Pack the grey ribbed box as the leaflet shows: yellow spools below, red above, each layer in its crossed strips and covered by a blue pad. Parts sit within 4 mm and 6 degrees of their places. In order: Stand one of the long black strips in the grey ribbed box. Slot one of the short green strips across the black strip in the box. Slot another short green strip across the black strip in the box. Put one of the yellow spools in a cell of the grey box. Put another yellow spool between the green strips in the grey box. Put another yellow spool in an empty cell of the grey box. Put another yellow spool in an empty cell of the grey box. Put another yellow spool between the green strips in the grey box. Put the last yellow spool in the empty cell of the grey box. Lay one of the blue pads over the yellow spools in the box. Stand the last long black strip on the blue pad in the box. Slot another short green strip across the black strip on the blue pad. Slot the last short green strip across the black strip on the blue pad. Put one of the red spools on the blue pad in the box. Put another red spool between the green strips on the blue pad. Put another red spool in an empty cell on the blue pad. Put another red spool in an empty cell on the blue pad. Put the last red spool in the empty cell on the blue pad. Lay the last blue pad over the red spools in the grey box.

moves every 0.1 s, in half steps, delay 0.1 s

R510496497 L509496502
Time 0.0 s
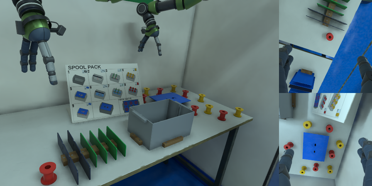C521 R520539539500600500424500564126t500425646i512574647m488574647e582452517 L434539379500600500577500436126t500575645i512426647m488426647e507468393

R508498498501500502500
R501500502502500506500
R488500508505500511500
R471502515508502519500e511554495 L510496499
R456504519512502526500e516568491
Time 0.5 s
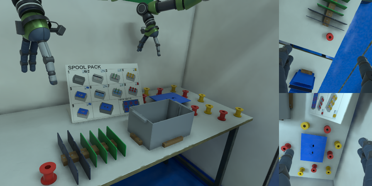C521 R518539540497600502424496564126t500425646i512574647m488574647e582453517 L434539379500600500577500436126t500575645i512426647m488426647e506466393

R447502524514502533500e520580490
R441496526518502539500
R441488526518502541500
R445480525519502542500
R452472522519502542500
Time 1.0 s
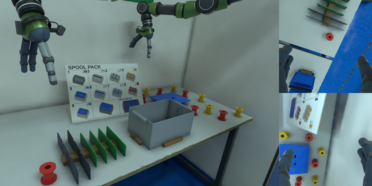C521 R504539546472595513429471564126t500425646i512574647m488574647e586469515 L434539379501600500577500436126t500575645i512426647m488426647e506466392

R461470518518502539500
R471468515514502533500
R480472510512502526500
R489480505508502519500
R497488503
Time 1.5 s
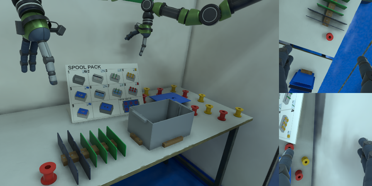C521 R496533550450584524440447560126t500425646i512574647m488574647e592483512 L434539379501600500577500436126t500575645i512426647m488426647e506466393

R501492502502500506500
hold
hold
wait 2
R506498498
R508498498
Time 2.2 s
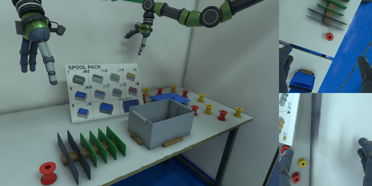C521 R495532550448581525442444560126t500425646i512574647m488574647e593485512 L434539379500600500577500436126t500575645i512426647m488426647e506466393

R510496497
R508496500
hold
hold
hold
R529508493496518495500t500503500i500497500m500497500 L489500512498480515500t500497500i500504500m500504500
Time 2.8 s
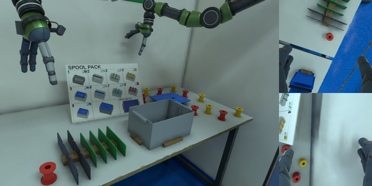C521 R496532550448581525442444560126t500425646i512574647m488574647e594486512 L434539379500600500577500436126t500575645i512426647m488426647e506466393

R557520487492538488500t500512500i500489500m500489500 L468506524495458533500t500488500i500512500m500512500
R591534482487560483500i500488500m500488500 L442508544496432551500t500488500i500512500m500512500
R611542480482576480500t500511499i500489499m500489499 L430508560498414563500t500489500i500511500m500511500
R625548478477584480500t500511499i500490499m500490499 L430500581504402570500t500489500i500511500m500511500
R629550477473588481500t500511500i500489500m500489500 L445494602513398571500t500489500i500511500m500511500
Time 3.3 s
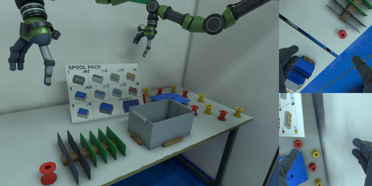C521 R508537548463587533459453578106t500438646i512561647m488561647e600495509 L424541385476597494591520464106t500562646i512439647m488439647e508471395

R629550477470590484500t500512500i500488500m500488500 L478490623524398566500t500489500i500511500m500511500
R629550479469590486500t500513500i500487500m500487500 L515490635534402559500t500489500i500511500m500511500
R632552480468590491500t500512500i500488500m500488500 L557496637541410546500t500489500i500511500m500511500
R632552480467590495500t500512500i500488500m500488500 L590502630544422535500t500489500i500511500m500511500
R633552477466590499500t500512500i500488500m500488500 L614512617544436521500t500489500i500512500m500512500
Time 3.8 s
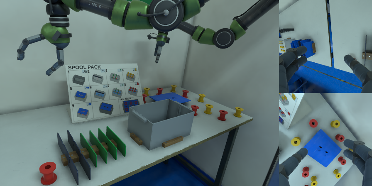C521 R536549543495596526514475596069t500456645i512543646m488543646e616510506 L419539410445581478572559536072t500545646i512456647m488456647e523494405

R631550478468588503500t500512500i500488500m500488500 L626518602543448510500t500488500i500512500m500512500
R623546478471582507500t500512500i500488500m500488500 L635526590540456501500t500488500i500512500m500512500
R606540483475570507500t500512500i500488500m500488500 L638530580536462494500t500487500i500513500m500513500
R569526488483548507500t500512500i500488500m500488500 L642534571532466488500t500487500i500513500m500513500
R536512494t500502500i500498500m500498500 L643536562529470485500t500497499i500502499m500502499
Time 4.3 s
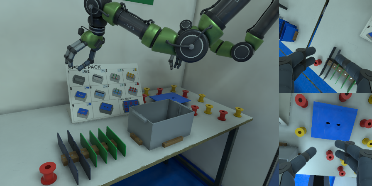C521 R562559538502600504570496572033t500475646i512525647m488525647e641524498 L446544433448583480544546577036t500527646i512474647m488474647e547515408

Rt500507497i500494498m500494498 L646540555527474479500t500492497i500506498m500506498
Rt500502500i500499500m500499500 L648540548525476478500t500498499i500502499m500502499
Rt500507498i500494499m500494499 L650538543522478475500t500492498i500506499m500506499
Rt500511497i500491498m500491498 L654536536521480473500t500489497i500509498m500509498
Rt500499500i500501500m500501500 L657532529518482470500t500486495i500511497m500511497
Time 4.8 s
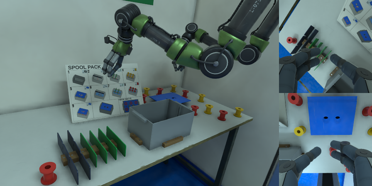C521 R567561537500600500577500564017t500483644i512518646m488518646e646525496 L477552445464592488532524592018t500517644i512482646m488482646e568525405

Rt500502500i500498500m500498500 L657532524516482468500t500503502i500500501m500500501
Rt500495503i500503502m500503502 L658528520513484467500t500503502i500498501m500498501
Rt500501500i500498500m500498500 L655524515513484467500t500508504i500495503m500495503
Rt500497502i500501501m500501501 L645518509511486467500
Rt500498501 L626512504509488472500i500498501m500498501
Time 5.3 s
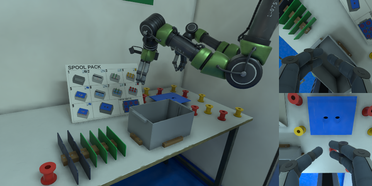C521 R567561537500600500577500564012t500486645i512515646m488515646e646525496 L511559451487599496523507597009t500513644i512487646m488487646e589529398

L586506502504492480500
L544502500t500501500
hold
R500500500
hold
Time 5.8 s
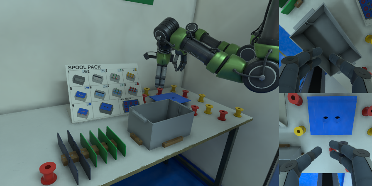C521 R567561537500600500577500564014t500484646i512515647m488515647e646525496 L529561451500600499518501598014t500516645i512485647m488485647e598529393

hold
hold
hold
R501500498 L505498496
hold
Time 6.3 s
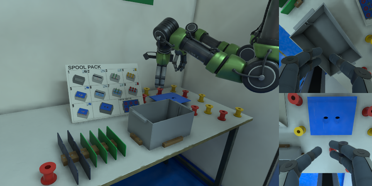C521 R567561537500600500577500564014t500484646i512515647m488515647e646525496 L529561451500600499518501598015t500516645i512485647m488485647e598529394

hold
hold
hold
B501504499
B502510497
B503518495
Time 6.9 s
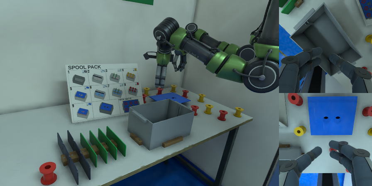C521 R566561537500600500577500564014t500484646i512515647m488515647e645525496 L529561451500600499518501598015t500516645i512485647m488485647e598529393

B504525494
L496502493502500499500 B506532492
B507538490
L499500496 B509544488
B510550487
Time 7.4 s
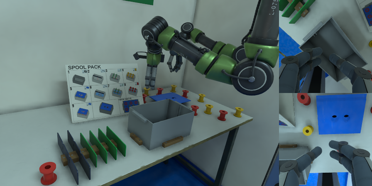C521 R557561528500600500579500562014t500484646i512515647m488515647e636525486 L516561444500600500521500598015t500516645i512485647m488485647e586529385

B510554486
B511558485
B512561484
B512564483
B512566482
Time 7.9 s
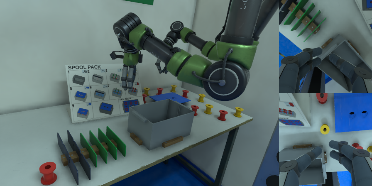C521 R538561514500600500582500557014t500484646i512515647m488515647e615525468 L493561432500600500526500596015t500516645i512485647m488485647e560529370

B513568482
B514568482
B513567482
B513565483
B512564483
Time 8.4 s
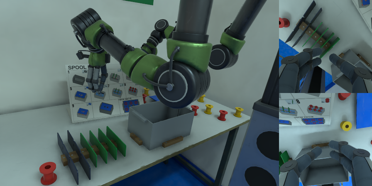C521 R514561498500600500586500551014t500484646i512515647m488515647e589525447 L464561419500600500533500594015t500516645i512485647m488485647e527529353

B512561484
B511557485
B510552486
B509548487
B508542489
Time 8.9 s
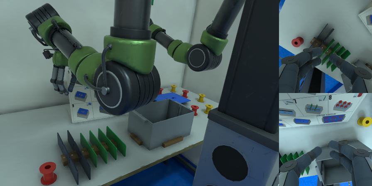C521 R494561486500600500589499546014t500484646i512515647m488515647e565525430 L439561410500600500538500592015t500516645i512485647m488485647e497529340

B507536491
B505529492
B504523494
B503516496
B502508498
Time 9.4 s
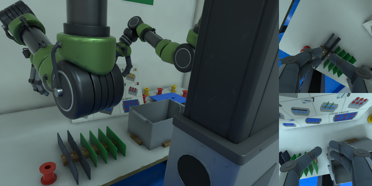C521 R482561480500600500590500544014t500484646i512515647m488515647e551525421 L425561405500600500541500591015t500516645i512485647m488485647e480529333

hold
hold
R537498497500512500500 L516520497497514505500
R568496490500524500500 L526548490497530509500
R606496485500538500500 L541580482496548516500
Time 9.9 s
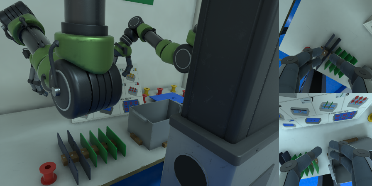C521 R485561480500600500591500540014t500484646i512515647m488515647e550526420 L426563406499600499545501589015t500516645i512485647m488485647e478529332

R635494483500546500500 L551600476498562521500
R651494482500552500500 L560612476499570525500
R659494482500554500500 L562616477500572527500
R659494482500556500500 L558608479503568524500
R658494483499556498500 L549592481504558520500
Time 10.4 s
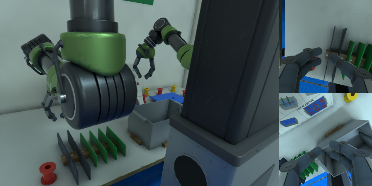C521 R514560476499600500600501506014t500484646i512515647m488515647e563529403 L436585401482598502579514560015t500516645i512485647m488485647e485528323

R658494483501556498500 L531560487503538512500
R658494483501556498500
R658494483499556498500 L503508497501506502500
R658496483499556498500
R659496482499556498500
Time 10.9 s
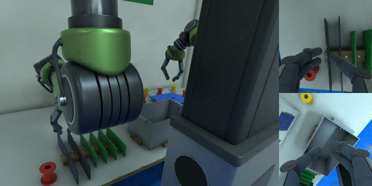C521 R548559473499600500594501465014t500484646i512515647m488515647e565528385 L441595399476597508589519541015t500516645i512485647m488485647e487527317

R659496482499556496500
R660494484499556496500
R658494485499556496500
R648494486499552498500
R629496485499544498500
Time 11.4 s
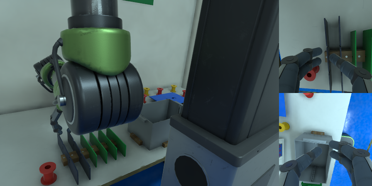C521 R582558469499600500571501430014t500484646i512515647m488515647e557527383 L441595399476597508589519541015t500516645i512485647m488485647e487527317

R586498489499528498500
hold
hold
R504500499499502498500
hold
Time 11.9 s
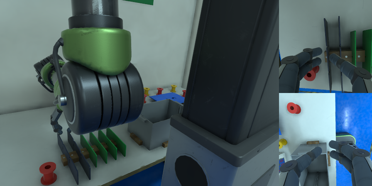C521 R596557467499600500559500419014t500484646i512515647m488515647e556528388 L442595399476597508589519541015t500516645i512485647m488485647e487527317

hold
hold
hold
R498500499 L500500500
hold
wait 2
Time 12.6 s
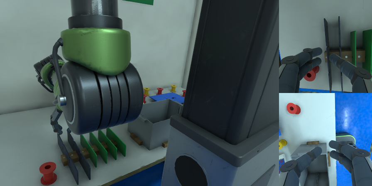C521 R595558468500600500558500419014t500484646i512515647m488515647e556528388 L441595400476597508589519541015t500516645i512485647m488485647e487527317

L499500498
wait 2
B501498505
B503490519
B506479537
R504502505500500500500 B509471551
B511468556
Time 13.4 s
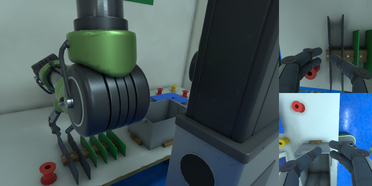C521 R591557473500600500563500422014t500484646i512515647m488515647e557528393 L441595397476597507587518546015t500516645i512485647m488485647e492527318

B510471552
B507478539
B503489520
hold
hold
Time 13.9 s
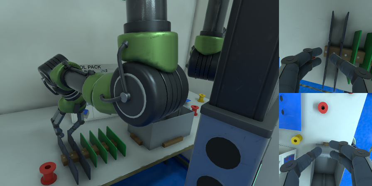C521 R579558496500600499574499433014t500484646i512515647m488515647e557528408 L443595396475597502578519559015t500516645i512485647m488485647e506527324

hold
hold
hold
hold
hold
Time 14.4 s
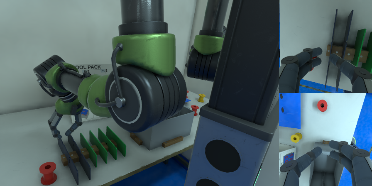C521 R578557493500600500574500433014t500484646i512515647m488515647e557528407 L442595393475597503578519559015t500516645i512485647m488485647e505527323

hold
hold
hold
hold
hold
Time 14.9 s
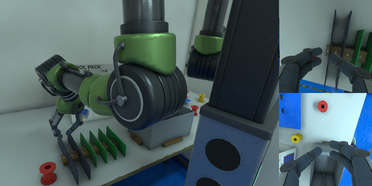C521 R579557493500600500574500433014t500484646i512515647m488515647e557528408 L443595394475597503578519559015t500516645i512485647m488485647e505527324

L502534506
L502562508
L502560508
hold
L502510499
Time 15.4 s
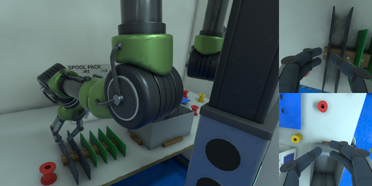C521 R579558494500600500574500433014t500484646i512515647m488515647e557528408 L443603395475597502578519559015t500516645i512485647m488485647e503527325

hold
hold
hold
L499530498
L499554496502502501500
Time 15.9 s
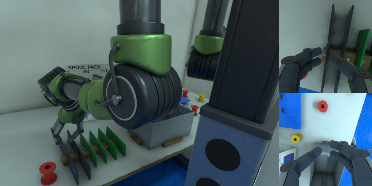C521 R579558494500600500574500433014t500484646i512515647m488515647e557528408 L443604395475597502578519559015t500516645i512485647m488485647e503527325

L499552496
L499528498
L500508500500500500500
hold
hold
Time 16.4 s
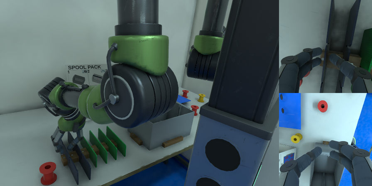C521 R579557494500600500574500433014t500484646i512515647m488515647e557528408 L443612395474597504579519559014t500516645i512485647m488485647e502527326

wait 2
Lt500497500i500504500m500504500
Lt500496500i500505500m500505500
Lt500496500i500505500m500505500
Lt500496500i500505500m500505500
Lt500496500i500505500m500505500
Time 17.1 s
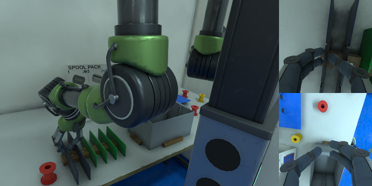C521 R579558494500600500574500433014t500484646i512515647m488515647e557528408 L443612395475597503579519559007t500512645i512489647m488489647e502527326

Lt500496500i500505500m500505500
Lt500499500i500501500m500501500
L499496498t500495497i500505497m500505497
L499494498t500489494i500509495m500509495
L499486498t500485492i500512494m500512494
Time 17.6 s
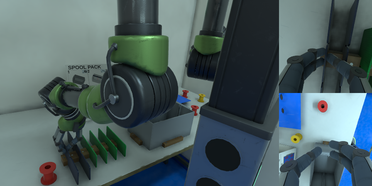C521 R579558494500600500574500433014t500484646i512515647m488515647e557528408 L443612395475597503579519559000t500509645i512493646m488493646e502527326

L501476498i500511495
L501464498
L502450499t500487494
L507428502500502500500
L517410509500508500500
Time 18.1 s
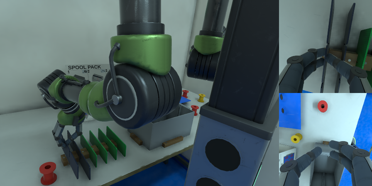C521 R579558494500600500574500433014t500484646i512515647m488515647e557528408 L443605395475597503579519559000t500508644i512493646m488493646e503527325

L550408529500524500500
L584418550500540500500
L612434567500552500500
L624444574500558500500
L627450577500560500500
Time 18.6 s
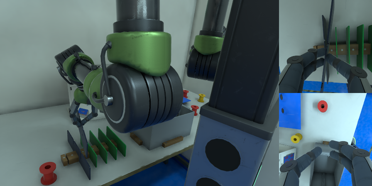C521 R579558494500600500574500433014t500484646i512515647m488515647e557528408 L458587404475596509590519538000t500508644i512493646m488493646e502526320

L630454579499560498500
L630456579499562498500
L630460579499562498500
L632468580501562498500
L633476582501564498500
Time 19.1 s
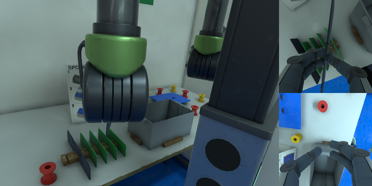C521 R579558494500600500574500433014t500484646i512515647m488515647e557528407 L485577421481596518598520495000t500508644i512493646m488493646e492528325

L635482583499564498500
L635486583499564498500
L637488583499564498500
L635490583499564498500
L634492581499564498500
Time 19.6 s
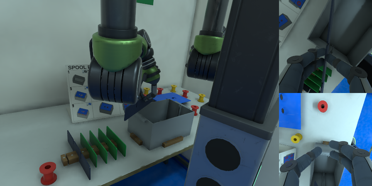C521 R579558494500600500574500433014t500484646i512515647m488515647e557528407 L514574439492597525585520451000t500508644i512493646m488493646e491529347

L627496577499560498500
L601510560501548498500
L570524540501534498500
L537524518
L514514506
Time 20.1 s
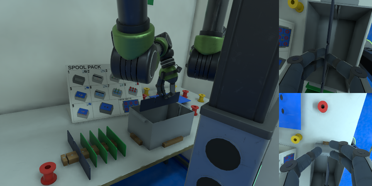C521 R579558494500600500574500433014t500484646i512515647m488515647e557528407 L537576453502597525561519423000t500508644i512493646m488493646e499523369

hold
hold
L499498498500500500500
hold
L504500501498502501500
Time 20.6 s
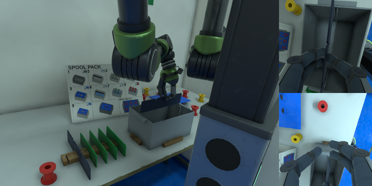C521 R579558494500600500574500433014t500484646i512515647m488515647e557528407 L538577454503597526560519422000t500508644i512493646m488493646e500523371

L508504506496504499500
L511504507495504497500
hold
L502500501498502499500
hold
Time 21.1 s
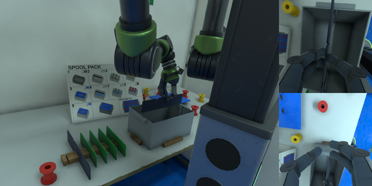C521 R579558494500600500574500433014t500484646i512515647m488515647e557528407 L539578455504597523559516421000t500508644i512493646m488493646e501521374

hold
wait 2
L501500496499500502500
L500504494
L501510496497500503500
L501514496499500502500
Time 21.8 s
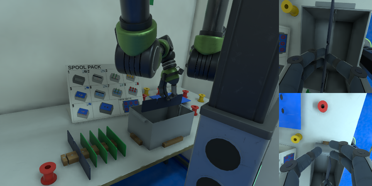C521 R579558494500600500574500433014t500484646i512515647m488515647e557528407 L539578455503598522558516420000t500508644i512493646m488493646e501521375

L502512499
L502508499
L501506498501500498500
L499506496503500497500
L499510496503500497500
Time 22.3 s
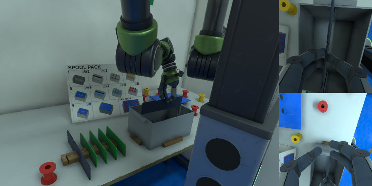C521 R579558494500600500574500433014t500484646i512515647m488515647e557528407 L540581455502598521558516420000t500508644i512493646m488493646e501521375

L497512497
hold
L499504496
hold
hold
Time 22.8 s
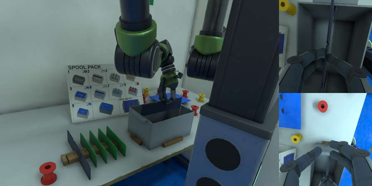C521 R579558494500600500574500433014t500484646i512515647m488515647e557528407 L539583455504597522558516420000t500508644i512493646m488493646e501521374

hold
hold
L499536498
L499574498
L499608498
L501618498
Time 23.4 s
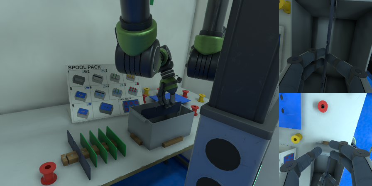C521 R579558494500600500574500433014t500484646i512515647m488515647e557528407 L539591455504597522558516420000t500508644i512493646m488493646e501521375

L501610498
L501592496501500498500
L499556496
L499526496
hold
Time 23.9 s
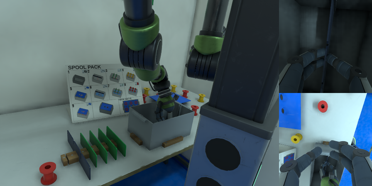C521 R579558494500600500574500433014t500484646i512515647m488515647e557528407 L539611455505597522559515420000t500508644i512493646m488493646e503518382

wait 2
Lt500491496i500509496m500509496
Lt500497499i500503499m500503499
Lt500501500i500499500m500499500
Lt500502500i500498500m500498500
Lt500503500i500497500m500497500
Lt500504500i500496500m500496500
Lt500505500i500494500m500494500
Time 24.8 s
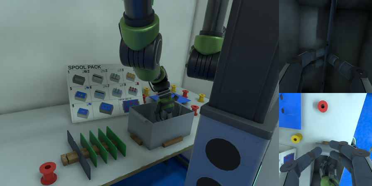C521 R579558494500600500574500433014t500484646i512515647m488515647e557528407 L539611455505597522559515420003t500511645i512491646m488491646e503517382

hold
Lt500502501
Lt500501501
L499494498
L499470498
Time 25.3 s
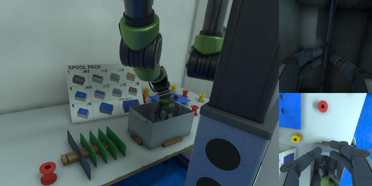C521 R579558494500600500574500433014t500484646i512515647m488515647e557528407 L539611455505597522559515420014t500516645i512485646m488485646e503517382

L501436498
L501396498
L496372495501496502500
L477372486499480502500
L451390475497460503500
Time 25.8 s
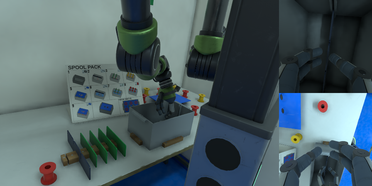C521 R579558494500600500574500433014t500484646i512515647m488515647e557528407 L539596455505597523559516421014t500516645i512485646m488485646e501521376

L424432460495438506500
L404470449493422506500
L392496444492412507500
L387506444491410505500
L386508446490408503500
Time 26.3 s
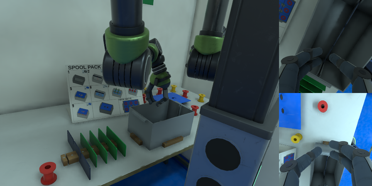C521 R579558494500600500574500433014t500484646i512515647m488515647e557528407 L523582448492598518587516453014t500516645i512485646m488485646e494526361

L386510446490408503500
L386516446492408500500
L388526445492410500500
L393552448492414500500
L401576454492422500500
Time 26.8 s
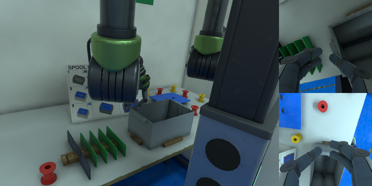C521 R579558494500600500574500433014t500484646i512515647m488515647e557528408 L498586436484599502597515518014t500516645i512485646m488485646e489529346

L425594464494442500500
L451592475498462499500
L477564486500480500500
hold
L499508496501498502500
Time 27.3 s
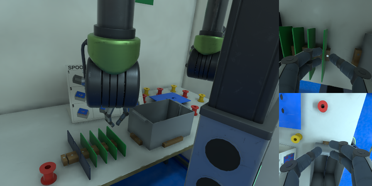C521 R579558494500600500574500433014t500484646i512515647m488515647e557528408 L483603429487599491582516555014t500516645i512485646m488485646e489529341

hold
hold
hold
L495502491500500500500
L493510483500498500500
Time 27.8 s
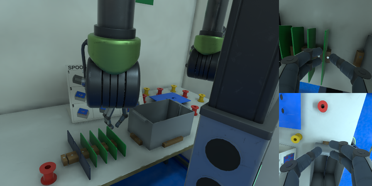C521 R579558494500600500574500433014t500484646i512515647m488515647e557528408 L483604429486599491581517556014t500516645i512485646m488485646e489529340

L493534483
L497552488
L499546496
hold
L500508500
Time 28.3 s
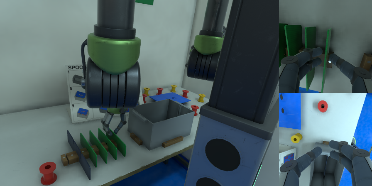C521 R579558494500600500574500433014t500484646i512515647m488515647e557528408 L481611427486599490581517556014t500516645i512485646m488485646e489529340

hold
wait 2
Lt500495500i500504500m500504500
hold
Lt500495500i500504500m500504500
Lt500495500i500505500m500504500
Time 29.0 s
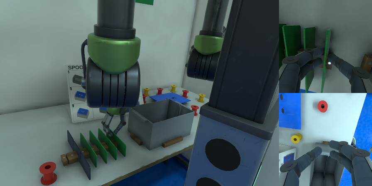C521 R579558494500600500574500433014t500484646i512515647m488515647e557528408 L481612427486599491581517556008t500513646i512488646m488488646e489529341

Lt500495500m500504500
Lt500495500i500505500m500505500
L499496498t500499500i500501500m500501500
L499494498t500494497i500505498m500504498
L499488498t500488493i500509495m500509495
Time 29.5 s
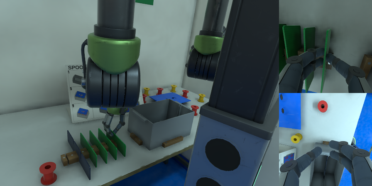C521 R579558494500600500574500433014t500484646i512515647m488515647e557528408 L481612427486599491581517556000t500509646i512491647m488491647e489529341

L501482498t500484491i500512494m500512494
L501470498
L501458498i500512495
L504438499t500486493
L509414502
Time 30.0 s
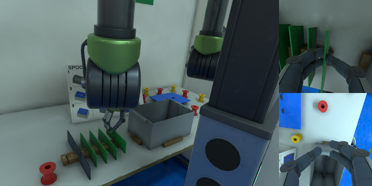C521 R579558494500600500574500433014t500484646i512515647m488515647e557528408 L481607427486599491581517556000t500507645i512492646m488492646e489529339

L527394515
L554384534
L582388553
L603400568
L618422576
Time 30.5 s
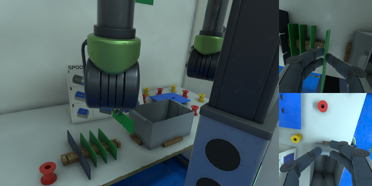C521 R579557494500600500574500433014t500484646i512515647m488515647e557528408 L489586432486599491581517556000t500507645i512492646m488492646e489529341

L628448581
L635468583
L638478586
L638484586
L636488587
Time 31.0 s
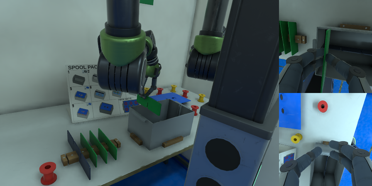C521 R579558494500600500574500433014t500484646i512515647m488515647e557528407 L516575450486598490581517556000t500507645i512492646m488492646e494526361

L620500575
L589518555
L555528532
L525522514
hold
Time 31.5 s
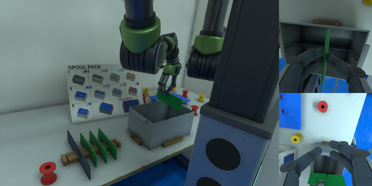C521 R579558494500600500574500433014t500484646i512515647m488515647e557528407 L540576465486598490581518556000t500507645i512492646m488492646e504519379

hold
hold
hold
L499504498497500497500
L499510498496500495500
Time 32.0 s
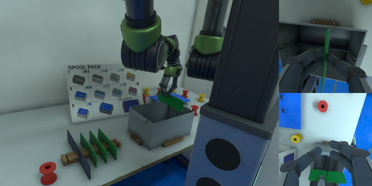C521 R579558494500600500574500433014t500484646i512515647m488515647e557528407 L541577466486599491581517556000t500507645i512492646m488492646e505518380

L499514498496500495500
L499516498497500497500
L500512500
L498508501500500500500
L500504500505500503500
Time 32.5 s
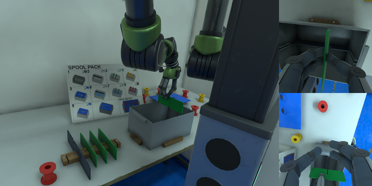C521 R579558494500600500574500433014t500484646i512515647m488515647e557528407 L541580466489599488581516556000t500507645i512492646m488492646e504518381

L501506496507500504500
L502510493
L502512493
hold
hold
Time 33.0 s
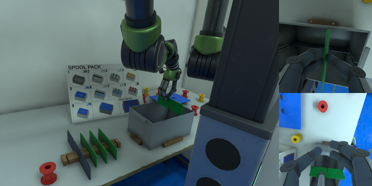C521 R579558494500600500574500433014t500484646i512515647m488515647e557528407 L541582466487599491581516556000t500507645i512492646m488492646e504518380

hold
hold
L499528498
L499556498t500487494i500513494
L499576498
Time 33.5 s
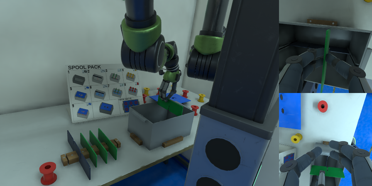C521 R579558494500600500574500433014t500484646i512515647m488515647e557528407 L541585466487599491581516556000t500507645i512492646m488492646e504518380

L501572498
L501560498
L501548496
L499548496
L499554498
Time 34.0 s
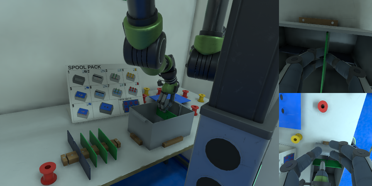C521 R579558494500600500574500433014t500484646i512515647m488515647e557528407 L541599466487599491581516556000t500507645i512492646m488492646e506516383

L499560498
L499558498
L499540498502500501500
hold
hold
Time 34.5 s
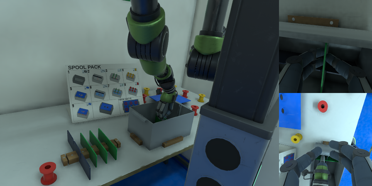C521 R579558494500600500574500433014t500484646i512515647m488515647e557528407 L541611466487599491581516556000t500507645i512492646m488492646e508513389

L501500496500500500500
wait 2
L499498498
Lt500493497i500506497m500506497
Lt500499500i500501500m500501500
Lt500501500i500499500m500499500
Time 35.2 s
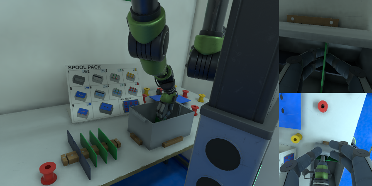C521 R579558494500600500574500433014t500484646i512515647m488515647e557528407 L541611466487599491581516556000t500507645i512492646m488492646e508512389

Lt500503500i500497500m500497500
Lt500504500i500496500m500496500
Lt500507500i500494500m500494500
Li500496500m500496500
hold
Li500499500
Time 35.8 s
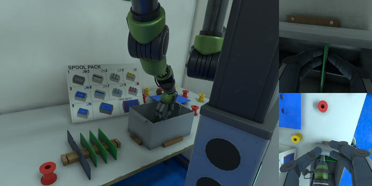C521 R579558494500600500574500433014t500484646i512515647m488515647e557528407 L541611466487599491581516556012t500515645i512486646m488486646e508512389

hold
L501482498
L501452498
L499412498
L499376496
L483366486
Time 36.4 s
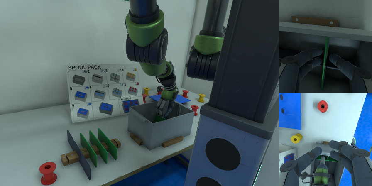C521 R579558494500600500574500433014t500484646i512515647m488515647e557528407 L541604466487599491581516556014t500516645i512485646m488485646e506515385

L455378467
L422414446
L391458428
L374490418
L366506412
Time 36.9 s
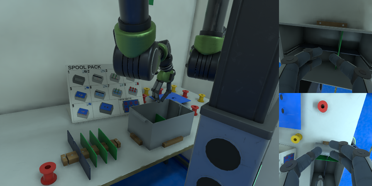C521 R579558494500600500574500433014t500484646i512515647m488515647e557528407 L530582459487599492581515557014t500516645i512485646m488485646e499523370

L366510412498502501500
L366510412
L368516414
L370528413
L376548418
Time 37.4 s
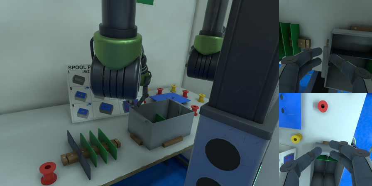C521 R579558494500600500574500433014t500484646i512515647m488515647e557528408 L501584441487599491582515556014t500516645i512485646m488485646e490528349

L383568422
L401582433
L424588447
L452570466
L476542482
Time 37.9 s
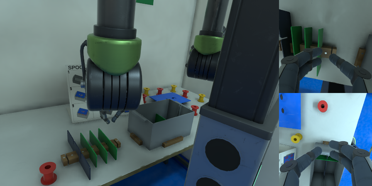C521 R579557494500600500574500433014t500484646i512515647m488515647e557528408 L477598426488599491582515556014t500516645i512485646m488485646e490529338

hold
hold
hold
hold
L497502490
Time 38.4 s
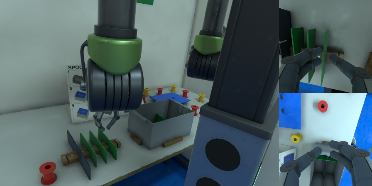C521 R579558494500600500574500433014t500484646i512515647m488515647e557528408 L474604424487599491582516556014t500516645i512485646m488485646e490529337

L495510483501498502500
L495532483
L499552488
L500546494
L499526498500500500500
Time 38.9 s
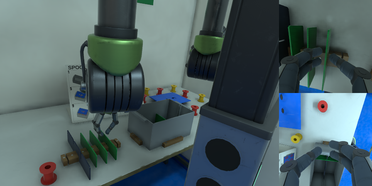C521 R579558494500600500574500433014t500484646i512515647m488515647e557528408 L473610421486599491581517556014t500516645i512485646m488485646e490529336

hold
hold
hold
L501498498t500496500i500504500m500503500
Lt500495500i500505500m500504500
Lt500495500m500504500
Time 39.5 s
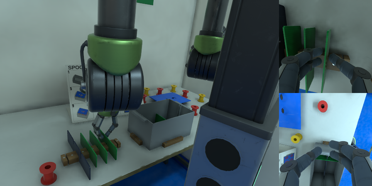C521 R579558494500600500574500433014t500484646i512515647m488515647e557528408 L473612421486599491581517556011t500514645i512487647m488486646e490529337

Lt500495500i500505500m500504500
Lt500495500i500505500m500504500
Lt500495500i500505500m500504500
Lt500501500i500500499m500505500
Lt500496498i500503498m500502499
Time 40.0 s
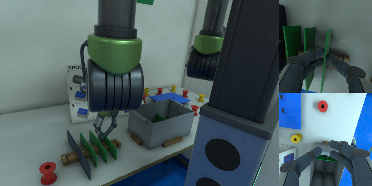C521 R579558494500600500574500433014t500484646i512515647m488515647e557528408 L473612421486599491581517556000t500509646i512492647m488491647e490529337

Lt500490495i500508497m500506497
Lt500484492i500512495m500509495
Lt500484492i500513495m500511495
L501496498
L501492498
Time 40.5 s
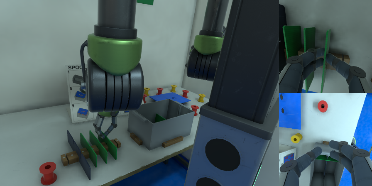C521 R579558494500600500574500433014t500484646i512515647m488515647e557528408 L473612421486599491581517556000t500507645i512493646m488492646e490529337

L501484498
L499476498
L499464498
L502450499
L507426502
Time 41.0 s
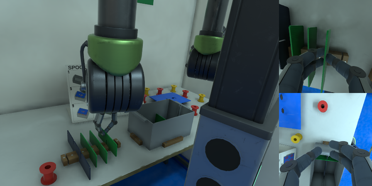C521 R579558494500600500574500433014t500484646i512515647m488515647e557528408 L473607421486599491581516556000t500507645i512493647m488492646e490529336

L520402511
L548394530
L582396551
L608406568
L620416575
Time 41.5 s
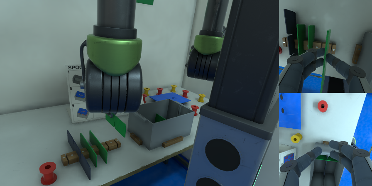C521 R579557494500600500574500433014t500484646i512515647m488515647e557528408 L482587427486599491581517556000t500507645i512493647m488492646e490529336

L628432581
L633448582
L638462585
L634476581
L610500568
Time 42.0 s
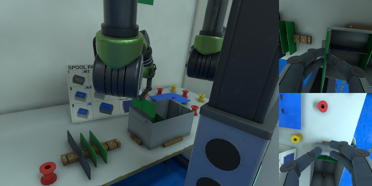C521 R579558494500600500574500433014t500484646i512515647m488515647e557528407 L510575445485598490581517556000t500507645i512493647m488492646e491528354

L576522546
L540524524
L517514508
hold
hold
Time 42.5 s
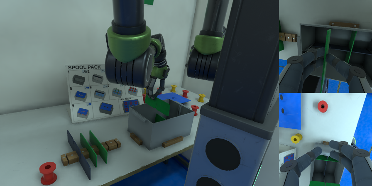C521 R579558494500600500574500433014t500484646i512515647m488515647e557528407 L524577454486599490581517556000t500507645i512493647m488492646e496525365

hold
hold
L501502498499498498500
L499508498499498496500
L499514498497498497500t500486493i500512494m500511495
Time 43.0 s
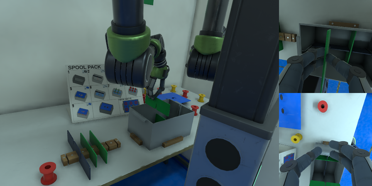C521 R579558494500600500574500433014t500484646i512515647m488515647e557528408 L524578454487599490581516557000t500507645i512493647m488492646e496525365

L498516499
L498512499
L498508501502500499500
L499504498505500503500
L501506496507500504500
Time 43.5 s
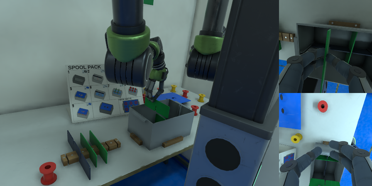C521 R579558494500600500574500433014t500484646i512515647m488515647e557528407 L523581454488599489581516557000t500507645i512493646m488492646e496525366

L502508493
L502512493
hold
hold
L501500498
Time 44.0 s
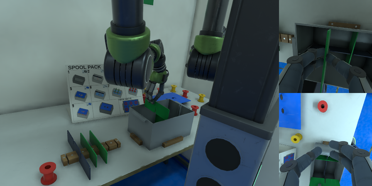C521 R579558494500600500574500433014t500484646i512515647m488515647e557528407 L524583453486599492580516558000t500507645i512493646m488492646e496525364

hold
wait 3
L499528498
L499556498
L499576498
L499574498
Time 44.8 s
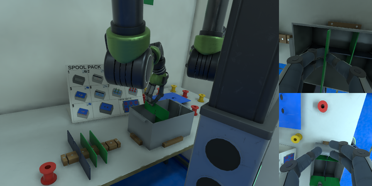C521 R579558494500600500574500433014t500484646i512515647m488515647e557528407 L524587453486599492580516557000t500507645i512493646m488492646e496525364

L499560496
L499548496
L501548496
L501556498
L501560498
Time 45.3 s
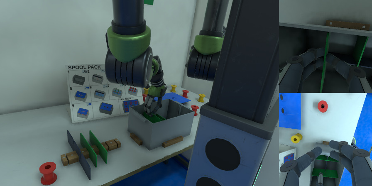C521 R579558494500600500574500433014t500484646i512515647m488515647e557528407 L523600453486599492580516557000t500507645i512493646m488492646e496525366

L499558498
L499540498
hold
hold
hold
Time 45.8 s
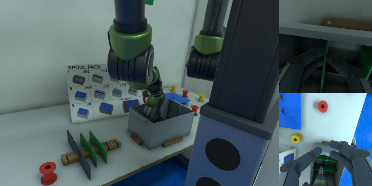C521 R579558494500600500574500433014t500484646i512515647m488515647e557528407 L524611454486599492580516557000t500507645i512493646m488492646e497524369

Lt500490496i500509496m500509496
Lt500497499i500503499m500503499
Lt500501500i500499500m500499500
Lt500502500i500498500m500498500
Lt500503500i500497500m500497500
Lt500504500i500496500m500496500
Lt500506500i500495500m500495500
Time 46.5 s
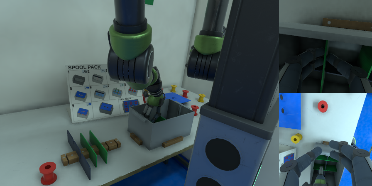C521 R579558494500600500574500433014t500484646i512515647m488515647e557528407 L524611454486599492580516557004t500511645i512490647m488490646e497524369

hold
Li500497500
hold
R504500499501498498500 L501494498
R526504511507482481500 L501468498
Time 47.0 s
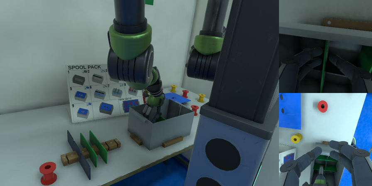C521 R579558494500600500574500433014t500484646i512515647m488515647e557528407 L524611454486599492580516557014t500516645i512485647m488485646e497524369

R554508526514464463500 L501434498
R582514545521440444500 L499392498
R597516559523422431500 L496368493500498500500
R595518574520408425500 L476362482500492500500
R583520582515400425500 L449376467500484500500
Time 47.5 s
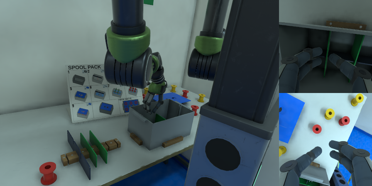C521 R594560503531594517590477463014t500484646i512515647m488515647e559528410 L523592453487599493580515558014t500516645i512485647m488485646e496525364

R560522589506394429500 L411414447501472498500
R537524591499390434500 L383452430503464495500
R510528591495388439500 L366480419503458495500
R488534585489386443500 L361488416503456497500
R462538576485384448500 L362490415503456497500
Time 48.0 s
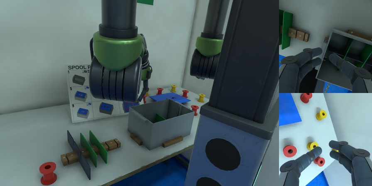C521 R604566523545572553570435531014t500484646i512515647m488515647e563529418 L502578441492599492565511575014t500516645i512485647m488485646e490529349

R438540566480382454500 L362490415503456497500
R413542553475380459500 L362492415504456499500
R394540537474380462500 L361492416504456499500
R374540518475380464500 L361492416504456499500
R361536501475380466500 L361492416506456498500
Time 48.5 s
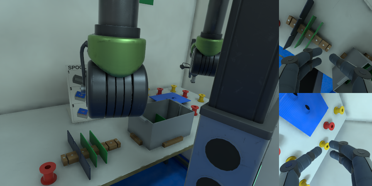C521 R588575537512572568496432573014t500484646i512515647m488515647e565529426 L473575424497600494538507592014t500516645i512485647m488485646e491529330

R353530481474382468500 L360492414506454500500
R349524463476386469500 L362492414506454500500
R350518444477390471500 L362492414504456501500
R354514430479392473500 L362492415504456501500
R362508415481394472500 L373492423504460501500
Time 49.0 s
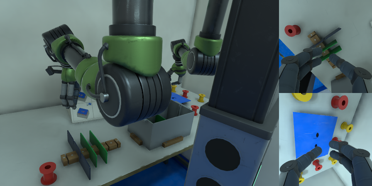C521 R555581531479585548425454548014t500484646i512515647m488515647e563529427 L443574407500600498506502600014t500516645i512485647m488485646e499528327

R370502405483396472500 L390494432504464501500
R378496392487398470500 L428496454502476501500
R390490380487398470500 L462498476
R401484371489396470500
R414478363491394469500 L499498496
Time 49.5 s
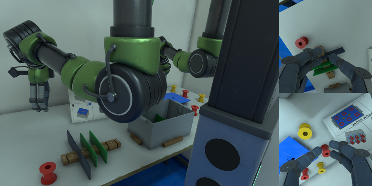C521 R527582508474595518404477482014t500484646i512515647m488515647e564529419 L425573397501600501486500599014t500516645i512485647m488485646e499528332

R430472354494390466500
R444466352496390466500
R463460359499394467500
R476460378500406471500
R490472417501436481500
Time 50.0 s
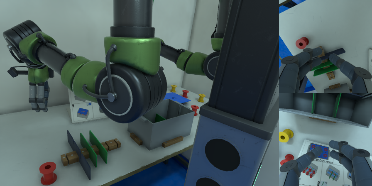C521 R514575477494600500443497418014t500484646i512515647m488515647e574528411 L425572396500600500486500599014t500516645i512485647m488485646e499528332

hold
R500496487499490498500
R501498498
hold
hold
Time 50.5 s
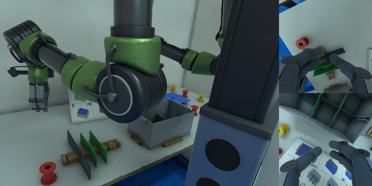C521 R513572470500600500461500408014t500484646i512515647m488515647e580527411 L425572397500600500486500599014t500516645i512485647m488485646e499528332

Rt500491500i500496500m500489496 L501500498
Rt500483504
Rt500483503m500489495
Rt500483502m500490495
Rt500487500m500490495
Rt500488499m500490494
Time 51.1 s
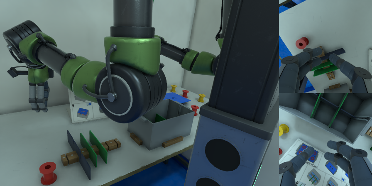C521 R513572470500600500461500408025t500465649i512512647m488502641e580527410 L425573396500600500486500599014t500516645i512485647m488485646e499528332

Rt500489498m500490494
Rt500489498m500491494
Rt500489498m500491493
Rm500491493
Rm500493493
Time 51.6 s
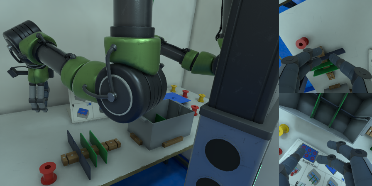C521 R513572470500600500461500408035t500447647i512512647m488488632e580527410 L425573396500600500486500599014t500516645i512485647m488485646e499528332

Rm500495494
hold
Rm500498496
Rm500498496 B500497502
Rm500499496 B498490506
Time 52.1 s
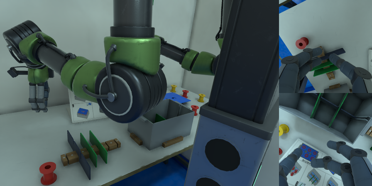C521 R513572470500600500461500408035t500443646i512512647m488480624e580527410 L425573397500600500486500599014t500516645i512485647m488485646e499528332

Rm500499496 B496479512
Rm500499496 B494467519
Rm500499496 B492457525
Rm500499496 B491449530
Rm500499496 B490443533
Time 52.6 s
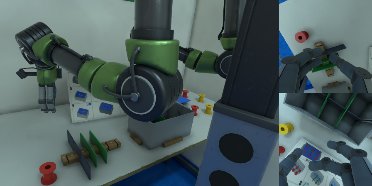C521 R517572476500600500466500406034t500443646i512512647m488478617e589527421 L434573398501600500481500598014t500516645i512485647m488485646e512528338

Rm500499496 B490439536
Rm500500496 B489437537
Rm500500497 B489437537
Rm500500497 B490439536
Rm500500496 B491444534
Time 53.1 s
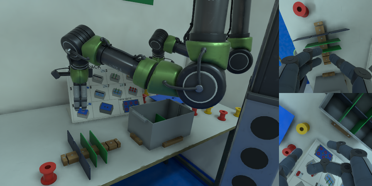C521 R529572494500600500479500402034t500443646i512512647m488477611e606527448 L456573405500600500468500595014t500516645i512485647m488485646e541528356

Rm500500496 B492450530
Rm500500496 B492458525
Rm500500496 B494468519
Rm500500496 B496478513
Rm500500496 B498489506
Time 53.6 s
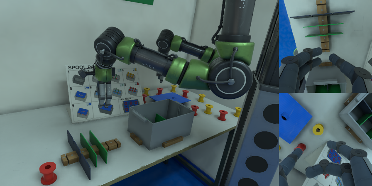C521 R536573509500600499489499401034t500443646i512512647m488477605e617527471 L473572413500600500458500591014t500516645i512485647m488485646e562528372

Rm500500497
Rm500501497
Rm500501497
Rm500501497
hold
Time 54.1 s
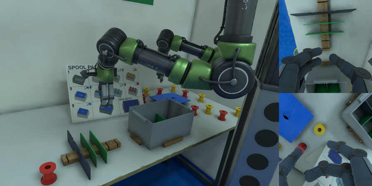C521 R536572510500600500491500400034t500443646i512512647m488478600e618527473 L474573413500600500457500590014t500516645i512485647m488485646e564528374

hold
Rm500500499
hold
hold
R504530501500504500500
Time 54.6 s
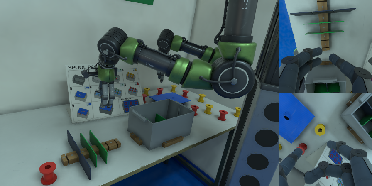C521 R536572510500600500491500400034t500443646i512512647m488479598e618527473 L474572414500600500457500590014t500516645i512485647m488485646e564528374

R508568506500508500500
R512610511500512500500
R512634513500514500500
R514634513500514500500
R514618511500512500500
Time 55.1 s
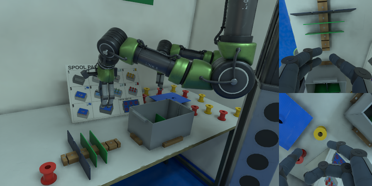C521 R537588512500600500485500401034t500443646i512512647m488479597e618527473 L474573414500600500457500590014t500516645i512485647m488485646e564528374

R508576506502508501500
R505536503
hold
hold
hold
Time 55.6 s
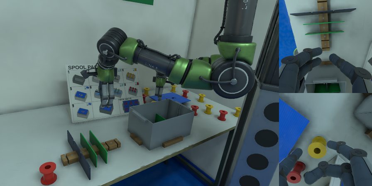C521 R539604513500600500479500402034t500443646i512512647m488479597e616527473 L474573414500600500457500590014t500516645i512485647m488485646e564528374

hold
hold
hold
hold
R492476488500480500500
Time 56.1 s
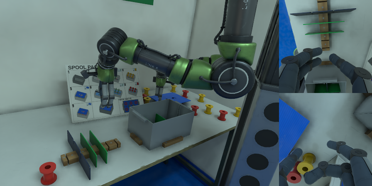C521 R539604513500600501479501402034t500443646i512512647m488479597e616527473 L474573414500600500457500590014t500516645i512485647m488485646e564528374

R484448473500458500500
R473418458500432500500
R466400449498416501500
R463392444498406501500
R462392442500402500500
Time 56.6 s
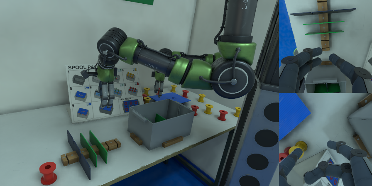C521 R535593507500600500513500401034t500443646i512512647m488479597e621526474 L474573414500600500457500590014t500516645i512485647m488485646e564528374

R465404446500408500500
R468418455500420500500
R479448471498446501500
R490474486
hold
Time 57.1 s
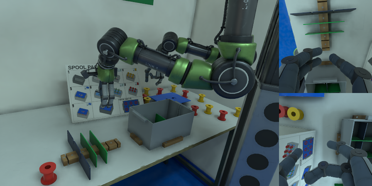C521 R527573497501600500569500427034t500443646i512512647m488479597e624526475 L474573414500600500457500590014t500516645i512485647m488485646e564528374

hold
R504498499
hold
B498496499
R502500499 B492486497
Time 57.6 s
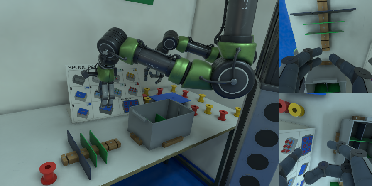C521 R527572496500600500571500430034t500443646i512512647m488479597e624526475 L474573414500600500457500590014t500516645i512485647m488485646e564528374

B486474495
R510500505501500502500 B484470495
B488476496
hold
hold
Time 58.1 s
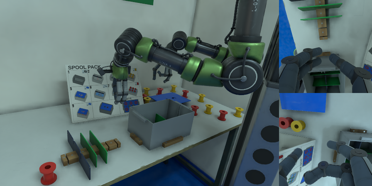C521 R541572507499600500570500429034t500443646i512512647m488479597e636525482 L487572425499600500458500591014t500516645i512485647m488485646e574528382

hold
hold
hold
hold
hold
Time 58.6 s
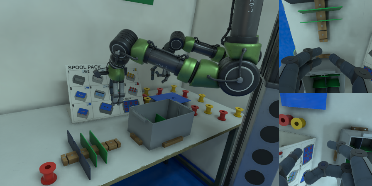C521 R537572504501600501570500429034t500443646i512512647m488479597e635526483 L483573422501600501458500591014t500516645i512485647m488485646e573528383

hold
hold
hold
hold
hold
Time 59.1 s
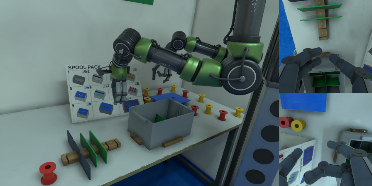C521 R538572505500600500570500429034t500443646i512512647m488479597e636525483 L484572423500600500458500591014t500516645i512485647m488485646e574528383

R496520516500496500500
R491546534500494500500
R483576555500490500500
R476594568500486500500
R470606576501484502500
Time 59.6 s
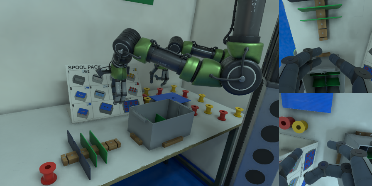C521 R536581511501600500573500432034t500443646i512512647m488479597e633526481 L485572423500600500458500591014t500516645i512485647m488485646e574528383

R470610576501484502500
R473600571501486502500
R480582558501488502500
R489550539
R495524518
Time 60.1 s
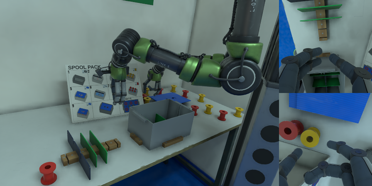C521 R530602526500600499580499440034t500443646i512511647m488479597e622528481 L484573423500600500458500591014t500516645i512485647m488485646e574528383

hold
hold
hold
hold
R495502506500496500500
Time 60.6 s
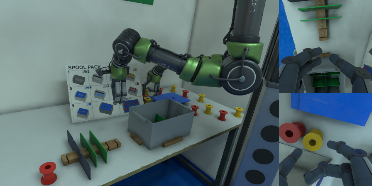C521 R529604527500600500580500441034t500443646i512511647m488479597e620529481 L484573423500600500458500591014t500516645i512485647m488485646e574528383

R491510513500494500500
R491530511
R495548506
R502542501
hold
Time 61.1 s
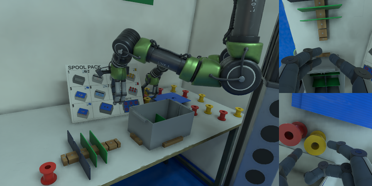C521 R528610529500600500582500443034t500443646i512511647m488479597e617529482 L484573423500600500458500591014t500516645i512485647m488485646e574528383

hold
hold
hold
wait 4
Rt500503500i500495498
hold
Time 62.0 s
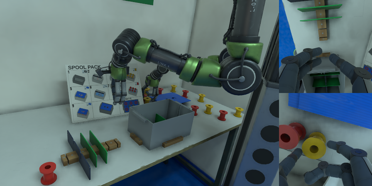C521 R528612529500600500582500443034t500443646i512511647m488479597e616529483 L484573423500600500458500591014t500516645i512485647m488485646e574528383

Ri500495498
Rt500502500i500495498
Rt500502500
Ri500496498
Ri500496498
Rt500502499i500496498
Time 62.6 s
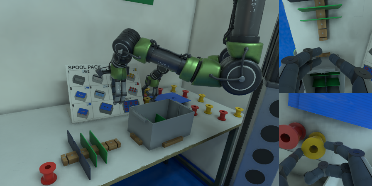C521 R528612529500600500582500443028t500446646i512505644m488479597e616529483 L484573423500600500458500591014t500516645i512485647m488485646e574528383

hold
hold
Rt500504500
Rt500505501
hold
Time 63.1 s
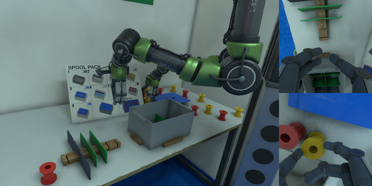C521 R528612529500600500582500443028t500447645i512505644m488479597e616529483 L484573423500600500458500591014t500516645i512485647m488485646e574528383

hold
R503466497
R506432492500498500500
R514394477
R524376455500496500500
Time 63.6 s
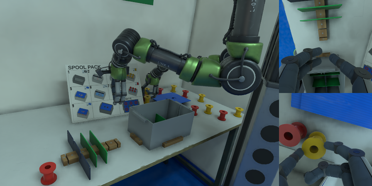C521 R528607529500600500582500443027t500448645i512505644m488479597e618529482 L484573423500600500458500591014t500516645i512485647m488485646e574528383

R535372429500494500500
R541384407500490500500
R544412381500488500500
R541438363499486498500
R531456349499486498500
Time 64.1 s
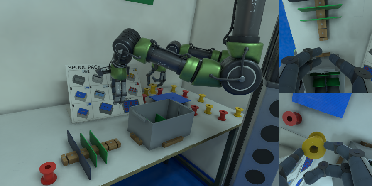C521 R535582514499600501585501447027t500448645i512505644m488479597e632526479 L484573423500600500458500591014t500516645i512485647m488485646e574528383

R517464345499486498500
R497472342498484501500
R480478341498484501500
R460482345498484501500
R445486347498484499500
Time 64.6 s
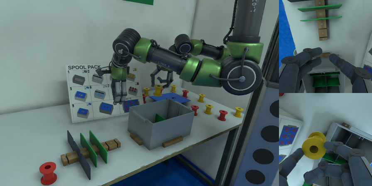C521 R537574481500600501590501457027t500448645i512505644m488479597e637525492 L484572423500600500458500591014t500516645i512485647m488485646e574528383

R430490354498486499500
R422496364498486499500
R434514396498490501500
R453530433498494501500
R477530465498496501500
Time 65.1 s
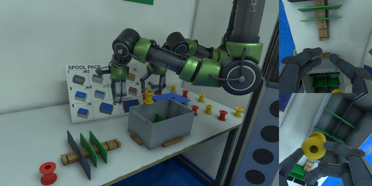C521 R522573452500600501594500467027t500448645i512505644m488479597e613529488 L484573423500600500458500591014t500516645i512485647m488485646e574528383

hold
hold
hold
R502500501
hold
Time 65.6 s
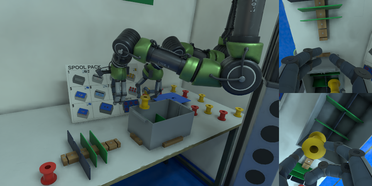C521 R519577447500600500595500468027t500448645i512505644m488479597e610529486 L484573423500600500458500591014t500516645i512485647m488485646e574528383

R500518500
R495548497
R494580495
R497602497
R499614498
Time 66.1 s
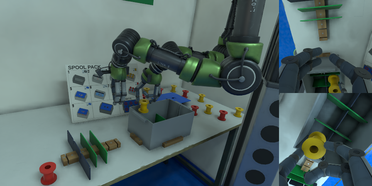C521 R518584447500600500595500468027t500448645i512505644m488479597e609529485 L484573423500600500458500591014t500516645i512485647m488485646e574528383

R502616499
R502602499
R504578501
R504550501
R502526501
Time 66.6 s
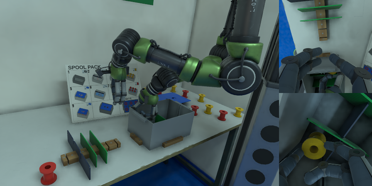C521 R518607447501600500595500468027t500448645i512505644m488479597e606529483 L484573423500600500458500591014t500516645i512485647m488485646e574528383

hold
hold
R502498499
hold
Rt500495500i500503501
Rt500494499
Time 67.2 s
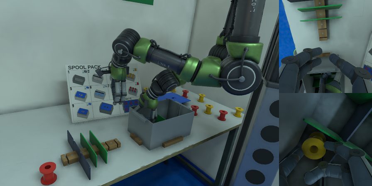C521 R518610447500600500595500468027t500448646i512505644m488479597e606529483 L484573423500600500458500591014t500516645i512485647m488485646e574528383

Rt500493499i500503501
Rt500496500i500504501
Rt500500501
Ri500503501
Rt500502500i500501501
hold
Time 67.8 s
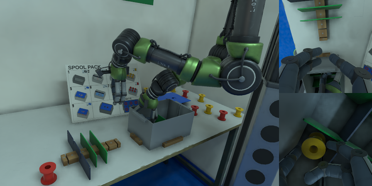C521 R518610447500600500595500468036t500442646i512511645m488479597e606529483 L484573423500600500458500591014t500516645i512485647m488485646e574528383

hold
hold
R502464499
R502428499
R502382501
R507362510
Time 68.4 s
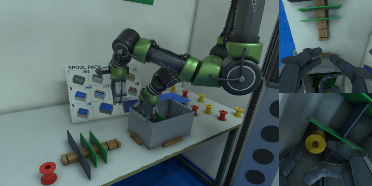C521 R518603447500600500595500468035t500443645i512511646m488479597e607529484 L484573423500600500458500591014t500516645i512485647m488485646e574528383

R515372545500508500500
R526402588502516499500
R536444629502524499500
R541474653502528499500
R540492663500530500500
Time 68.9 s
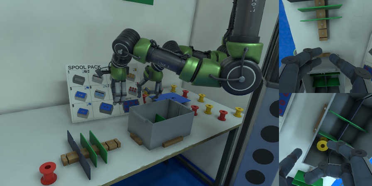C521 R522581462500600500591500459035t500443645i512511646m488479597e616529488 L484573423500600500458500591014t500516645i512485647m488485646e574528383

R537498666500530500500
R530500666502530499500
R526502665502530499500
R522506667502530499500
R518512668502530501500
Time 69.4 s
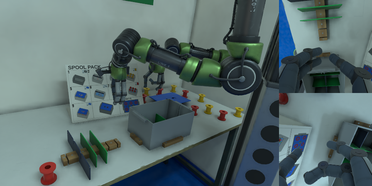C521 R529581498500600499580499440035t500443645i512511646m488479597e629527486 L484573423500600500458500591014t500516645i512485647m488485646e574528383

R514526667504530501500
R511540664504530501500
R506550663502530499500
R502554662502528499500
R498554663502528499500
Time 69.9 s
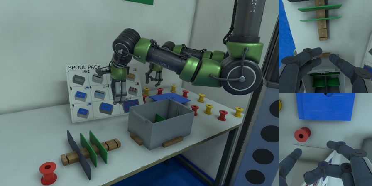C521 R531588533500600499565499424035t500443645i512511646m488479597e621528480 L484573423500600500458500591014t500516645i512485647m488485646e574528383

R494554662502528501500
R491554661502530501500
R488552658502528501500
R486546644502526499500
R486538623502522499500
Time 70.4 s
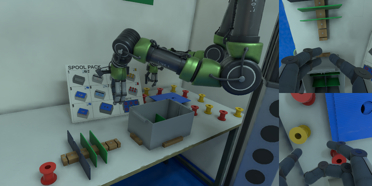C521 R529600567500600499548499412035t500443645i512511646m488479597e602529492 L484573423500600500458500591014t500516645i512485647m488485646e574528383

R492524579
R497512538
hold
hold
hold
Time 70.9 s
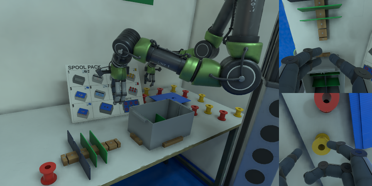C521 R528604580500600499541499409035t500443645i512511646m488479597e593526504 L484573423500600500458500591014t500516645i512485647m488485646e574528383

hold
R494504485
R488512472502502499500
R490532472
R494546481
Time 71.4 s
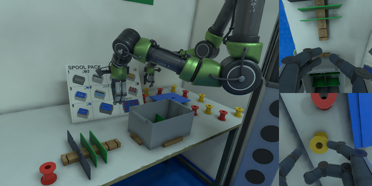C521 R527605578500600500541500409035t500443645i512511646m488479597e593526503 L484573423500600500458500591014t500516645i512485647m488485646e574528383

R500540492
hold
hold
hold
hold
Rt500505500i500495498
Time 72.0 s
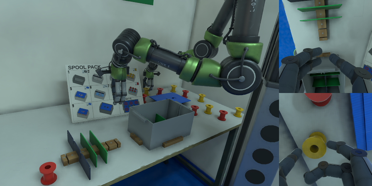C521 R526612576500600500540500408035t500443645i512511646m488479597e591526504 L484573423500600500458500591014t500516645i512485647m488485646e574528383

hold
hold
Ri500495498
hold
Ri500496498
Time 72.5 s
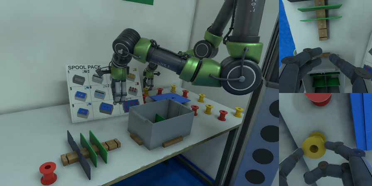C521 R526611576500600500540500408028t500447645i512506644m488479597e592526504 L484573423500600500458500591014t500516645i512485647m488485646e574528383

Rt500502501i500496498
Ri500496498
Rt500504501
Rt500505500
hold
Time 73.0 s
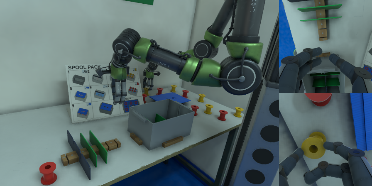C521 R526611576500600501540500409027t500447646i512505643m488479597e592526504 L484573423500600500458500591014t500516645i512485647m488485646e574528383

hold
hold
R503468489500498500500
R504440472500494500500
R507422431500486500500
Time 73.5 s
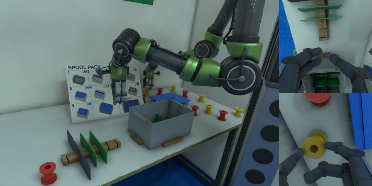C521 R526609576500600501541500409026t500448646i512505644m488479597e592526503 L484573423500600500458500591014t500516645i512485647m488485646e574528383

R511422390500476500500
R513428359500470500500
R515434345498468501500
R514440342498468501500
R516444341498468501500
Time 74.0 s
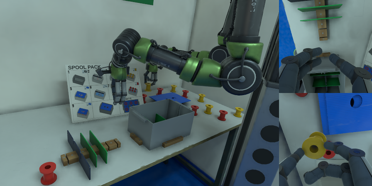C521 R528593550500600501557501418026t500448646i512505644m488479597e607529488 L484573423500600500458500591014t500516645i512485647m488485646e574528383

R516446341498468501500
R515446339498466499500
R515448339498466499500
R515452337498466499500
R516460337498466501500
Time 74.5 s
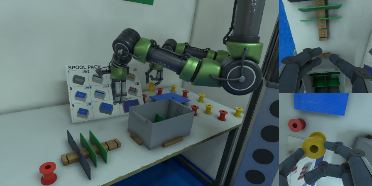C521 R531582516500600501575501434026t500449646i512505644m488479597e625528481 L484573423500600500458500591014t500516645i512485647m488485646e574528383

R516466335498466501500
R516470335498466501500
R515472333498466499500
R515476333498466499500
R513482338498468499500
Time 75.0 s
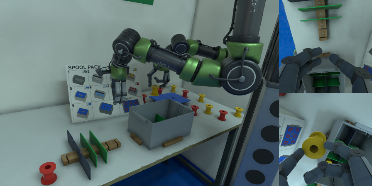C521 R534574481500600501589501455026t500449646i512505644m488479597e634526490 L484573423500600500458500591014t500516645i512485647m488485646e574528383

R512506369498474501500
R509528410498482501500
R506530450
R504518478498494499500
R502506493498498499500
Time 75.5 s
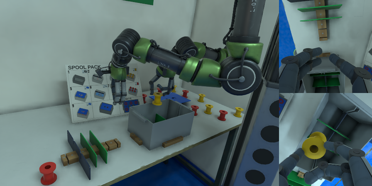C521 R535577459500600501595501469026t500449646i512505644m488479597e627527495 L484573423500600500458500591014t500516645i512485647m488485646e574528383

hold
hold
R502498499
R502516499
R503548497
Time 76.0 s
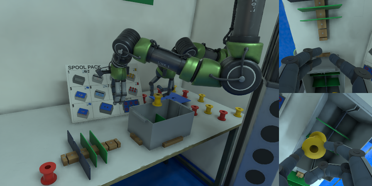C521 R535577459500600500595500470026t500449646i512505644m488479597e627527495 L484573423500600500458500591014t500516645i512485647m488485646e574528383

R503582497
R502604499
R502612499
R502614499
R502600499499500502500
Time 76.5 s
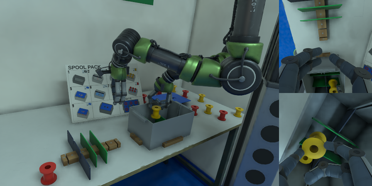C521 R535596459501600500595499470026t500449646i512505644m488479597e626527495 L484573423500600500458500591014t500516645i512485647m488485646e574528383

R502578499
R502550501
hold
R502508499
hold
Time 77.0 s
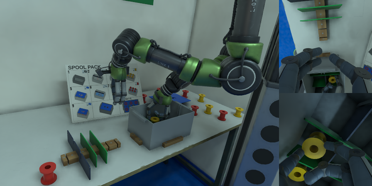C521 R535610459500600500595500470026t500449646i512505644m488479597e624528493 L484573423500600500458500591014t500516645i512485647m488485646e574528383

hold
hold
Rt500495500i500503501
Rt500493499
Rt500493499i500503501
Rt500496500i500504501
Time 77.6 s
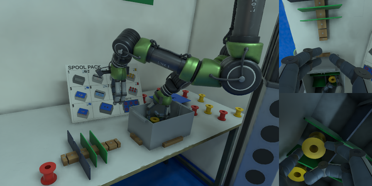C521 R535610459500600500595500470031t500445646i512507644m488479597e624528493 L484573423500600500458500591014t500516645i512485647m488485646e574528383

Rt500500501i500504501
Ri500502501
Rt500502500
hold
Ri500500501
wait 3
R502466499
R502430499
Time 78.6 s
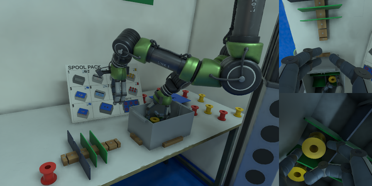C521 R535610459500600500595500470034t500443645i512511647m488479597e624528493 L484573423500600500458500591014t500516645i512485647m488485646e574528383

R502388501
R502368508500502500500
R500378544502510499500
R500406585502518499500
R502450627501528498500
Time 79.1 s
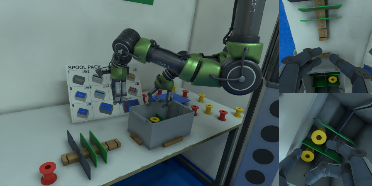C521 R535589461499600500595501468034t500443645i512511647m488479597e628527495 L484573423500600500458500591014t500516645i512485647m488485646e574528383

R502484648500532500500
R505506659500536500500
R508514662502536501500
R515516663502538501500
R518518661502538501500
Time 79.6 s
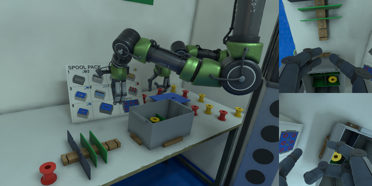C521 R535584491500600499585500447034t500443645i512511647m488479597e636525487 L484573423500600500458500591014t500516645i512485647m488485646e574528383

R523520662502538499500
R527524661502536499500
R531524662502536499500
R535524661504538501500
R541526659504538501500
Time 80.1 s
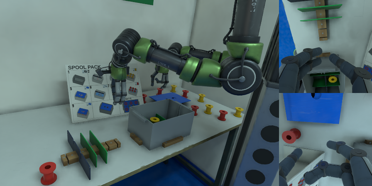C521 R540588526500600499567499426034t500443645i512511647m488479597e630527476 L484573423500600500458500591014t500516645i512485647m488485646e574528383

R544526658504538499500
R548526657502538499500
R554524655502538499500
R558524654502538499500
R561524651502536499500
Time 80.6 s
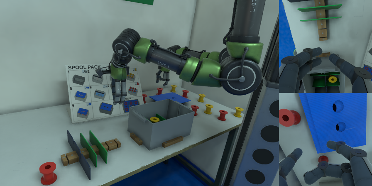C521 R549593559499600500544500410034t500443645i512511647m488479597e615529480 L484573423500600500458500591014t500516645i512485647m488485646e574528383

R567524649502536499500
R571524648502536499500
R574522645504538499500
R578522644504538499500
R581522641502536499500
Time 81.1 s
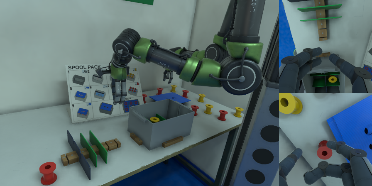C521 R563598591499600500518500402034t500443645i512511647m488479597e604528497 L484573423500600500458500591014t500516645i512485647m488485646e574528383

R584522638502536499500
R579520620501532498500
R567516601501528498500
R544508564
R522502531502508499500
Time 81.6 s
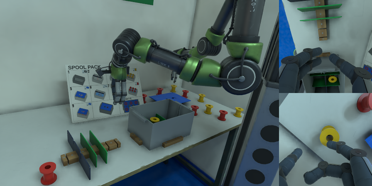C521 R580604619500600500493500400034t500443645i512511647m488479597e600521522 L484572424500600500458500591014t500516645i512485647m488485646e574528383

hold
hold
hold
hold
R501498498
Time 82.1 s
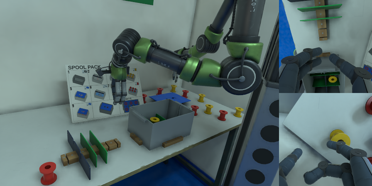C521 R583604623500600501490501401034t500443645i512511647m488479597e600520526 L484573423500600500458500591014t500516645i512485647m488485646e574528383

Rt500510500i500505499
Rt500517501i500506500
Ri500512503
Rt500512501i500512503
Rt500511501i500512503
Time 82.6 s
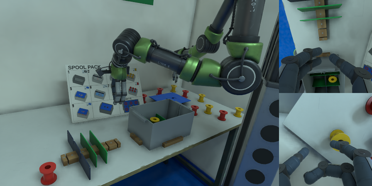C521 R583604623500600501490501401023t500459646i512520648m488479597e600520526 L484572424500600500458500591014t500516645i512485647m488485646e574528383

Rt500511501i500512502
Rt500511500i500511501
Rt500511500i500510500
Rt500511499i500509500
Rt500511499i500509499
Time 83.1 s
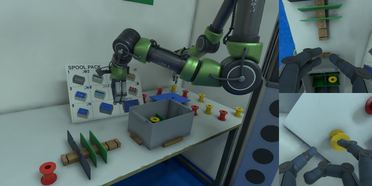C521 R583604623500600501490501401015t500475647i512536650m488479597e600520526 L484572424500600500458500591014t500516645i512485647m488485646e574528383

Rt500510499i500509499
Rt500507499i500508499
Ri500509498
Ri500508498
Ri500508498
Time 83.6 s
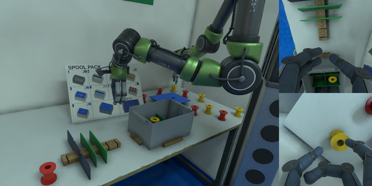C521 R583604623500600501490501401010t500487646i512549649m488479597e600520526 L484572424500600500458500591014t500516645i512485647m488485646e574528383

Ri500507499
Ri500505499
R499496496
hold
hold
R501498498
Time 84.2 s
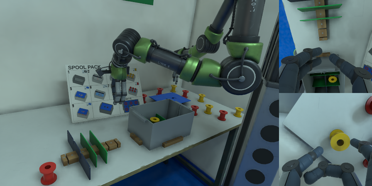C521 R583604623500600501490501401014t500487646i512557647m488479597e600520526 L484572424500600500458500591014t500516645i512485647m488485646e574528383

hold
hold
R495502485
R490510474
R490532474
R495546485
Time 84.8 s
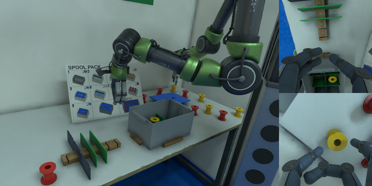C521 R582605621500600501490501401014t500487646i512557647m488479597e600520524 L484572424500600500458500591014t500516645i512485647m488485646e574528383

R498540494
hold
R501506498
hold
hold
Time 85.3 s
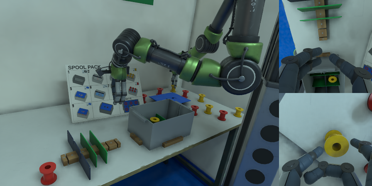C521 R581612620500600501490501401014t500487646i512557647m488479597e599520526 L484573424500600500458500591014t500516645i512485647m488485646e574528383

hold
Rt500502500i500495501
hold
Ri500495501
Ri500495501
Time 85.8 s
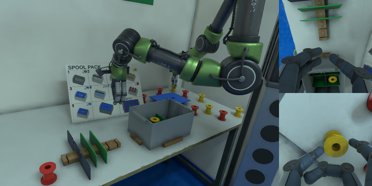C521 R581611620500600501490501401010t500489646i512554648m488479597e600520525 L484573423500600500458500591014t500516645i512485647m488485646e574528383

Ri500495501
Ri500495500
Ri500495500
Ri500495500
Ri500495500
Rt500502499
hold
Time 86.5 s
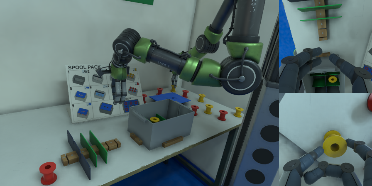C521 R581611620500600501490501401007t500488646i512547648m488479597e600520525 L484572424500600500458500591014t500516645i512485647m488485646e574528383

Rt500503498
hold
Rt500503499
R496482495
R492454486500498500500
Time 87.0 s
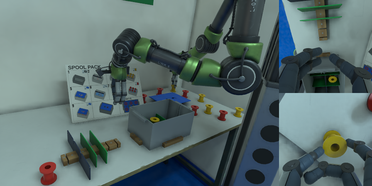C521 R581611620500600501490501401007t500489645i512547648m488479597e600520525 L484572424500600500458500591014t500516645i512485647m488485646e574528383

R472432462500492500500
R447424428500482500500
R425430395500474500500
R416438377500468500500
R415448367500466500500
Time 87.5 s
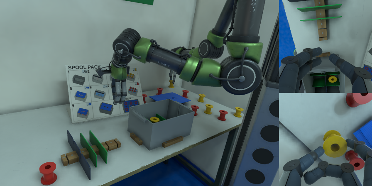C521 R572598607500600501500501400007t500489645i512547648m488479597e601525512 L484572423500600500458500591014t500516645i512485647m488485646e574528383

R415458360500464500500
R420466357498464501500
R427468353498462501500
R435468350499462502500
R442468346499462502500
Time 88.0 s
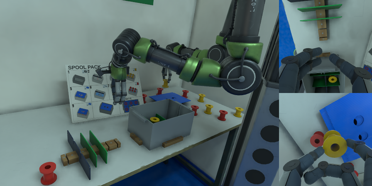C521 R554590577500600502527501404007t500489645i512547648m488479597e607529491 L484573423500600500458500591014t500516645i512485647m488485646e574528383

R450468344498462501500
R456468342498462501500
R463468340498462501500
R471470338498462501500
R481470337498460501500
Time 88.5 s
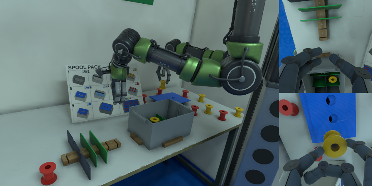C521 R544583544500600502552502415007t500489645i512547648m488479597e621528477 L484573423500600500458500591014t500516645i512485647m488485646e574528383

R489470336498460501500
R498470336498462501500
R506470336498462501500
R514474335496462501500
R522478335496462501500
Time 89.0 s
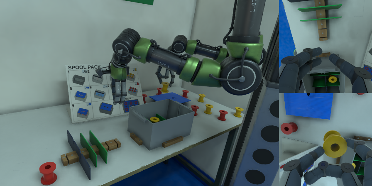C521 R542576509500600502574502433006t500489645i512547648m488479597e638525479 L484573423500600500458500591014t500516645i512485647m488485646e574528383

R529482337496464501500
R535486337498464501500
R542488339498464499500
R549492340498464499500
R547506361498470499500
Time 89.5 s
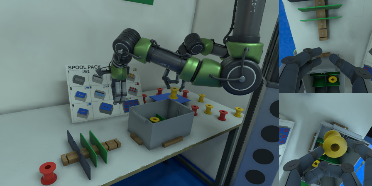C521 R548572474499600501590502456006t500489645i512547648m488479597e644522498 L484572423500600500458500591014t500516645i512485647m488485646e574528383

R536528396498478501500
R523536435498486501500
R511528467
hold
hold
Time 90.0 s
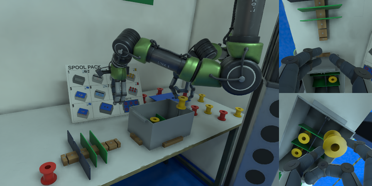C521 R554577457499600501595502468006t500489645i512547648m488479597e636523509 L484573423500600500458500591014t500516645i512485647m488485646e574528383

hold
hold
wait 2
R502500499
R502500501
hold
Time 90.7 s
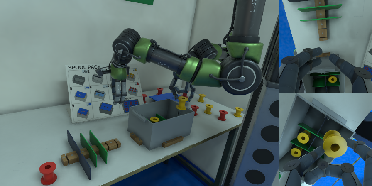C521 R554577457499600500595501468006t500489645i512547648m488479597e636523509 L484573423500600500458500591014t500516645i512485647m488485646e574528383

hold
hold
R501532498
R503568497
R503600497
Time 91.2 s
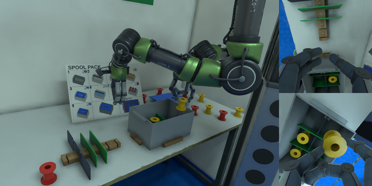C521 R554580457499600500595501468006t500489645i512547648m488479597e636522509 L484573423500600500458500591014t500516645i512485647m488485646e574528383

R504612499
R502614499500500500500
R502610499
R502590499
R502566499
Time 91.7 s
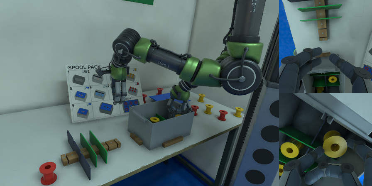C521 R554604457499600501595501468006t500489645i512547648m488479597e633524507 L484573423500600500458500591014t500516645i512485647m488485646e574528383

R502536499
R502516499
hold
hold
hold
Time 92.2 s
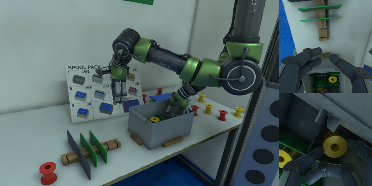C521 R554610457499600500595501468006t500489645i512547648m488479597e631525505 L484573423500600500458500591014t500516645i512485647m488485646e574528383

Rt500497500i500505500
hold
Rt500498499i500505499
Rt500499500i500505499
Rt500501500i500505499
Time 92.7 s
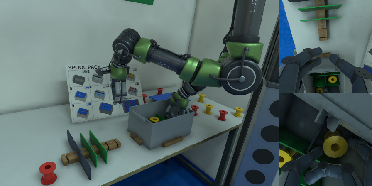C521 R555610457499600500595501468011t500487645i512552648m488479597e631524505 L484573423500600500458500591014t500516645i512485647m488485646e574528383

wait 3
Ri500501500
hold
hold
R502466499 L481498470500490500500
R502430499 L459498439500478500500
R500388500 L432498403500466500500
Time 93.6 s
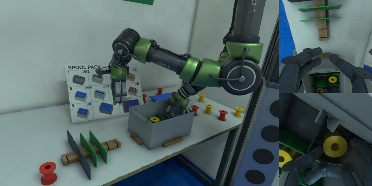C521 R555609457499600500595501468013t500488645i512557647m488479597e632524506 L484573422500600500457500590014t500516645i512485647m488485646e573528383

R498362499 L417500383500460500500
R485350498496506501500 L412498378498458501500
R464352498491514505500 L422498390498462501500
R428372503483530511500 L449498425498474501500
R395392506474544518500 L476498461
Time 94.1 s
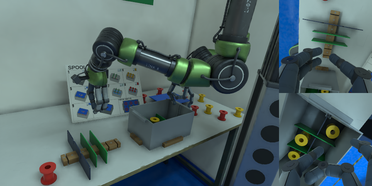C521 R552581457498600498594502465013t500488645i512557647m488479597e635523507 L467572400501600501434500575014t500516645i512485647m488485646e564529386

R375406516466556525500
R372410525460562526500
R374410539456566528500
R379410550454566528500
R385410563452568529500
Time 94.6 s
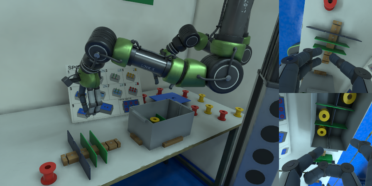C521 R526560460477595478572501431013t500488645i512557647m488479597e629527494 L464572395500600500430500572014t500516645i512485647m488485646e561529386

R392412573450570529500
R403414587448572530500
R412418599446572530500
R425422612444574529500
R434428624442576530500
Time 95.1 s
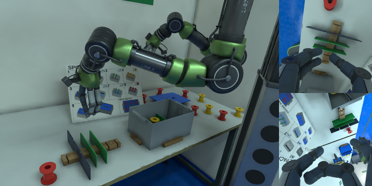C521 R502541476443575466530480407013t500488645i512557647m488479597e619529487 L464572395500600500430500572014t500516645i512485647m488485646e561529386

R448436634441578528500
R461446643440578528500
R477458649439578526500
R491470653436580525500
R508484654436582523500
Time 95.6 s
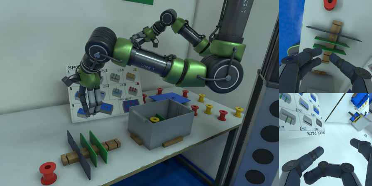C521 R490527505414546480486441420013t500488645i512557647m488479597e611529485 L464572395500600500430500572014t500516645i512485647m488485646e561529386

R522498654436582523500
R538514651437582521500
R551526645437582519500
R564540638438580516500
R575548628438580516500
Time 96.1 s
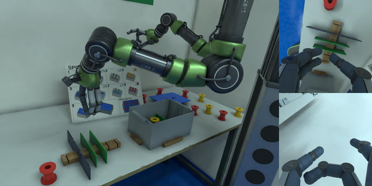C521 R494527539407530519465410473013t500488645i512557647m488479597e610529486 L464572395500600500430500572014t500516645i512485647m488485646e561529386

R586562616437580514500
R595570603439580512500
R602578591438580510500
R608584577438580510500
R614590560438580510500
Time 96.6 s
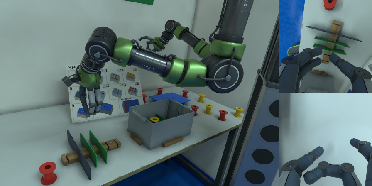C521 R513540565425539554478409535013t500488645i512557647m488479597e611529485 L464572395500600500430500572014t500516645i512485647m488485646e561529386

R615594545440578507500
R619598528439578505500
R620600512437580504500
R619600494437580504500
R619598479434580503500
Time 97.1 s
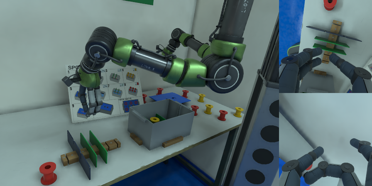C521 R539562575459564565517436575013t500488645i512557647m488479597e613529482 L464572395500600500430500572014t500516645i512485647m488485646e561529386

R616598462434582503500
R611594446432582501500
R604590428427584501500
R598582415425584501500
R583570407427580501500
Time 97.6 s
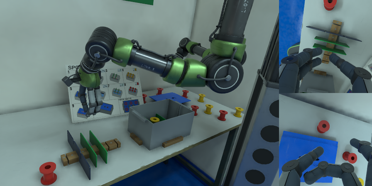C521 R564583566491591539566476571013t500488645i512557647m488479597e614529477 L464572395500600500430500572014t500516645i512485647m488485646e561529386

R566556412435570498500
R541534436456546498500
hold
hold
hold
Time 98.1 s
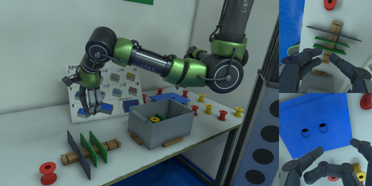C521 R576595549500600501591500541013t500488645i512557647m488479597e613528473 L464572395500600500430500572014t500516645i512485647m488485646e561529386

R502500499500500500500
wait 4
L504498501
hold
hold
hold
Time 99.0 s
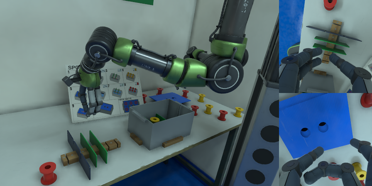C521 R577595549500600500592500540013t500488645i512557647m488479597e613528473 L464572395500600500430500572014t500516645i512485647m488485646e562529386

R502498499t500491500i500493500
Rt500489502i500488501
Rt500483504i500488501
Rt500483503i500489501
Rt500484502i500490501
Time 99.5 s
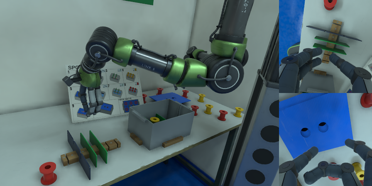C521 R577595549500600500592500540021t500474648i512546648m488479597e613528473 L464572395500600500430500572014t500516645i512485647m488485646e562529386

Rt500486500i500490500
Rt500488499i500491500
Rt500489498i500491500
Rt500489498i500492500
Rt500489498i500492500
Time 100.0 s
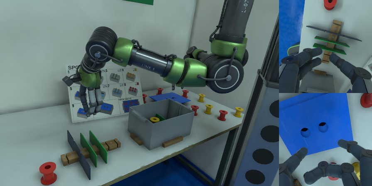C521 R576595549500600500592500540035t500453648i512532648m488479597e613528473 L464572395500600500430500572014t500516645i512485647m488485646e562529386

Rt500492498i500492500
Ri500492500
Ri500492499
Ri500491499
Ri500491499 B499501496
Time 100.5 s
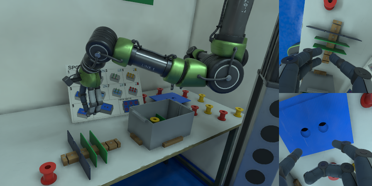C521 R576595549500600500592500540039t500443645i512520648m488479597e613528473 L464572395500600500430500572014t500516645i512485647m488485646e562529386

Ri500492499 B496505485
B492511469
B488517454
L502500493 B485522442
B483525435
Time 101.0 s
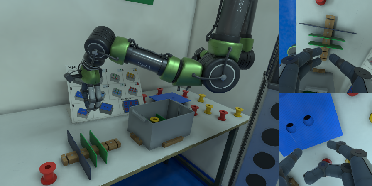C521 R591595545500600500595500530034t500443645i512511647m488479597e618528467 L463572405500600500438500579014t500516645i512485647m488485646e559529385

B482527431
B482526432
B484523437
B487519446
B490515459
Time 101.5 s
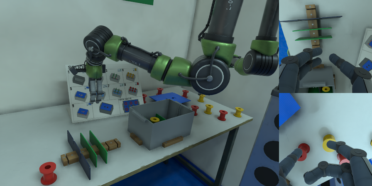C521 R621594528500600500600500506034t500443645i512511647m488479597e629528446 L463572422500600500459500591014t500516645i512485647m488485646e551529381

B493510474
hold
hold
hold
hold
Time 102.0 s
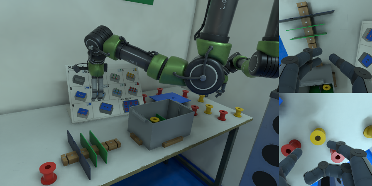C521 R628595523500600500600500500034t500443645i512511647m488479597e631528438 L463572428500600500465500594014t500516645i512485647m488485646e548529380

hold
hold
R501504496500498500500
R499534496500488500500
R499564496500480500500
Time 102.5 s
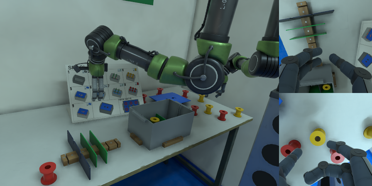C521 R628595523500600500600500500034t500443645i512511647m488479597e631528439 L463572428500600500465500594014t500516645i512485647m488485646e549529380

R499560496501480502500
hold
hold
hold
hold
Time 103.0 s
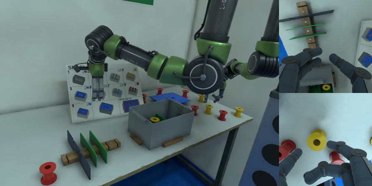C521 R628604522500600500599500510034t500443645i512511647m488479597e632529441 L463572428500600500465500594014t500516645i512485647m488485646e549529380

hold
R502528501
R502554501
R502552501
hold
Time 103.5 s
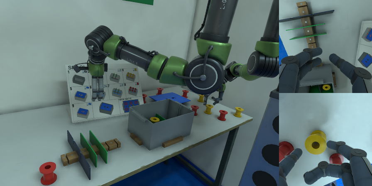C521 R628609522500600500599500510034t500443645i512511647m488479597e632529442 L463572428500600500465500594014t500516645i512485647m488485646e549529380

hold
hold
hold
Rt500505500i500495498
hold
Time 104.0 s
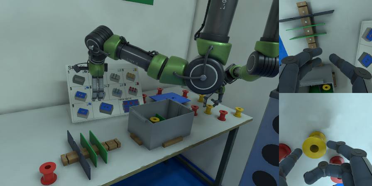C521 R628611523500600500599500510034t500443645i512511647m488479597e632529444 L463572428500600500465500594014t500516645i512485647m488485646e549529380

Ri500495498
Ri500495498
Rt500504501
hold
Rt500505501
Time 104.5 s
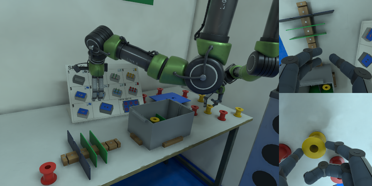C521 R628611523500600500599500510029t500447645i512507645m488479597e632529444 L463572428500600500465500594014t500516645i512485647m488485646e549529380

R501500498
R501500498499500498500t500505500
hold
hold
hold
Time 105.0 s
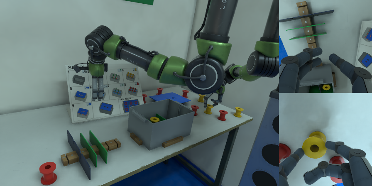C521 R628611523500600500599500510028t500448646i512508646m488479597e632529444 L463572428500600500465500594014t500516645i512485647m488485646e549529380

R495470497
R483440492500496500500
R451414483500488500500
R421404471500480500500
R390412459501472502500
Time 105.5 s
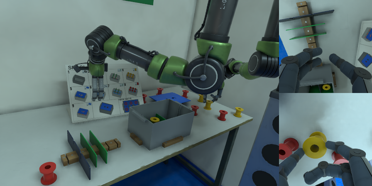C521 R623601521501600500599499514028t500449646i512508646m488479597e632528440 L463572428500600500465500594014t500516645i512485647m488485646e549529380

R375426449501468502500
R368438441499464502500
R366442435499464502500
R368444428499462502500
R370446421499462502500
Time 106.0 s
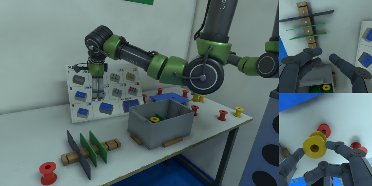C521 R596586510501600500593499538028t500449646i512508646m488479597e638527434 L463572428500600500465500594014t500516645i512485647m488485646e549529380

R375446416499462502500
R378448411499462502500
R380458404499462502500
R380468398499460502500
R384480390499460502500
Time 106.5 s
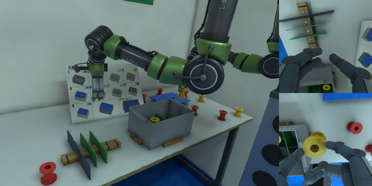C521 R569576492501600501578499562028t500449646i512508646m488479597e643528440 L463572428500600500465500594014t500516645i512485647m488485646e549529380

R389486385499460502500
R395490379498460501500
R399490376498460501500
R405490369498460501500
R410492366497460503500
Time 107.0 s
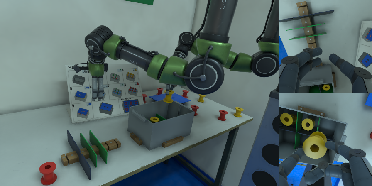C521 R546573467501600501556498583028t500449646i512508646m488479597e637529450 L463572428500600500465500594014t500516645i512485647m488485646e549529380

R416494364497460503500
R426502368497464503500
R444518394498472501500
R464534427498482501500
R482532461498490501500
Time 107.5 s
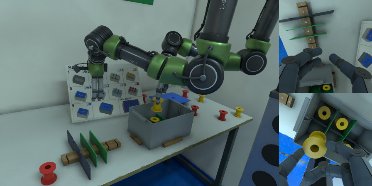C521 R530574441501600501533499594028t500449646i512508646m488479597e622528452 L463572428500600500465500594014t500516645i512485647m488485646e549529380

hold
hold
hold
hold
hold
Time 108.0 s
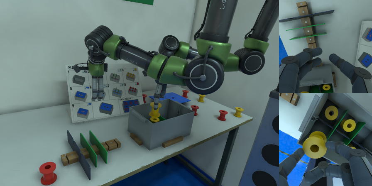C521 R528577437500600500530500595028t500449646i512508646m488479597e619528452 L463572428500600500465500594014t500516645i512485647m488485646e549529380

hold
hold
R502498501
hold
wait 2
R502532499
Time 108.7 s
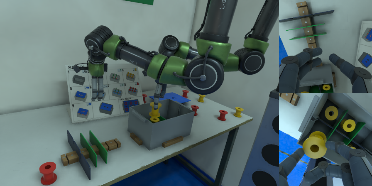C521 R528577438500600500530500595028t500449646i512508646m488479597e619528452 L463572428500600500465500594014t500516645i512485647m488485646e549529380

R501566498501498502500
R503598497
R503610497
R504614499500500500500
R502610499
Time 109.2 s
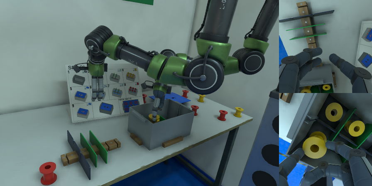C521 R528594437500600500530500596028t500449646i512508646m488479597e619528452 L463572428500600500465500594014t500516645i512485647m488485646e549529380

R504590501
R504566501
R502536501
R502514499
hold
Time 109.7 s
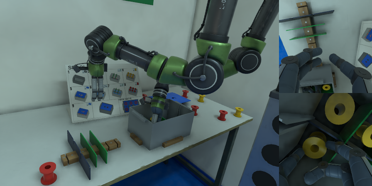C521 R528610437500600500530500595028t500449646i512508646m488479597e615527452 L463572428500600500465500594014t500516645i512485647m488485646e549529380

hold
hold
hold
Rt500495500i500502500
Rt500493499
Rt500493499i500502500
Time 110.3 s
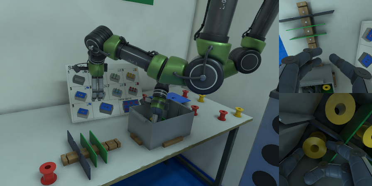C521 R528610437500600500530500595029t500448646i512509646m488479597e615527452 L463572428500600500465500594014t500516645i512485647m488485646e549529380

Rt500496500i500503500
Rt500500501i500502501
Ri500501501
Rt500502500
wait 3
R502468499
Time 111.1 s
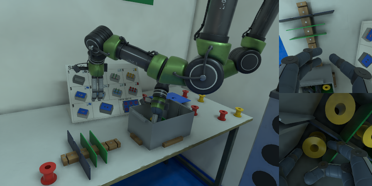C521 R528610437500600500530500595035t500443645i512512647m488479597e615527452 L463572428500600500465500594014t500516645i512485647m488485646e549529380

R502432499
R502388501
R504366507500502500500
R511376543500512500500
R516404583500524500500
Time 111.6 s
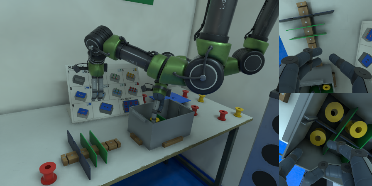C521 R528591438500600500530500595035t500443645i512512647m488479597e619528452 L463572428500600500465500594014t500516645i512485647m488485646e549529380

R524448624500536500500
R530482645499542498500
R538502656502546499500
R542510657502550499500
R550512654502554499500
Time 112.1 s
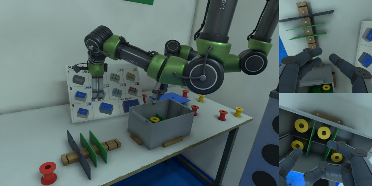C521 R533583465500600499555501583035t500443645i512512647m488479597e625529454 L463572428500600500465500594014t500516645i512485647m488485646e549529380

R555512653502556499500
R565514650502558499500
R574516645502560499500
R583520640502562499500
R593522633502564499500
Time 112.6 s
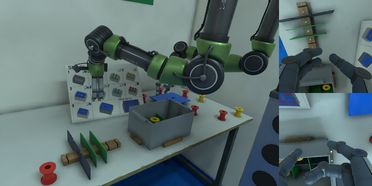C521 R546586498500600499585501553035t500443645i512512647m488479597e629529454 L463572428500600500465500594014t500516645i512485647m488485646e549529380

R605524623502568499500
R616526612502570499500
R627526598502572499500
R638526585501572498500
R647526567501572498500
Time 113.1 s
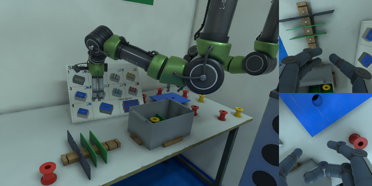C521 R570591522499600499600501505035t500443645i512512647m488479597e633529451 L463572428500600500465500594014t500516645i512485647m488485646e549529380

R653526553501572498500
R658526535501570498500
R660524520501568498500
R662524504503566497500
R662522492501564498500
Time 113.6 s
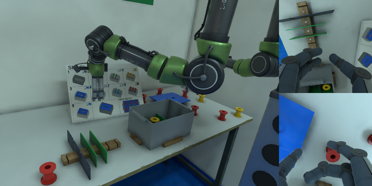C521 R603596532499600499589500454035t500443645i512512647m488479597e636529442 L463572428500600500465500594014t500516645i512485647m488485646e549529380

R663522479501560498500
R662522471501558498500
R660520463501554498500
R658520456501552498500
R656518448499550498500
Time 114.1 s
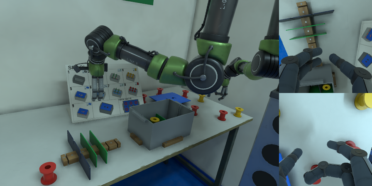C521 R637600527499600500561501421035t500443645i512512647m488479597e629527431 L463572428500600500465500594014t500516645i512485647m488485646e549529380

R653518445499548498500
R638516445499542496500
R615514451499534496500
R574510468499522498500
R539506482
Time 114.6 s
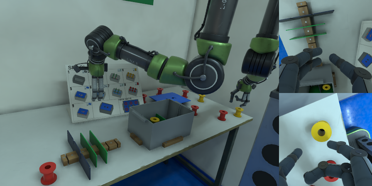C521 R666604516499600500534501406035t500443645i512512647m488479597e620527434 L463572428500600500465500594014t500516645i512485647m488485646e548529380

R515502494499504498500
hold
hold
hold
R507504502
R514512504
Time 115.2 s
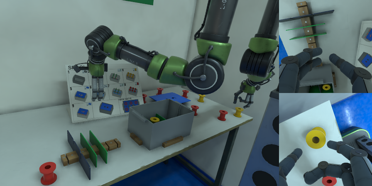C521 R669604515500600500531500405035t500443645i512512647m488479597e619527435 L463572428500600500465500594014t500516645i512485647m488485646e549529380

R514532504
R508548500
R504542499
hold
hold
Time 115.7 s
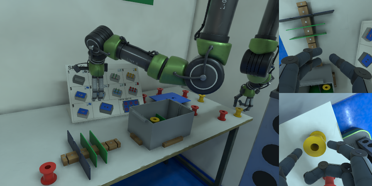C521 R670611515500600500531500405035t500443645i512512647m488479597e621527438 L463572428500600500465500594014t500516645i512485647m488485646e549529380

hold
hold
hold
Rt500504500i500495498
hold
Rt500504500i500495498
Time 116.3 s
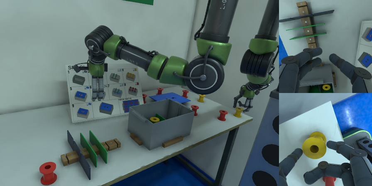C521 R670612515500600500531500405032t500445645i512509646m488479597e621527438 L463572428500600500465500594014t500516645i512485647m488485646e549529380

Ri500495498
Rt500503500
Rt500504500
Rt500505501
Rt500505501
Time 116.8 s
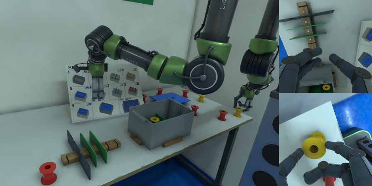C521 R670612515500600500531500405028t500447645i512507645m488479597e621527438 L463572428500600500465500594014t500516645i512485647m488485646e549529380

hold
hold
R490470501500496500500
R471444507500488500500
R428432519500472500500
R388440529500456500500
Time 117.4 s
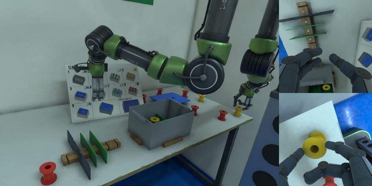C521 R669608516500600500533500406027t500449646i512508645m488479597e621527437 L463572428500600500465500594014t500516645i512485647m488485646e549529380

R357452532500444500500
R344458531501438502500
R338462523501432502500
R336460515501430502500
R334460503501426502500
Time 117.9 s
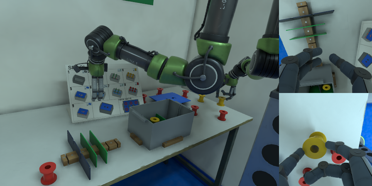C521 R640597523501600500567499426027t500449646i512508645m488479597e626526429 L463572428500600500465500594014t500516645i512485647m488485646e549529380

R335458492499424502500
R337456477499422502500
R341454463499420504500
R345454448499418504500
R351454433499416504500
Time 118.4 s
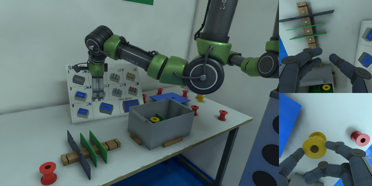C521 R605588521502600500596498473027t500449646i512508645m488479597e637527431 L463572428500600500465500594014t500516645i512485647m488485646e549529380

R359454417499416502500
R367454404499416502500
R378456390499418502500
R387460379499420502500
R396470368497422503500
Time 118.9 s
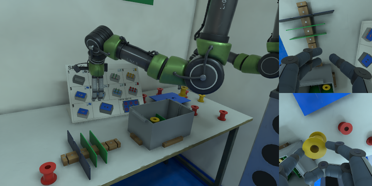C521 R575578504501600501594499534027t500449646i512508645m488479597e642528440 L463572428500600500465500594014t500516645i512485647m488485646e549529380

R406476359496424501500
R415482354496426501500
R426486347498428501500
R433488345499432502500
R444496346499438502500
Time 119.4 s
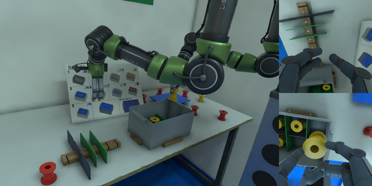C521 R554573474501600501562499579027t500449646i512508645m488479597e640529448 L463572428500600500465500594014t500516645i512485647m488485646e549529380

R459516375496450501500
R474534412496466501500
R486532454496482501500
R496518480
hold
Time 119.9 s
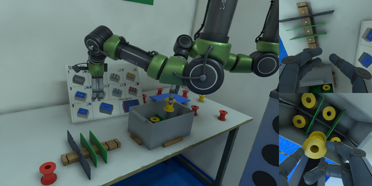C521 R545576450501600501532499595027t500449646i512508645m488479597e635529451 L463572428500600500465500594014t500516645i512485647m488485646e549529380

hold
R502500499
hold
R501518498
R501548498
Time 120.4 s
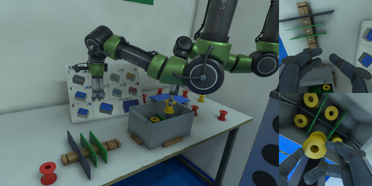C521 R545577449500600500531500595027t500449646i512508645m488479597e635529451 L463572428500600500465500594014t500516645i512485647m488485646e549529380

R503582497
R504604499
R502612499
R502614499
R502600499
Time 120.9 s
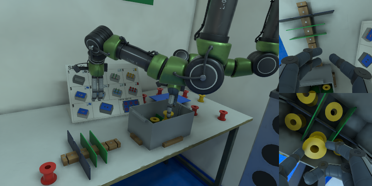C521 R545594449500600499531500595027t500449646i512508645m488479597e635529451 L463572428500600500465500594014t500516645i512485647m488485646e549529380

R502578499
R502550499
R504526499
hold
hold
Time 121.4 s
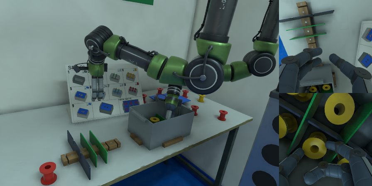C521 R545610449500600500531500595027t500449646i512508645m488479597e632529452 L463572428500600500465500594014t500516645i512485647m488485646e549529380

hold
hold
Rt500495500i500502500
Rt500493499
Rt500493499i500502500
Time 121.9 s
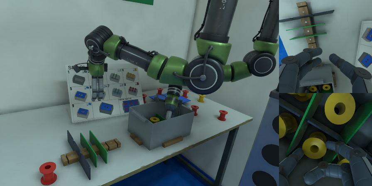C521 R545610449500600500531500595030t500446646i512509645m488479597e632529452 L463572428500600500465500594014t500516645i512485647m488485646e549529380

Rt500496500i500503501
Rt500500501i500502501
Rt500502500
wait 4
R502466499
R502432499
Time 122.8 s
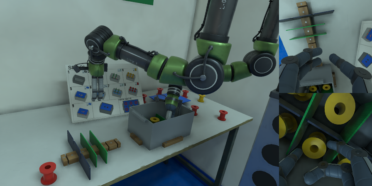C521 R545610449500600500531500595034t500443645i512511646m488479597e632529452 L463572428500600500465500594014t500516645i512485647m488485646e549529380

R502390499
R506368507502502499500
R523376535502508499500
R546404570500516500500
R568448603499526498500
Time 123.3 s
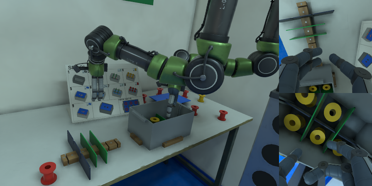C521 R546589451500600500532500595034t500443645i512511646m488479597e636529451 L463572428500600500465500594014t500516645i512485647m488485646e549529380

R580482622499532498500
R587504633500534500500
R588512637502534499500
R588514637502534499500
R588516637502534499500
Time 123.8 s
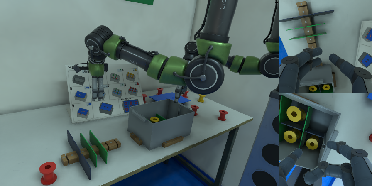C521 R562583476499600499552501585034t500443645i512511646m488479597e644528445 L463572428500600500465500594014t500516645i512485647m488485646e549529380

R588520637502534499500
R588524637501534498500
R586530637501534498500
R588532637501534498500
R588534637502534499500
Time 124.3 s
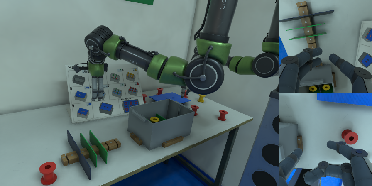C521 R580588505499600499572501570034t500443645i512511646m488479597e638529444 L463572428500600500465500594014t500516645i512485647m488485646e548529380

R588534637502532499500
R588534635502532499500
R588532635502534499500
R588532635502534499500
R588532635502534499500
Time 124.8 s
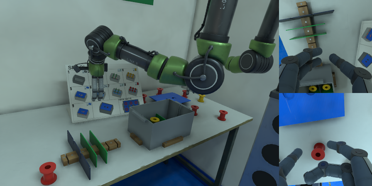C521 R598595534499600499586502550034t500443645i512511646m488479597e632529459 L463572428500600500465500594014t500516645i512485647m488485646e549529380

R586532635501534498500
R585532633501532498500
R577528619501530498500
R567522599502524499500
R543512562502516499500
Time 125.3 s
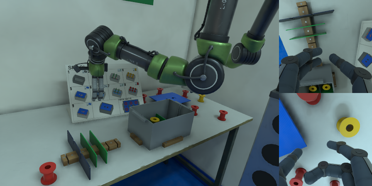C521 R616602562499600499596501528034t500443645i512511646m488479597e633523485 L463572428500600500465500594014t500516645i512485647m488485646e549529380

R521504529
hold
hold
hold
hold
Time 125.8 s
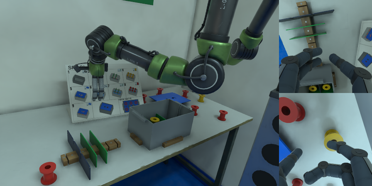C521 R622604571499600499598501521034t500443645i512511646m488479597e635519493 L463572428500600500465500594014t500516645i512485647m488485646e549529380

hold
hold
R499498496
R499498496
hold
hold
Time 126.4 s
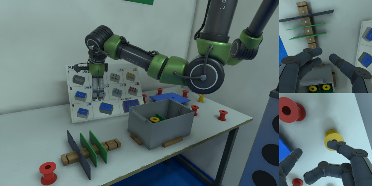C521 R621604570499600500598501521034t500443645i512511646m488479597e635519493 L463572428500600500465500594014t500516645i512485647m488485646e549529380

Rt500511500i500507500
Rt500517501
Ri500512503
Rt500511501i500512503
Rt500511501i500512502
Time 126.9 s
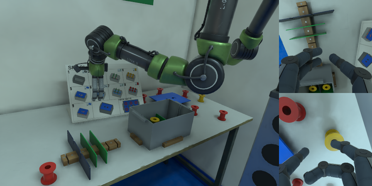C521 R621604570499600500598501521024t500459646i512521648m488479597e635519493 L463572428500600500465500594014t500516645i512485647m488485646e549529380

Rt500510501i500512502
Rt500511500i500512501
Rt500511500i500512501
Rt500511499i500510500
Rt500511499i500509499
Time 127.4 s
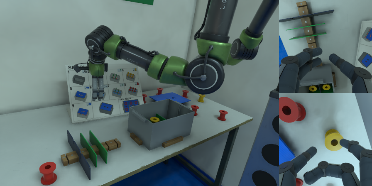C521 R621604570499600500598501521016t500475647i512539650m488479597e635519493 L463572428500600500465500594014t500516645i512485647m488485646e549529380

Rt500511499i500508499
Ri500508498
Ri500508498
Ri500508498
Ri500508498
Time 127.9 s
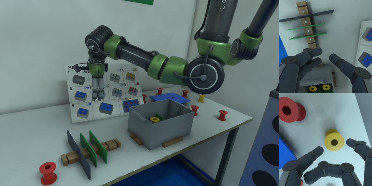C521 R621604570499600500598501521010t500488646i512551648m488479597e635519493 L463572428500600500465500594014t500516645i512485647m488485646e549529380

Ri500505499
hold
hold
hold
R501528496
R502552493
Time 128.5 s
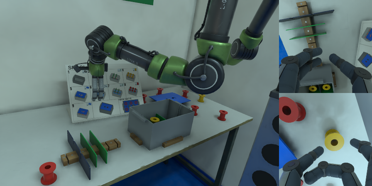C521 R621604570499600500598501521013t500488646i512557647m488479597e635519493 L463572428500600500465500594014t500516645i512485647m488485646e549529380

R502550493
hold
hold
hold
hold
hold
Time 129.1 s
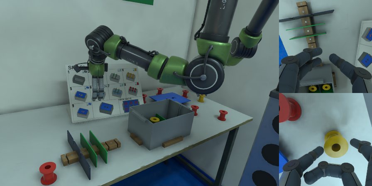C521 R622612570499600500598501521013t500488646i512557647m488479597e636518496 L463572428500600500465500594014t500516645i512485647m488485646e549529380

Rt500501500i500495501
hold
Ri500495501
Ri500495501
Ri500495501
Ri500495500
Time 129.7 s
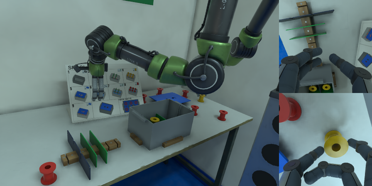C521 R622612570499600500598501521009t500489646i512552648m488479597e636518496 L463572428500600500465500594014t500516645i512485647m488485646e549529380

Ri500495500
Ri500495500
Rt500502499i500495500
hold
Rt500503498
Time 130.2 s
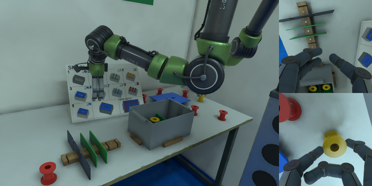C521 R622612570499600500598501521007t500488646i512547648m488479597e636518496 L463572428500600500465500594014t500516645i512485647m488485646e549529380

hold
Rt500503499
hold
R496484493
R492456486500498500500
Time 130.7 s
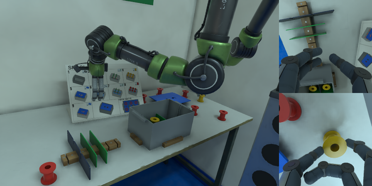C521 R622612570499600500598501521007t500489645i512547648m488479597e636518496 L463572428500600500465500594014t500516645i512485647m488485646e549529380

R475436464502490499500
R450430429500480500500
R428438398500470500500
R416446379500466500500
R410452372500462500500
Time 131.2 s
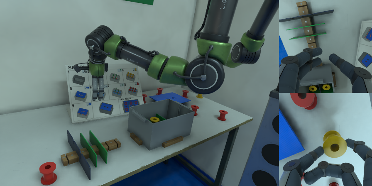C521 R614600560499600500595501530006t500489645i512547648m488479597e633524482 L463572428500600500465500594014t500516645i512485647m488485646e549529380

R410454370500462500500
R410456372498462501500
R411458374498462501500
R411458374498462501500
R410456372498462501500
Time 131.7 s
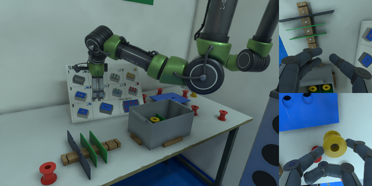C521 R595590534500600500583500555006t500489645i512547648m488479597e631529460 L463572428500600500465500594014t500516645i512485647m488485646e549529380

R410456372499462502500
R410456372499462502500
R408458373499462502500
R408458373498462501500
R408460373498462501500
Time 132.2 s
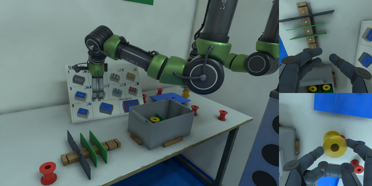C521 R575581507500600501565500576006t500489645i512547648m488479597e635529449 L463572428500600500465500594014t500516645i512485647m488485646e549529380

R408462373498462501500
R408468371499462502500
R408474371497462503500
R421492388496468501500
R442518415496476501500
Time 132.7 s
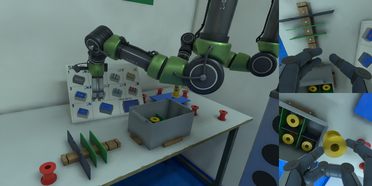C521 R555574480500600501541499591006t500489645i512547648m488479597e635529451 L463572428500600500465500594014t500516645i512485647m488485646e549529380

R464530448498486501500
hold
R495510491
R501502498499498502500
R502500499
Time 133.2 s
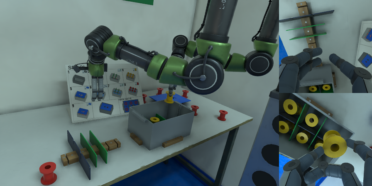C521 R547577469500600500531500595006t500489645i512547648m488479597e631529452 L463572428500600500465500594014t500516645i512485647m488485646e549529380

hold
R502504499
R502532501
R505566503
R505594503
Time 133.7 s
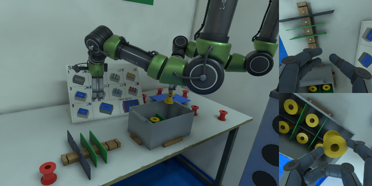C521 R547579469500600499530501595006t500489645i512547648m488479597e631529452 L463572428500600500465500594014t500516645i512485647m488485646e549529380

R504608501
R502614501
R502610499
R502590499
R504566499
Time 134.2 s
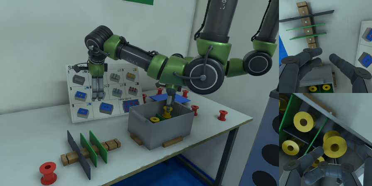C521 R547601469500600499530501595006t500489645i512547648m488479597e630529453 L463572428500600500465500594014t500516645i512485647m488485646e549529380

R504536499
hold
hold
R502500499
hold
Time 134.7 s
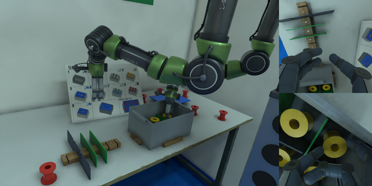C521 R547610469500600499530501595006t500489645i512547648m488479597e628529454 L463572428500600500465500594014t500516645i512485647m488485646e549529380

hold
Rt500497500i500505500
hold
Rt500498499i500505499
Rt500499500i500505499
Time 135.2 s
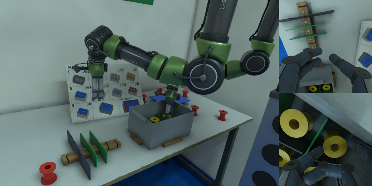C521 R547610469500600499530501595010t500487645i512550648m488479597e628529454 L463572428500600500465500594014t500516645i512485647m488485646e549529380

Rt500501500i500505499
Ri500504499
hold
Ri500502499
Ri500503499
Ri500504499
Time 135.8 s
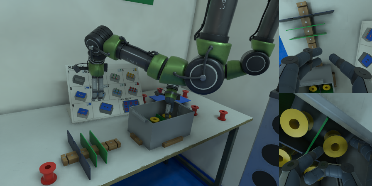C521 R547610469500600499530501595013t500488645i512557647m488479597e628529454 L463572428500600500465500594014t500516645i512485647m488485646e549529380

Ri500503500
Ri500501500
Ri500499501
Ri500498501
Ri500498501
Ri500499500
hold
R504498499
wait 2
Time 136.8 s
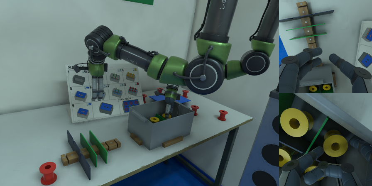C521 R547610469500600499530501595013t500488645i512557647m488479597e628529454 L463572428500600500465500594014t500516645i512485647m488485646e549529380

hold
Rt500502501i500495501
hold
Rt500501500i500495501
Ri500495501
Ri500495501
Ri500495500
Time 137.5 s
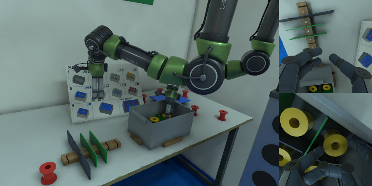C521 R547610469500600499530501595009t500489646i512552648m488479597e628529454 L463572428500600500465500594014t500516645i512485647m488485646e549529380

Ri500495500
Ri500495500
Rt500501500i500495500
Rt500502500
hold
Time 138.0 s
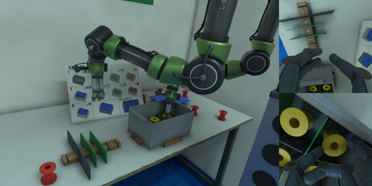C521 R547610469500600499530501595007t500488646i512547648m488479597e628529454 L463572428500600500465500594014t500516645i512485647m488485646e549529380

Rt500503499
Rt500504499
Rt500504498
hold
R502496499
hold
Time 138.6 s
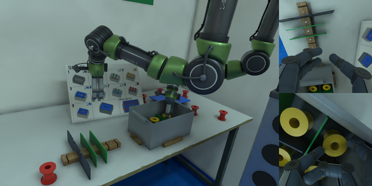C521 R547610469500600499530501595006t500490645i512548648m488479597e628529454 L463572428500600500465500594014t500516645i512485647m488485646e549529380

hold
R504500499
hold
hold
hold
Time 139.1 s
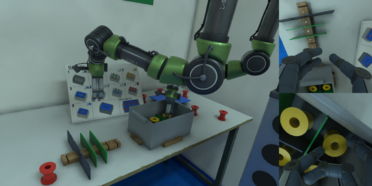C521 R547610469500600499530501595006t500490645i512548648m488479597e629529453 L463572428500600500465500594014t500516645i512485647m488485646e549529380

Rt500498500i500505500
Rt500497500
Ri500505500
Rt500499500i500505499
hold
Ri500503499
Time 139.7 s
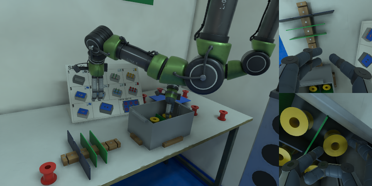C521 R547610469500600499530501595011t500487645i512553648m488479597e629529453 L463572428500600500465500594014t500516645i512485647m488485646e549529380

Ri500503499
hold
hold
R501466498
R501430498
R502388499
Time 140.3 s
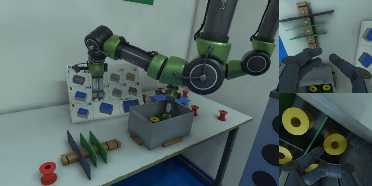C521 R547607469500600499530501595013t500487645i512558647m488479597e629529453 L463572428500600500465500594014t500516645i512485647m488485646e549529380

R504368507500502500500
R512380542500514500500
R523410585500526500500
R532456624499538498500
R537490646499544498500
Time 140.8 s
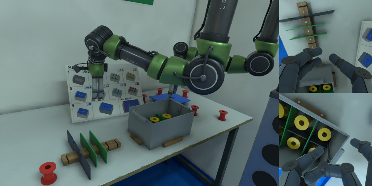C521 R549584478499600499539501592013t500487645i512558647m488479597e632529452 L463572428500600500465500594014t500516645i512485647m488485646e549529380

R539512653500548500500
R540524655502548499500
R539540653502548499500
R538554651502546499500
R537564647502546499500
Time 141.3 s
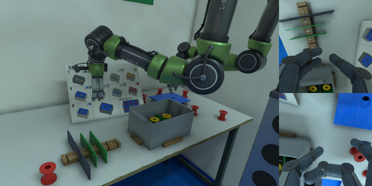C521 R557588510499600499568502573013t500487645i512558647m488479597e627529458 L463572428500600500465500594014t500516645i512485647m488485646e549529380

R537570646502546499500
R536572644502544499500
R536572642502544499500
R534564628504540499500
R530554608504534499500
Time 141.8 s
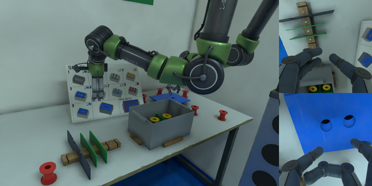C521 R565603541499600498588502547013t500487645i512558647m488479597e621525474 L463572428500600500465500594014t500516645i512485647m488485646e549529380

R520534569502522499500
R510516533
hold
hold
hold
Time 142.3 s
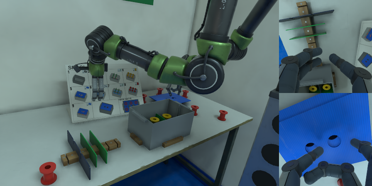C521 R568609553499600499593501536013t500487645i512558647m488479597e618521486 L463572428500600500465500594014t500516645i512485647m488485646e549529380

hold
hold
Rt500491500i500493500
Rt500492500i500488501
Rt500491500i500488501
Rt500491500i500488500
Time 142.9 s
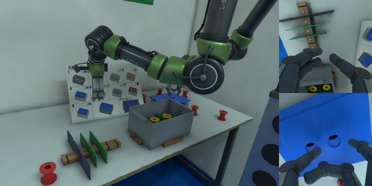C521 R568609553499600499593501536016t500482645i512552647m488479597e618521486 L463572428500600500465500594014t500516645i512485647m488485646e549529380

Ri500488500
Ri500488499
Ri500489499
Ri500491499
Ri500494500
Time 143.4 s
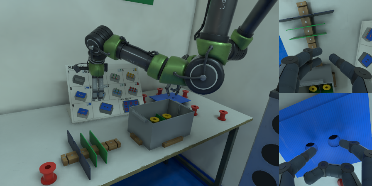C521 R568609553499600499593501536016t500473645i512534647m488479597e618521486 L463572428500600500465500594014t500516645i512485647m488485646e549529380

hold
hold
hold
R493518498502498499500
R485536498
R484534501
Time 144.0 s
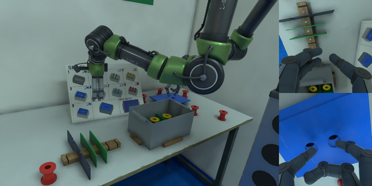C521 R568610553499600499593501536013t500473645i512528647m488479597e617521486 L463572428500600500465500594014t500516645i512485647m488485646e549529380

R488520503501498502500
R493512506
R496514507t500499501
R496514507
R498514507t500499501
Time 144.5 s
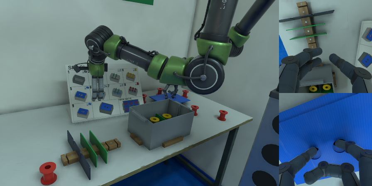C521 R564614554498600500593502538012t500474644i512528647m488479597e614518492 L463572428500600500465500594014t500516645i512485647m488485646e549529380

R498514509
R498514509
R499512511
R499512511
R500512506t500498501
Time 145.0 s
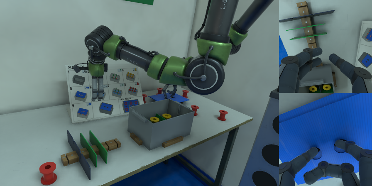C521 R563614556497600500592503538010t500476644i512528647m488479597e613516495 L463572428500600500465500594014t500516645i512485647m488485646e549529380

R502512501501504496500
R506514492503512491500
R510512485504518486500
R510512485504516486500
R509514487502510491500t500499501
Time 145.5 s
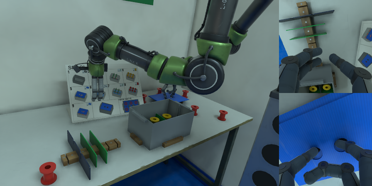C521 R563614556500600501594500533010t500476643i512528647m488479597e613516494 L463572428500600500465500594014t500516645i512485647m488485646e549529380

R503504497
hold
hold
hold
hold
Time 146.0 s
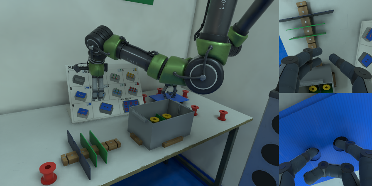C521 R564616555504600502596496529011t500475644i512528647m488479597e613518491 L463572428500600500465500594014t500516645i512485647m488485646e549529380

Rt500503501i500496500
Ri500497501
Rt500504501i500497501
Ri500496500
Ri500495500
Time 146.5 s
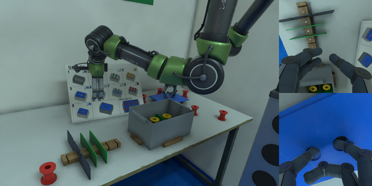C521 R564616555504600502596496529007t500478645i512525647m488479597e613518491 L463572428500600500465500594014t500516645i512485647m488485646e549529380

Ri500495500
Ri500495500
Ri500495499
Ri500494499
hold
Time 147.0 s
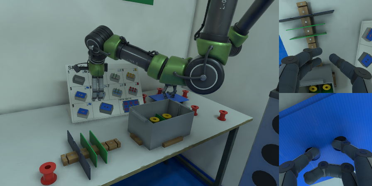C521 R564616555504600502596496529003t500479646i512520648m488479597e613518491 L463572428500600500465500594014t500516645i512485647m488485646e549529380

Rt500502499
hold
Rt500503499
Rt500504499
R501494498
R501488498
R501478498
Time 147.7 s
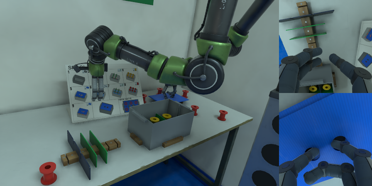C521 R564616555504600502596496529002t500479645i512519648m488479597e613518491 L463572428500600500465500594014t500516645i512485647m488485646e549529380

R502468499
R502462499
R502462499
R501470498
R501482498
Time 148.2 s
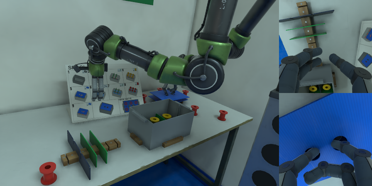C521 R564609555504600502596496529002t500479645i512519648m488479597e615520488 L463572428500600500465500594014t500516645i512485647m488485646e549529380

hold
hold
hold
R499468488
R495438470
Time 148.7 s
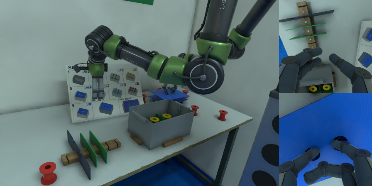C521 R564607555504600502596496529002t500479645i512519648m488479597e615520487 L463572428500600500465500594014t500516645i512485647m488485646e549529380

R483416430
R474414391
R466418362
R464424348
R462438342
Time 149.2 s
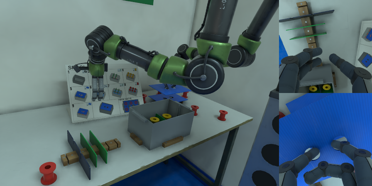C521 R559591536504600502596496529002t500479645i512519648m488479597e621526471 L463572428500600500465500594014t500516645i512485647m488485646e549529380

R461452339498498499500
R460468337
R460478335
R460486335
R461490332
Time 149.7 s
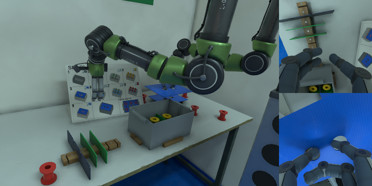C521 R550582502505600502595495530002t500479645i512519648m488479597e631529454 L463572428500600500465500594014t500516645i512485647m488485646e549529380

R461490332
R459490333
R460494335
R460500343
R469520374
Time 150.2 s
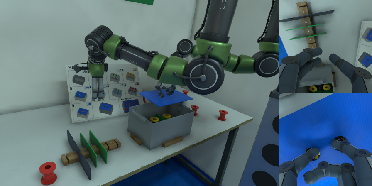C521 R540580466505600502595494530002t500479645i512519648m488479597e638529450 L463572428500600500465500594014t500516645i512485647m488485646e549529380

R480538412
R490534453
hold
R501506496
hold
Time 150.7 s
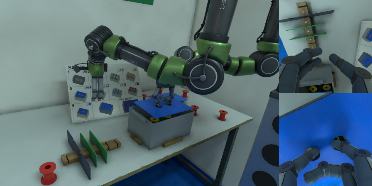C521 R536586452505600502595495530002t500479645i512519648m488479597e637529451 L463572428500600500465500594014t500516645i512485647m488485646e549529380

hold
hold
R499502502498498499500
R498506507496498495500
R498518507496500495500
R501530504
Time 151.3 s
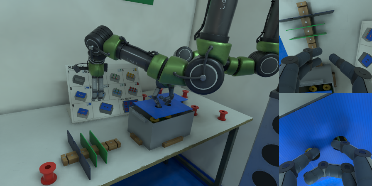C521 R536586452506600501595495531002t500479645i512519648m488479597e636529451 L463572428500600500465500594014t500516645i512485647m488485646e549529380

R502538501
R502540499
R502550499
R502562499
R502566499
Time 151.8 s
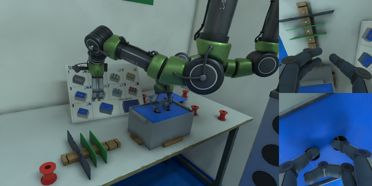C521 R536594453507600500595493530002t500479645i512519648m488479597e634529451 L463572428500600500465500594014t500516645i512485647m488485646e549529380

R502560499
R502540499
R504520499
R504506499
hold
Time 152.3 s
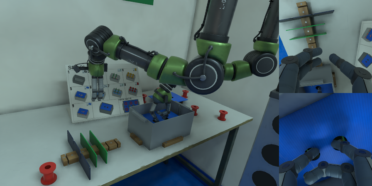C521 R536605453507600500595493530002t500479645i512519648m488479597e632529452 L463572428500600500465500594014t500516645i512485647m488485646e549529380

hold
hold
Rt500495500i500504500
Rt500496499i500503499
Ri500503499
Rt500495500i500503500
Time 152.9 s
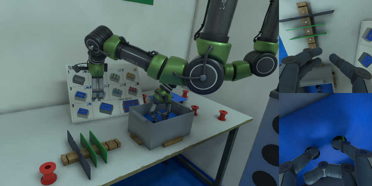C521 R536606453507600500595493530006t500476645i512521648m488479597e633529451 L463572428500600500465500594014t500516645i512485647m488485646e549529380

Rt500493501i500504500
Rt500495501i500504500
hold
Ri500504499
hold
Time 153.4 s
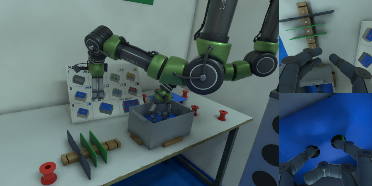C521 R536606453507600500595493530015t500470646i512526647m488479597e633529451 L463572428500600500465500594014t500516645i512485647m488485646e549529380

hold
hold
R502466499i500501500
R502430499 L507498502500504500500
R503388503 L532498518500522500500
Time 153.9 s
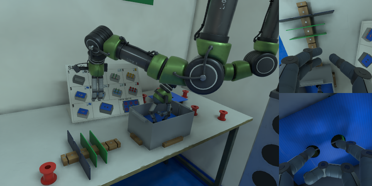C521 R536605453507600500595493530017t500470646i512529646m488479597e633529451 L463572428500600500465500594014t500516645i512485647m488485646e549529380

R507370517500504500500 L564498540500544500500
R519382557500512500500 L602498562500570500500
R531414599500524500500 L625498578500586500500
R545446633500532500500 L640498586500598500500
R553466645500536500500 L643498589502600499500
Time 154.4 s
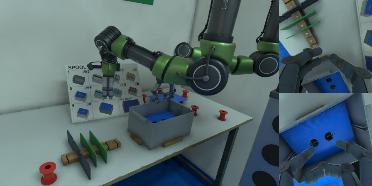C521 R538581461506600499597494524017t500470646i512529646m488479597e637529451 L477572437500600499500501600014t500516645i512485647m488485646e552529378

R563476648501538502500 L635498583502596499500
R570478646502540501500 L619500571501584498500
R581478641502544501500 L581500547501556498500
R588476637504544501500 L542498523501528498500
R598476627502546501500
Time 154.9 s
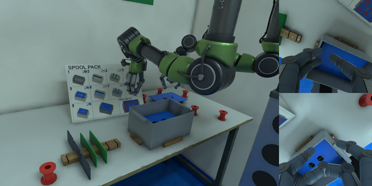C521 R551575492504600497600495496017t500470646i512529646m488479597e640529448 L504572453499600500560501580014t500516645i512485647m488485646e552529377

R608476618502548499500
R620476609504550499500
R631476597504550499500
R639474584504550499500
R646474570504550499500
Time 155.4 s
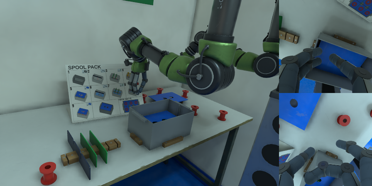C521 R575570517502600497592497461017t500470646i512529646m488479597e639529443 L505572454500600500563500577014t500516645i512485647m488485646e552529377

R653476553504548499500
R657476539504548499500
R662476525504546499500
R662476513502546499500
R663478500502544499500
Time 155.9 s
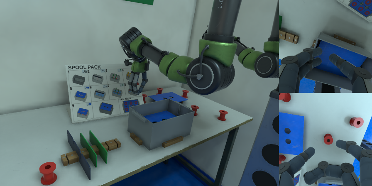C521 R607564528500600498573498431017t500470646i512529646m488479597e637528435 L505572454500600500563500578014t500516645i512485647m488485646e552529377

R662478490502542499500
R663480481503540497500
R660480471501540498500
R649482467501536498500
R628486466501530498500
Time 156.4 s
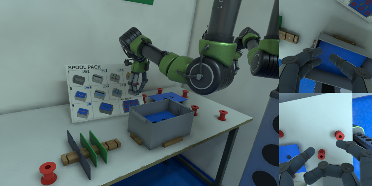C521 R641559526499600500548500412017t500470646i512529646m488479597e627527431 L505572454500600500563500578014t500516645i512485647m488485646e552529377

R585492477501520498500
R545496489
hold
hold
R501500498
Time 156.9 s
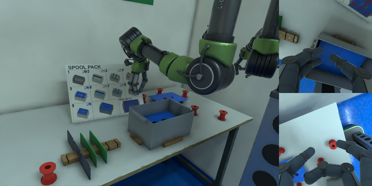C521 R658557522500600500535500406017t500470646i512529646m488479597e623527434 L505572454500600500563500578014t500516645i512485647m488485646e551529377

hold
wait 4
B501502501
B502510502
R499498496 L499500498 B503522504
B504533506
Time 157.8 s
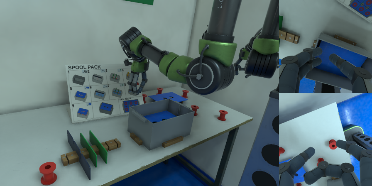C521 R657558522500600500536500407017t500470646i512529646m488479597e622527434 L504572454500600500563500578014t500516645i512485647m488485646e550529376

B506543509
B507551510
B508557511
B509561512
B509564513
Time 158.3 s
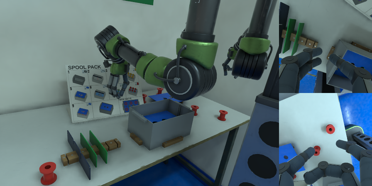C521 R632557509500600500539500408017t500470646i512529646m488479597e600527420 L482572436500600500560500580014t500516645i512485647m488485646e531529361

B509564513
B508561513
B508557512
B507551510
B506543509
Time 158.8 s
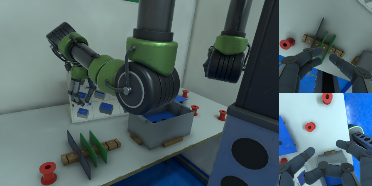C521 R598557492500600500543500410017t500470646i512529646m488479597e571527402 L452572412500600500557500582014t500516645i512485647m488485646e505529339

B505533507
B504523505
B502511502
hold
hold
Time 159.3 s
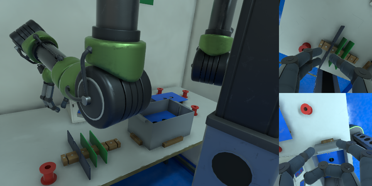C521 R582557483500600500545500411017t500470646i512529646m488479597e557527393 L437573399500600500555500584014t500516645i512485647m488485646e492529328

hold
hold
R496498495
hold
hold
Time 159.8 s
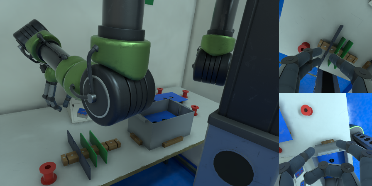C521 R584558484500600500545500411017t500470646i512529646m488479597e558527393 L439572401500600500555500584014t500516645i512485647m488485646e492529329

hold
hold
hold
hold
hold
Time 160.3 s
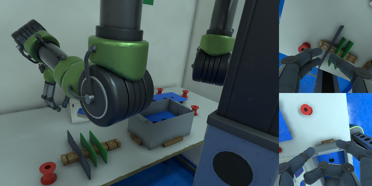C521 R583558484500600500545500411017t500470646i512529646m488479597e558527392 L438572400500600500555500584014t500516645i512485647m488485646e492529328

L515532502498514509500
L533566505497528518500
L553608509496544530500
L564630512498552536500
L559634510499548534500
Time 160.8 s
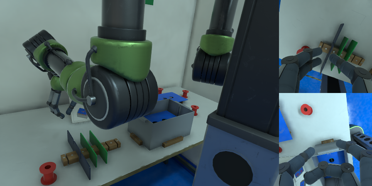C521 R583557484500600500545500411017t500470646i512529646m488479597e558527392 L442582401491600499565506576014t500516645i512485647m488485646e495529326

L545620505501536525500
L525580501502522514500
hold
hold
hold
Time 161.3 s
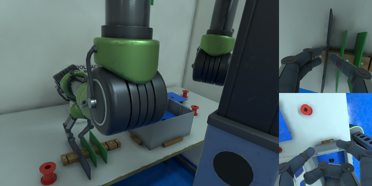C521 R583557483500600500545500411017t500470646i512529646m488479597e558527392 L451604403475597503580519557014t500516645i512485647m488485646e497528320

hold
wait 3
L498500501
hold
hold
hold
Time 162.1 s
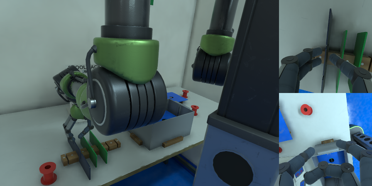C521 R583557483500600500545500411017t500470646i512529646m488479597e558527392 L450604403475597503580519557014t500516645i512485647m488485646e497528321

L501498498
hold
L501500496
L503502489500498500500
L503510482500496500500
L503532482
L501552489
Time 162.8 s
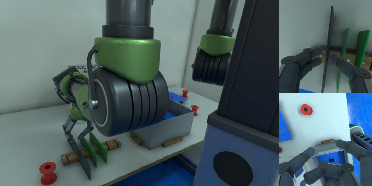C521 R583557484500600500545500411017t500470646i512529646m488479597e558527392 L451605401475597503579519558014t500516645i512485647m488485646e497528320

L501546496
L500526500
hold
hold
hold
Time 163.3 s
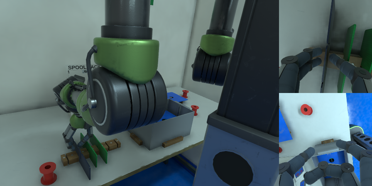C521 R583557484500600500545500411017t500470646i512529646m488479597e558527392 L451612401475597503579519559014t500516645i512485647m488485646e497528321

Lt500496500i500504500m500504500
L501498498i500505500
Lt500496500i500505500m500504500
Lt500495500i500505500m500505500
Li500505500
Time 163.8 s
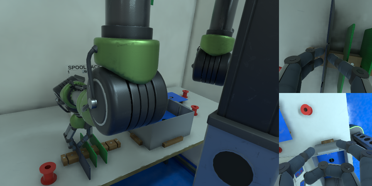C521 R583557483500600500545500411017t500470646i512529646m488479597e558527392 L451612401475597503579519559006t500512645i512490647m488489646e497528321

Lt500495500i500505500m500505500
Lt500499500i500501500m500502500
Lt500494497i500505497m500504498
Lt500488494i500509495m500508496
Lt500484492i500512494m500511494
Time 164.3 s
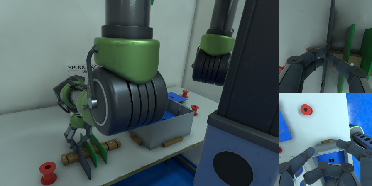C521 R583557483500600500545500411017t500470646i512529646m488479597e558527392 L451612401475597503579519559000t500509645i512493647m488492646e497528321

Lt500486493
L499496498t500486493i500512495m500511495
L499492498
L501484498
L501476498
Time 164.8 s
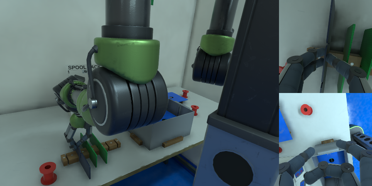C521 R583557484500600500545500411017t500470646i512529646m488479597e558527392 L451611401475597503579519559000t500508645i512493646m488493646e497528320

L502464499
L502450499
L507426502500502500500
L519406509500510500500
L553404530500528500500
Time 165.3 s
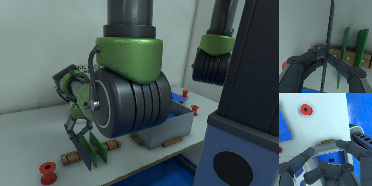C521 R583557484500600500545500411017t500470646i512529646m488479597e558527392 L451601401475597503579519558000t500508645i512493646m488493646e498528318

L589412553500546500500
L614426569500558500500
L626436575500564500500
L631442578500568500500
L634446581499570498500
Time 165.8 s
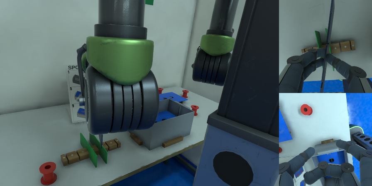C521 R583557483500600500545500411017t500470646i512529646m488479597e558527392 L472583413477596512594520526000t500508645i512493646m488493646e494528319

L637456583499572498500
L639466582499572498500
L639476584501572498500
L640482586499572498500
L640486586499574498500
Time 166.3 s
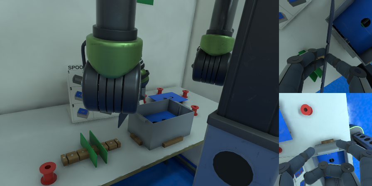C521 R583557484500600500545500411017t500470646i512529646m488479597e558527392 L501575432486596522595520475000t500508645i512493646m488493646e490529336

L640488586499574498500
L639488584499572498500
L634492579499570498500
L608510562501556498500
L575526542501540498500
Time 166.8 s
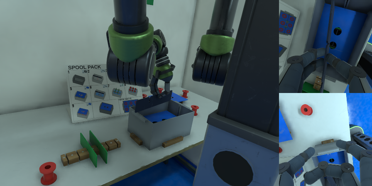C521 R583558484500600500545500411017t500470646i512529646m488479597e558527392 L531573450499597525568519430000t500508645i512493646m488493646e498523362

L539526520
hold
L504504499
L501500498500502500500
hold
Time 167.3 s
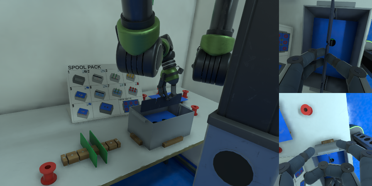C521 R583557484500600500545500411017t500470646i512529646m488479597e558527392 L538577454503597526559519422000t500508645i512493646m488493646e502519371

hold
L499498498
L500498500499498498500
L503502503
L505504503498498499500
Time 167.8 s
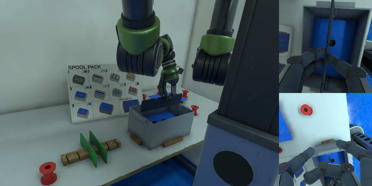C521 R583558484500600500545500411017t500470646i512529646m488479597e558527392 L539577455503597525559518421000t500508645i512493646m488493646e502519371

hold
L502500499
hold
hold
hold
hold
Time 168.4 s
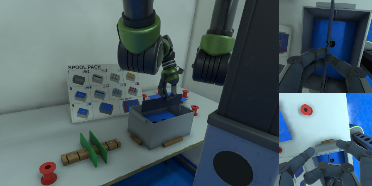C521 R583558484500600500545500411017t500470646i512529646m488479597e558527392 L539578455503597524559517421000t500508645i512493646m488493646e503518373

hold
L501500496
hold
hold
L499498496
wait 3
L501500498498500501500
L501502498497500503500
L501508498
L501512498
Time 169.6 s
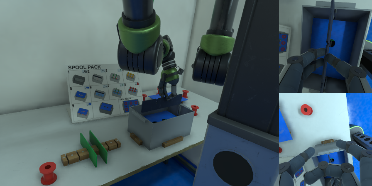C521 R583558484500600500545500411017t500470646i512529646m488479597e558527392 L539578455503597523559517421000t500508645i512493646m488493646e503518373

L502512499
L502508499502500499500
L502506499503500497500
L499508496503500497500
L499510496
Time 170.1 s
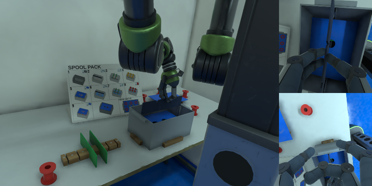C521 R583558484500600500545500411017t500470646i512529646m488479597e558527392 L539581456503597523559517421000t500508645i512493646m488493646e503518374

L496512495
L499510496
hold
hold
hold
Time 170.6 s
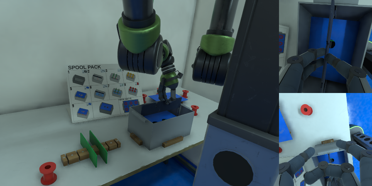C521 R583558484500600500545500411017t500470646i512529646m488479597e558527392 L539583455503597524559517421000t500508645i512493646m488493646e503518373

L499528498
L499556498
L499572496
L501566498502500499500
L501544496
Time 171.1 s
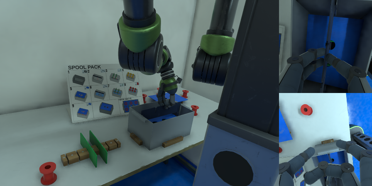C521 R583558484500600500545500411017t500470646i512529646m488479597e558527392 L539590455503597524559517421000t500508645i512493646m488493646e503517374

hold
L499506496
hold
hold
hold
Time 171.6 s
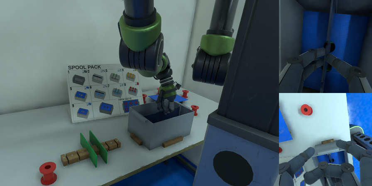C521 R583558484500600500545500411017t500470646i512529646m488479597e558527392 L539596455504597525559518422000t500508645i512493646m488493646e503517375

Lt500493497i500507497m500506498
Lt500501500i500501500m500501500
Lt500502500i500499500m500499500
Lt500502500i500497500m500497500
Lt500503500i500496500m500496500
Lt500505500i500493500m500494500
hold
Lt500503500
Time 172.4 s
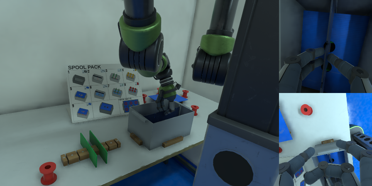C521 R583558484500600500545500411017t500470646i512529646m488479597e558527392 L539596455504597525559518422007t500513645i512489647m488489646e503517375

hold
Lm500499500
L501480498
L501450498
L482426489498488501500t500501500
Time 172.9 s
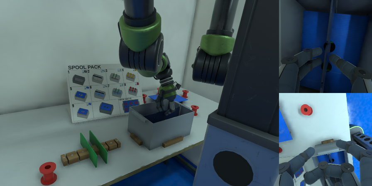C521 R583558484500600500545500411017t500470646i512529646m488479597e558527392 L539596455504597524559518421014t500516645i512485647m488485646e503517375

L450420471496468501500
L413438453495446504500
L383468436493428506500
L368494426493418504500
L360508422491414505500
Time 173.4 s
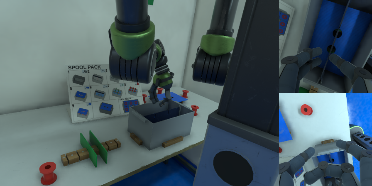C521 R583558484500600500545500411017t500470646i512529646m488479597e558527392 L527582449496597522577517439015t500517645i512485647m488485646e497523363

L360516422490412503500
L361520426490412503500
L362530428490414501500
L365542429490416501500
L369554430492418500500
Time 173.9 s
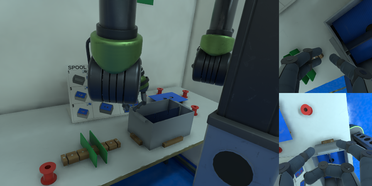C521 R583558484500600500545500411017t500470646i512529646m488479597e558527392 L496586433485598508599516497015t500517645i512485647m488485646e490528343

L371562430491420498500
L384568438493430498500
L408572450494444500500
L440560468496464501500
L470538482
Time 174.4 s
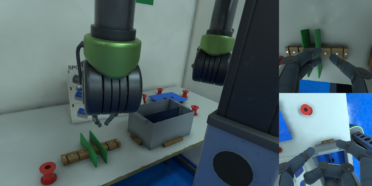C521 R583557484500600500545500411017t500470646i512529646m488479597e558527392 L470599420487599493586515549015t500517645i512485647m488485646e489529334

hold
L499504498501498502500
hold
L501498498500500500500
hold
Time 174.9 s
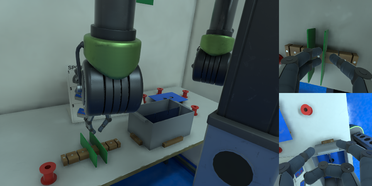C521 R583558484500600500545500411017t500470646i512529646m488479597e558527392 L466604418487599491581516556015t500517645i512485647m488485646e489529334

hold
L495502491
L493510483
L493534483500498500500
L497552488
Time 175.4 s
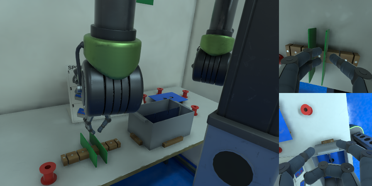C521 R583558484500600500545500411017t500470646i512529646m488479597e558527392 L466605417487599491581516556015t500517645i512485647m488485646e489529333

L499546496
hold
hold
hold
hold
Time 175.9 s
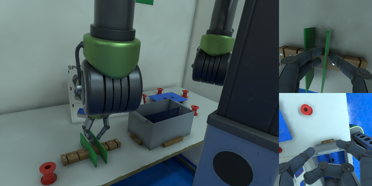C521 R583558484500600500545500411017t500470646i512529646m488479597e558527392 L465612416487599490581516557015t500517645i512485647m488485646e489529334

hold
Lt500497500i500504500m500504500
Lt500496500i500505500
Li500505500m500504500
Lt500496500i500505500m500505500
Lt500496500i500505500
Lt500496500i500505500m500505500
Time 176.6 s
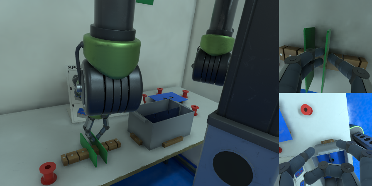C521 R583558484500600500545500411017t500470646i512529646m488479597e558527392 L465612416487599490581516556006t500512645i512490647m488490646e489529334

Lt500496500i500505500m500505500
Lt500498499i500503499m500502499
Lt500492496i500507496m500506497
Lt500486493i500511494m500510495
Lt500485492i500511494m500510494
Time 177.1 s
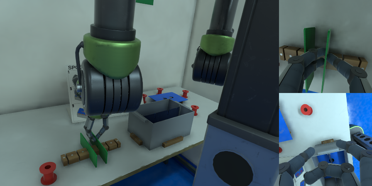C521 R583557484500600500545500411017t500470646i512529646m488479597e558527392 L465612416487599490581516556000t500510645i512494647m488493646e489529334

L501496498i500512495m500511495
L501492498t500486493
L501484498
L499476498i500512494
L499464498
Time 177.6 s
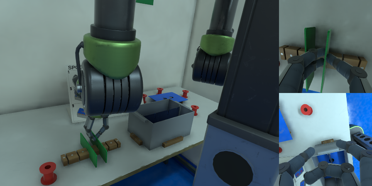C521 R583558484500600500545500411017t500470646i512529646m488479597e558527392 L465611415487599490581516556000t500508644i512494647m488493646e489529334

L502450499
L509424503
L520404513
L553398532
L587406556
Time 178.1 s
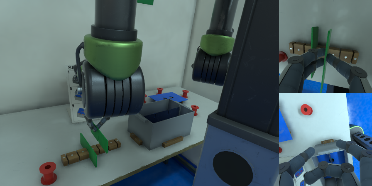C521 R583557484500600500545500411017t500470646i512529646m488479597e558527392 L466598416487599491581516557000t500508644i512494646m488493646e490529332

L613418573
L627428584
L631436584
L634444588
L636458587
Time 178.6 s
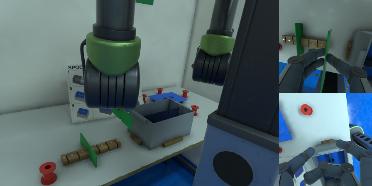C521 R583558484500600500545500411017t500470646i512529646m488479597e558527392 L489581431486599490581517556000t500508644i512494646m488493646e489529341

L639470588
L641480590
L641482590
L639486590
L634492586
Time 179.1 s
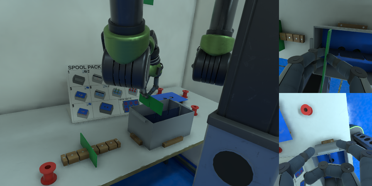C521 R583558484500600500545500411017t500470646i512529646m488479597e558527392 L519574451486599490581517556000t500508644i512494646m488493646e496523362

L608508570
L577524548
L540526524
hold
L502504499
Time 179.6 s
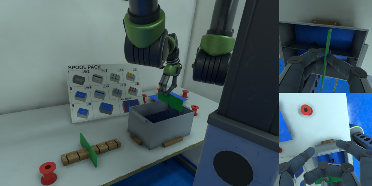C521 R584558484500600500545500411017t500470646i512529646m488479597e558527392 L541577465486599490581517556000t500508644i512494646m488493646e506514379

hold
hold
hold
L498506499497496497500
L496510499494494493500
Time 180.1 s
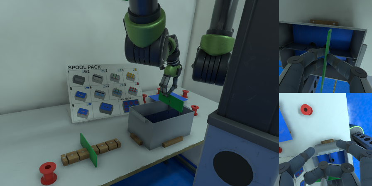C521 R583558484500600500545500411017t500470646i512529646m488479597e558527392 L541577466487599490581516556000t500508644i512494646m488493646e507514379

L496516499492494494500
L498516499494496495500
L499514498
L499508498502500499500
L501504498505500503500t500487494m500512494
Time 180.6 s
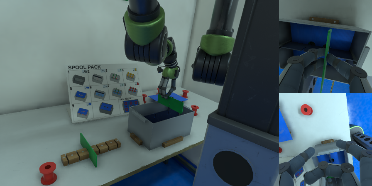C521 R583558484500600500545500411017t500470646i512529646m488479597e558527392 L540580466490599486579516559000t500508644i512494646m488493646e506513381

L501504496507500504500
L503508495
L502512493
hold
hold
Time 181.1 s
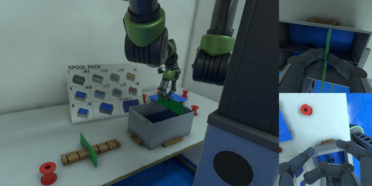C521 R583558484500600500545500411017t500470646i512529646m488479597e558527392 L540582466489599489579516559000t500508644i512494646m488494646e506514380

L499500498
hold
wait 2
L501510498
L501522498
L501540496501500502500
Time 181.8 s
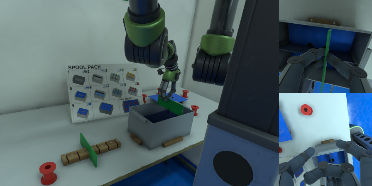C521 R583558484500600500545500411017t500470646i512529646m488479597e558527392 L540583466489599489579515559000t500508644i512494646m488494646e506514380

L499552498
L499558498
L499554498
L499536496
hold
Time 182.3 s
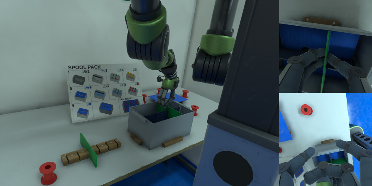C521 R583558484500600500545500411017t500470646i512529646m488479597e558527392 L541594466488599489579516559000t500508644i512494646m488494646e507511383

L501504496
hold
hold
hold
Lt500493497i500506497m500506497
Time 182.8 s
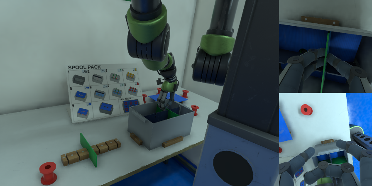C521 R583558484500600500545500411017t500470646i512529646m488479597e558527392 L541596465488599489579516559000t500508644i512494646m488494646e508511383

Lt500501500i500501500m500501500
Lt500502500i500499500m500499500
Lt500502500i500497500m500497500
Lt500503500i500496500m500496500
Lt500505500i500493500m500494500
L499498498
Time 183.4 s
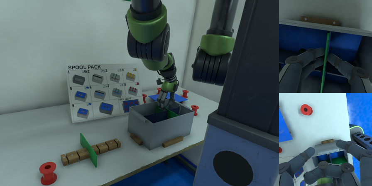C521 R583558484500600500545500411017t500470646i512529646m488479597e558527392 L541597465488599489579516559005t500512645i512490646m488490646e508511383

Lm500496500
Lt500501501i500498500
hold
L499480498
L499450498
L481426487
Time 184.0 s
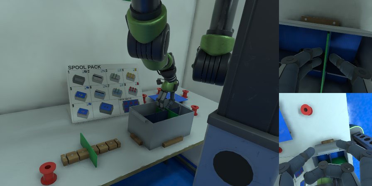C521 R583558484500600500545500411017t500470646i512529646m488479597e558527392 L540596466488599489579516559014t500516645i512485646m488485646e507511383

L450418465
L413436438500502500500
L386466419
L370494411
L364508407499502502500
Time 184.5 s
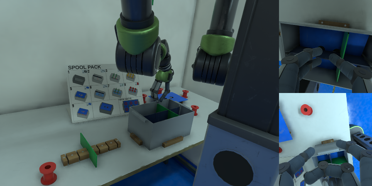C521 R583558484500600500545500411017t500470646i512529646m488479597e558527392 L529582458488599490580515559014t500516646i512485646m488485646e500520369

L364512407
L364512407501502502500
L365516409501502502500
L367524408
L369536409499502502500
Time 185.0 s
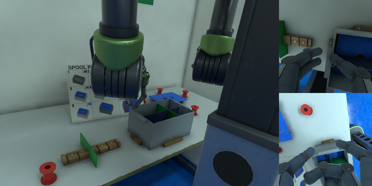C521 R583558484500600500545500411017t500470646i512529646m488479597e558527392 L499585439488599491580515558014t500516646i512485646m488485646e490528347

L371546411
L372552413499502502500
L373554415501502502500
L388558423
L411564439501502502500
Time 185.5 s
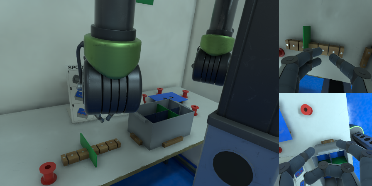C521 R583557484500600500545500411017t500470646i512529646m488479597e558527392 L471594420487599491581516557014t500516646i512485646m488485646e489529333

L442556459
L470536477
hold
hold
hold
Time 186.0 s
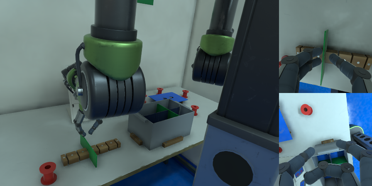C521 R583557484500600500545500411017t500470646i512529646m488479597e558527392 L458604412487599491581516556014t500516646i512485646m488485646e490529332

hold
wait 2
L500500500
hold
hold
L502498499
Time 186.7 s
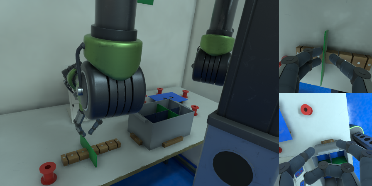C521 R583557484500600500545500411017t500470646i512529646m488479597e558527392 L458604412487599491581516556014t500516646i512485646m488485646e489529332

hold
hold
L497502488
L494510481
L494532481500498500500
L497552488
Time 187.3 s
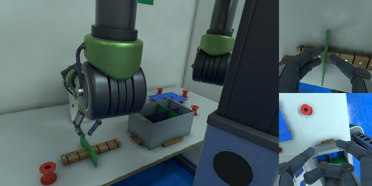C521 R583558484500600500545500411017t500470646i512529646m488479597e558527392 L457605411487599491581516556014t500516646i512485646m488485646e490529331

L499546496
hold
hold
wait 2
Lt500495500i500505500m500504500
hold
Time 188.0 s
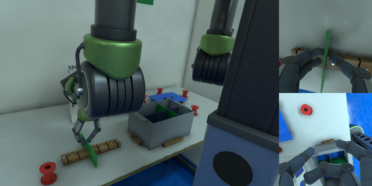C521 R583558484500600500545500411017t500470646i512529646m488479597e558527392 L457612410487599491581516557014t500516646i512485646m488485646e489529332

Lt500495500i500505500
Lt500495500i500505500m500504500
L501500498t500495500i500505500m500504500
Lt500495500i500505500m500504500
Lt500500499i500500499m500504500
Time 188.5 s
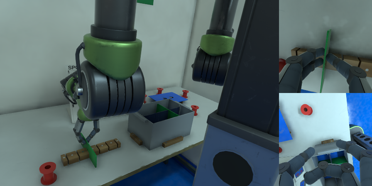C521 R583557484500600500545500411017t500470646i512529646m488479597e558527392 L457612410487599491581516557001t500509646i512491647m488490646e489529332

Lt500494497i500505498m500503499
Lt500488493i500510495m500507496
Lt500483491i500513494m500511494
L499498498t500484492i500513494
L500494500t500485493
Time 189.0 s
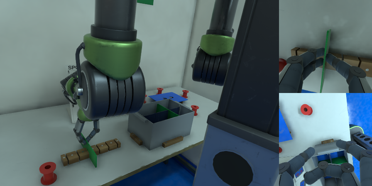C521 R583557484500600500545500411017t500470646i512529646m488479597e558527392 L457612410487599491581516557000t500507645i512492646m488492646e489529332

L500488500
L501480498
L501470498
L501458498
L506438500
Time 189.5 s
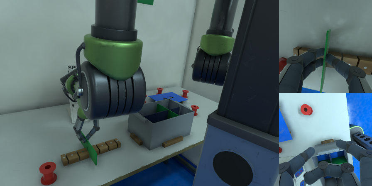C521 R583557484500600500545500411017t500470646i512529646m488479597e558527392 L457609410487599491581516557000t500507645i512492646m488492646e490529331

L514410506
L540400524
L577406550
L611422572
L629434585
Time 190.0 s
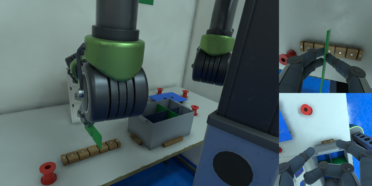C521 R583557483500600500545500411017t500470646i512529646m488479597e558527392 L463592414486599491581516557000t500507645i512492646m488492646e491529330

L637442589
L639446590
L641450590
L641454590
L643462589
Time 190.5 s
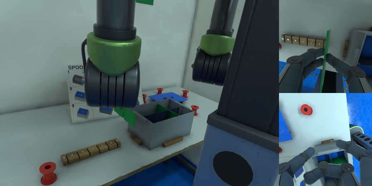C521 R583558484500600500545500411017t500470646i512529646m488479597e558527392 L491579433486599491581517557000t500507645i512492646m488492646e490528342

L644470591
L628488581
L599512560
L563524536
L530520516
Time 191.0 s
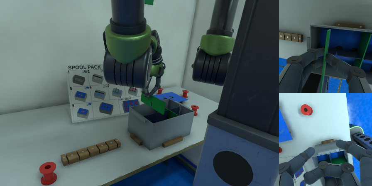C521 R583558484500600500545500411017t500470646i512529646m488479597e558527392 L520575451486599490581517557000t500507645i512492646m488492646e497523362

hold
Lt500486494m500511495
hold
hold
L499504498499498496500
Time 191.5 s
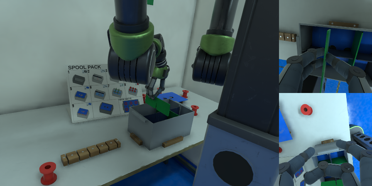C521 R583557484500600500545500411017t500470646i512529646m488479597e558527392 L524577453487599491581516557000t500507645i512492646m488492646e498522364

L498510499496496495500
L498516499496496495500
L498518499
L498514499
L498508499502500499500
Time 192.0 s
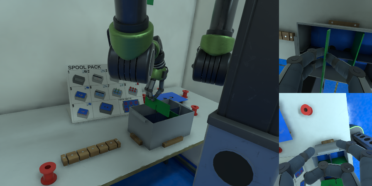C521 R583558484500600500545500411017t500470646i512529646m488479597e558527392 L524580454489599489580515558000t500507645i512492646m488492646e498522365

L499504498505500503500
L501504496507500504500
L503508495
L503512495
L503510495
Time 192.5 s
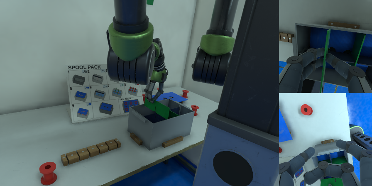C521 R583558484500600500545500411017t500470646i512529646m488479597e558527392 L523582454488599492580515558000t500507645i512492646m488492646e497523364

hold
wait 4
L499498496
hold
hold
hold
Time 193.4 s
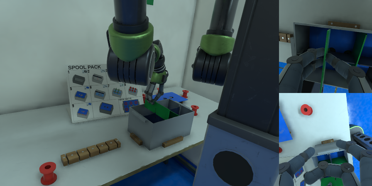C521 R583558484500600500545500411017t500470646i512529646m488479597e558527392 L524583453488599492580515558000t500507645i512492646m488492646e498523363

L499508496
L499522496
L499540496
L499554498
L499558498
L499554498
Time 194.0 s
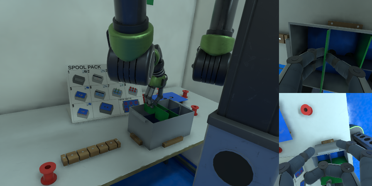C521 R583558484500600500545500411017t500470646i512529646m488479597e558527392 L523589453488599492580515558000t500507645i512492646m488492646e498523364

L501536498
hold
hold
L499500496
hold
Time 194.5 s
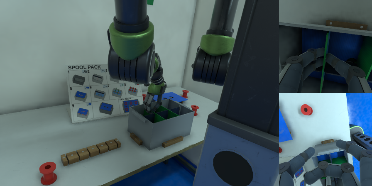C521 R583558484500600500545500411017t500470646i512529646m488479597e558527392 L524596454488599492580515558000t500507645i512492646m488492646e498522365

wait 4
L499500498
hold
hold
Lt500490495i500511495m500509496
Lt500497499i500504499m500503499
Lt500501500i500499500m500499500
Lt500502500i500498500m500498500
Lt500503500i500497500m500497500
Lt500504500i500496500m500496500
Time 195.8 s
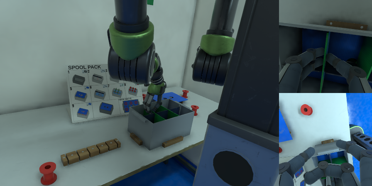C521 R583558484500600500545500411017t500470646i512529646m488479597e558527392 L523597454488599492580515558002t500509645i512490647m488490646e498522365

Lt500507500i500495500m500494500
Lm500497500
hold
hold
L501494498
L501468498
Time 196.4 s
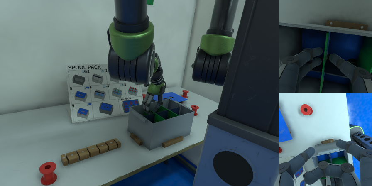C521 R583558484500600500545500411017t500470646i512529646m488479597e558527392 L523597454488599492580515558014t500516645i512485647m488485646e498522365

L496440493
L474422470502498499500
L446424443
L419454416503498497500
L401484398503496495500
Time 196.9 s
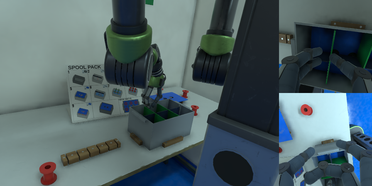C521 R583558484500600500545500411017t500470646i512529646m488479597e558527392 L520586450488599493580514559015t500516645i512485647m488485646e496525358

L392508388503496495500
L389518387503496495500
L389526387503498495500
L392530388503498495500
L392534388503498497500
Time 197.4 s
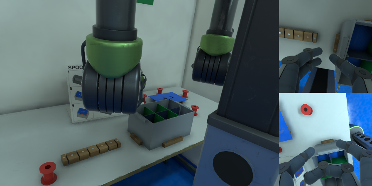C521 R583557484500600500545500411017t500470646i512529646m488479597e558527392 L497586428493600495579509561015t500516645i512485647m488485646e490529333

L394536389503498497500
L394538389501498498500
L392540390501496498500
L392540390503496497500
L392540390503496497500
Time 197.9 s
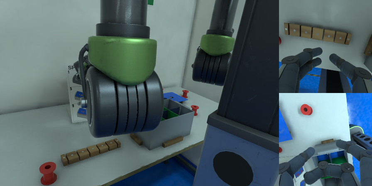C521 R583557483500600500545500411017t500470646i512529646m488479597e558527392 L474593404496600498578504563015t500516645i512485647m488485646e497528316

L393540392503498497500
L394538394501498498500
L405536403501498498500
L419528417501498498500
L449518446
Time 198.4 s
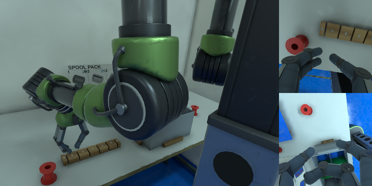C521 R583557483500600500545500411017t500470646i512529646m488479597e558527392 L451602382500600501576499565015t500516645i512485647m488485646e505527319

L473508472
hold
hold
L500500500
hold
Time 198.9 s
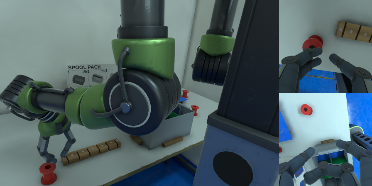C521 R583557483500600500545500411017t500470646i512529646m488479597e558527392 L444604375501600501576499565015t500516645i512485647m488485646e504528323

Lt500510501i500494500m500511496
Lt500512502i500488503
Lt500512501i500488502m500511495
Lt500511500i500488502m500510495
Lt500511499i500488501m500510494
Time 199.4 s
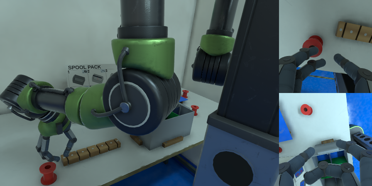C521 R583557483500600500545500411017t500470646i512529646m488479597e558527392 L444604375501600501576499565025t500527647i512476649m488495642e504528323

Lt500511499i500488501m500510494
Lt500511499i500489500m500509494
Li500490499m500509493
Li500491499m500509493
Lt500502500i500491499m500508493
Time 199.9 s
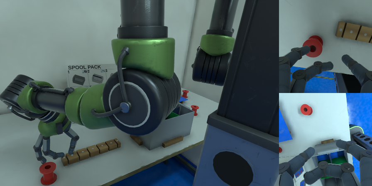C521 R583557483500600500545500411017t500470646i512529646m488479597e558527392 L444604375501600501576499565042t500543646i512459650m488510633e504528323

Li500491499m500508493
Li500491498m500505494
Li500492498m500503495
Li500494498m500502496
Lm500502496
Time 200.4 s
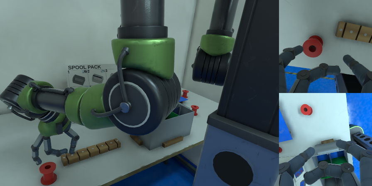C521 R583557483500600500545500411017t500470646i512529646m488479597e558527392 L444604375501600501576499565045t500545646i512446648m488520623e504528323

Lm500501496
Lm500501496
Lm500501496
Lm500501496
Lt500494500m500498498
Lt500488500m500501496
Lt500490501m500501496
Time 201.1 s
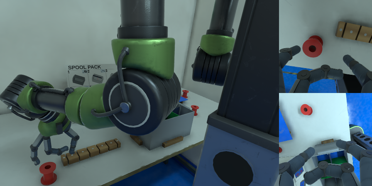C521 R583557483500600500545500411017t500470646i512529646m488479597e558527392 L444604375501600501576499565045t500544646i512443646m488522615e504528323

Lt500491501m500501495
Lt500491501
Lt500491500m500500496
Lt500490500m500500496
Lt500490499m500500496
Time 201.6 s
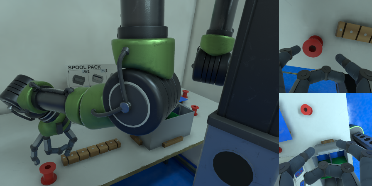C521 R583557483500600500545500411017t500470646i512529646m488479597e558527392 L444604375501600501576499565029t500528647i512443646m488523609e504528323

Lt500490499m500500496
Lt500491499m500500496
Lm500500496
Lm500500496
Lm500499496
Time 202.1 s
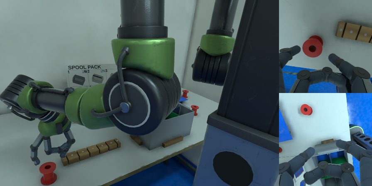C521 R583557483500600500545500411017t500470646i512529646m488479597e558527392 L444604375501600501576499565015t500514646i512443646m488522602e504528323

Lt500499500m500499496
hold
L498502494m500500499
L492506488
L491518484
L492538488
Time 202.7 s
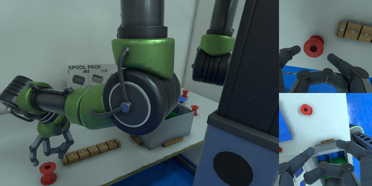C521 R583557483500600500545500411017t500470646i512529646m488479597e558527392 L444605374501600501576499565013t500512645i512443646m488522597e504528323

L496546493
L499534496
L501516498
hold
hold
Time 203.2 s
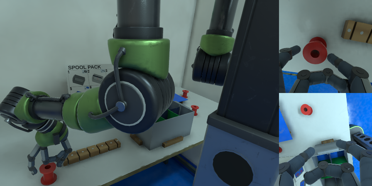C521 R583557483500600500545500411017t500470646i512529646m488479597e558527392 L443612373501600501576499565013t500512645i512443646m488522597e502528325

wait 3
L502500499
hold
hold
Lt500498500i500505501
hold
Lt500499500i500505501
L500498500i500505500
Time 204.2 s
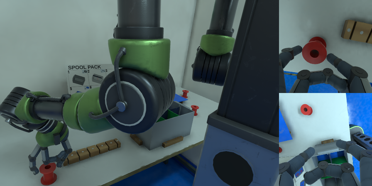C521 R583557483500600500545500411017t500470646i512529646m488479597e558527392 L443612373501600501576499565010t500511645i512446647m488522597e502528324

Li500505500
Li500505500
Li500505500
Li500505500
Li500505500
Lt500499500i500505500
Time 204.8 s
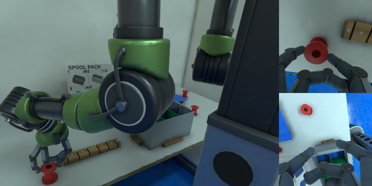C521 R583557483500600500545500411017t500470646i512529646m488479597e558527392 L443612373501600501576499565007t500511646i512453647m488522597e502528324

hold
Lt500497499
Lt500496499
Lt500496498
L505484503500502500500
L514454511500504500500
L535430533500510500500
L567422566500518500500
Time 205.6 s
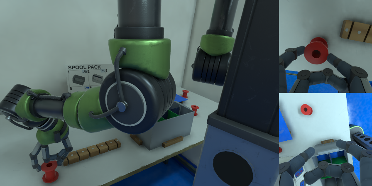C521 R583557483500600500545500411017t500470646i512529646m488479597e558527392 L443609374501600501577499564006t500510645i512453647m488522597e503528324

L594428593500526500500
L609436608500530500500
L614440612500532500500
L615442614501534498500
L617444615501534498500
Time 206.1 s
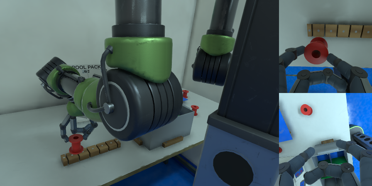C521 R583557483500600500545500411017t500470646i512529646m488479597e558527392 L462594392500600500587500550006t500510645i512453647m488522597e501528317

L616444616501534498500
L617442615501532498500
L617442615501532498500
L618444617501532498500
L618448617501534498500
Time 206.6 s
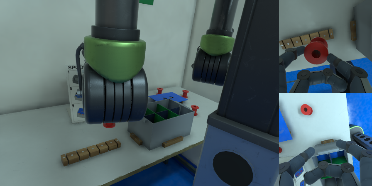C521 R583557484500600500545500411017t500470646i512529646m488479597e558527392 L487582417500600499596500527006t500510645i512453647m488522597e491529329

L619454619501534498500
L619464619501534498500
L606484604501530498500
L581514578501522498500
L550528548502514499500
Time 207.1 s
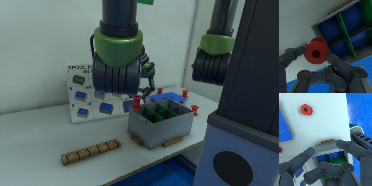C521 R583558484500600500545500411017t500470646i512529646m488479597e558527392 L512574442500600499600500502006t500510645i512453647m488522597e491526356

L523522520
hold
hold
hold
hold
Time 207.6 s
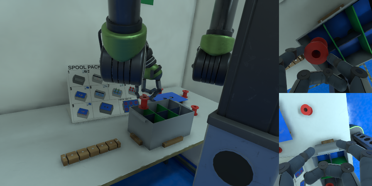C521 R583557484500600500545500411017t500470646i512529646m488479597e558527392 L518577448500600500600500496006t500510645i512453647m488522597e493523363

L499528498
L497556497
L496580495
L499582496
L499570496
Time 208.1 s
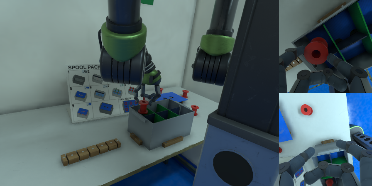C521 R583558484500600500545500411017t500470646i512529646m488479597e558527392 L518585448501600500600499496006t500510645i512453647m488522597e493523363

L499552496
L499528496
L501512498
hold
hold
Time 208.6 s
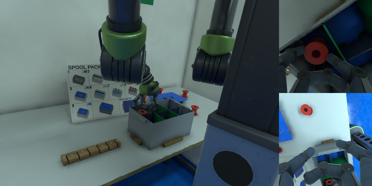C521 R583558484500600500545500411017t500470646i512529646m488479597e558527392 L517596448501600500600499496006t500510645i512453647m488522597e493523364

hold
hold
hold
L499498496
hold
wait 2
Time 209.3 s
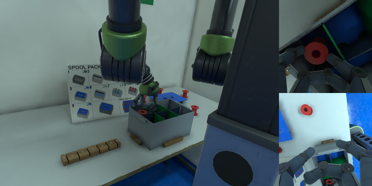C521 R583558484500600500545500411017t500470646i512529646m488479597e558527392 L518596448501600500600499496006t500510645i512453647m488522597e493523364

Lt500503500i500495500
hold
Lt500502499i500495499
Lt500501500i500495499
Li500495499
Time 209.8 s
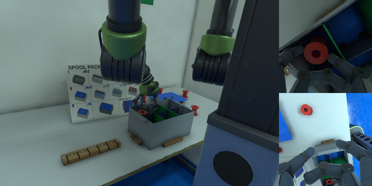C521 R583558484500600500545500411017t500470646i512529646m488479597e558527392 L517596448501600500600499496011t500513644i512448647m488522597e493523364

Lt500500501i500497500
Li500498500
hold
Li500498500
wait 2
R469504509500490500500 L499462496
R438508523500478500500 L491430492500498500500
R396516535500464500500 L458410477500484500500
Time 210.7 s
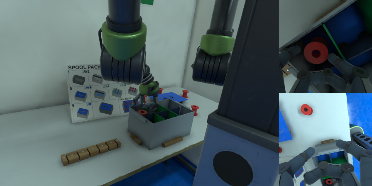C521 R582558484500600500546500411017t500470646i512529646m488479597e558527392 L517595448501600500600499496014t500513645i512443646m488522597e493523364

R370520538500456500500 L418418455500468500500
R351522531501448502500 L381440437500454500500
R342524517501444502500 L361464426498444501500
R339526499501442502500 L352480421498440501500
R339528485501442502500 L349486419498438501500
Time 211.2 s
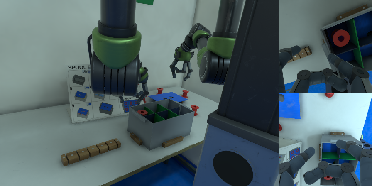C521 R556562492501600499572499431017t500470646i512529646m488479597e565528396 L500579440501600500598499519014t500513645i512443646m488522597e489527350

R344528465501442502500 L349486419500438500500
R349528449501442502500 L349486419499438502500
R356526430501442504500 L349488419499440502500
R365526417501444504500 L347488420499440502500
R380522410499450502500 L347488420499438502500
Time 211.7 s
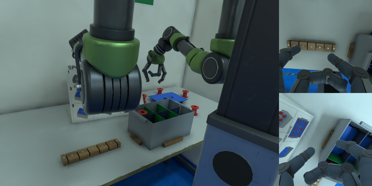C521 R522569485501600500594499467017t500470646i512529646m488479597e570528400 L467576423501600500579499561014t500513645i512443646m488522597e488529334

R400520417499458502500 L347488420499438502500
R437512441499472502500 L348488422499438502500
R470506469 L350488421499440502500
L360488427499444502500
L377488436499450502500
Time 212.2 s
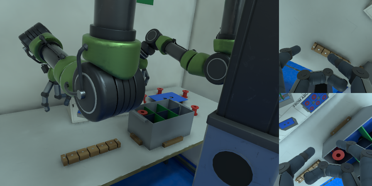C521 R503572471501600500600499494017t500470646i512529646m488479597e573528402 L435574407501600500545499589014t500513645i512443646m488522597e488529332

L419492457499466502500
hold
L488498493
hold
hold
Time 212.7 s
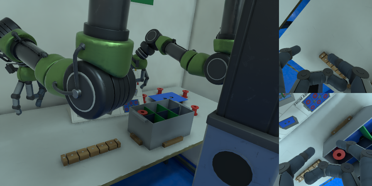C521 R503572470500600500600500495017t500470646i512529646m488479597e573528402 L418572399500600500523500597014t500513645i512443646m488522597e485529334

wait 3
L502500499
hold
hold
Rt500483501i500495502
hold
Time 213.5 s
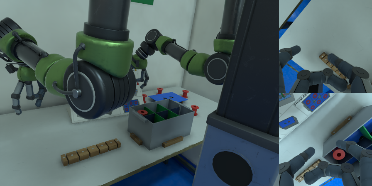C521 R503572470500600500600500495017t500470646i512529646m488479597e573528402 L418572399500600500523500597014t500513645i512443646m488522597e485529334

Rt500483500i500495501
Rt500485499i500493500
Ri500492500
Ri500492499
Ri500492499
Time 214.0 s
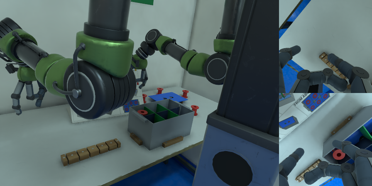C521 R503572470500600500600500495037t500445646i512521648m488479597e573528402 L418572399500600500523500597014t500513645i512443646m488522597e485529334

Ri500493499
hold
hold
hold
B500498500
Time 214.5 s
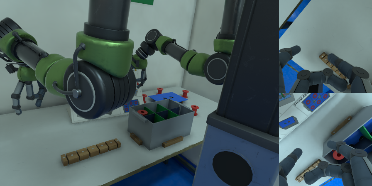C521 R503572470500600500600500495035t500443646i512512647m488479597e573528402 L418572399500600500523500597014t500513645i512443646m488522597e485529334

B501490500
B502479501
B504467501
R509502508 B505457501
L509496508498500501500 B505449501
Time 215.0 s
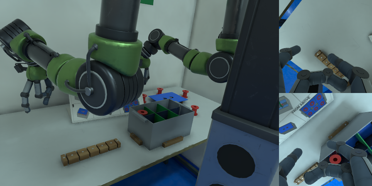C521 R508572478500600500600500495035t500443646i512511647m488479597e578528408 L423573406500600500523500597014t500513645i512443646m488522597e490529340

L506498505 B505443501
B506440501
B507438501
B507438501
B506440502
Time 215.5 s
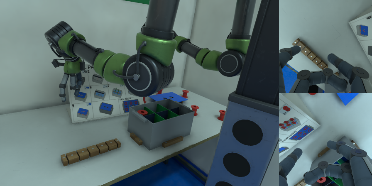C521 R528572504500600500600500495035t500443646i512511647m488479597e596528433 L443572432500600500523500597014t500513645i512443646m488522597e508529365

B505444502
B505450501
B504458500
B503468501
B502479501
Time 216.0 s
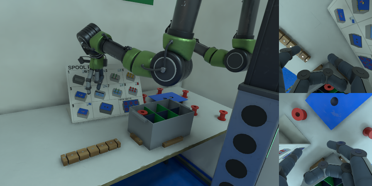C521 R544573526500600499600500496035t500443646i512511647m488479597e614528456 L460572454500600499522501598014t500513645i512443646m488522597e526529388

B501490500
hold
hold
hold
hold
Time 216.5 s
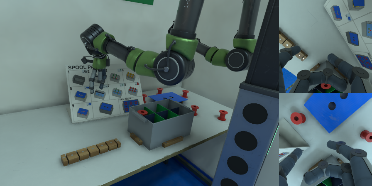C521 R546572528500600500600500496035t500443646i512511647m488479597e617528461 L462573456500600500522500598014t500513645i512443646m488522597e530529392

hold
R487522514500506500500
R467546522500512500500
R446576535500518500500
R429594544500522500500
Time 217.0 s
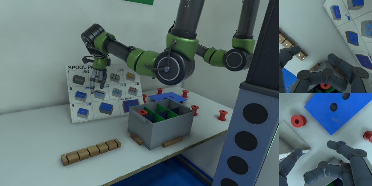C521 R543577531500600500600500491035t500443646i512511647m488479597e616529463 L462572456500600499522501598014t500513645i512443646m488522597e530529392

R421606550501526502500
R420608553501528502500
R426598547502526501500
R439582539502520501500
R461552524502512501500
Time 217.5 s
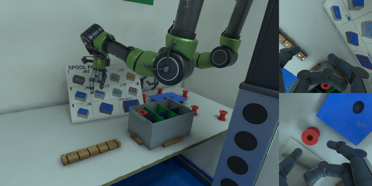C521 R526599542501600499596499473035t500443646i512511647m488479597e604529476 L462573456500600499522500598014t500513645i512443646m488522597e530529392

hold
R496506501
hold
hold
hold
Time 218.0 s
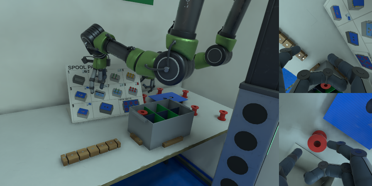C521 R523604544500600500595500470035t500443646i512511647m488479597e600528480 L462572456500600500522500598014t500513645i512443646m488522597e530529392

R503528497
R505552496500502500500
R505550494
hold
hold
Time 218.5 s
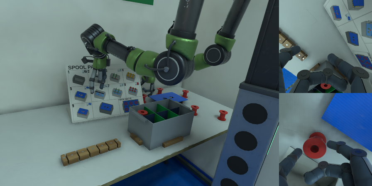C521 R523611543500600500595500469035t500443646i512511647m488479597e599528481 L462573456500600500522500598014t500513645i512443646m488522597e530529392

hold
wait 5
Rt500503500i500495498
hold
Rt500503500i500495498
Rt500503500i500495498
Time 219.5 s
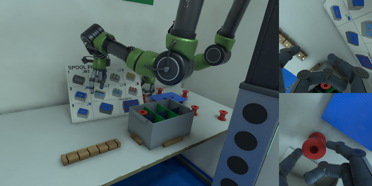C521 R523612543500600500595500469031t500445646i512508646m488479597e599528481 L462573456500600500522500598014t500513645i512443646m488522597e530529392

hold
Rt500503500i500495498
Rt500503500
Rt500504500
Rt500504500
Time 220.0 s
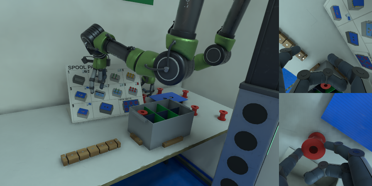C521 R523612543500600500595500469028t500447646i512506645m488479597e599528481 L462573456500600500522500598014t500513645i512443646m488522597e530529392

Rt500505500
hold
hold
R508466491500496500500
R519436480500488500500
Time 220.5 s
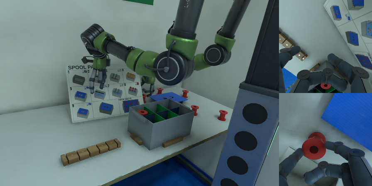C521 R523612543500600500595500469027t500448645i512506645m488479597e599528481 L462573456500600500522500598014t500513645i512443646m488522597e530529392

R545414453500472500500
R571410423500458500500
R586412395500444500500
R588416382500438500500
R582418374498434501500
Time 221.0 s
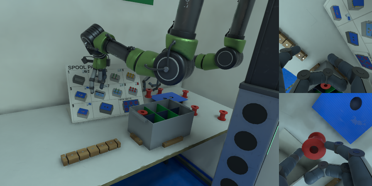C521 R533596532500600500599500490027t500448645i512506645m488479597e611529469 L462573456500600500522500598014t500513645i512443646m488522597e530529392

R574420370498432501500
R562420363498428499500
R552426358499428498500
R541442348499424498500
R530460339498424501500
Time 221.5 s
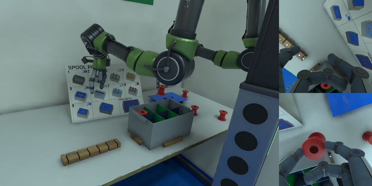C521 R548579504500600501592500540027t500448645i512506645m488479597e628526453 L462573456500600500522500598014t500513645i512443646m488522597e529529392

R515474333498422501500
R502482330498422499500
R488488331498424499500
R480496339498430499500
R479516371496444501500
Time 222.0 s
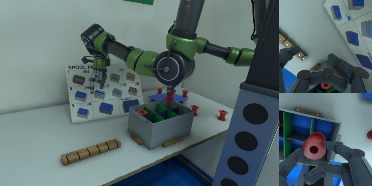C521 R550572469500600501556499583027t500448645i512506645m488479597e643523461 L462572456500600500522500598014t500513645i512443646m488522597e529529392

R481534408496462501500
R491534448496480499500
hold
R502506491
hold
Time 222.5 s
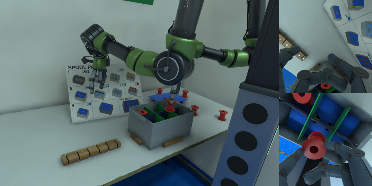C521 R546577451500600500532500595027t500448645i512506645m488479597e638525471 L462573456500600500522500598014t500513645i512443646m488522597e529529392

hold
hold
R496528495500498500500
R493556492
R493580492
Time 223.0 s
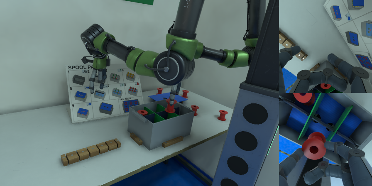C521 R546578451500600499531500595027t500448645i512506645m488479597e638525471 L462573456500600500522500598014t500513645i512443646m488522597e529529392

R496586495
R499574498501500502500
R502554499
R504530499
hold
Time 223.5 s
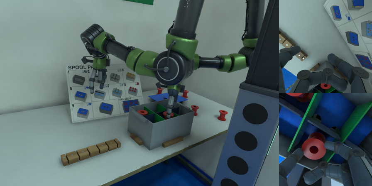C521 R545594450500600500531500595027t500448645i512506645m488479597e636526471 L462573456500600500522500598014t500513645i512443646m488522597e529529392

hold
hold
hold
Rt500495500i500503501
Rt500493499
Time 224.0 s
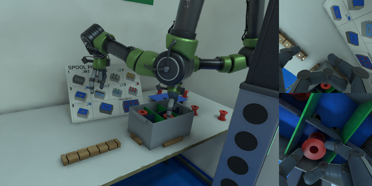C521 R545596450500600500530500595027t500448645i512506645m488479597e636525471 L462573456500600500522500598014t500513645i512443646m488522597e529529392

Rt500493499i500503501
Rt500497500i500503501
Rt500500501i500503501
Rt500502501
hold
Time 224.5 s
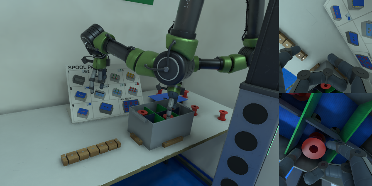C521 R545596450500600500531500595036t500441645i512511646m488479597e636525471 L462573456500600500522500598014t500513645i512443646m488522597e529529392

hold
hold
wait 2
R502468499
R502438508500504500500
R502422541500516500500
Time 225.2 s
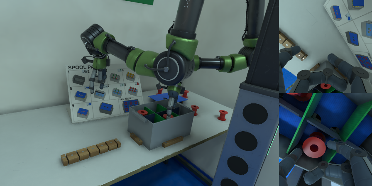C521 R545593450500600500531500595035t500443646i512511647m488479597e636525471 L462573456500600500522500598014t500513645i512443646m488522597e529529392

R502432583500532500500
R502460620500546500500
R503488643500554500500
R504506655502558499500
R503514660502560499500
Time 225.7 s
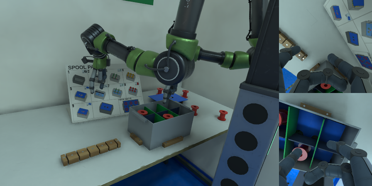C521 R545583471499600499556501583035t500443646i512511647m488479597e638524463 L462573456500600500522500598014t500513645i512443646m488522597e529529392

R503518660502562499500
R501520660502562499500
R501524660502560499500
R501528660502560499500
R503530660502560499500
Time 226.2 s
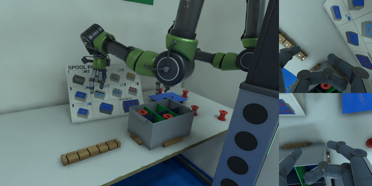C521 R546587505499600499586501551035t500443646i512511647m488479597e626527456 L462573456500600500522500598014t500513645i512443646m488522597e529529392

R503530660502560499500
R503530660504560499500
R503530660504560499500
R503530660502560499500
R501530658502560499500
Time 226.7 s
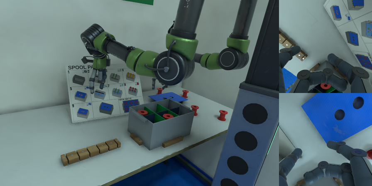C521 R546594539499600499600501508035t500443646i512511647m488479597e612529467 L462573456500600500522500598014t500513645i512443646m488522597e530529392

R501530660502562499500
R501530658502562499500
R501528658502560501500
R500528654502558501500
R502524641504554501500
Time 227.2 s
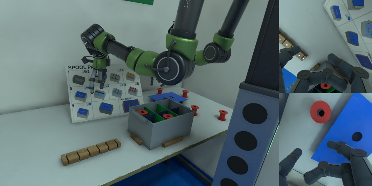C521 R546601573499600499593501464035t500443646i512511647m488479597e601527489 L462573456500600500522500598014t500513645i512443646m488522597e530529392

R502520618504546499500
R502512577502530499500
hold
hold
hold
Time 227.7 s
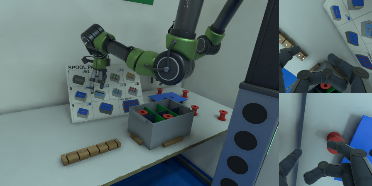C521 R547604593499600500581501442035t500443646i512511647m488479597e594520507 L462573456500600499522501598014t500513645i512443646m488522597e530529392

hold
R499498498
hold
hold
R499500498
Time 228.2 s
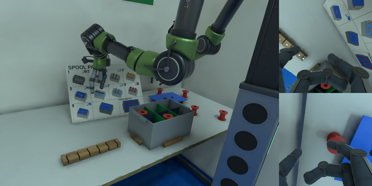C521 R547604593499600500581501442035t500443646i512511647m488479597e594520507 L462573456500600499522500598014t500513645i512443646m488522597e530529392

R499498498
R499498498
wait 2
Rt500510500i500506500
Rt500517501
Rt500516501i500512503
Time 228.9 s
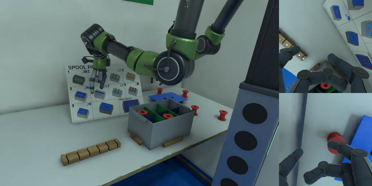C521 R546604593499600500581501442031t500448646i512514647m488479597e594520508 L462573456500600499522500598014t500513645i512443646m488522597e530529392

Rt500513501i500512503
Rt500512501i500512503
Rt500511500i500511501
Rt500511500i500510501
Rt500511499i500510500
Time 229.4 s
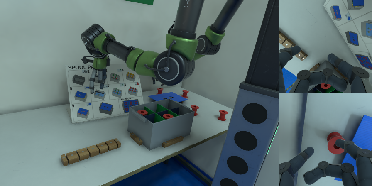C521 R546604593499600500581501442018t500469647i512531650m488479597e594520508 L462572456500600499522500598014t500513645i512443646m488522597e530529392

Rt500511499i500509500
Rt500511499i500509499
Rt500510499i500508499
Ri500508499
Ri500508499
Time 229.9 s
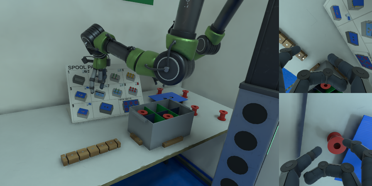C521 R546604593499600500581501442009t500485646i512544650m488479597e594520508 L462573456500600499522500598014t500513645i512443646m488522597e530529392

Ri500508498
Ri500508498
Ri500508498
R501498498
hold
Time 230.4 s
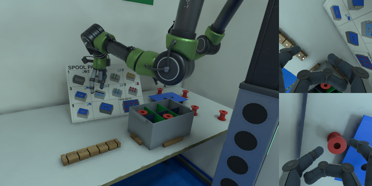C521 R546604593499600500581501442012t500487646i512555647m488479597e594520508 L462573456500600499522500598014t500513645i512443646m488522597e530529392

hold
R499502484
R496510474
R496530474502500499500
R498544486
R500538494
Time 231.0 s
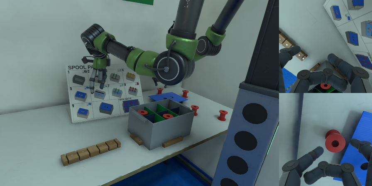C521 R546606590499600500581501442013t500487646i512557647m488479597e594521505 L462572456500600499522500598014t500513645i512443646m488522597e530529392

hold
R501506498
hold
R501500498
hold
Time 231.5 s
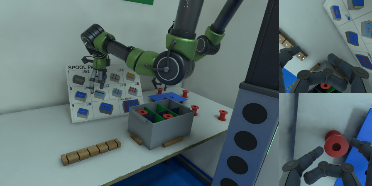C521 R546612590499600501581501442013t500487646i512557647m488479597e593520507 L462573456500600499522500598014t500513645i512443646m488522597e530529392

hold
hold
Rt500502500i500495501
hold
Ri500495501
Ri500495500
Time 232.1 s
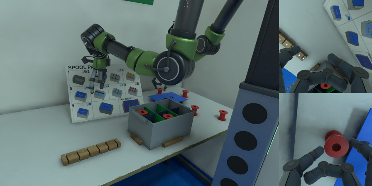C521 R546612590499600501581501442010t500489646i512554647m488479597e593520507 L462573456500600499522500598014t500513645i512443646m488522597e530529392

Ri500495500
Ri500495500
Ri500495500
Ri500495500
hold
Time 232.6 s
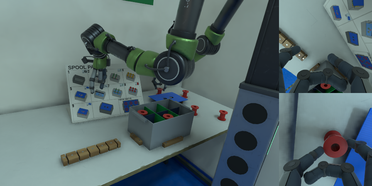C521 R546612590499600501581501442008t500489646i512549648m488479597e593520507 L462572456500600499522500598014t500513645i512443646m488522597e530529392

hold
R499466488500496500500
R498436471500490500500t500502499
R494420431500472500500
R490424388500456500500
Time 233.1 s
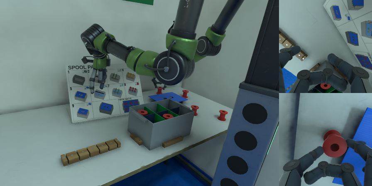C521 R545607588499600501583501444008t500489646i512548647m488479597e594521504 L462573456500600499522501598014t500513645i512443646m488522597e530529392

R486436354500442500500
R482446341500436500500
R483454336498434501500
R480456335498434501500
R482458334498432501500
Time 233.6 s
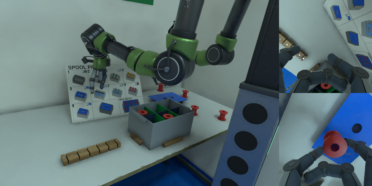C521 R542594560499600501598501479007t500489645i512548647m488479597e603528481 L462572456500600500522500598014t500513645i512443646m488522597e530529392

R482458334498432501500
R482456334498432501500
R482456334498432501500
R482456334498432499500
R482458334498432499500
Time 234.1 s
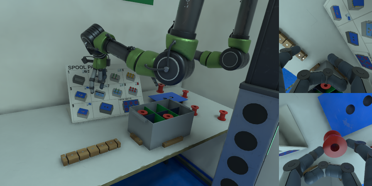C521 R538584525499600501596501529007t500489645i512548647m488479597e614529465 L462573456500600499522500598014t500513645i512443646m488522597e530529392

R482458334498432501500
R482460334498432501500
R484464334498432501500
R484470332498432499500
R483476330496432499500
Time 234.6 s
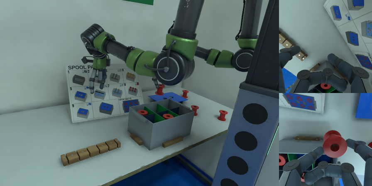C521 R534576490499600501570500571007t500489645i512548647m488479597e623528463 L462573456500600499522500598014t500513645i512443646m488522597e530529392

R481484337496434501500
R486508369496448501500
R491530407498464501500
R495530449498480499500
hold
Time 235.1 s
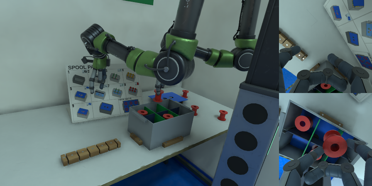C521 R530575459500600500535500594007t500489645i512548647m488479597e622528469 L462573456500600500522500598014t500513645i512443646m488522597e529529392

hold
hold
hold
hold
hold
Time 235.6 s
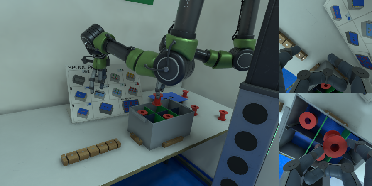C521 R530577457500600499531501595007t500489645i512548647m488479597e621528469 L462573456500600500522500598014t500513645i512443646m488522597e530529392

R502502499
hold
hold
hold
R504526501
R505556503501500502500
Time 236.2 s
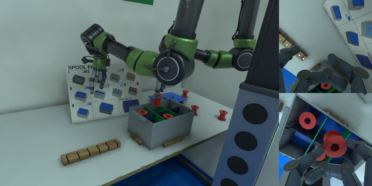C521 R530577457500600499531501595007t500489645i512548647m488479597e621528469 L462573456500600500522500598014t500513645i512443646m488522597e530529392

R505580503
R502584501
R502572499
R502554499
R502530499
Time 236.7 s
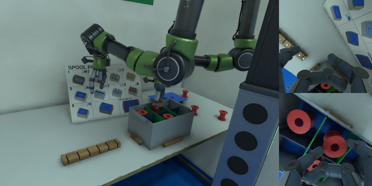C521 R530592457500600499531501595007t500489645i512548647m488479597e622528469 L462573456500600500522500598014t500513645i512443646m488522597e530529392

hold
hold
hold
Rt500498500i500505500
Rt500497500
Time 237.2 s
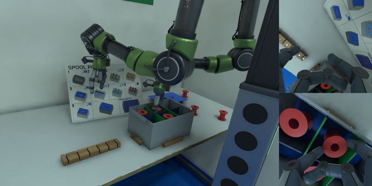C521 R530596457500600499531501595007t500489645i512548647m488479597e621528469 L462573456500600500522500598014t500513645i512443646m488522597e530529392

Ri500505499
Rt500499500i500505499
Rt500501500i500505499
hold
Ri500502500
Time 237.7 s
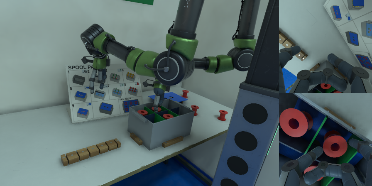C521 R530596457499600499531501595013t500487645i512556647m488479597e621528469 L462573456500600500522500598014t500513645i512443646m488522597e530529392

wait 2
R502468499
R506436507
R521420537500508500500
R539430576500516500500
R556458611500524500500
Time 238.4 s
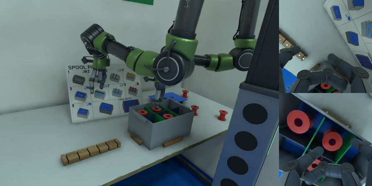C521 R531588459499600499532501595013t500487645i512557647m488479597e623528469 L462573456500600500522500598014t500513645i512443646m488522597e530529392

R568486630500526500500
R573506641500530500500
R573512643502530499500
R573514643501530498500
R573516643501530498500
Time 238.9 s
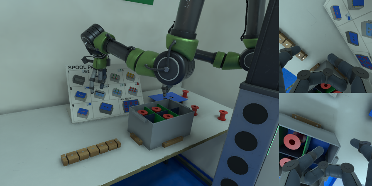C521 R545583486498600498550502587013t500487645i512557647m488479597e629527459 L462572456500600500522500598014t500513645i512443646m488522597e530529392

R572520646501530498500
R574524645504530499500
R574528645504530499500
R574532645502530499500
R574534645501530498500
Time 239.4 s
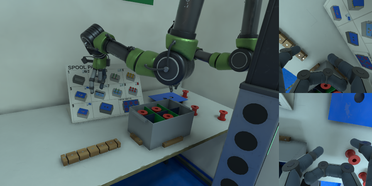C521 R560588517498600499568502574013t500487645i512557647m488479597e618528457 L462573456500600500522500598014t500513645i512443646m488522597e529529392

R573534643501530498500
R573534643501530498500
R572532644502530499500
R572532644502530499500
R573532643502530499500
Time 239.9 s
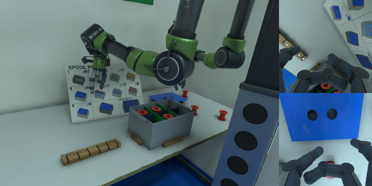C521 R575595547498600498582502557013t500487645i512557647m488479597e609529474 L462573456500600500522500598014t500513645i512443646m488522597e530529392

R573532643501530498500
R570532640501530498500
R564528625501526498500
R554522605502522499500
R536512565502514499500
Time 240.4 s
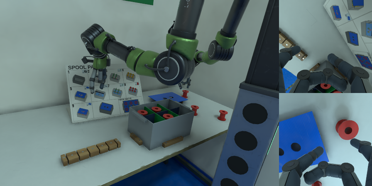C521 R590603578499600498593502537013t500487645i512557647m488479597e609523502 L462572456500600500522500598014t500513645i512443646m488522597e530529392

R517504530
hold
hold
R499496496502500499500
hold
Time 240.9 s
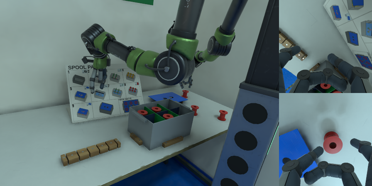C521 R595604586499600499595501531013t500487645i512557647m488479597e611520511 L462572456500600499522500598014t500513645i512443646m488522597e530529392

hold
hold
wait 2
R499498496
hold
hold
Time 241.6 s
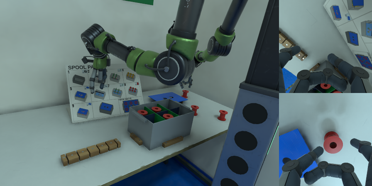C521 R595604586499600500595501531013t500487645i512557647m488479597e611520510 L462572456500600499522500598014t500513645i512443646m488522597e530529392

hold
R501502489
R501510481
R501530481
R501544489
R501538496
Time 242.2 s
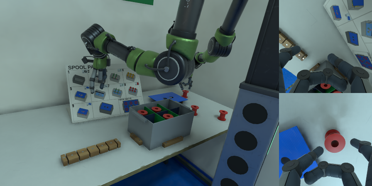C521 R595608584499600500595501531013t500487645i512557647m488479597e611521509 L462572456500600499522500598014t500513645i512443646m488522597e530529392

R499522498
hold
hold
hold
Rt500502500i500495501
hold
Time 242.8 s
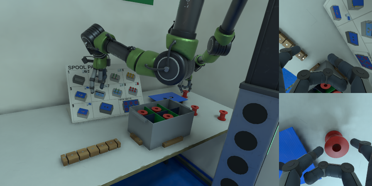C521 R594612584499600500595501531013t500487645i512557647m488479597e611520511 L462572456500600499522500598014t500513645i512443646m488522597e530529392

Ri500495501
Ri500495500
Ri500495500
Ri500495500
Ri500495500
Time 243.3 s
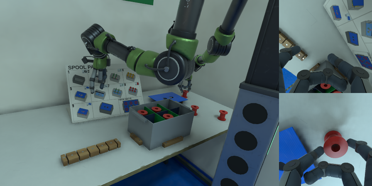C521 R594612584499600500595501531008t500489645i512550647m488479597e611520511 L462572456500600499522501598014t500513645i512443646m488522597e530529392

Ri500495500
hold
hold
R493468492500498500500t500502499
R482440480500494500500
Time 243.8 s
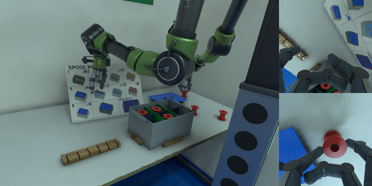C521 R594612584499600499595501531007t500489646i512548647m488479597e611520511 L462572456500600499522500598014t500513645i512443646m488522597e530529392

R454426451500486500500t500503499
R426428420500478500500
R406440392500472500500
R398448380500468500500
R402454373500468500500
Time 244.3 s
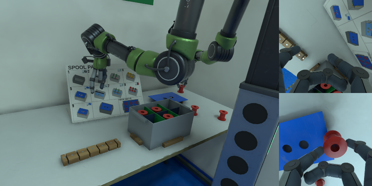C521 R581598570499600500590501544007t500489645i512548647m488479597e608525496 L462572456500600499522501598014t500513645i512443646m488522597e530529392

R408456371500466500500
R415458367500466500500
R421458361498466501500
R428456356498466501500
R436456354499464502500
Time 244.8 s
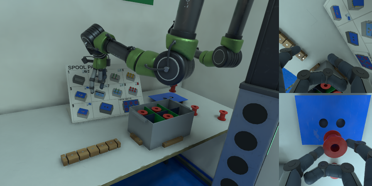C521 R562588542500600500576500565007t500489645i512548647m488479597e608529476 L462573456500600499522501598014t500513645i512443646m488522597e530529392

R444456352499464502500
R451458348498464501500
R460458345498466501500
R469458344498466501500
R476460342499466502500
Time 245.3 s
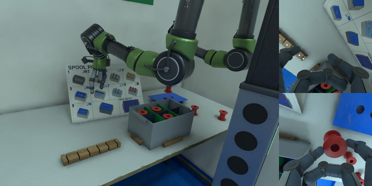C521 R550579510500600500557499582007t500489645i512548647m488479597e617529462 L462573456500600499522500598014t500513645i512443646m488522597e530529392

R482464341498466501500
R490474338498466501500
R496484345496468501500
R501508377496474501500
R502528414496482501500
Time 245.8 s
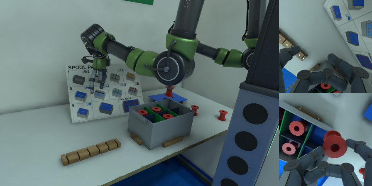C521 R547573477500600500535500594007t500489645i512548647m488479597e631526460 L462573456500600500522500598014t500513645i512443646m488522597e529529392

R501530454
hold
R502506493
hold
hold
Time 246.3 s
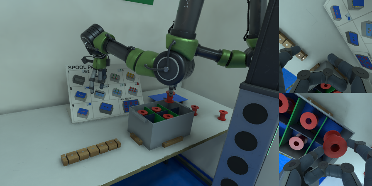C521 R547577469500600499529501596007t500489645i512548647m488479597e635525463 L462573456500600500522500598014t500513645i512443646m488522597e529529392

hold
hold
hold
R502500501
hold
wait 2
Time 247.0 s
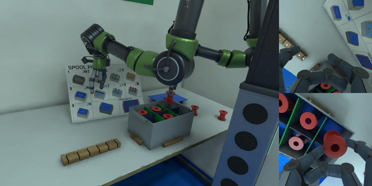C521 R547577469500600499529501596007t500489645i512548647m488479597e635525463 L462573456500600500522500598014t500513645i512443646m488522597e529529392

R502528499
R502556501
R502580501
R502584501
R504572499
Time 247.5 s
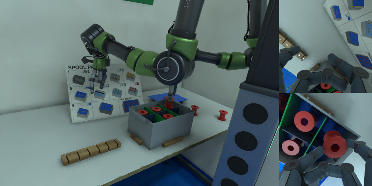C521 R547587469500600499529501596007t500489645i512548647m488479597e635525462 L462573456500600500522500598014t500513645i512443646m488522597e529529392

R504552499
R504530499
hold
hold
hold
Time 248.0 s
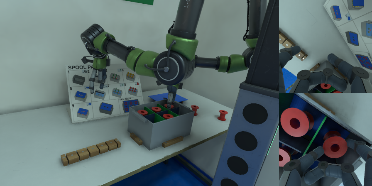C521 R548596469500600499529501596007t500489645i512548647m488479597e634526463 L462573456500600500522500598014t500513645i512443646m488522597e529529392

Rt500498500i500505500
Rt500497500
Rt500498499i500505499
Rt500499500i500505499
Ri500505499
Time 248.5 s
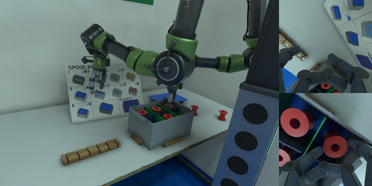C521 R547596469500600499529501596011t500487645i512553647m488479597e634526463 L462573456500600500522500598014t500513645i512443646m488522597e529529392

Ri500503500
Rt500501500i500502500
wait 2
R500466500
R502434506500502500500
R503414539502514499500
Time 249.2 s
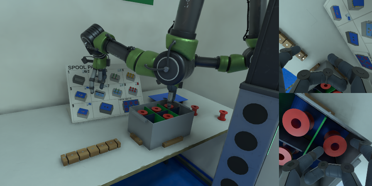C521 R547593469500600499529501596013t500488645i512557647m488479597e634526463 L462573456500600500522500598014t500513645i512443646m488522597e529529392

R509420579502528499500
R512442619500542500500
R519466642500552500500
R529482654502560499500
R538488658502566499500
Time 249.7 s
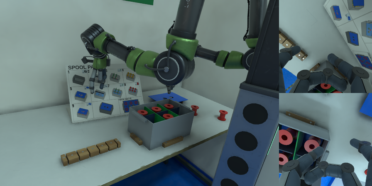C521 R549580490499600499553501585013t500488645i512557647m488479597e631526457 L462573456500600500522500598014t500513645i512443646m488522597e529529392

R554490653502572499500
R568488647502576499500
R590488634502582499500
R607488621501586498500
R626486601501588498500
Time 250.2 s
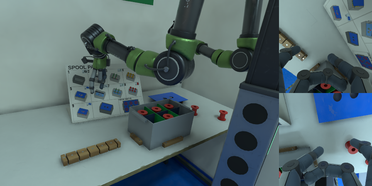C521 R563577522499600499589502545013t500488645i512557647m488479597e619527453 L462573456500600500522500598014t500513645i512443646m488522597e530529392

R638486580503588497500
R651488553503586497500
R659488530503582497500
R662490506501578498500
R664490489501574498500
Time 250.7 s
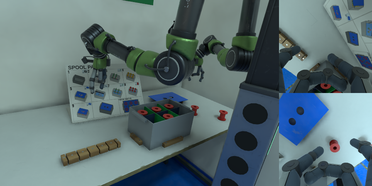C521 R594574536499600500599501483013t500488645i512557647m488479597e610526447 L462573456500600500522500598014t500513645i512443646m488522597e530529392

R664492475499568498500
R659492466499562498500
R646492459499554498500
R625494459499546498500
R583496471499530496500
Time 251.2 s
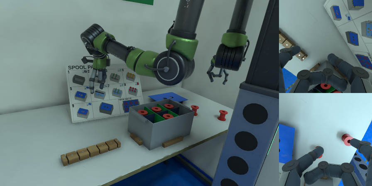C521 R627572530499600500580501440013t500488645i512557647m488479597e596525446 L462573456500600500522500598014t500513645i512443646m488522597e529529392

R543498483
hold
hold
hold
R502500499
hold
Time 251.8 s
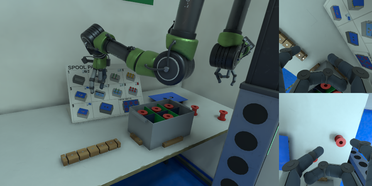C521 R634572527500600500574500433013t500488645i512557647m488479597e593525449 L462573456500600500522500598014t500513645i512443646m488522597e529529392

hold
R504500499
hold
R502500499
R502500499
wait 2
B500504500
B498515500
B497530500
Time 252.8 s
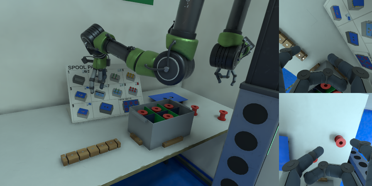C521 R634572527500600500574500433013t500488645i512557647m488479597e593525449 L462572456500600499522501598014t500513645i512443646m488522597e529529392

B495543500
B495551500
B494554500
B495551500
B495543499
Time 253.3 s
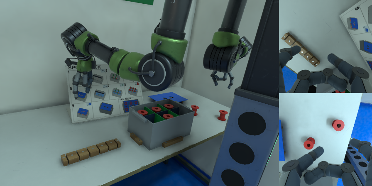C521 R620572508500600500574500433013t500488645i512557647m488479597e579525430 L448573437500600500522500598014t500513645i512443646m488522597e516529374

R509504510501500502500 B497531499
B498516500
hold
R506504505
hold
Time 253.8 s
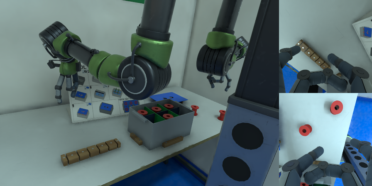C521 R612572497500600501574500433013t500488645i512557647m488479597e571526420 L439573426500600500522500598014t500513645i512443646m488522597e507529362

hold
hold
hold
hold
hold
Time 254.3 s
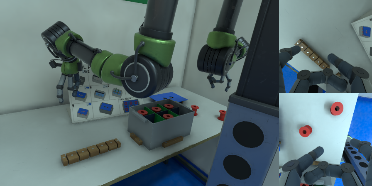C521 R612572497500600500574500433013t500488645i512557647m488479597e571525419 L440573426500600500522500598014t500513645i512443646m488522597e507529362

hold
hold
hold
hold
R513520502500498500500
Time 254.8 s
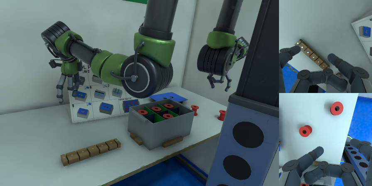C521 R612572497500600500574500433013t500488645i512557647m488479597e571525419 L440572427500600499522501598014t500513645i512443646m488522597e507529362

R526544511500496500500
R544576522500492500500
R557596529500490500500
R563608531500488500500
R565610531502488499500
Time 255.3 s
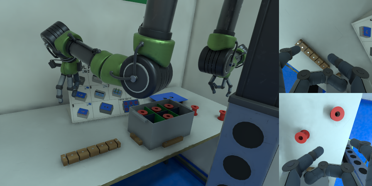C521 R618583500500600500576500435013t500488645i512557647m488479597e574527425 L440573426500600500522500598014t500513645i512443646m488522597e507529362

R558600529502490499500
R549582523502492499500
R531550514
hold
R504506499500498500500
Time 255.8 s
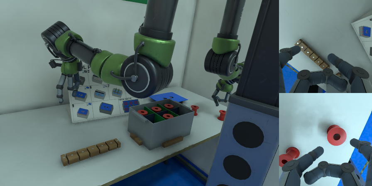C521 R630603506499600501581501441013t500488645i512557647m488479597e585529437 L440572426500600499522500598014t500513645i512443646m488522597e507529362

hold
hold
hold
hold
R508502500
R513510500
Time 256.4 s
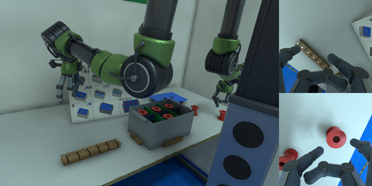C521 R630604506499600500581501442013t500488645i512557647m488479597e585529437 L440573426500600499522500598014t500513645i512443646m488522597e507529362

R513532500
R508548498
R503542497
hold
hold
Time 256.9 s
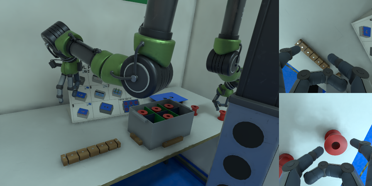C521 R632611507499600500581501442013t500488645i512557647m488479597e587529439 L440572426500600499522500598014t500513645i512443646m488522597e507529362

R499500498
hold
hold
hold
Rt500501500i500495501
hold
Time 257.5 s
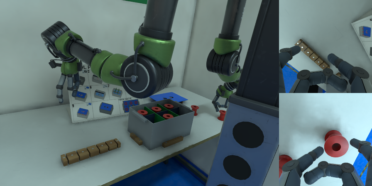C521 R632612507499600500581501442013t500488645i512557647m488479597e587529439 L440573426500600499522500598014t500513645i512443646m488522597e507529362

Ri500495500
Ri500495500
Ri500495500
Ri500495500
Ri500495500
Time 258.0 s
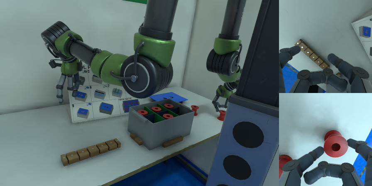C521 R632612507499600500581501442008t500489645i512550647m488479597e587529439 L440573426500600499522500598014t500513645i512443646m488522597e507529362

Ri500495500
Rt500501500i500495500
Rt500502501
hold
Rt500503500
Rt500503499
hold
R500482500
R500448500
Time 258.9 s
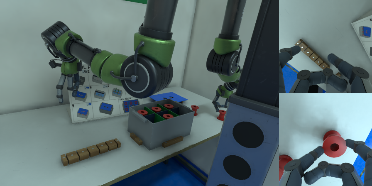C521 R632611507499600500581501442006t500489646i512546647m488479597e587529439 L440573426500600499522500598014t500513645i512443646m488522597e507529362

R480424516502490499500
R444418544505474496500
R405432568507460494500
R378446580507452494500
R362458578508450493500
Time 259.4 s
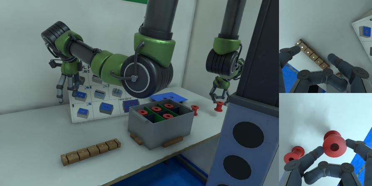C521 R624598513502600503588500452006t500489646i512547647m488479597e585529437 L440572426500600499522500598014t500513645i512443646m488522597e507529362

R353462568509450495500
R347464554509450495500
R343464540510452497500
R340466524510454497500
R338466510510456499500
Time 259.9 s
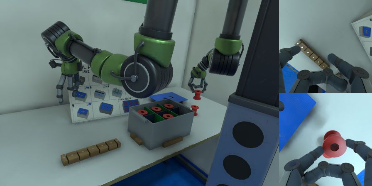C521 R593590528505599509599496487006t500489646i512547647m488479597e587529437 L440573427500600499522501598014t500513645i512443646m488522597e507529362

R336466494510458499500
R336466482508460500500
R340468466508462500500
R344468450509462502500
R351468433507464502500
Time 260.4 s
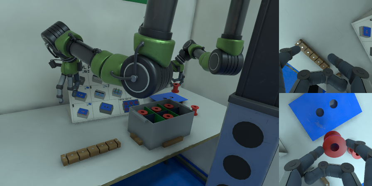C521 R558583527503599517598494517006t500489646i512547647m488479597e588529436 L440573426500600499522501598014t500513645i512443646m488522597e507529362

R357468419506466505500
R367470404506468505500
R378474390506472505500
R393474377503476503500
R410476364501480504500
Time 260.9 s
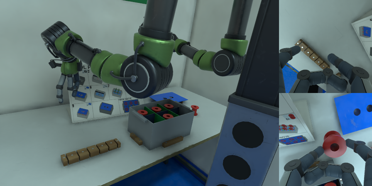C521 R527576510498598522591493541006t500489646i512547647m488479597e592529433 L440573426500600499522501598014t500513645i512443646m488522597e507529362

R439480351497490505500
R472484341493500504500
R519488346488518503500
R568492363486536502500
R609494389482556501500
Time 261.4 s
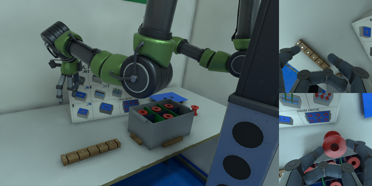C521 R515572479495598520589495545006t500489646i512547647m488479597e605527428 L440573426500600499522500598014t500513645i512443646m488522597e507529362

R638494416480572502500
R650490437478586502500
R656486450476594505500
R630502462481584506500
R584534475487556504500
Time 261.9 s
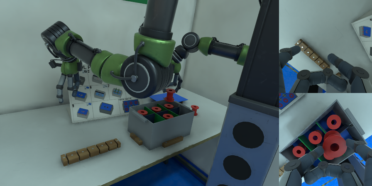C521 R543571460500600506600500494006t500489646i512547647m488479597e635512412 L440572426500600500522500598014t500513645i512443646m488522597e507529362

R540550486494528502500
R513540496
hold
hold
hold
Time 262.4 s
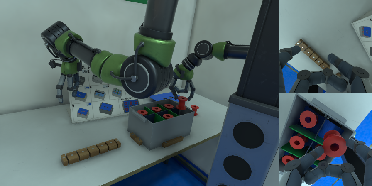C521 R554577457499600500595501468006t500489646i512547647m488479597e641504404 L440572426500600500522500598014t500513645i512443646m488522597e507529362

hold
R504526499
R506554498
R506580498
R504584501
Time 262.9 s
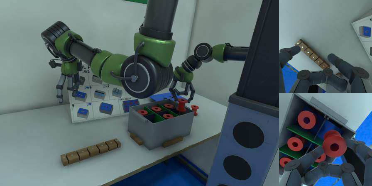C521 R554581457499600500595501469006t500489646i512547647m488479597e640504403 L440572426500600500522500598014t500513645i512443646m488522597e507529362

R502572501
R502552499
R501530498
hold
hold
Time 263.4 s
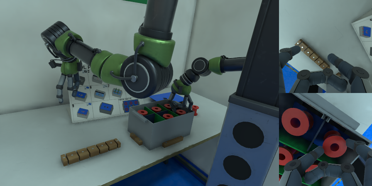C521 R555595457499600500595501469006t500489646i512547647m488479597e637507405 L440572426500600500522500598014t500513645i512443646m488522597e507529362

hold
hold
Rt500498500i500505500
hold
Ri500505500
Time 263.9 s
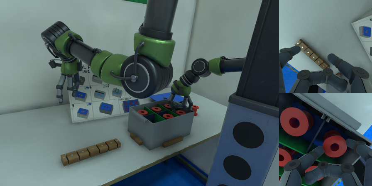C521 R555595457499600500595501469008t500488646i512549647m488479597e637507405 L440572426500600500522500598014t500513645i512443646m488522597e507529362

Rt500498500i500505500
Rt500499499i500505499
Rt500500499i500505499
hold
Rt500501500i500502500
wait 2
R500468500
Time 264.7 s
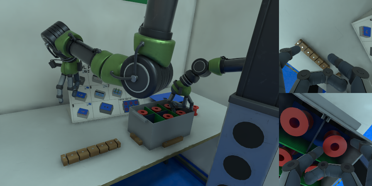C521 R555595457499600500595501469013t500487646i512557647m488479597e637507405 L440572426500600500522500598014t500513645i512443646m488522597e507529362

R496436501500498500500
R478408504502488501500
R451404510506474500500
R411430516511454501500
R375464520515440502500
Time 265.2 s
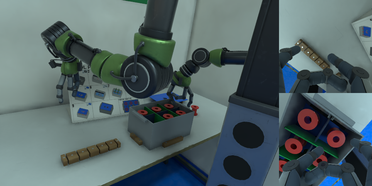C521 R551583458499600502597502475013t500488646i512557647m488479597e639507406 L440572426500600500522500598014t500513645i512443646m488522597e507529362

R351486519516432504500
R343490519518430503500
R348486530517432501500
R360484550517438501500
R398490586516454497500
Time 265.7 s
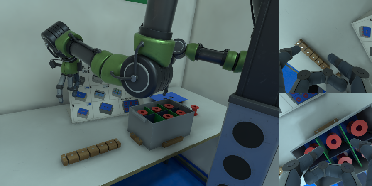C521 R521577463495599513597503522013t500488646i512557647m488479597e621522425 L440573426500600499522501598014t500513645i512443646m488522597e507529362

R441496618513470494500
R493506640508488493500
R534514644504500493500
R570520638502510491500
R591522625500516492500
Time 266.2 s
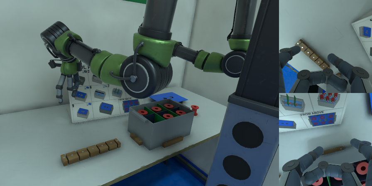C521 R510577487495598519590496543013t500488646i512557647m488479597e598528432 L440573426500600500522500598014t500513645i512443646m488522597e507529362

R610526611498520492500
R621528600496522493500
R631530584494524493500
R638530572492526494500
R647530559493528496500
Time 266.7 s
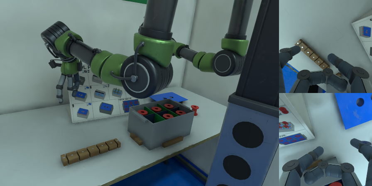C521 R533583512502599516595493531013t500488646i512557647m488479597e591529433 L440573426500600500522500598014t500513645i512443646m488522597e507529362

R651530545491530498500
R657532529491532498500
R658532514490534501500
R658532499490534501500
R659532487490536503500
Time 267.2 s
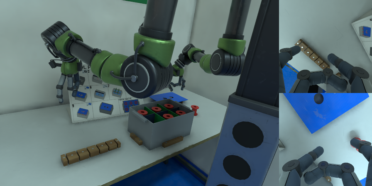C521 R565590521505600508599495510013t500488646i512557647m488479597e588529433 L440573426500600500522500598014t500513645i512443646m488522597e507529362

R654534471491536505500
R646538459492536507500
R617550457493530506500
R582562466495522504500
R541550477
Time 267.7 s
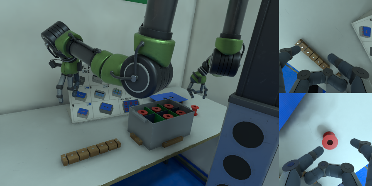C521 R596598516500600501599500485013t500488646i512557647m488479597e585529433 L440572426500600500522500598014t500513645i512443646m488522597e507529362

R517528489
R505508494499502498500
hold
hold
hold
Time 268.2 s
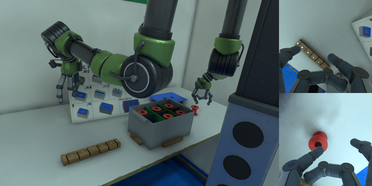C521 R601604514500600500598500480013t500488646i512557647m488479597e585529433 L440573426500600499522500598014t500513645i512443646m488522597e507529362

hold
Rt500492500i500492501
Rt500491500i500488501
Rt500484504i500488501
Rt500483503i500489501
Rt500483502i500490501
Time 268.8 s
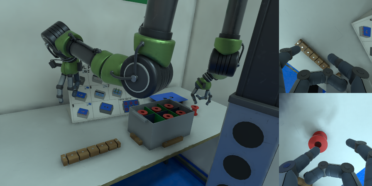C521 R601604514500600500598500480018t500478647i512547648m488479597e585529433 L440573426500600499522500598014t500513645i512443646m488522597e507529362

Rt500487500i500491500
Rt500488499i500491500
Rt500488499i500491500
Rt500488498i500492500
Rt500489498i500492500
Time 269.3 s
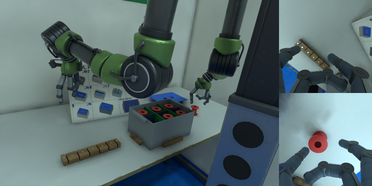C521 R601604514500600500598500480034t500455648i512534648m488479597e585529433 L440572426500600500522500598014t500513645i512443646m488522597e507529362

Rt500491498i500492500
Ri500492500
Ri500492499
Ri500492499
R503502497i500497500
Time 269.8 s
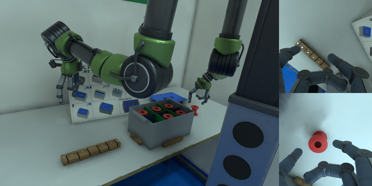C521 R601604514500600500598500480040t500443646i512522648m488479597e585529433 L440573426500600499522500598014t500513645i512443646m488522597e507529362

R504506493i500497500
R505520490i500497500
R503542491
R503546495i500496499
R501532498i500496499
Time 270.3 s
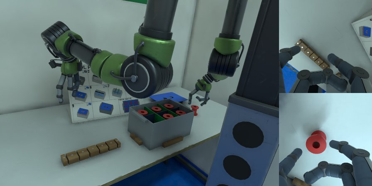C521 R602607512500600500598500480037t500443646i512516648m488479597e585529433 L440573426500600500522500598014t500513645i512443646m488522597e507529362

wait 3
Ri500499500
hold
hold
R499498498
hold
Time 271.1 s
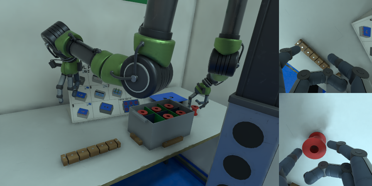C521 R602612512500600500598500480035t500443646i512512647m488479597e585529434 L440573426500600499522500598014t500513645i512443646m488522597e507529362

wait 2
Rt500504500i500495498
hold
Ri500495498
Rt500502500i500495498
Rt500502500
Ri500496498
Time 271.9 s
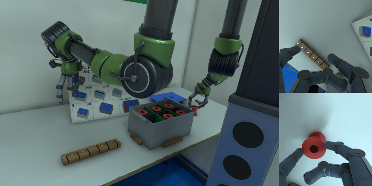C521 R602612512500600500598500480029t500447646i512506645m488479597e585529434 L440572426500600499522500598014t500513645i512443646m488522597e507529362

Rt500502500i500496498
Rt500503500i500496498
hold
hold
R493470498500498500500t500503500
R480442497500494500500
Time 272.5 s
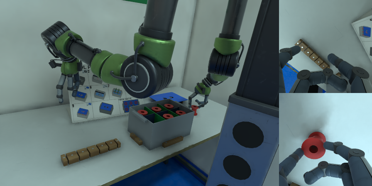C521 R602612512500600500598500480027t500447646i512505644m488479597e585529434 L440572426500600499522500598014t500513645i512443646m488522597e507529362

R446418493500484500500
R413412488500472500500
R386412481500462500500
R374414477501458502500
R371414467501456502500
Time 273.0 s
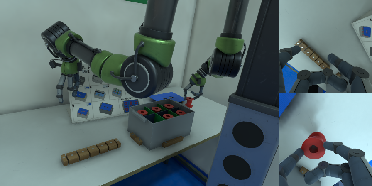C521 R589596511501600500600499494027t500448645i512505644m488479597e584528427 L440573426500600499522501598014t500513645i512443646m488522597e507529362

R373416458501454502500
R375418449501450502500
R377426438499448502500
R379444421499444502500
R383462407499440502500
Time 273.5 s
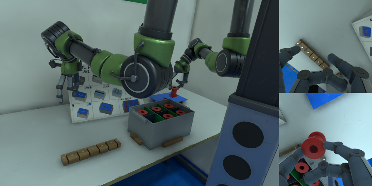C521 R561579502501600501596499529027t500448645i512505644m488479597e590527422 L440573426500600499522500598014t500513645i512443646m488522597e507529362

R391478390499436502500
R402486379499436502500
R417490366499438502500
R431492358499440502500
R446492351498442501500
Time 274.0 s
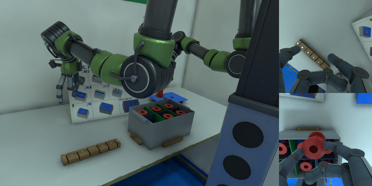C521 R538573480501600501573499568027t500448645i512505644m488479597e601526421 L440573426500600499522500598014t500513645i512443646m488522597e507529362

R459494347498444501500
R471498346498446501500
R481504351496450501500
R488522383497462503500
R495536420497476503500
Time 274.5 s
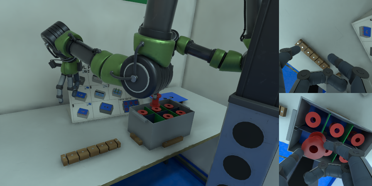C521 R529572448501600502540498592027t500448645i512505644m488479597e614525428 L440573426500600499522500598014t500513645i512443646m488522597e507529362

R500534456498488501500
R501518481498494501500
hold
R501500498
hold
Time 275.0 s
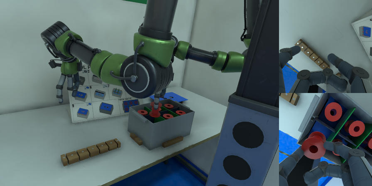C521 R528577438500600501529499596027t500448645i512505644m488479597e617524432 L440573426500600500522500598014t500513645i512443646m488522597e507529362

hold
R502528499
R502556499
R502580499
R502584499
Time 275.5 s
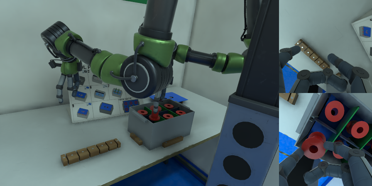C521 R528583438500600500529500596027t500448645i512505644m488479597e617524432 L440573426500600500522500598014t500513645i512443646m488522597e507529362

R502572499
R502554499
R502530499
hold
hold
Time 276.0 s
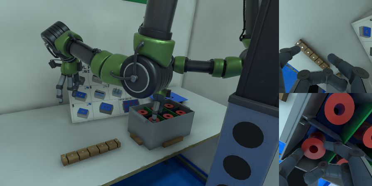C521 R528596438500600500529500596027t500448645i512505644m488479597e615525432 L440573426500600500522500598014t500513645i512443646m488522597e507529362

hold
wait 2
Rt500495500i500505502
Rt500493499
Rt500493499
Rt500497500i500504502
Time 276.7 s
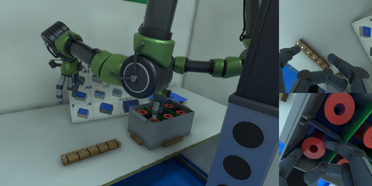C521 R528596438500600500529500596034t500443645i512508645m488479597e615525432 L440573426500600500522500598014t500513645i512443646m488522597e507529362

Rt500501501i500503501
hold
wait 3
R502468499
R502440506500502500500
R505422538500510500500
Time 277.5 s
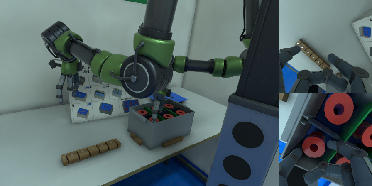C521 R528593438500600500529500596035t500443646i512512646m488479597e615525432 L440573426500600500522500598014t500513645i512443646m488522597e507529362

R509430579500516500500
R514456617500524500500
R517484641500528500500
R522504652500532500500
R525512655500532500500
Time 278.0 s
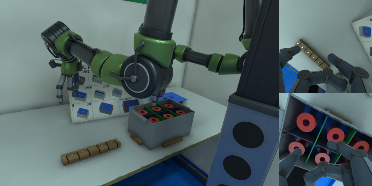C521 R530583458499600499543501590035t500443646i512512646m488479597e610525426 L440572426500600500522500598014t500513645i512443646m488522597e507529362

R529514656502534499500
R533514655502532499500
R539520653502532499500
R542528650501532498500
R545538647501532498500
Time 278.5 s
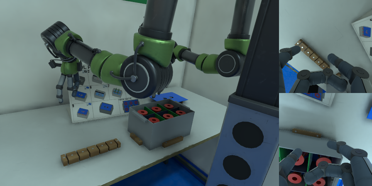C521 R537586491499600499563502577035t500443646i512512646m488479597e594528430 L440573426500600500522500598014t500513645i512443646m488522597e507529362

R549546644502532499500
R552552641502532499500
R554554640502530499500
R558554639502530499500
R561554636502530499500
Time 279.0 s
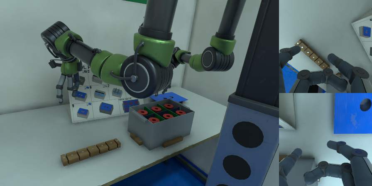C521 R547596522499600498580502561035t500443646i512512646m488479597e585529448 L440573426500600500522500598014t500513645i512443646m488522597e507529362

R564554633502530499500
R565552629502530499500
R563546615502528499500
R553536595502524499500
R536522558
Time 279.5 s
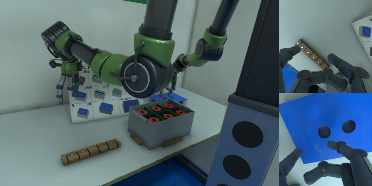C521 R561608549498600499591502542035t500443646i512512646m488479597e584522475 L440573427500600500522500598014t500513645i512443646m488522597e507529362

R519508528
hold
hold
hold
hold
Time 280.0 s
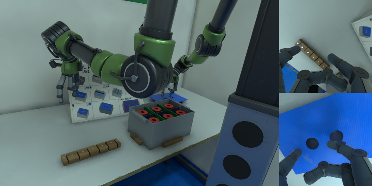C521 R564610555499600499593502538035t500443646i512512646m488479597e585518484 L440572426500600499522500598014t500513645i512443646m488522597e508529362

Rt500516501i500505499
R499500498t500517501
Rt500517500i500506500
Rt500517499i500508501
Rt500514499i500508501
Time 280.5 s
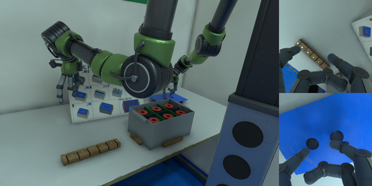C521 R564610555499600499593501538020t500461647i512517646m488479597e585518484 L440572427500600499522501598014t500513645i512443646m488522597e507529362

Ri500508500
Ri500507500
hold
hold
R496502501502512493500
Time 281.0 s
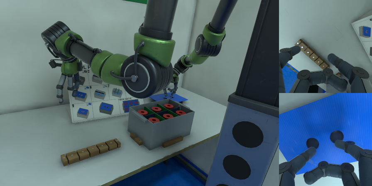C521 R564610555499600499593501538013t500472646i512527646m488479597e585518484 L440572426500600499522500598014t500513645i512443646m488522597e507529362

R491508505505520488500
R490528503503518491500
R496542499503510495500
R499536498
hold
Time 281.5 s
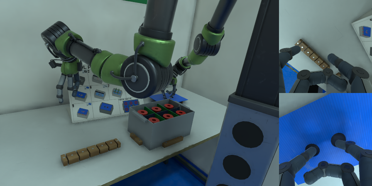C521 R563616556504600501596496529013t500472646i512528646m488479597e584518484 L440573426500600500522500598014t500513645i512443646m488522597e507529362

hold
R501500498
hold
hold
hold
Rt500506500i500497501
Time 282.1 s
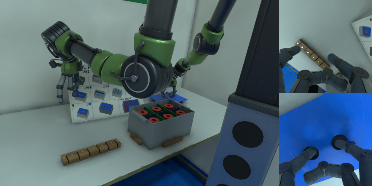C521 R563617556504600501596496529013t500472646i512528646m488479597e584517486 L440572426500600499522500598014t500513645i512443646m488522597e507529362

hold
Rt500505500
Rt500503500i500496500
Ri500496500
Ri500496500
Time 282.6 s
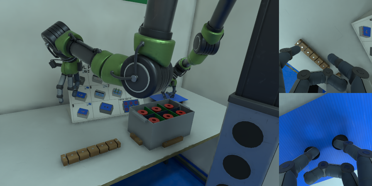C521 R563617556504600501596496529005t500479646i512524647m488479597e584517486 L440572426500600499522500598014t500513645i512443646m488522597e507529362

Ri500496500
Ri500495500
hold
Rt500500499i500495499
Rt500501499
hold
Rt500503499
Rt500504499
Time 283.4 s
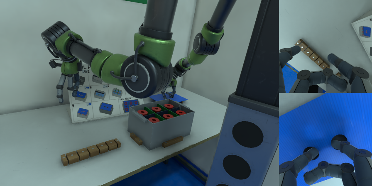C521 R563617556504600501596496529003t500478645i512519647m488479597e584517486 L440572426500600499522500598014t500513645i512443646m488522597e507529362

R499480496
R495450491
R486414479
R470384463
R459366447
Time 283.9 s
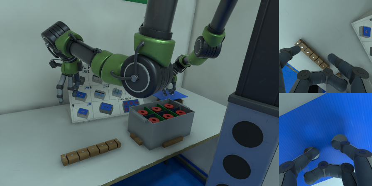C521 R561608555504600501596496529003t500479645i512519648m488479597e584520480 L440572427500600499522501598014t500513645i512443646m488522597e507529362

R452358437
R451358431
R450358429
R452358429
R454358428
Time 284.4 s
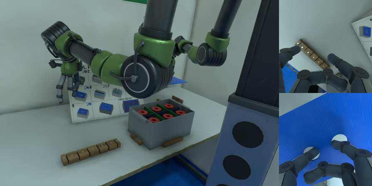C521 R551578542504600502596495529003t500479645i512519648m488479597e583526462 L440573426500600499522501598014t500513645i512443646m488522597e507529362

R452382414
R445422391498498501500
R443472369
R445508356
R454532351
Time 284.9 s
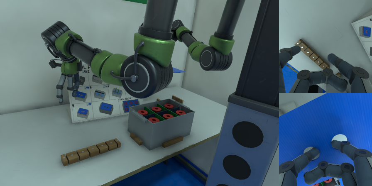C521 R539560520504600502595495529003t500479645i512519648m488479597e584528450 L440573426500600499522501598014t500513645i512443646m488522597e507529362

R464542348
R473544345
R485544344
R495544343498498501500
R506544344
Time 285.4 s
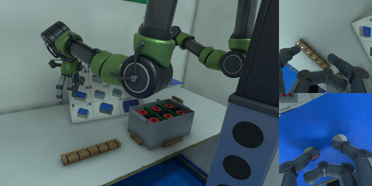C521 R532569487505600502595495529002t500479645i512519648m488479597e597528427 L440573426500600499522500598014t500513645i512443646m488522597e507529362

R515546345
R522548350
R525554372
R521560408
R516554447
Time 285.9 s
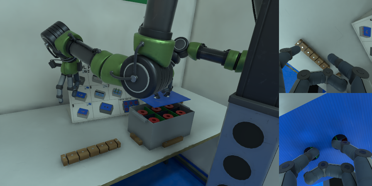C521 R535580456505600501595495530002t500479645i512519648m488479597e623520419 L440572426500600500522500598014t500513645i512443646m488522597e507529362

R508534477
R502514491501500502500
hold
hold
hold
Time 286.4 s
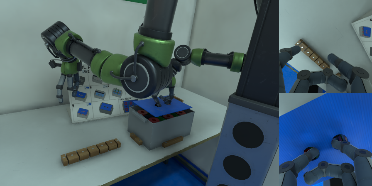C521 R536586452504600502595496530002t500479645i512519648m488479597e629518421 L440573426500600500522500598014t500513645i512443646m488522597e507529362

R502502499499500498500
R502508499501502496500
R502522499
R500534500
R500530500
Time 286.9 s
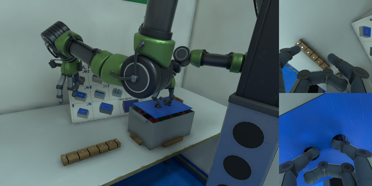C521 R536588452506600502595494529002t500479645i512519648m488479597e628518422 L440573426500600500522500598014t500513645i512443646m488522597e507529362

hold
hold
hold
hold
Rt500495500i500504500
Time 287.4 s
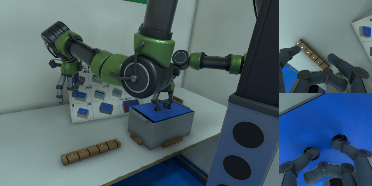C521 R536591452506600502595494529002t500479645i512519648m488479597e628519423 L440573426500600500522500598014t500513645i512443646m488522597e507529362

Ri500503499
Rt500496499i500503499
Rt500494500i500504500
Ri500504500
Rt500496501i500504500
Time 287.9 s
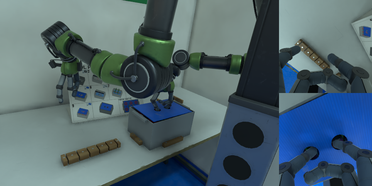C521 R536591452506600502595494529011t500472645i512524647m488479597e628518423 L440573426500600500522500598014t500513645i512443646m488522597e507529362

Ri500504500
Ri500504500
hold
hold
R501468498
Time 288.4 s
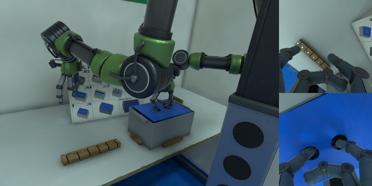C521 R536591452506600502595494529017t500470646i512529647m488479597e628518423 L440573426500600500522500598014t500513645i512443646m488522597e507529362

R501434498
R502394499
R502372499
R504372499
R503388497
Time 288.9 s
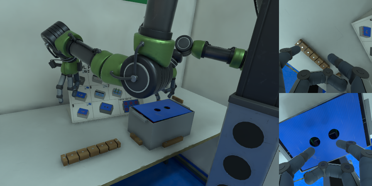C521 R536573452506600502595494530017t500470646i512529647m488479597e629518422 L440573426500600500522500598014t500513645i512443646m488522597e507529362

R504428499
R502464499
hold
hold
hold
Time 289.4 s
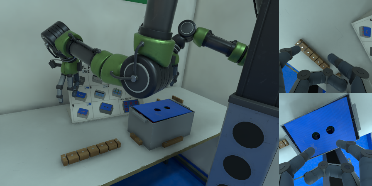C521 R537561452506600502595494529017t500470646i512529647m488479597e628518422 L440573426500600500522500598014t500513645i512443646m488522597e507529362

R499526498
R499556498
R501592498501502502500
R502608499
R502606499499502504500
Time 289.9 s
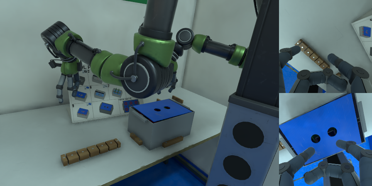C521 R536571452506600502596494529017t500470646i512529647m488479597e629518422 L440573426500600500522500598014t500513645i512443646m488522597e507529362

R502586499
R502554499
hold
hold
hold
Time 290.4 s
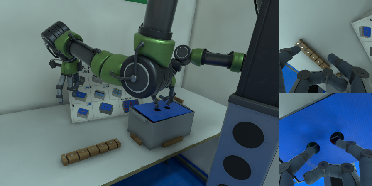C521 R536586452504600501596495528017t500470646i512529647m488479597e629518422 L440573426500600500522500598014t500513645i512443646m488522597e507529362

hold
R501518498
R501534498
R501534498
hold
hold
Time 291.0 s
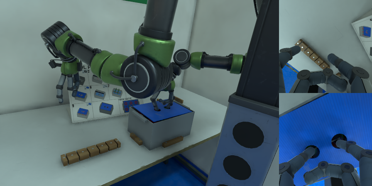C521 R536590452504600501596496528017t500470646i512529647m488479597e628518422 L440573426500600500522500598014t500513645i512443646m488522597e507529362

R502500499
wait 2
Rt500506500i500497501
hold
Rt500506500i500496500
Rt500505500i500495500
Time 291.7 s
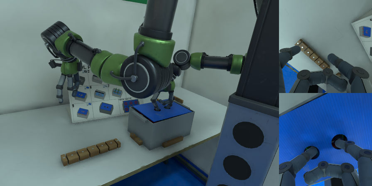C521 R536591452504600501596496528011t500475646i512527648m488479597e628518422 L440573426500600500522500598014t500513645i512443646m488522597e507529362

Rt500504500i500495500
Ri500495500
Ri500495500
Ri500495499
Ri500494499
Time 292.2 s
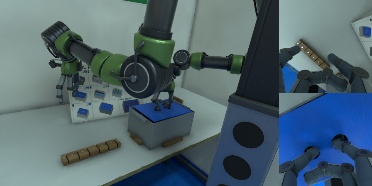C521 R536591452504600501596496528004t500479646i512521648m488479597e628518422 L440573426500600500522500598014t500513645i512443646m488522597e507529362

Ri500493498
Rt500502499
Rt500503499
Rt500505498
Rt500506498
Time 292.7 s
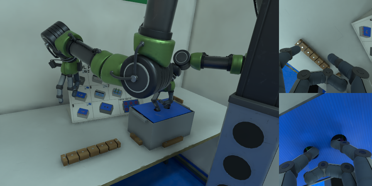C521 R536591452504600501596496528003t500478646i512518647m488479597e628518422 L440573426500600500522500598014t500513645i512443646m488522597e507529362

Rt500506498
R502496499
R502496499498500501500
R504496501494498500500
R506498500492498500500
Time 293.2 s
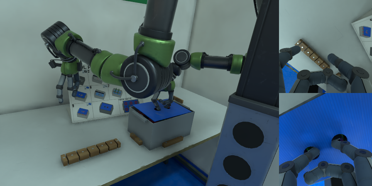C521 R536590452504600501596496528002t500480645i512519647m488479597e628518422 L440573426500600500522500598014t500513645i512443646m488522597e507529362

hold
hold
hold
hold
R500500500503500497500
R498502499505500494500
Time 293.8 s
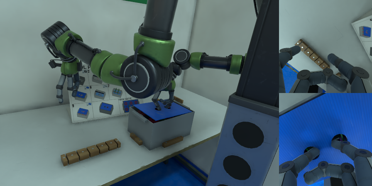C521 R537590452504600497596497529002t500480645i512519647m488479597e627518420 L440573426500600500522500598014t500513645i512443646m488522597e507529362

R498504499505500494500
R499506498
hold
hold
hold
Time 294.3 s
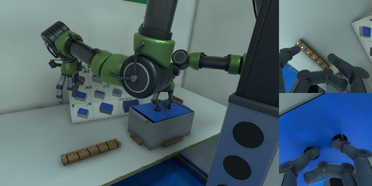C521 R536591452507600500595493529002t500480645i512519647m488479597e627519422 L440573426500600500522500598014t500513645i512443646m488522597e507529362

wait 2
Rt500495500i500504500
Rt500496499i500503499
Ri500503499
Rt500494500i500504500
Rt500493501i500505500
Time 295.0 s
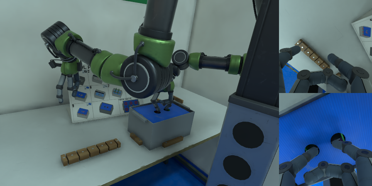C521 R537591452507600500595493529007t500476644i512522647m488479597e627519422 L440573426500600500522500598014t500513645i512443646m488522597e507529362

Ri500505500
Ri500504500
Ri500503500
hold
hold
R502470499
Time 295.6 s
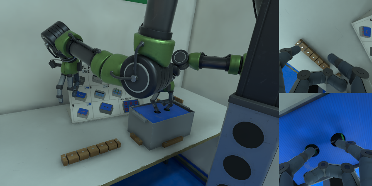C521 R537591452507600500595493529017t500470645i512529647m488479597e627519422 L440573426500600500522500598014t500513645i512443646m488522597e507529362

R500436500
R500394500
R501370498
R501370498
R501386498
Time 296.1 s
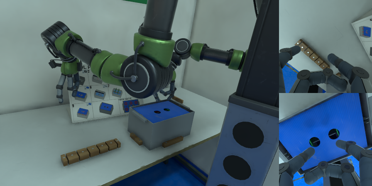C521 R536576452507600500595494529017t500470645i512529647m488479597e628518421 L440573426500600500522500598014t500513645i512443646m488522597e507529362

R502426499
hold
hold
hold
hold
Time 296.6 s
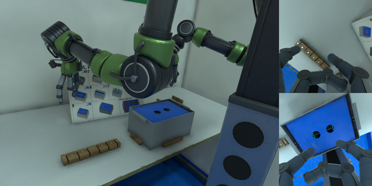C521 R536561452507600500595494529017t500470645i512529647m488479597e627519422 L440573426500600500522500598014t500513645i512443646m488522597e507529362

hold
hold
hold
hold
hold
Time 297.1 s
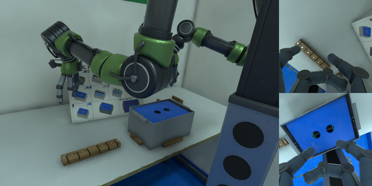C521 R536561452507600500595493529017t500470645i512529647m488479597e627519422 L440573426500600500522500598014t500513645i512443646m488522597e507529362

hold
hold
hold
hold
hold
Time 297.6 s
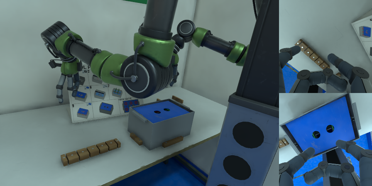C521 R536561452507600500595493529017t500470645i512529647m488479597e627519422 L440573426500600500522500598014t500513645i512443646m488522597e507529362

done
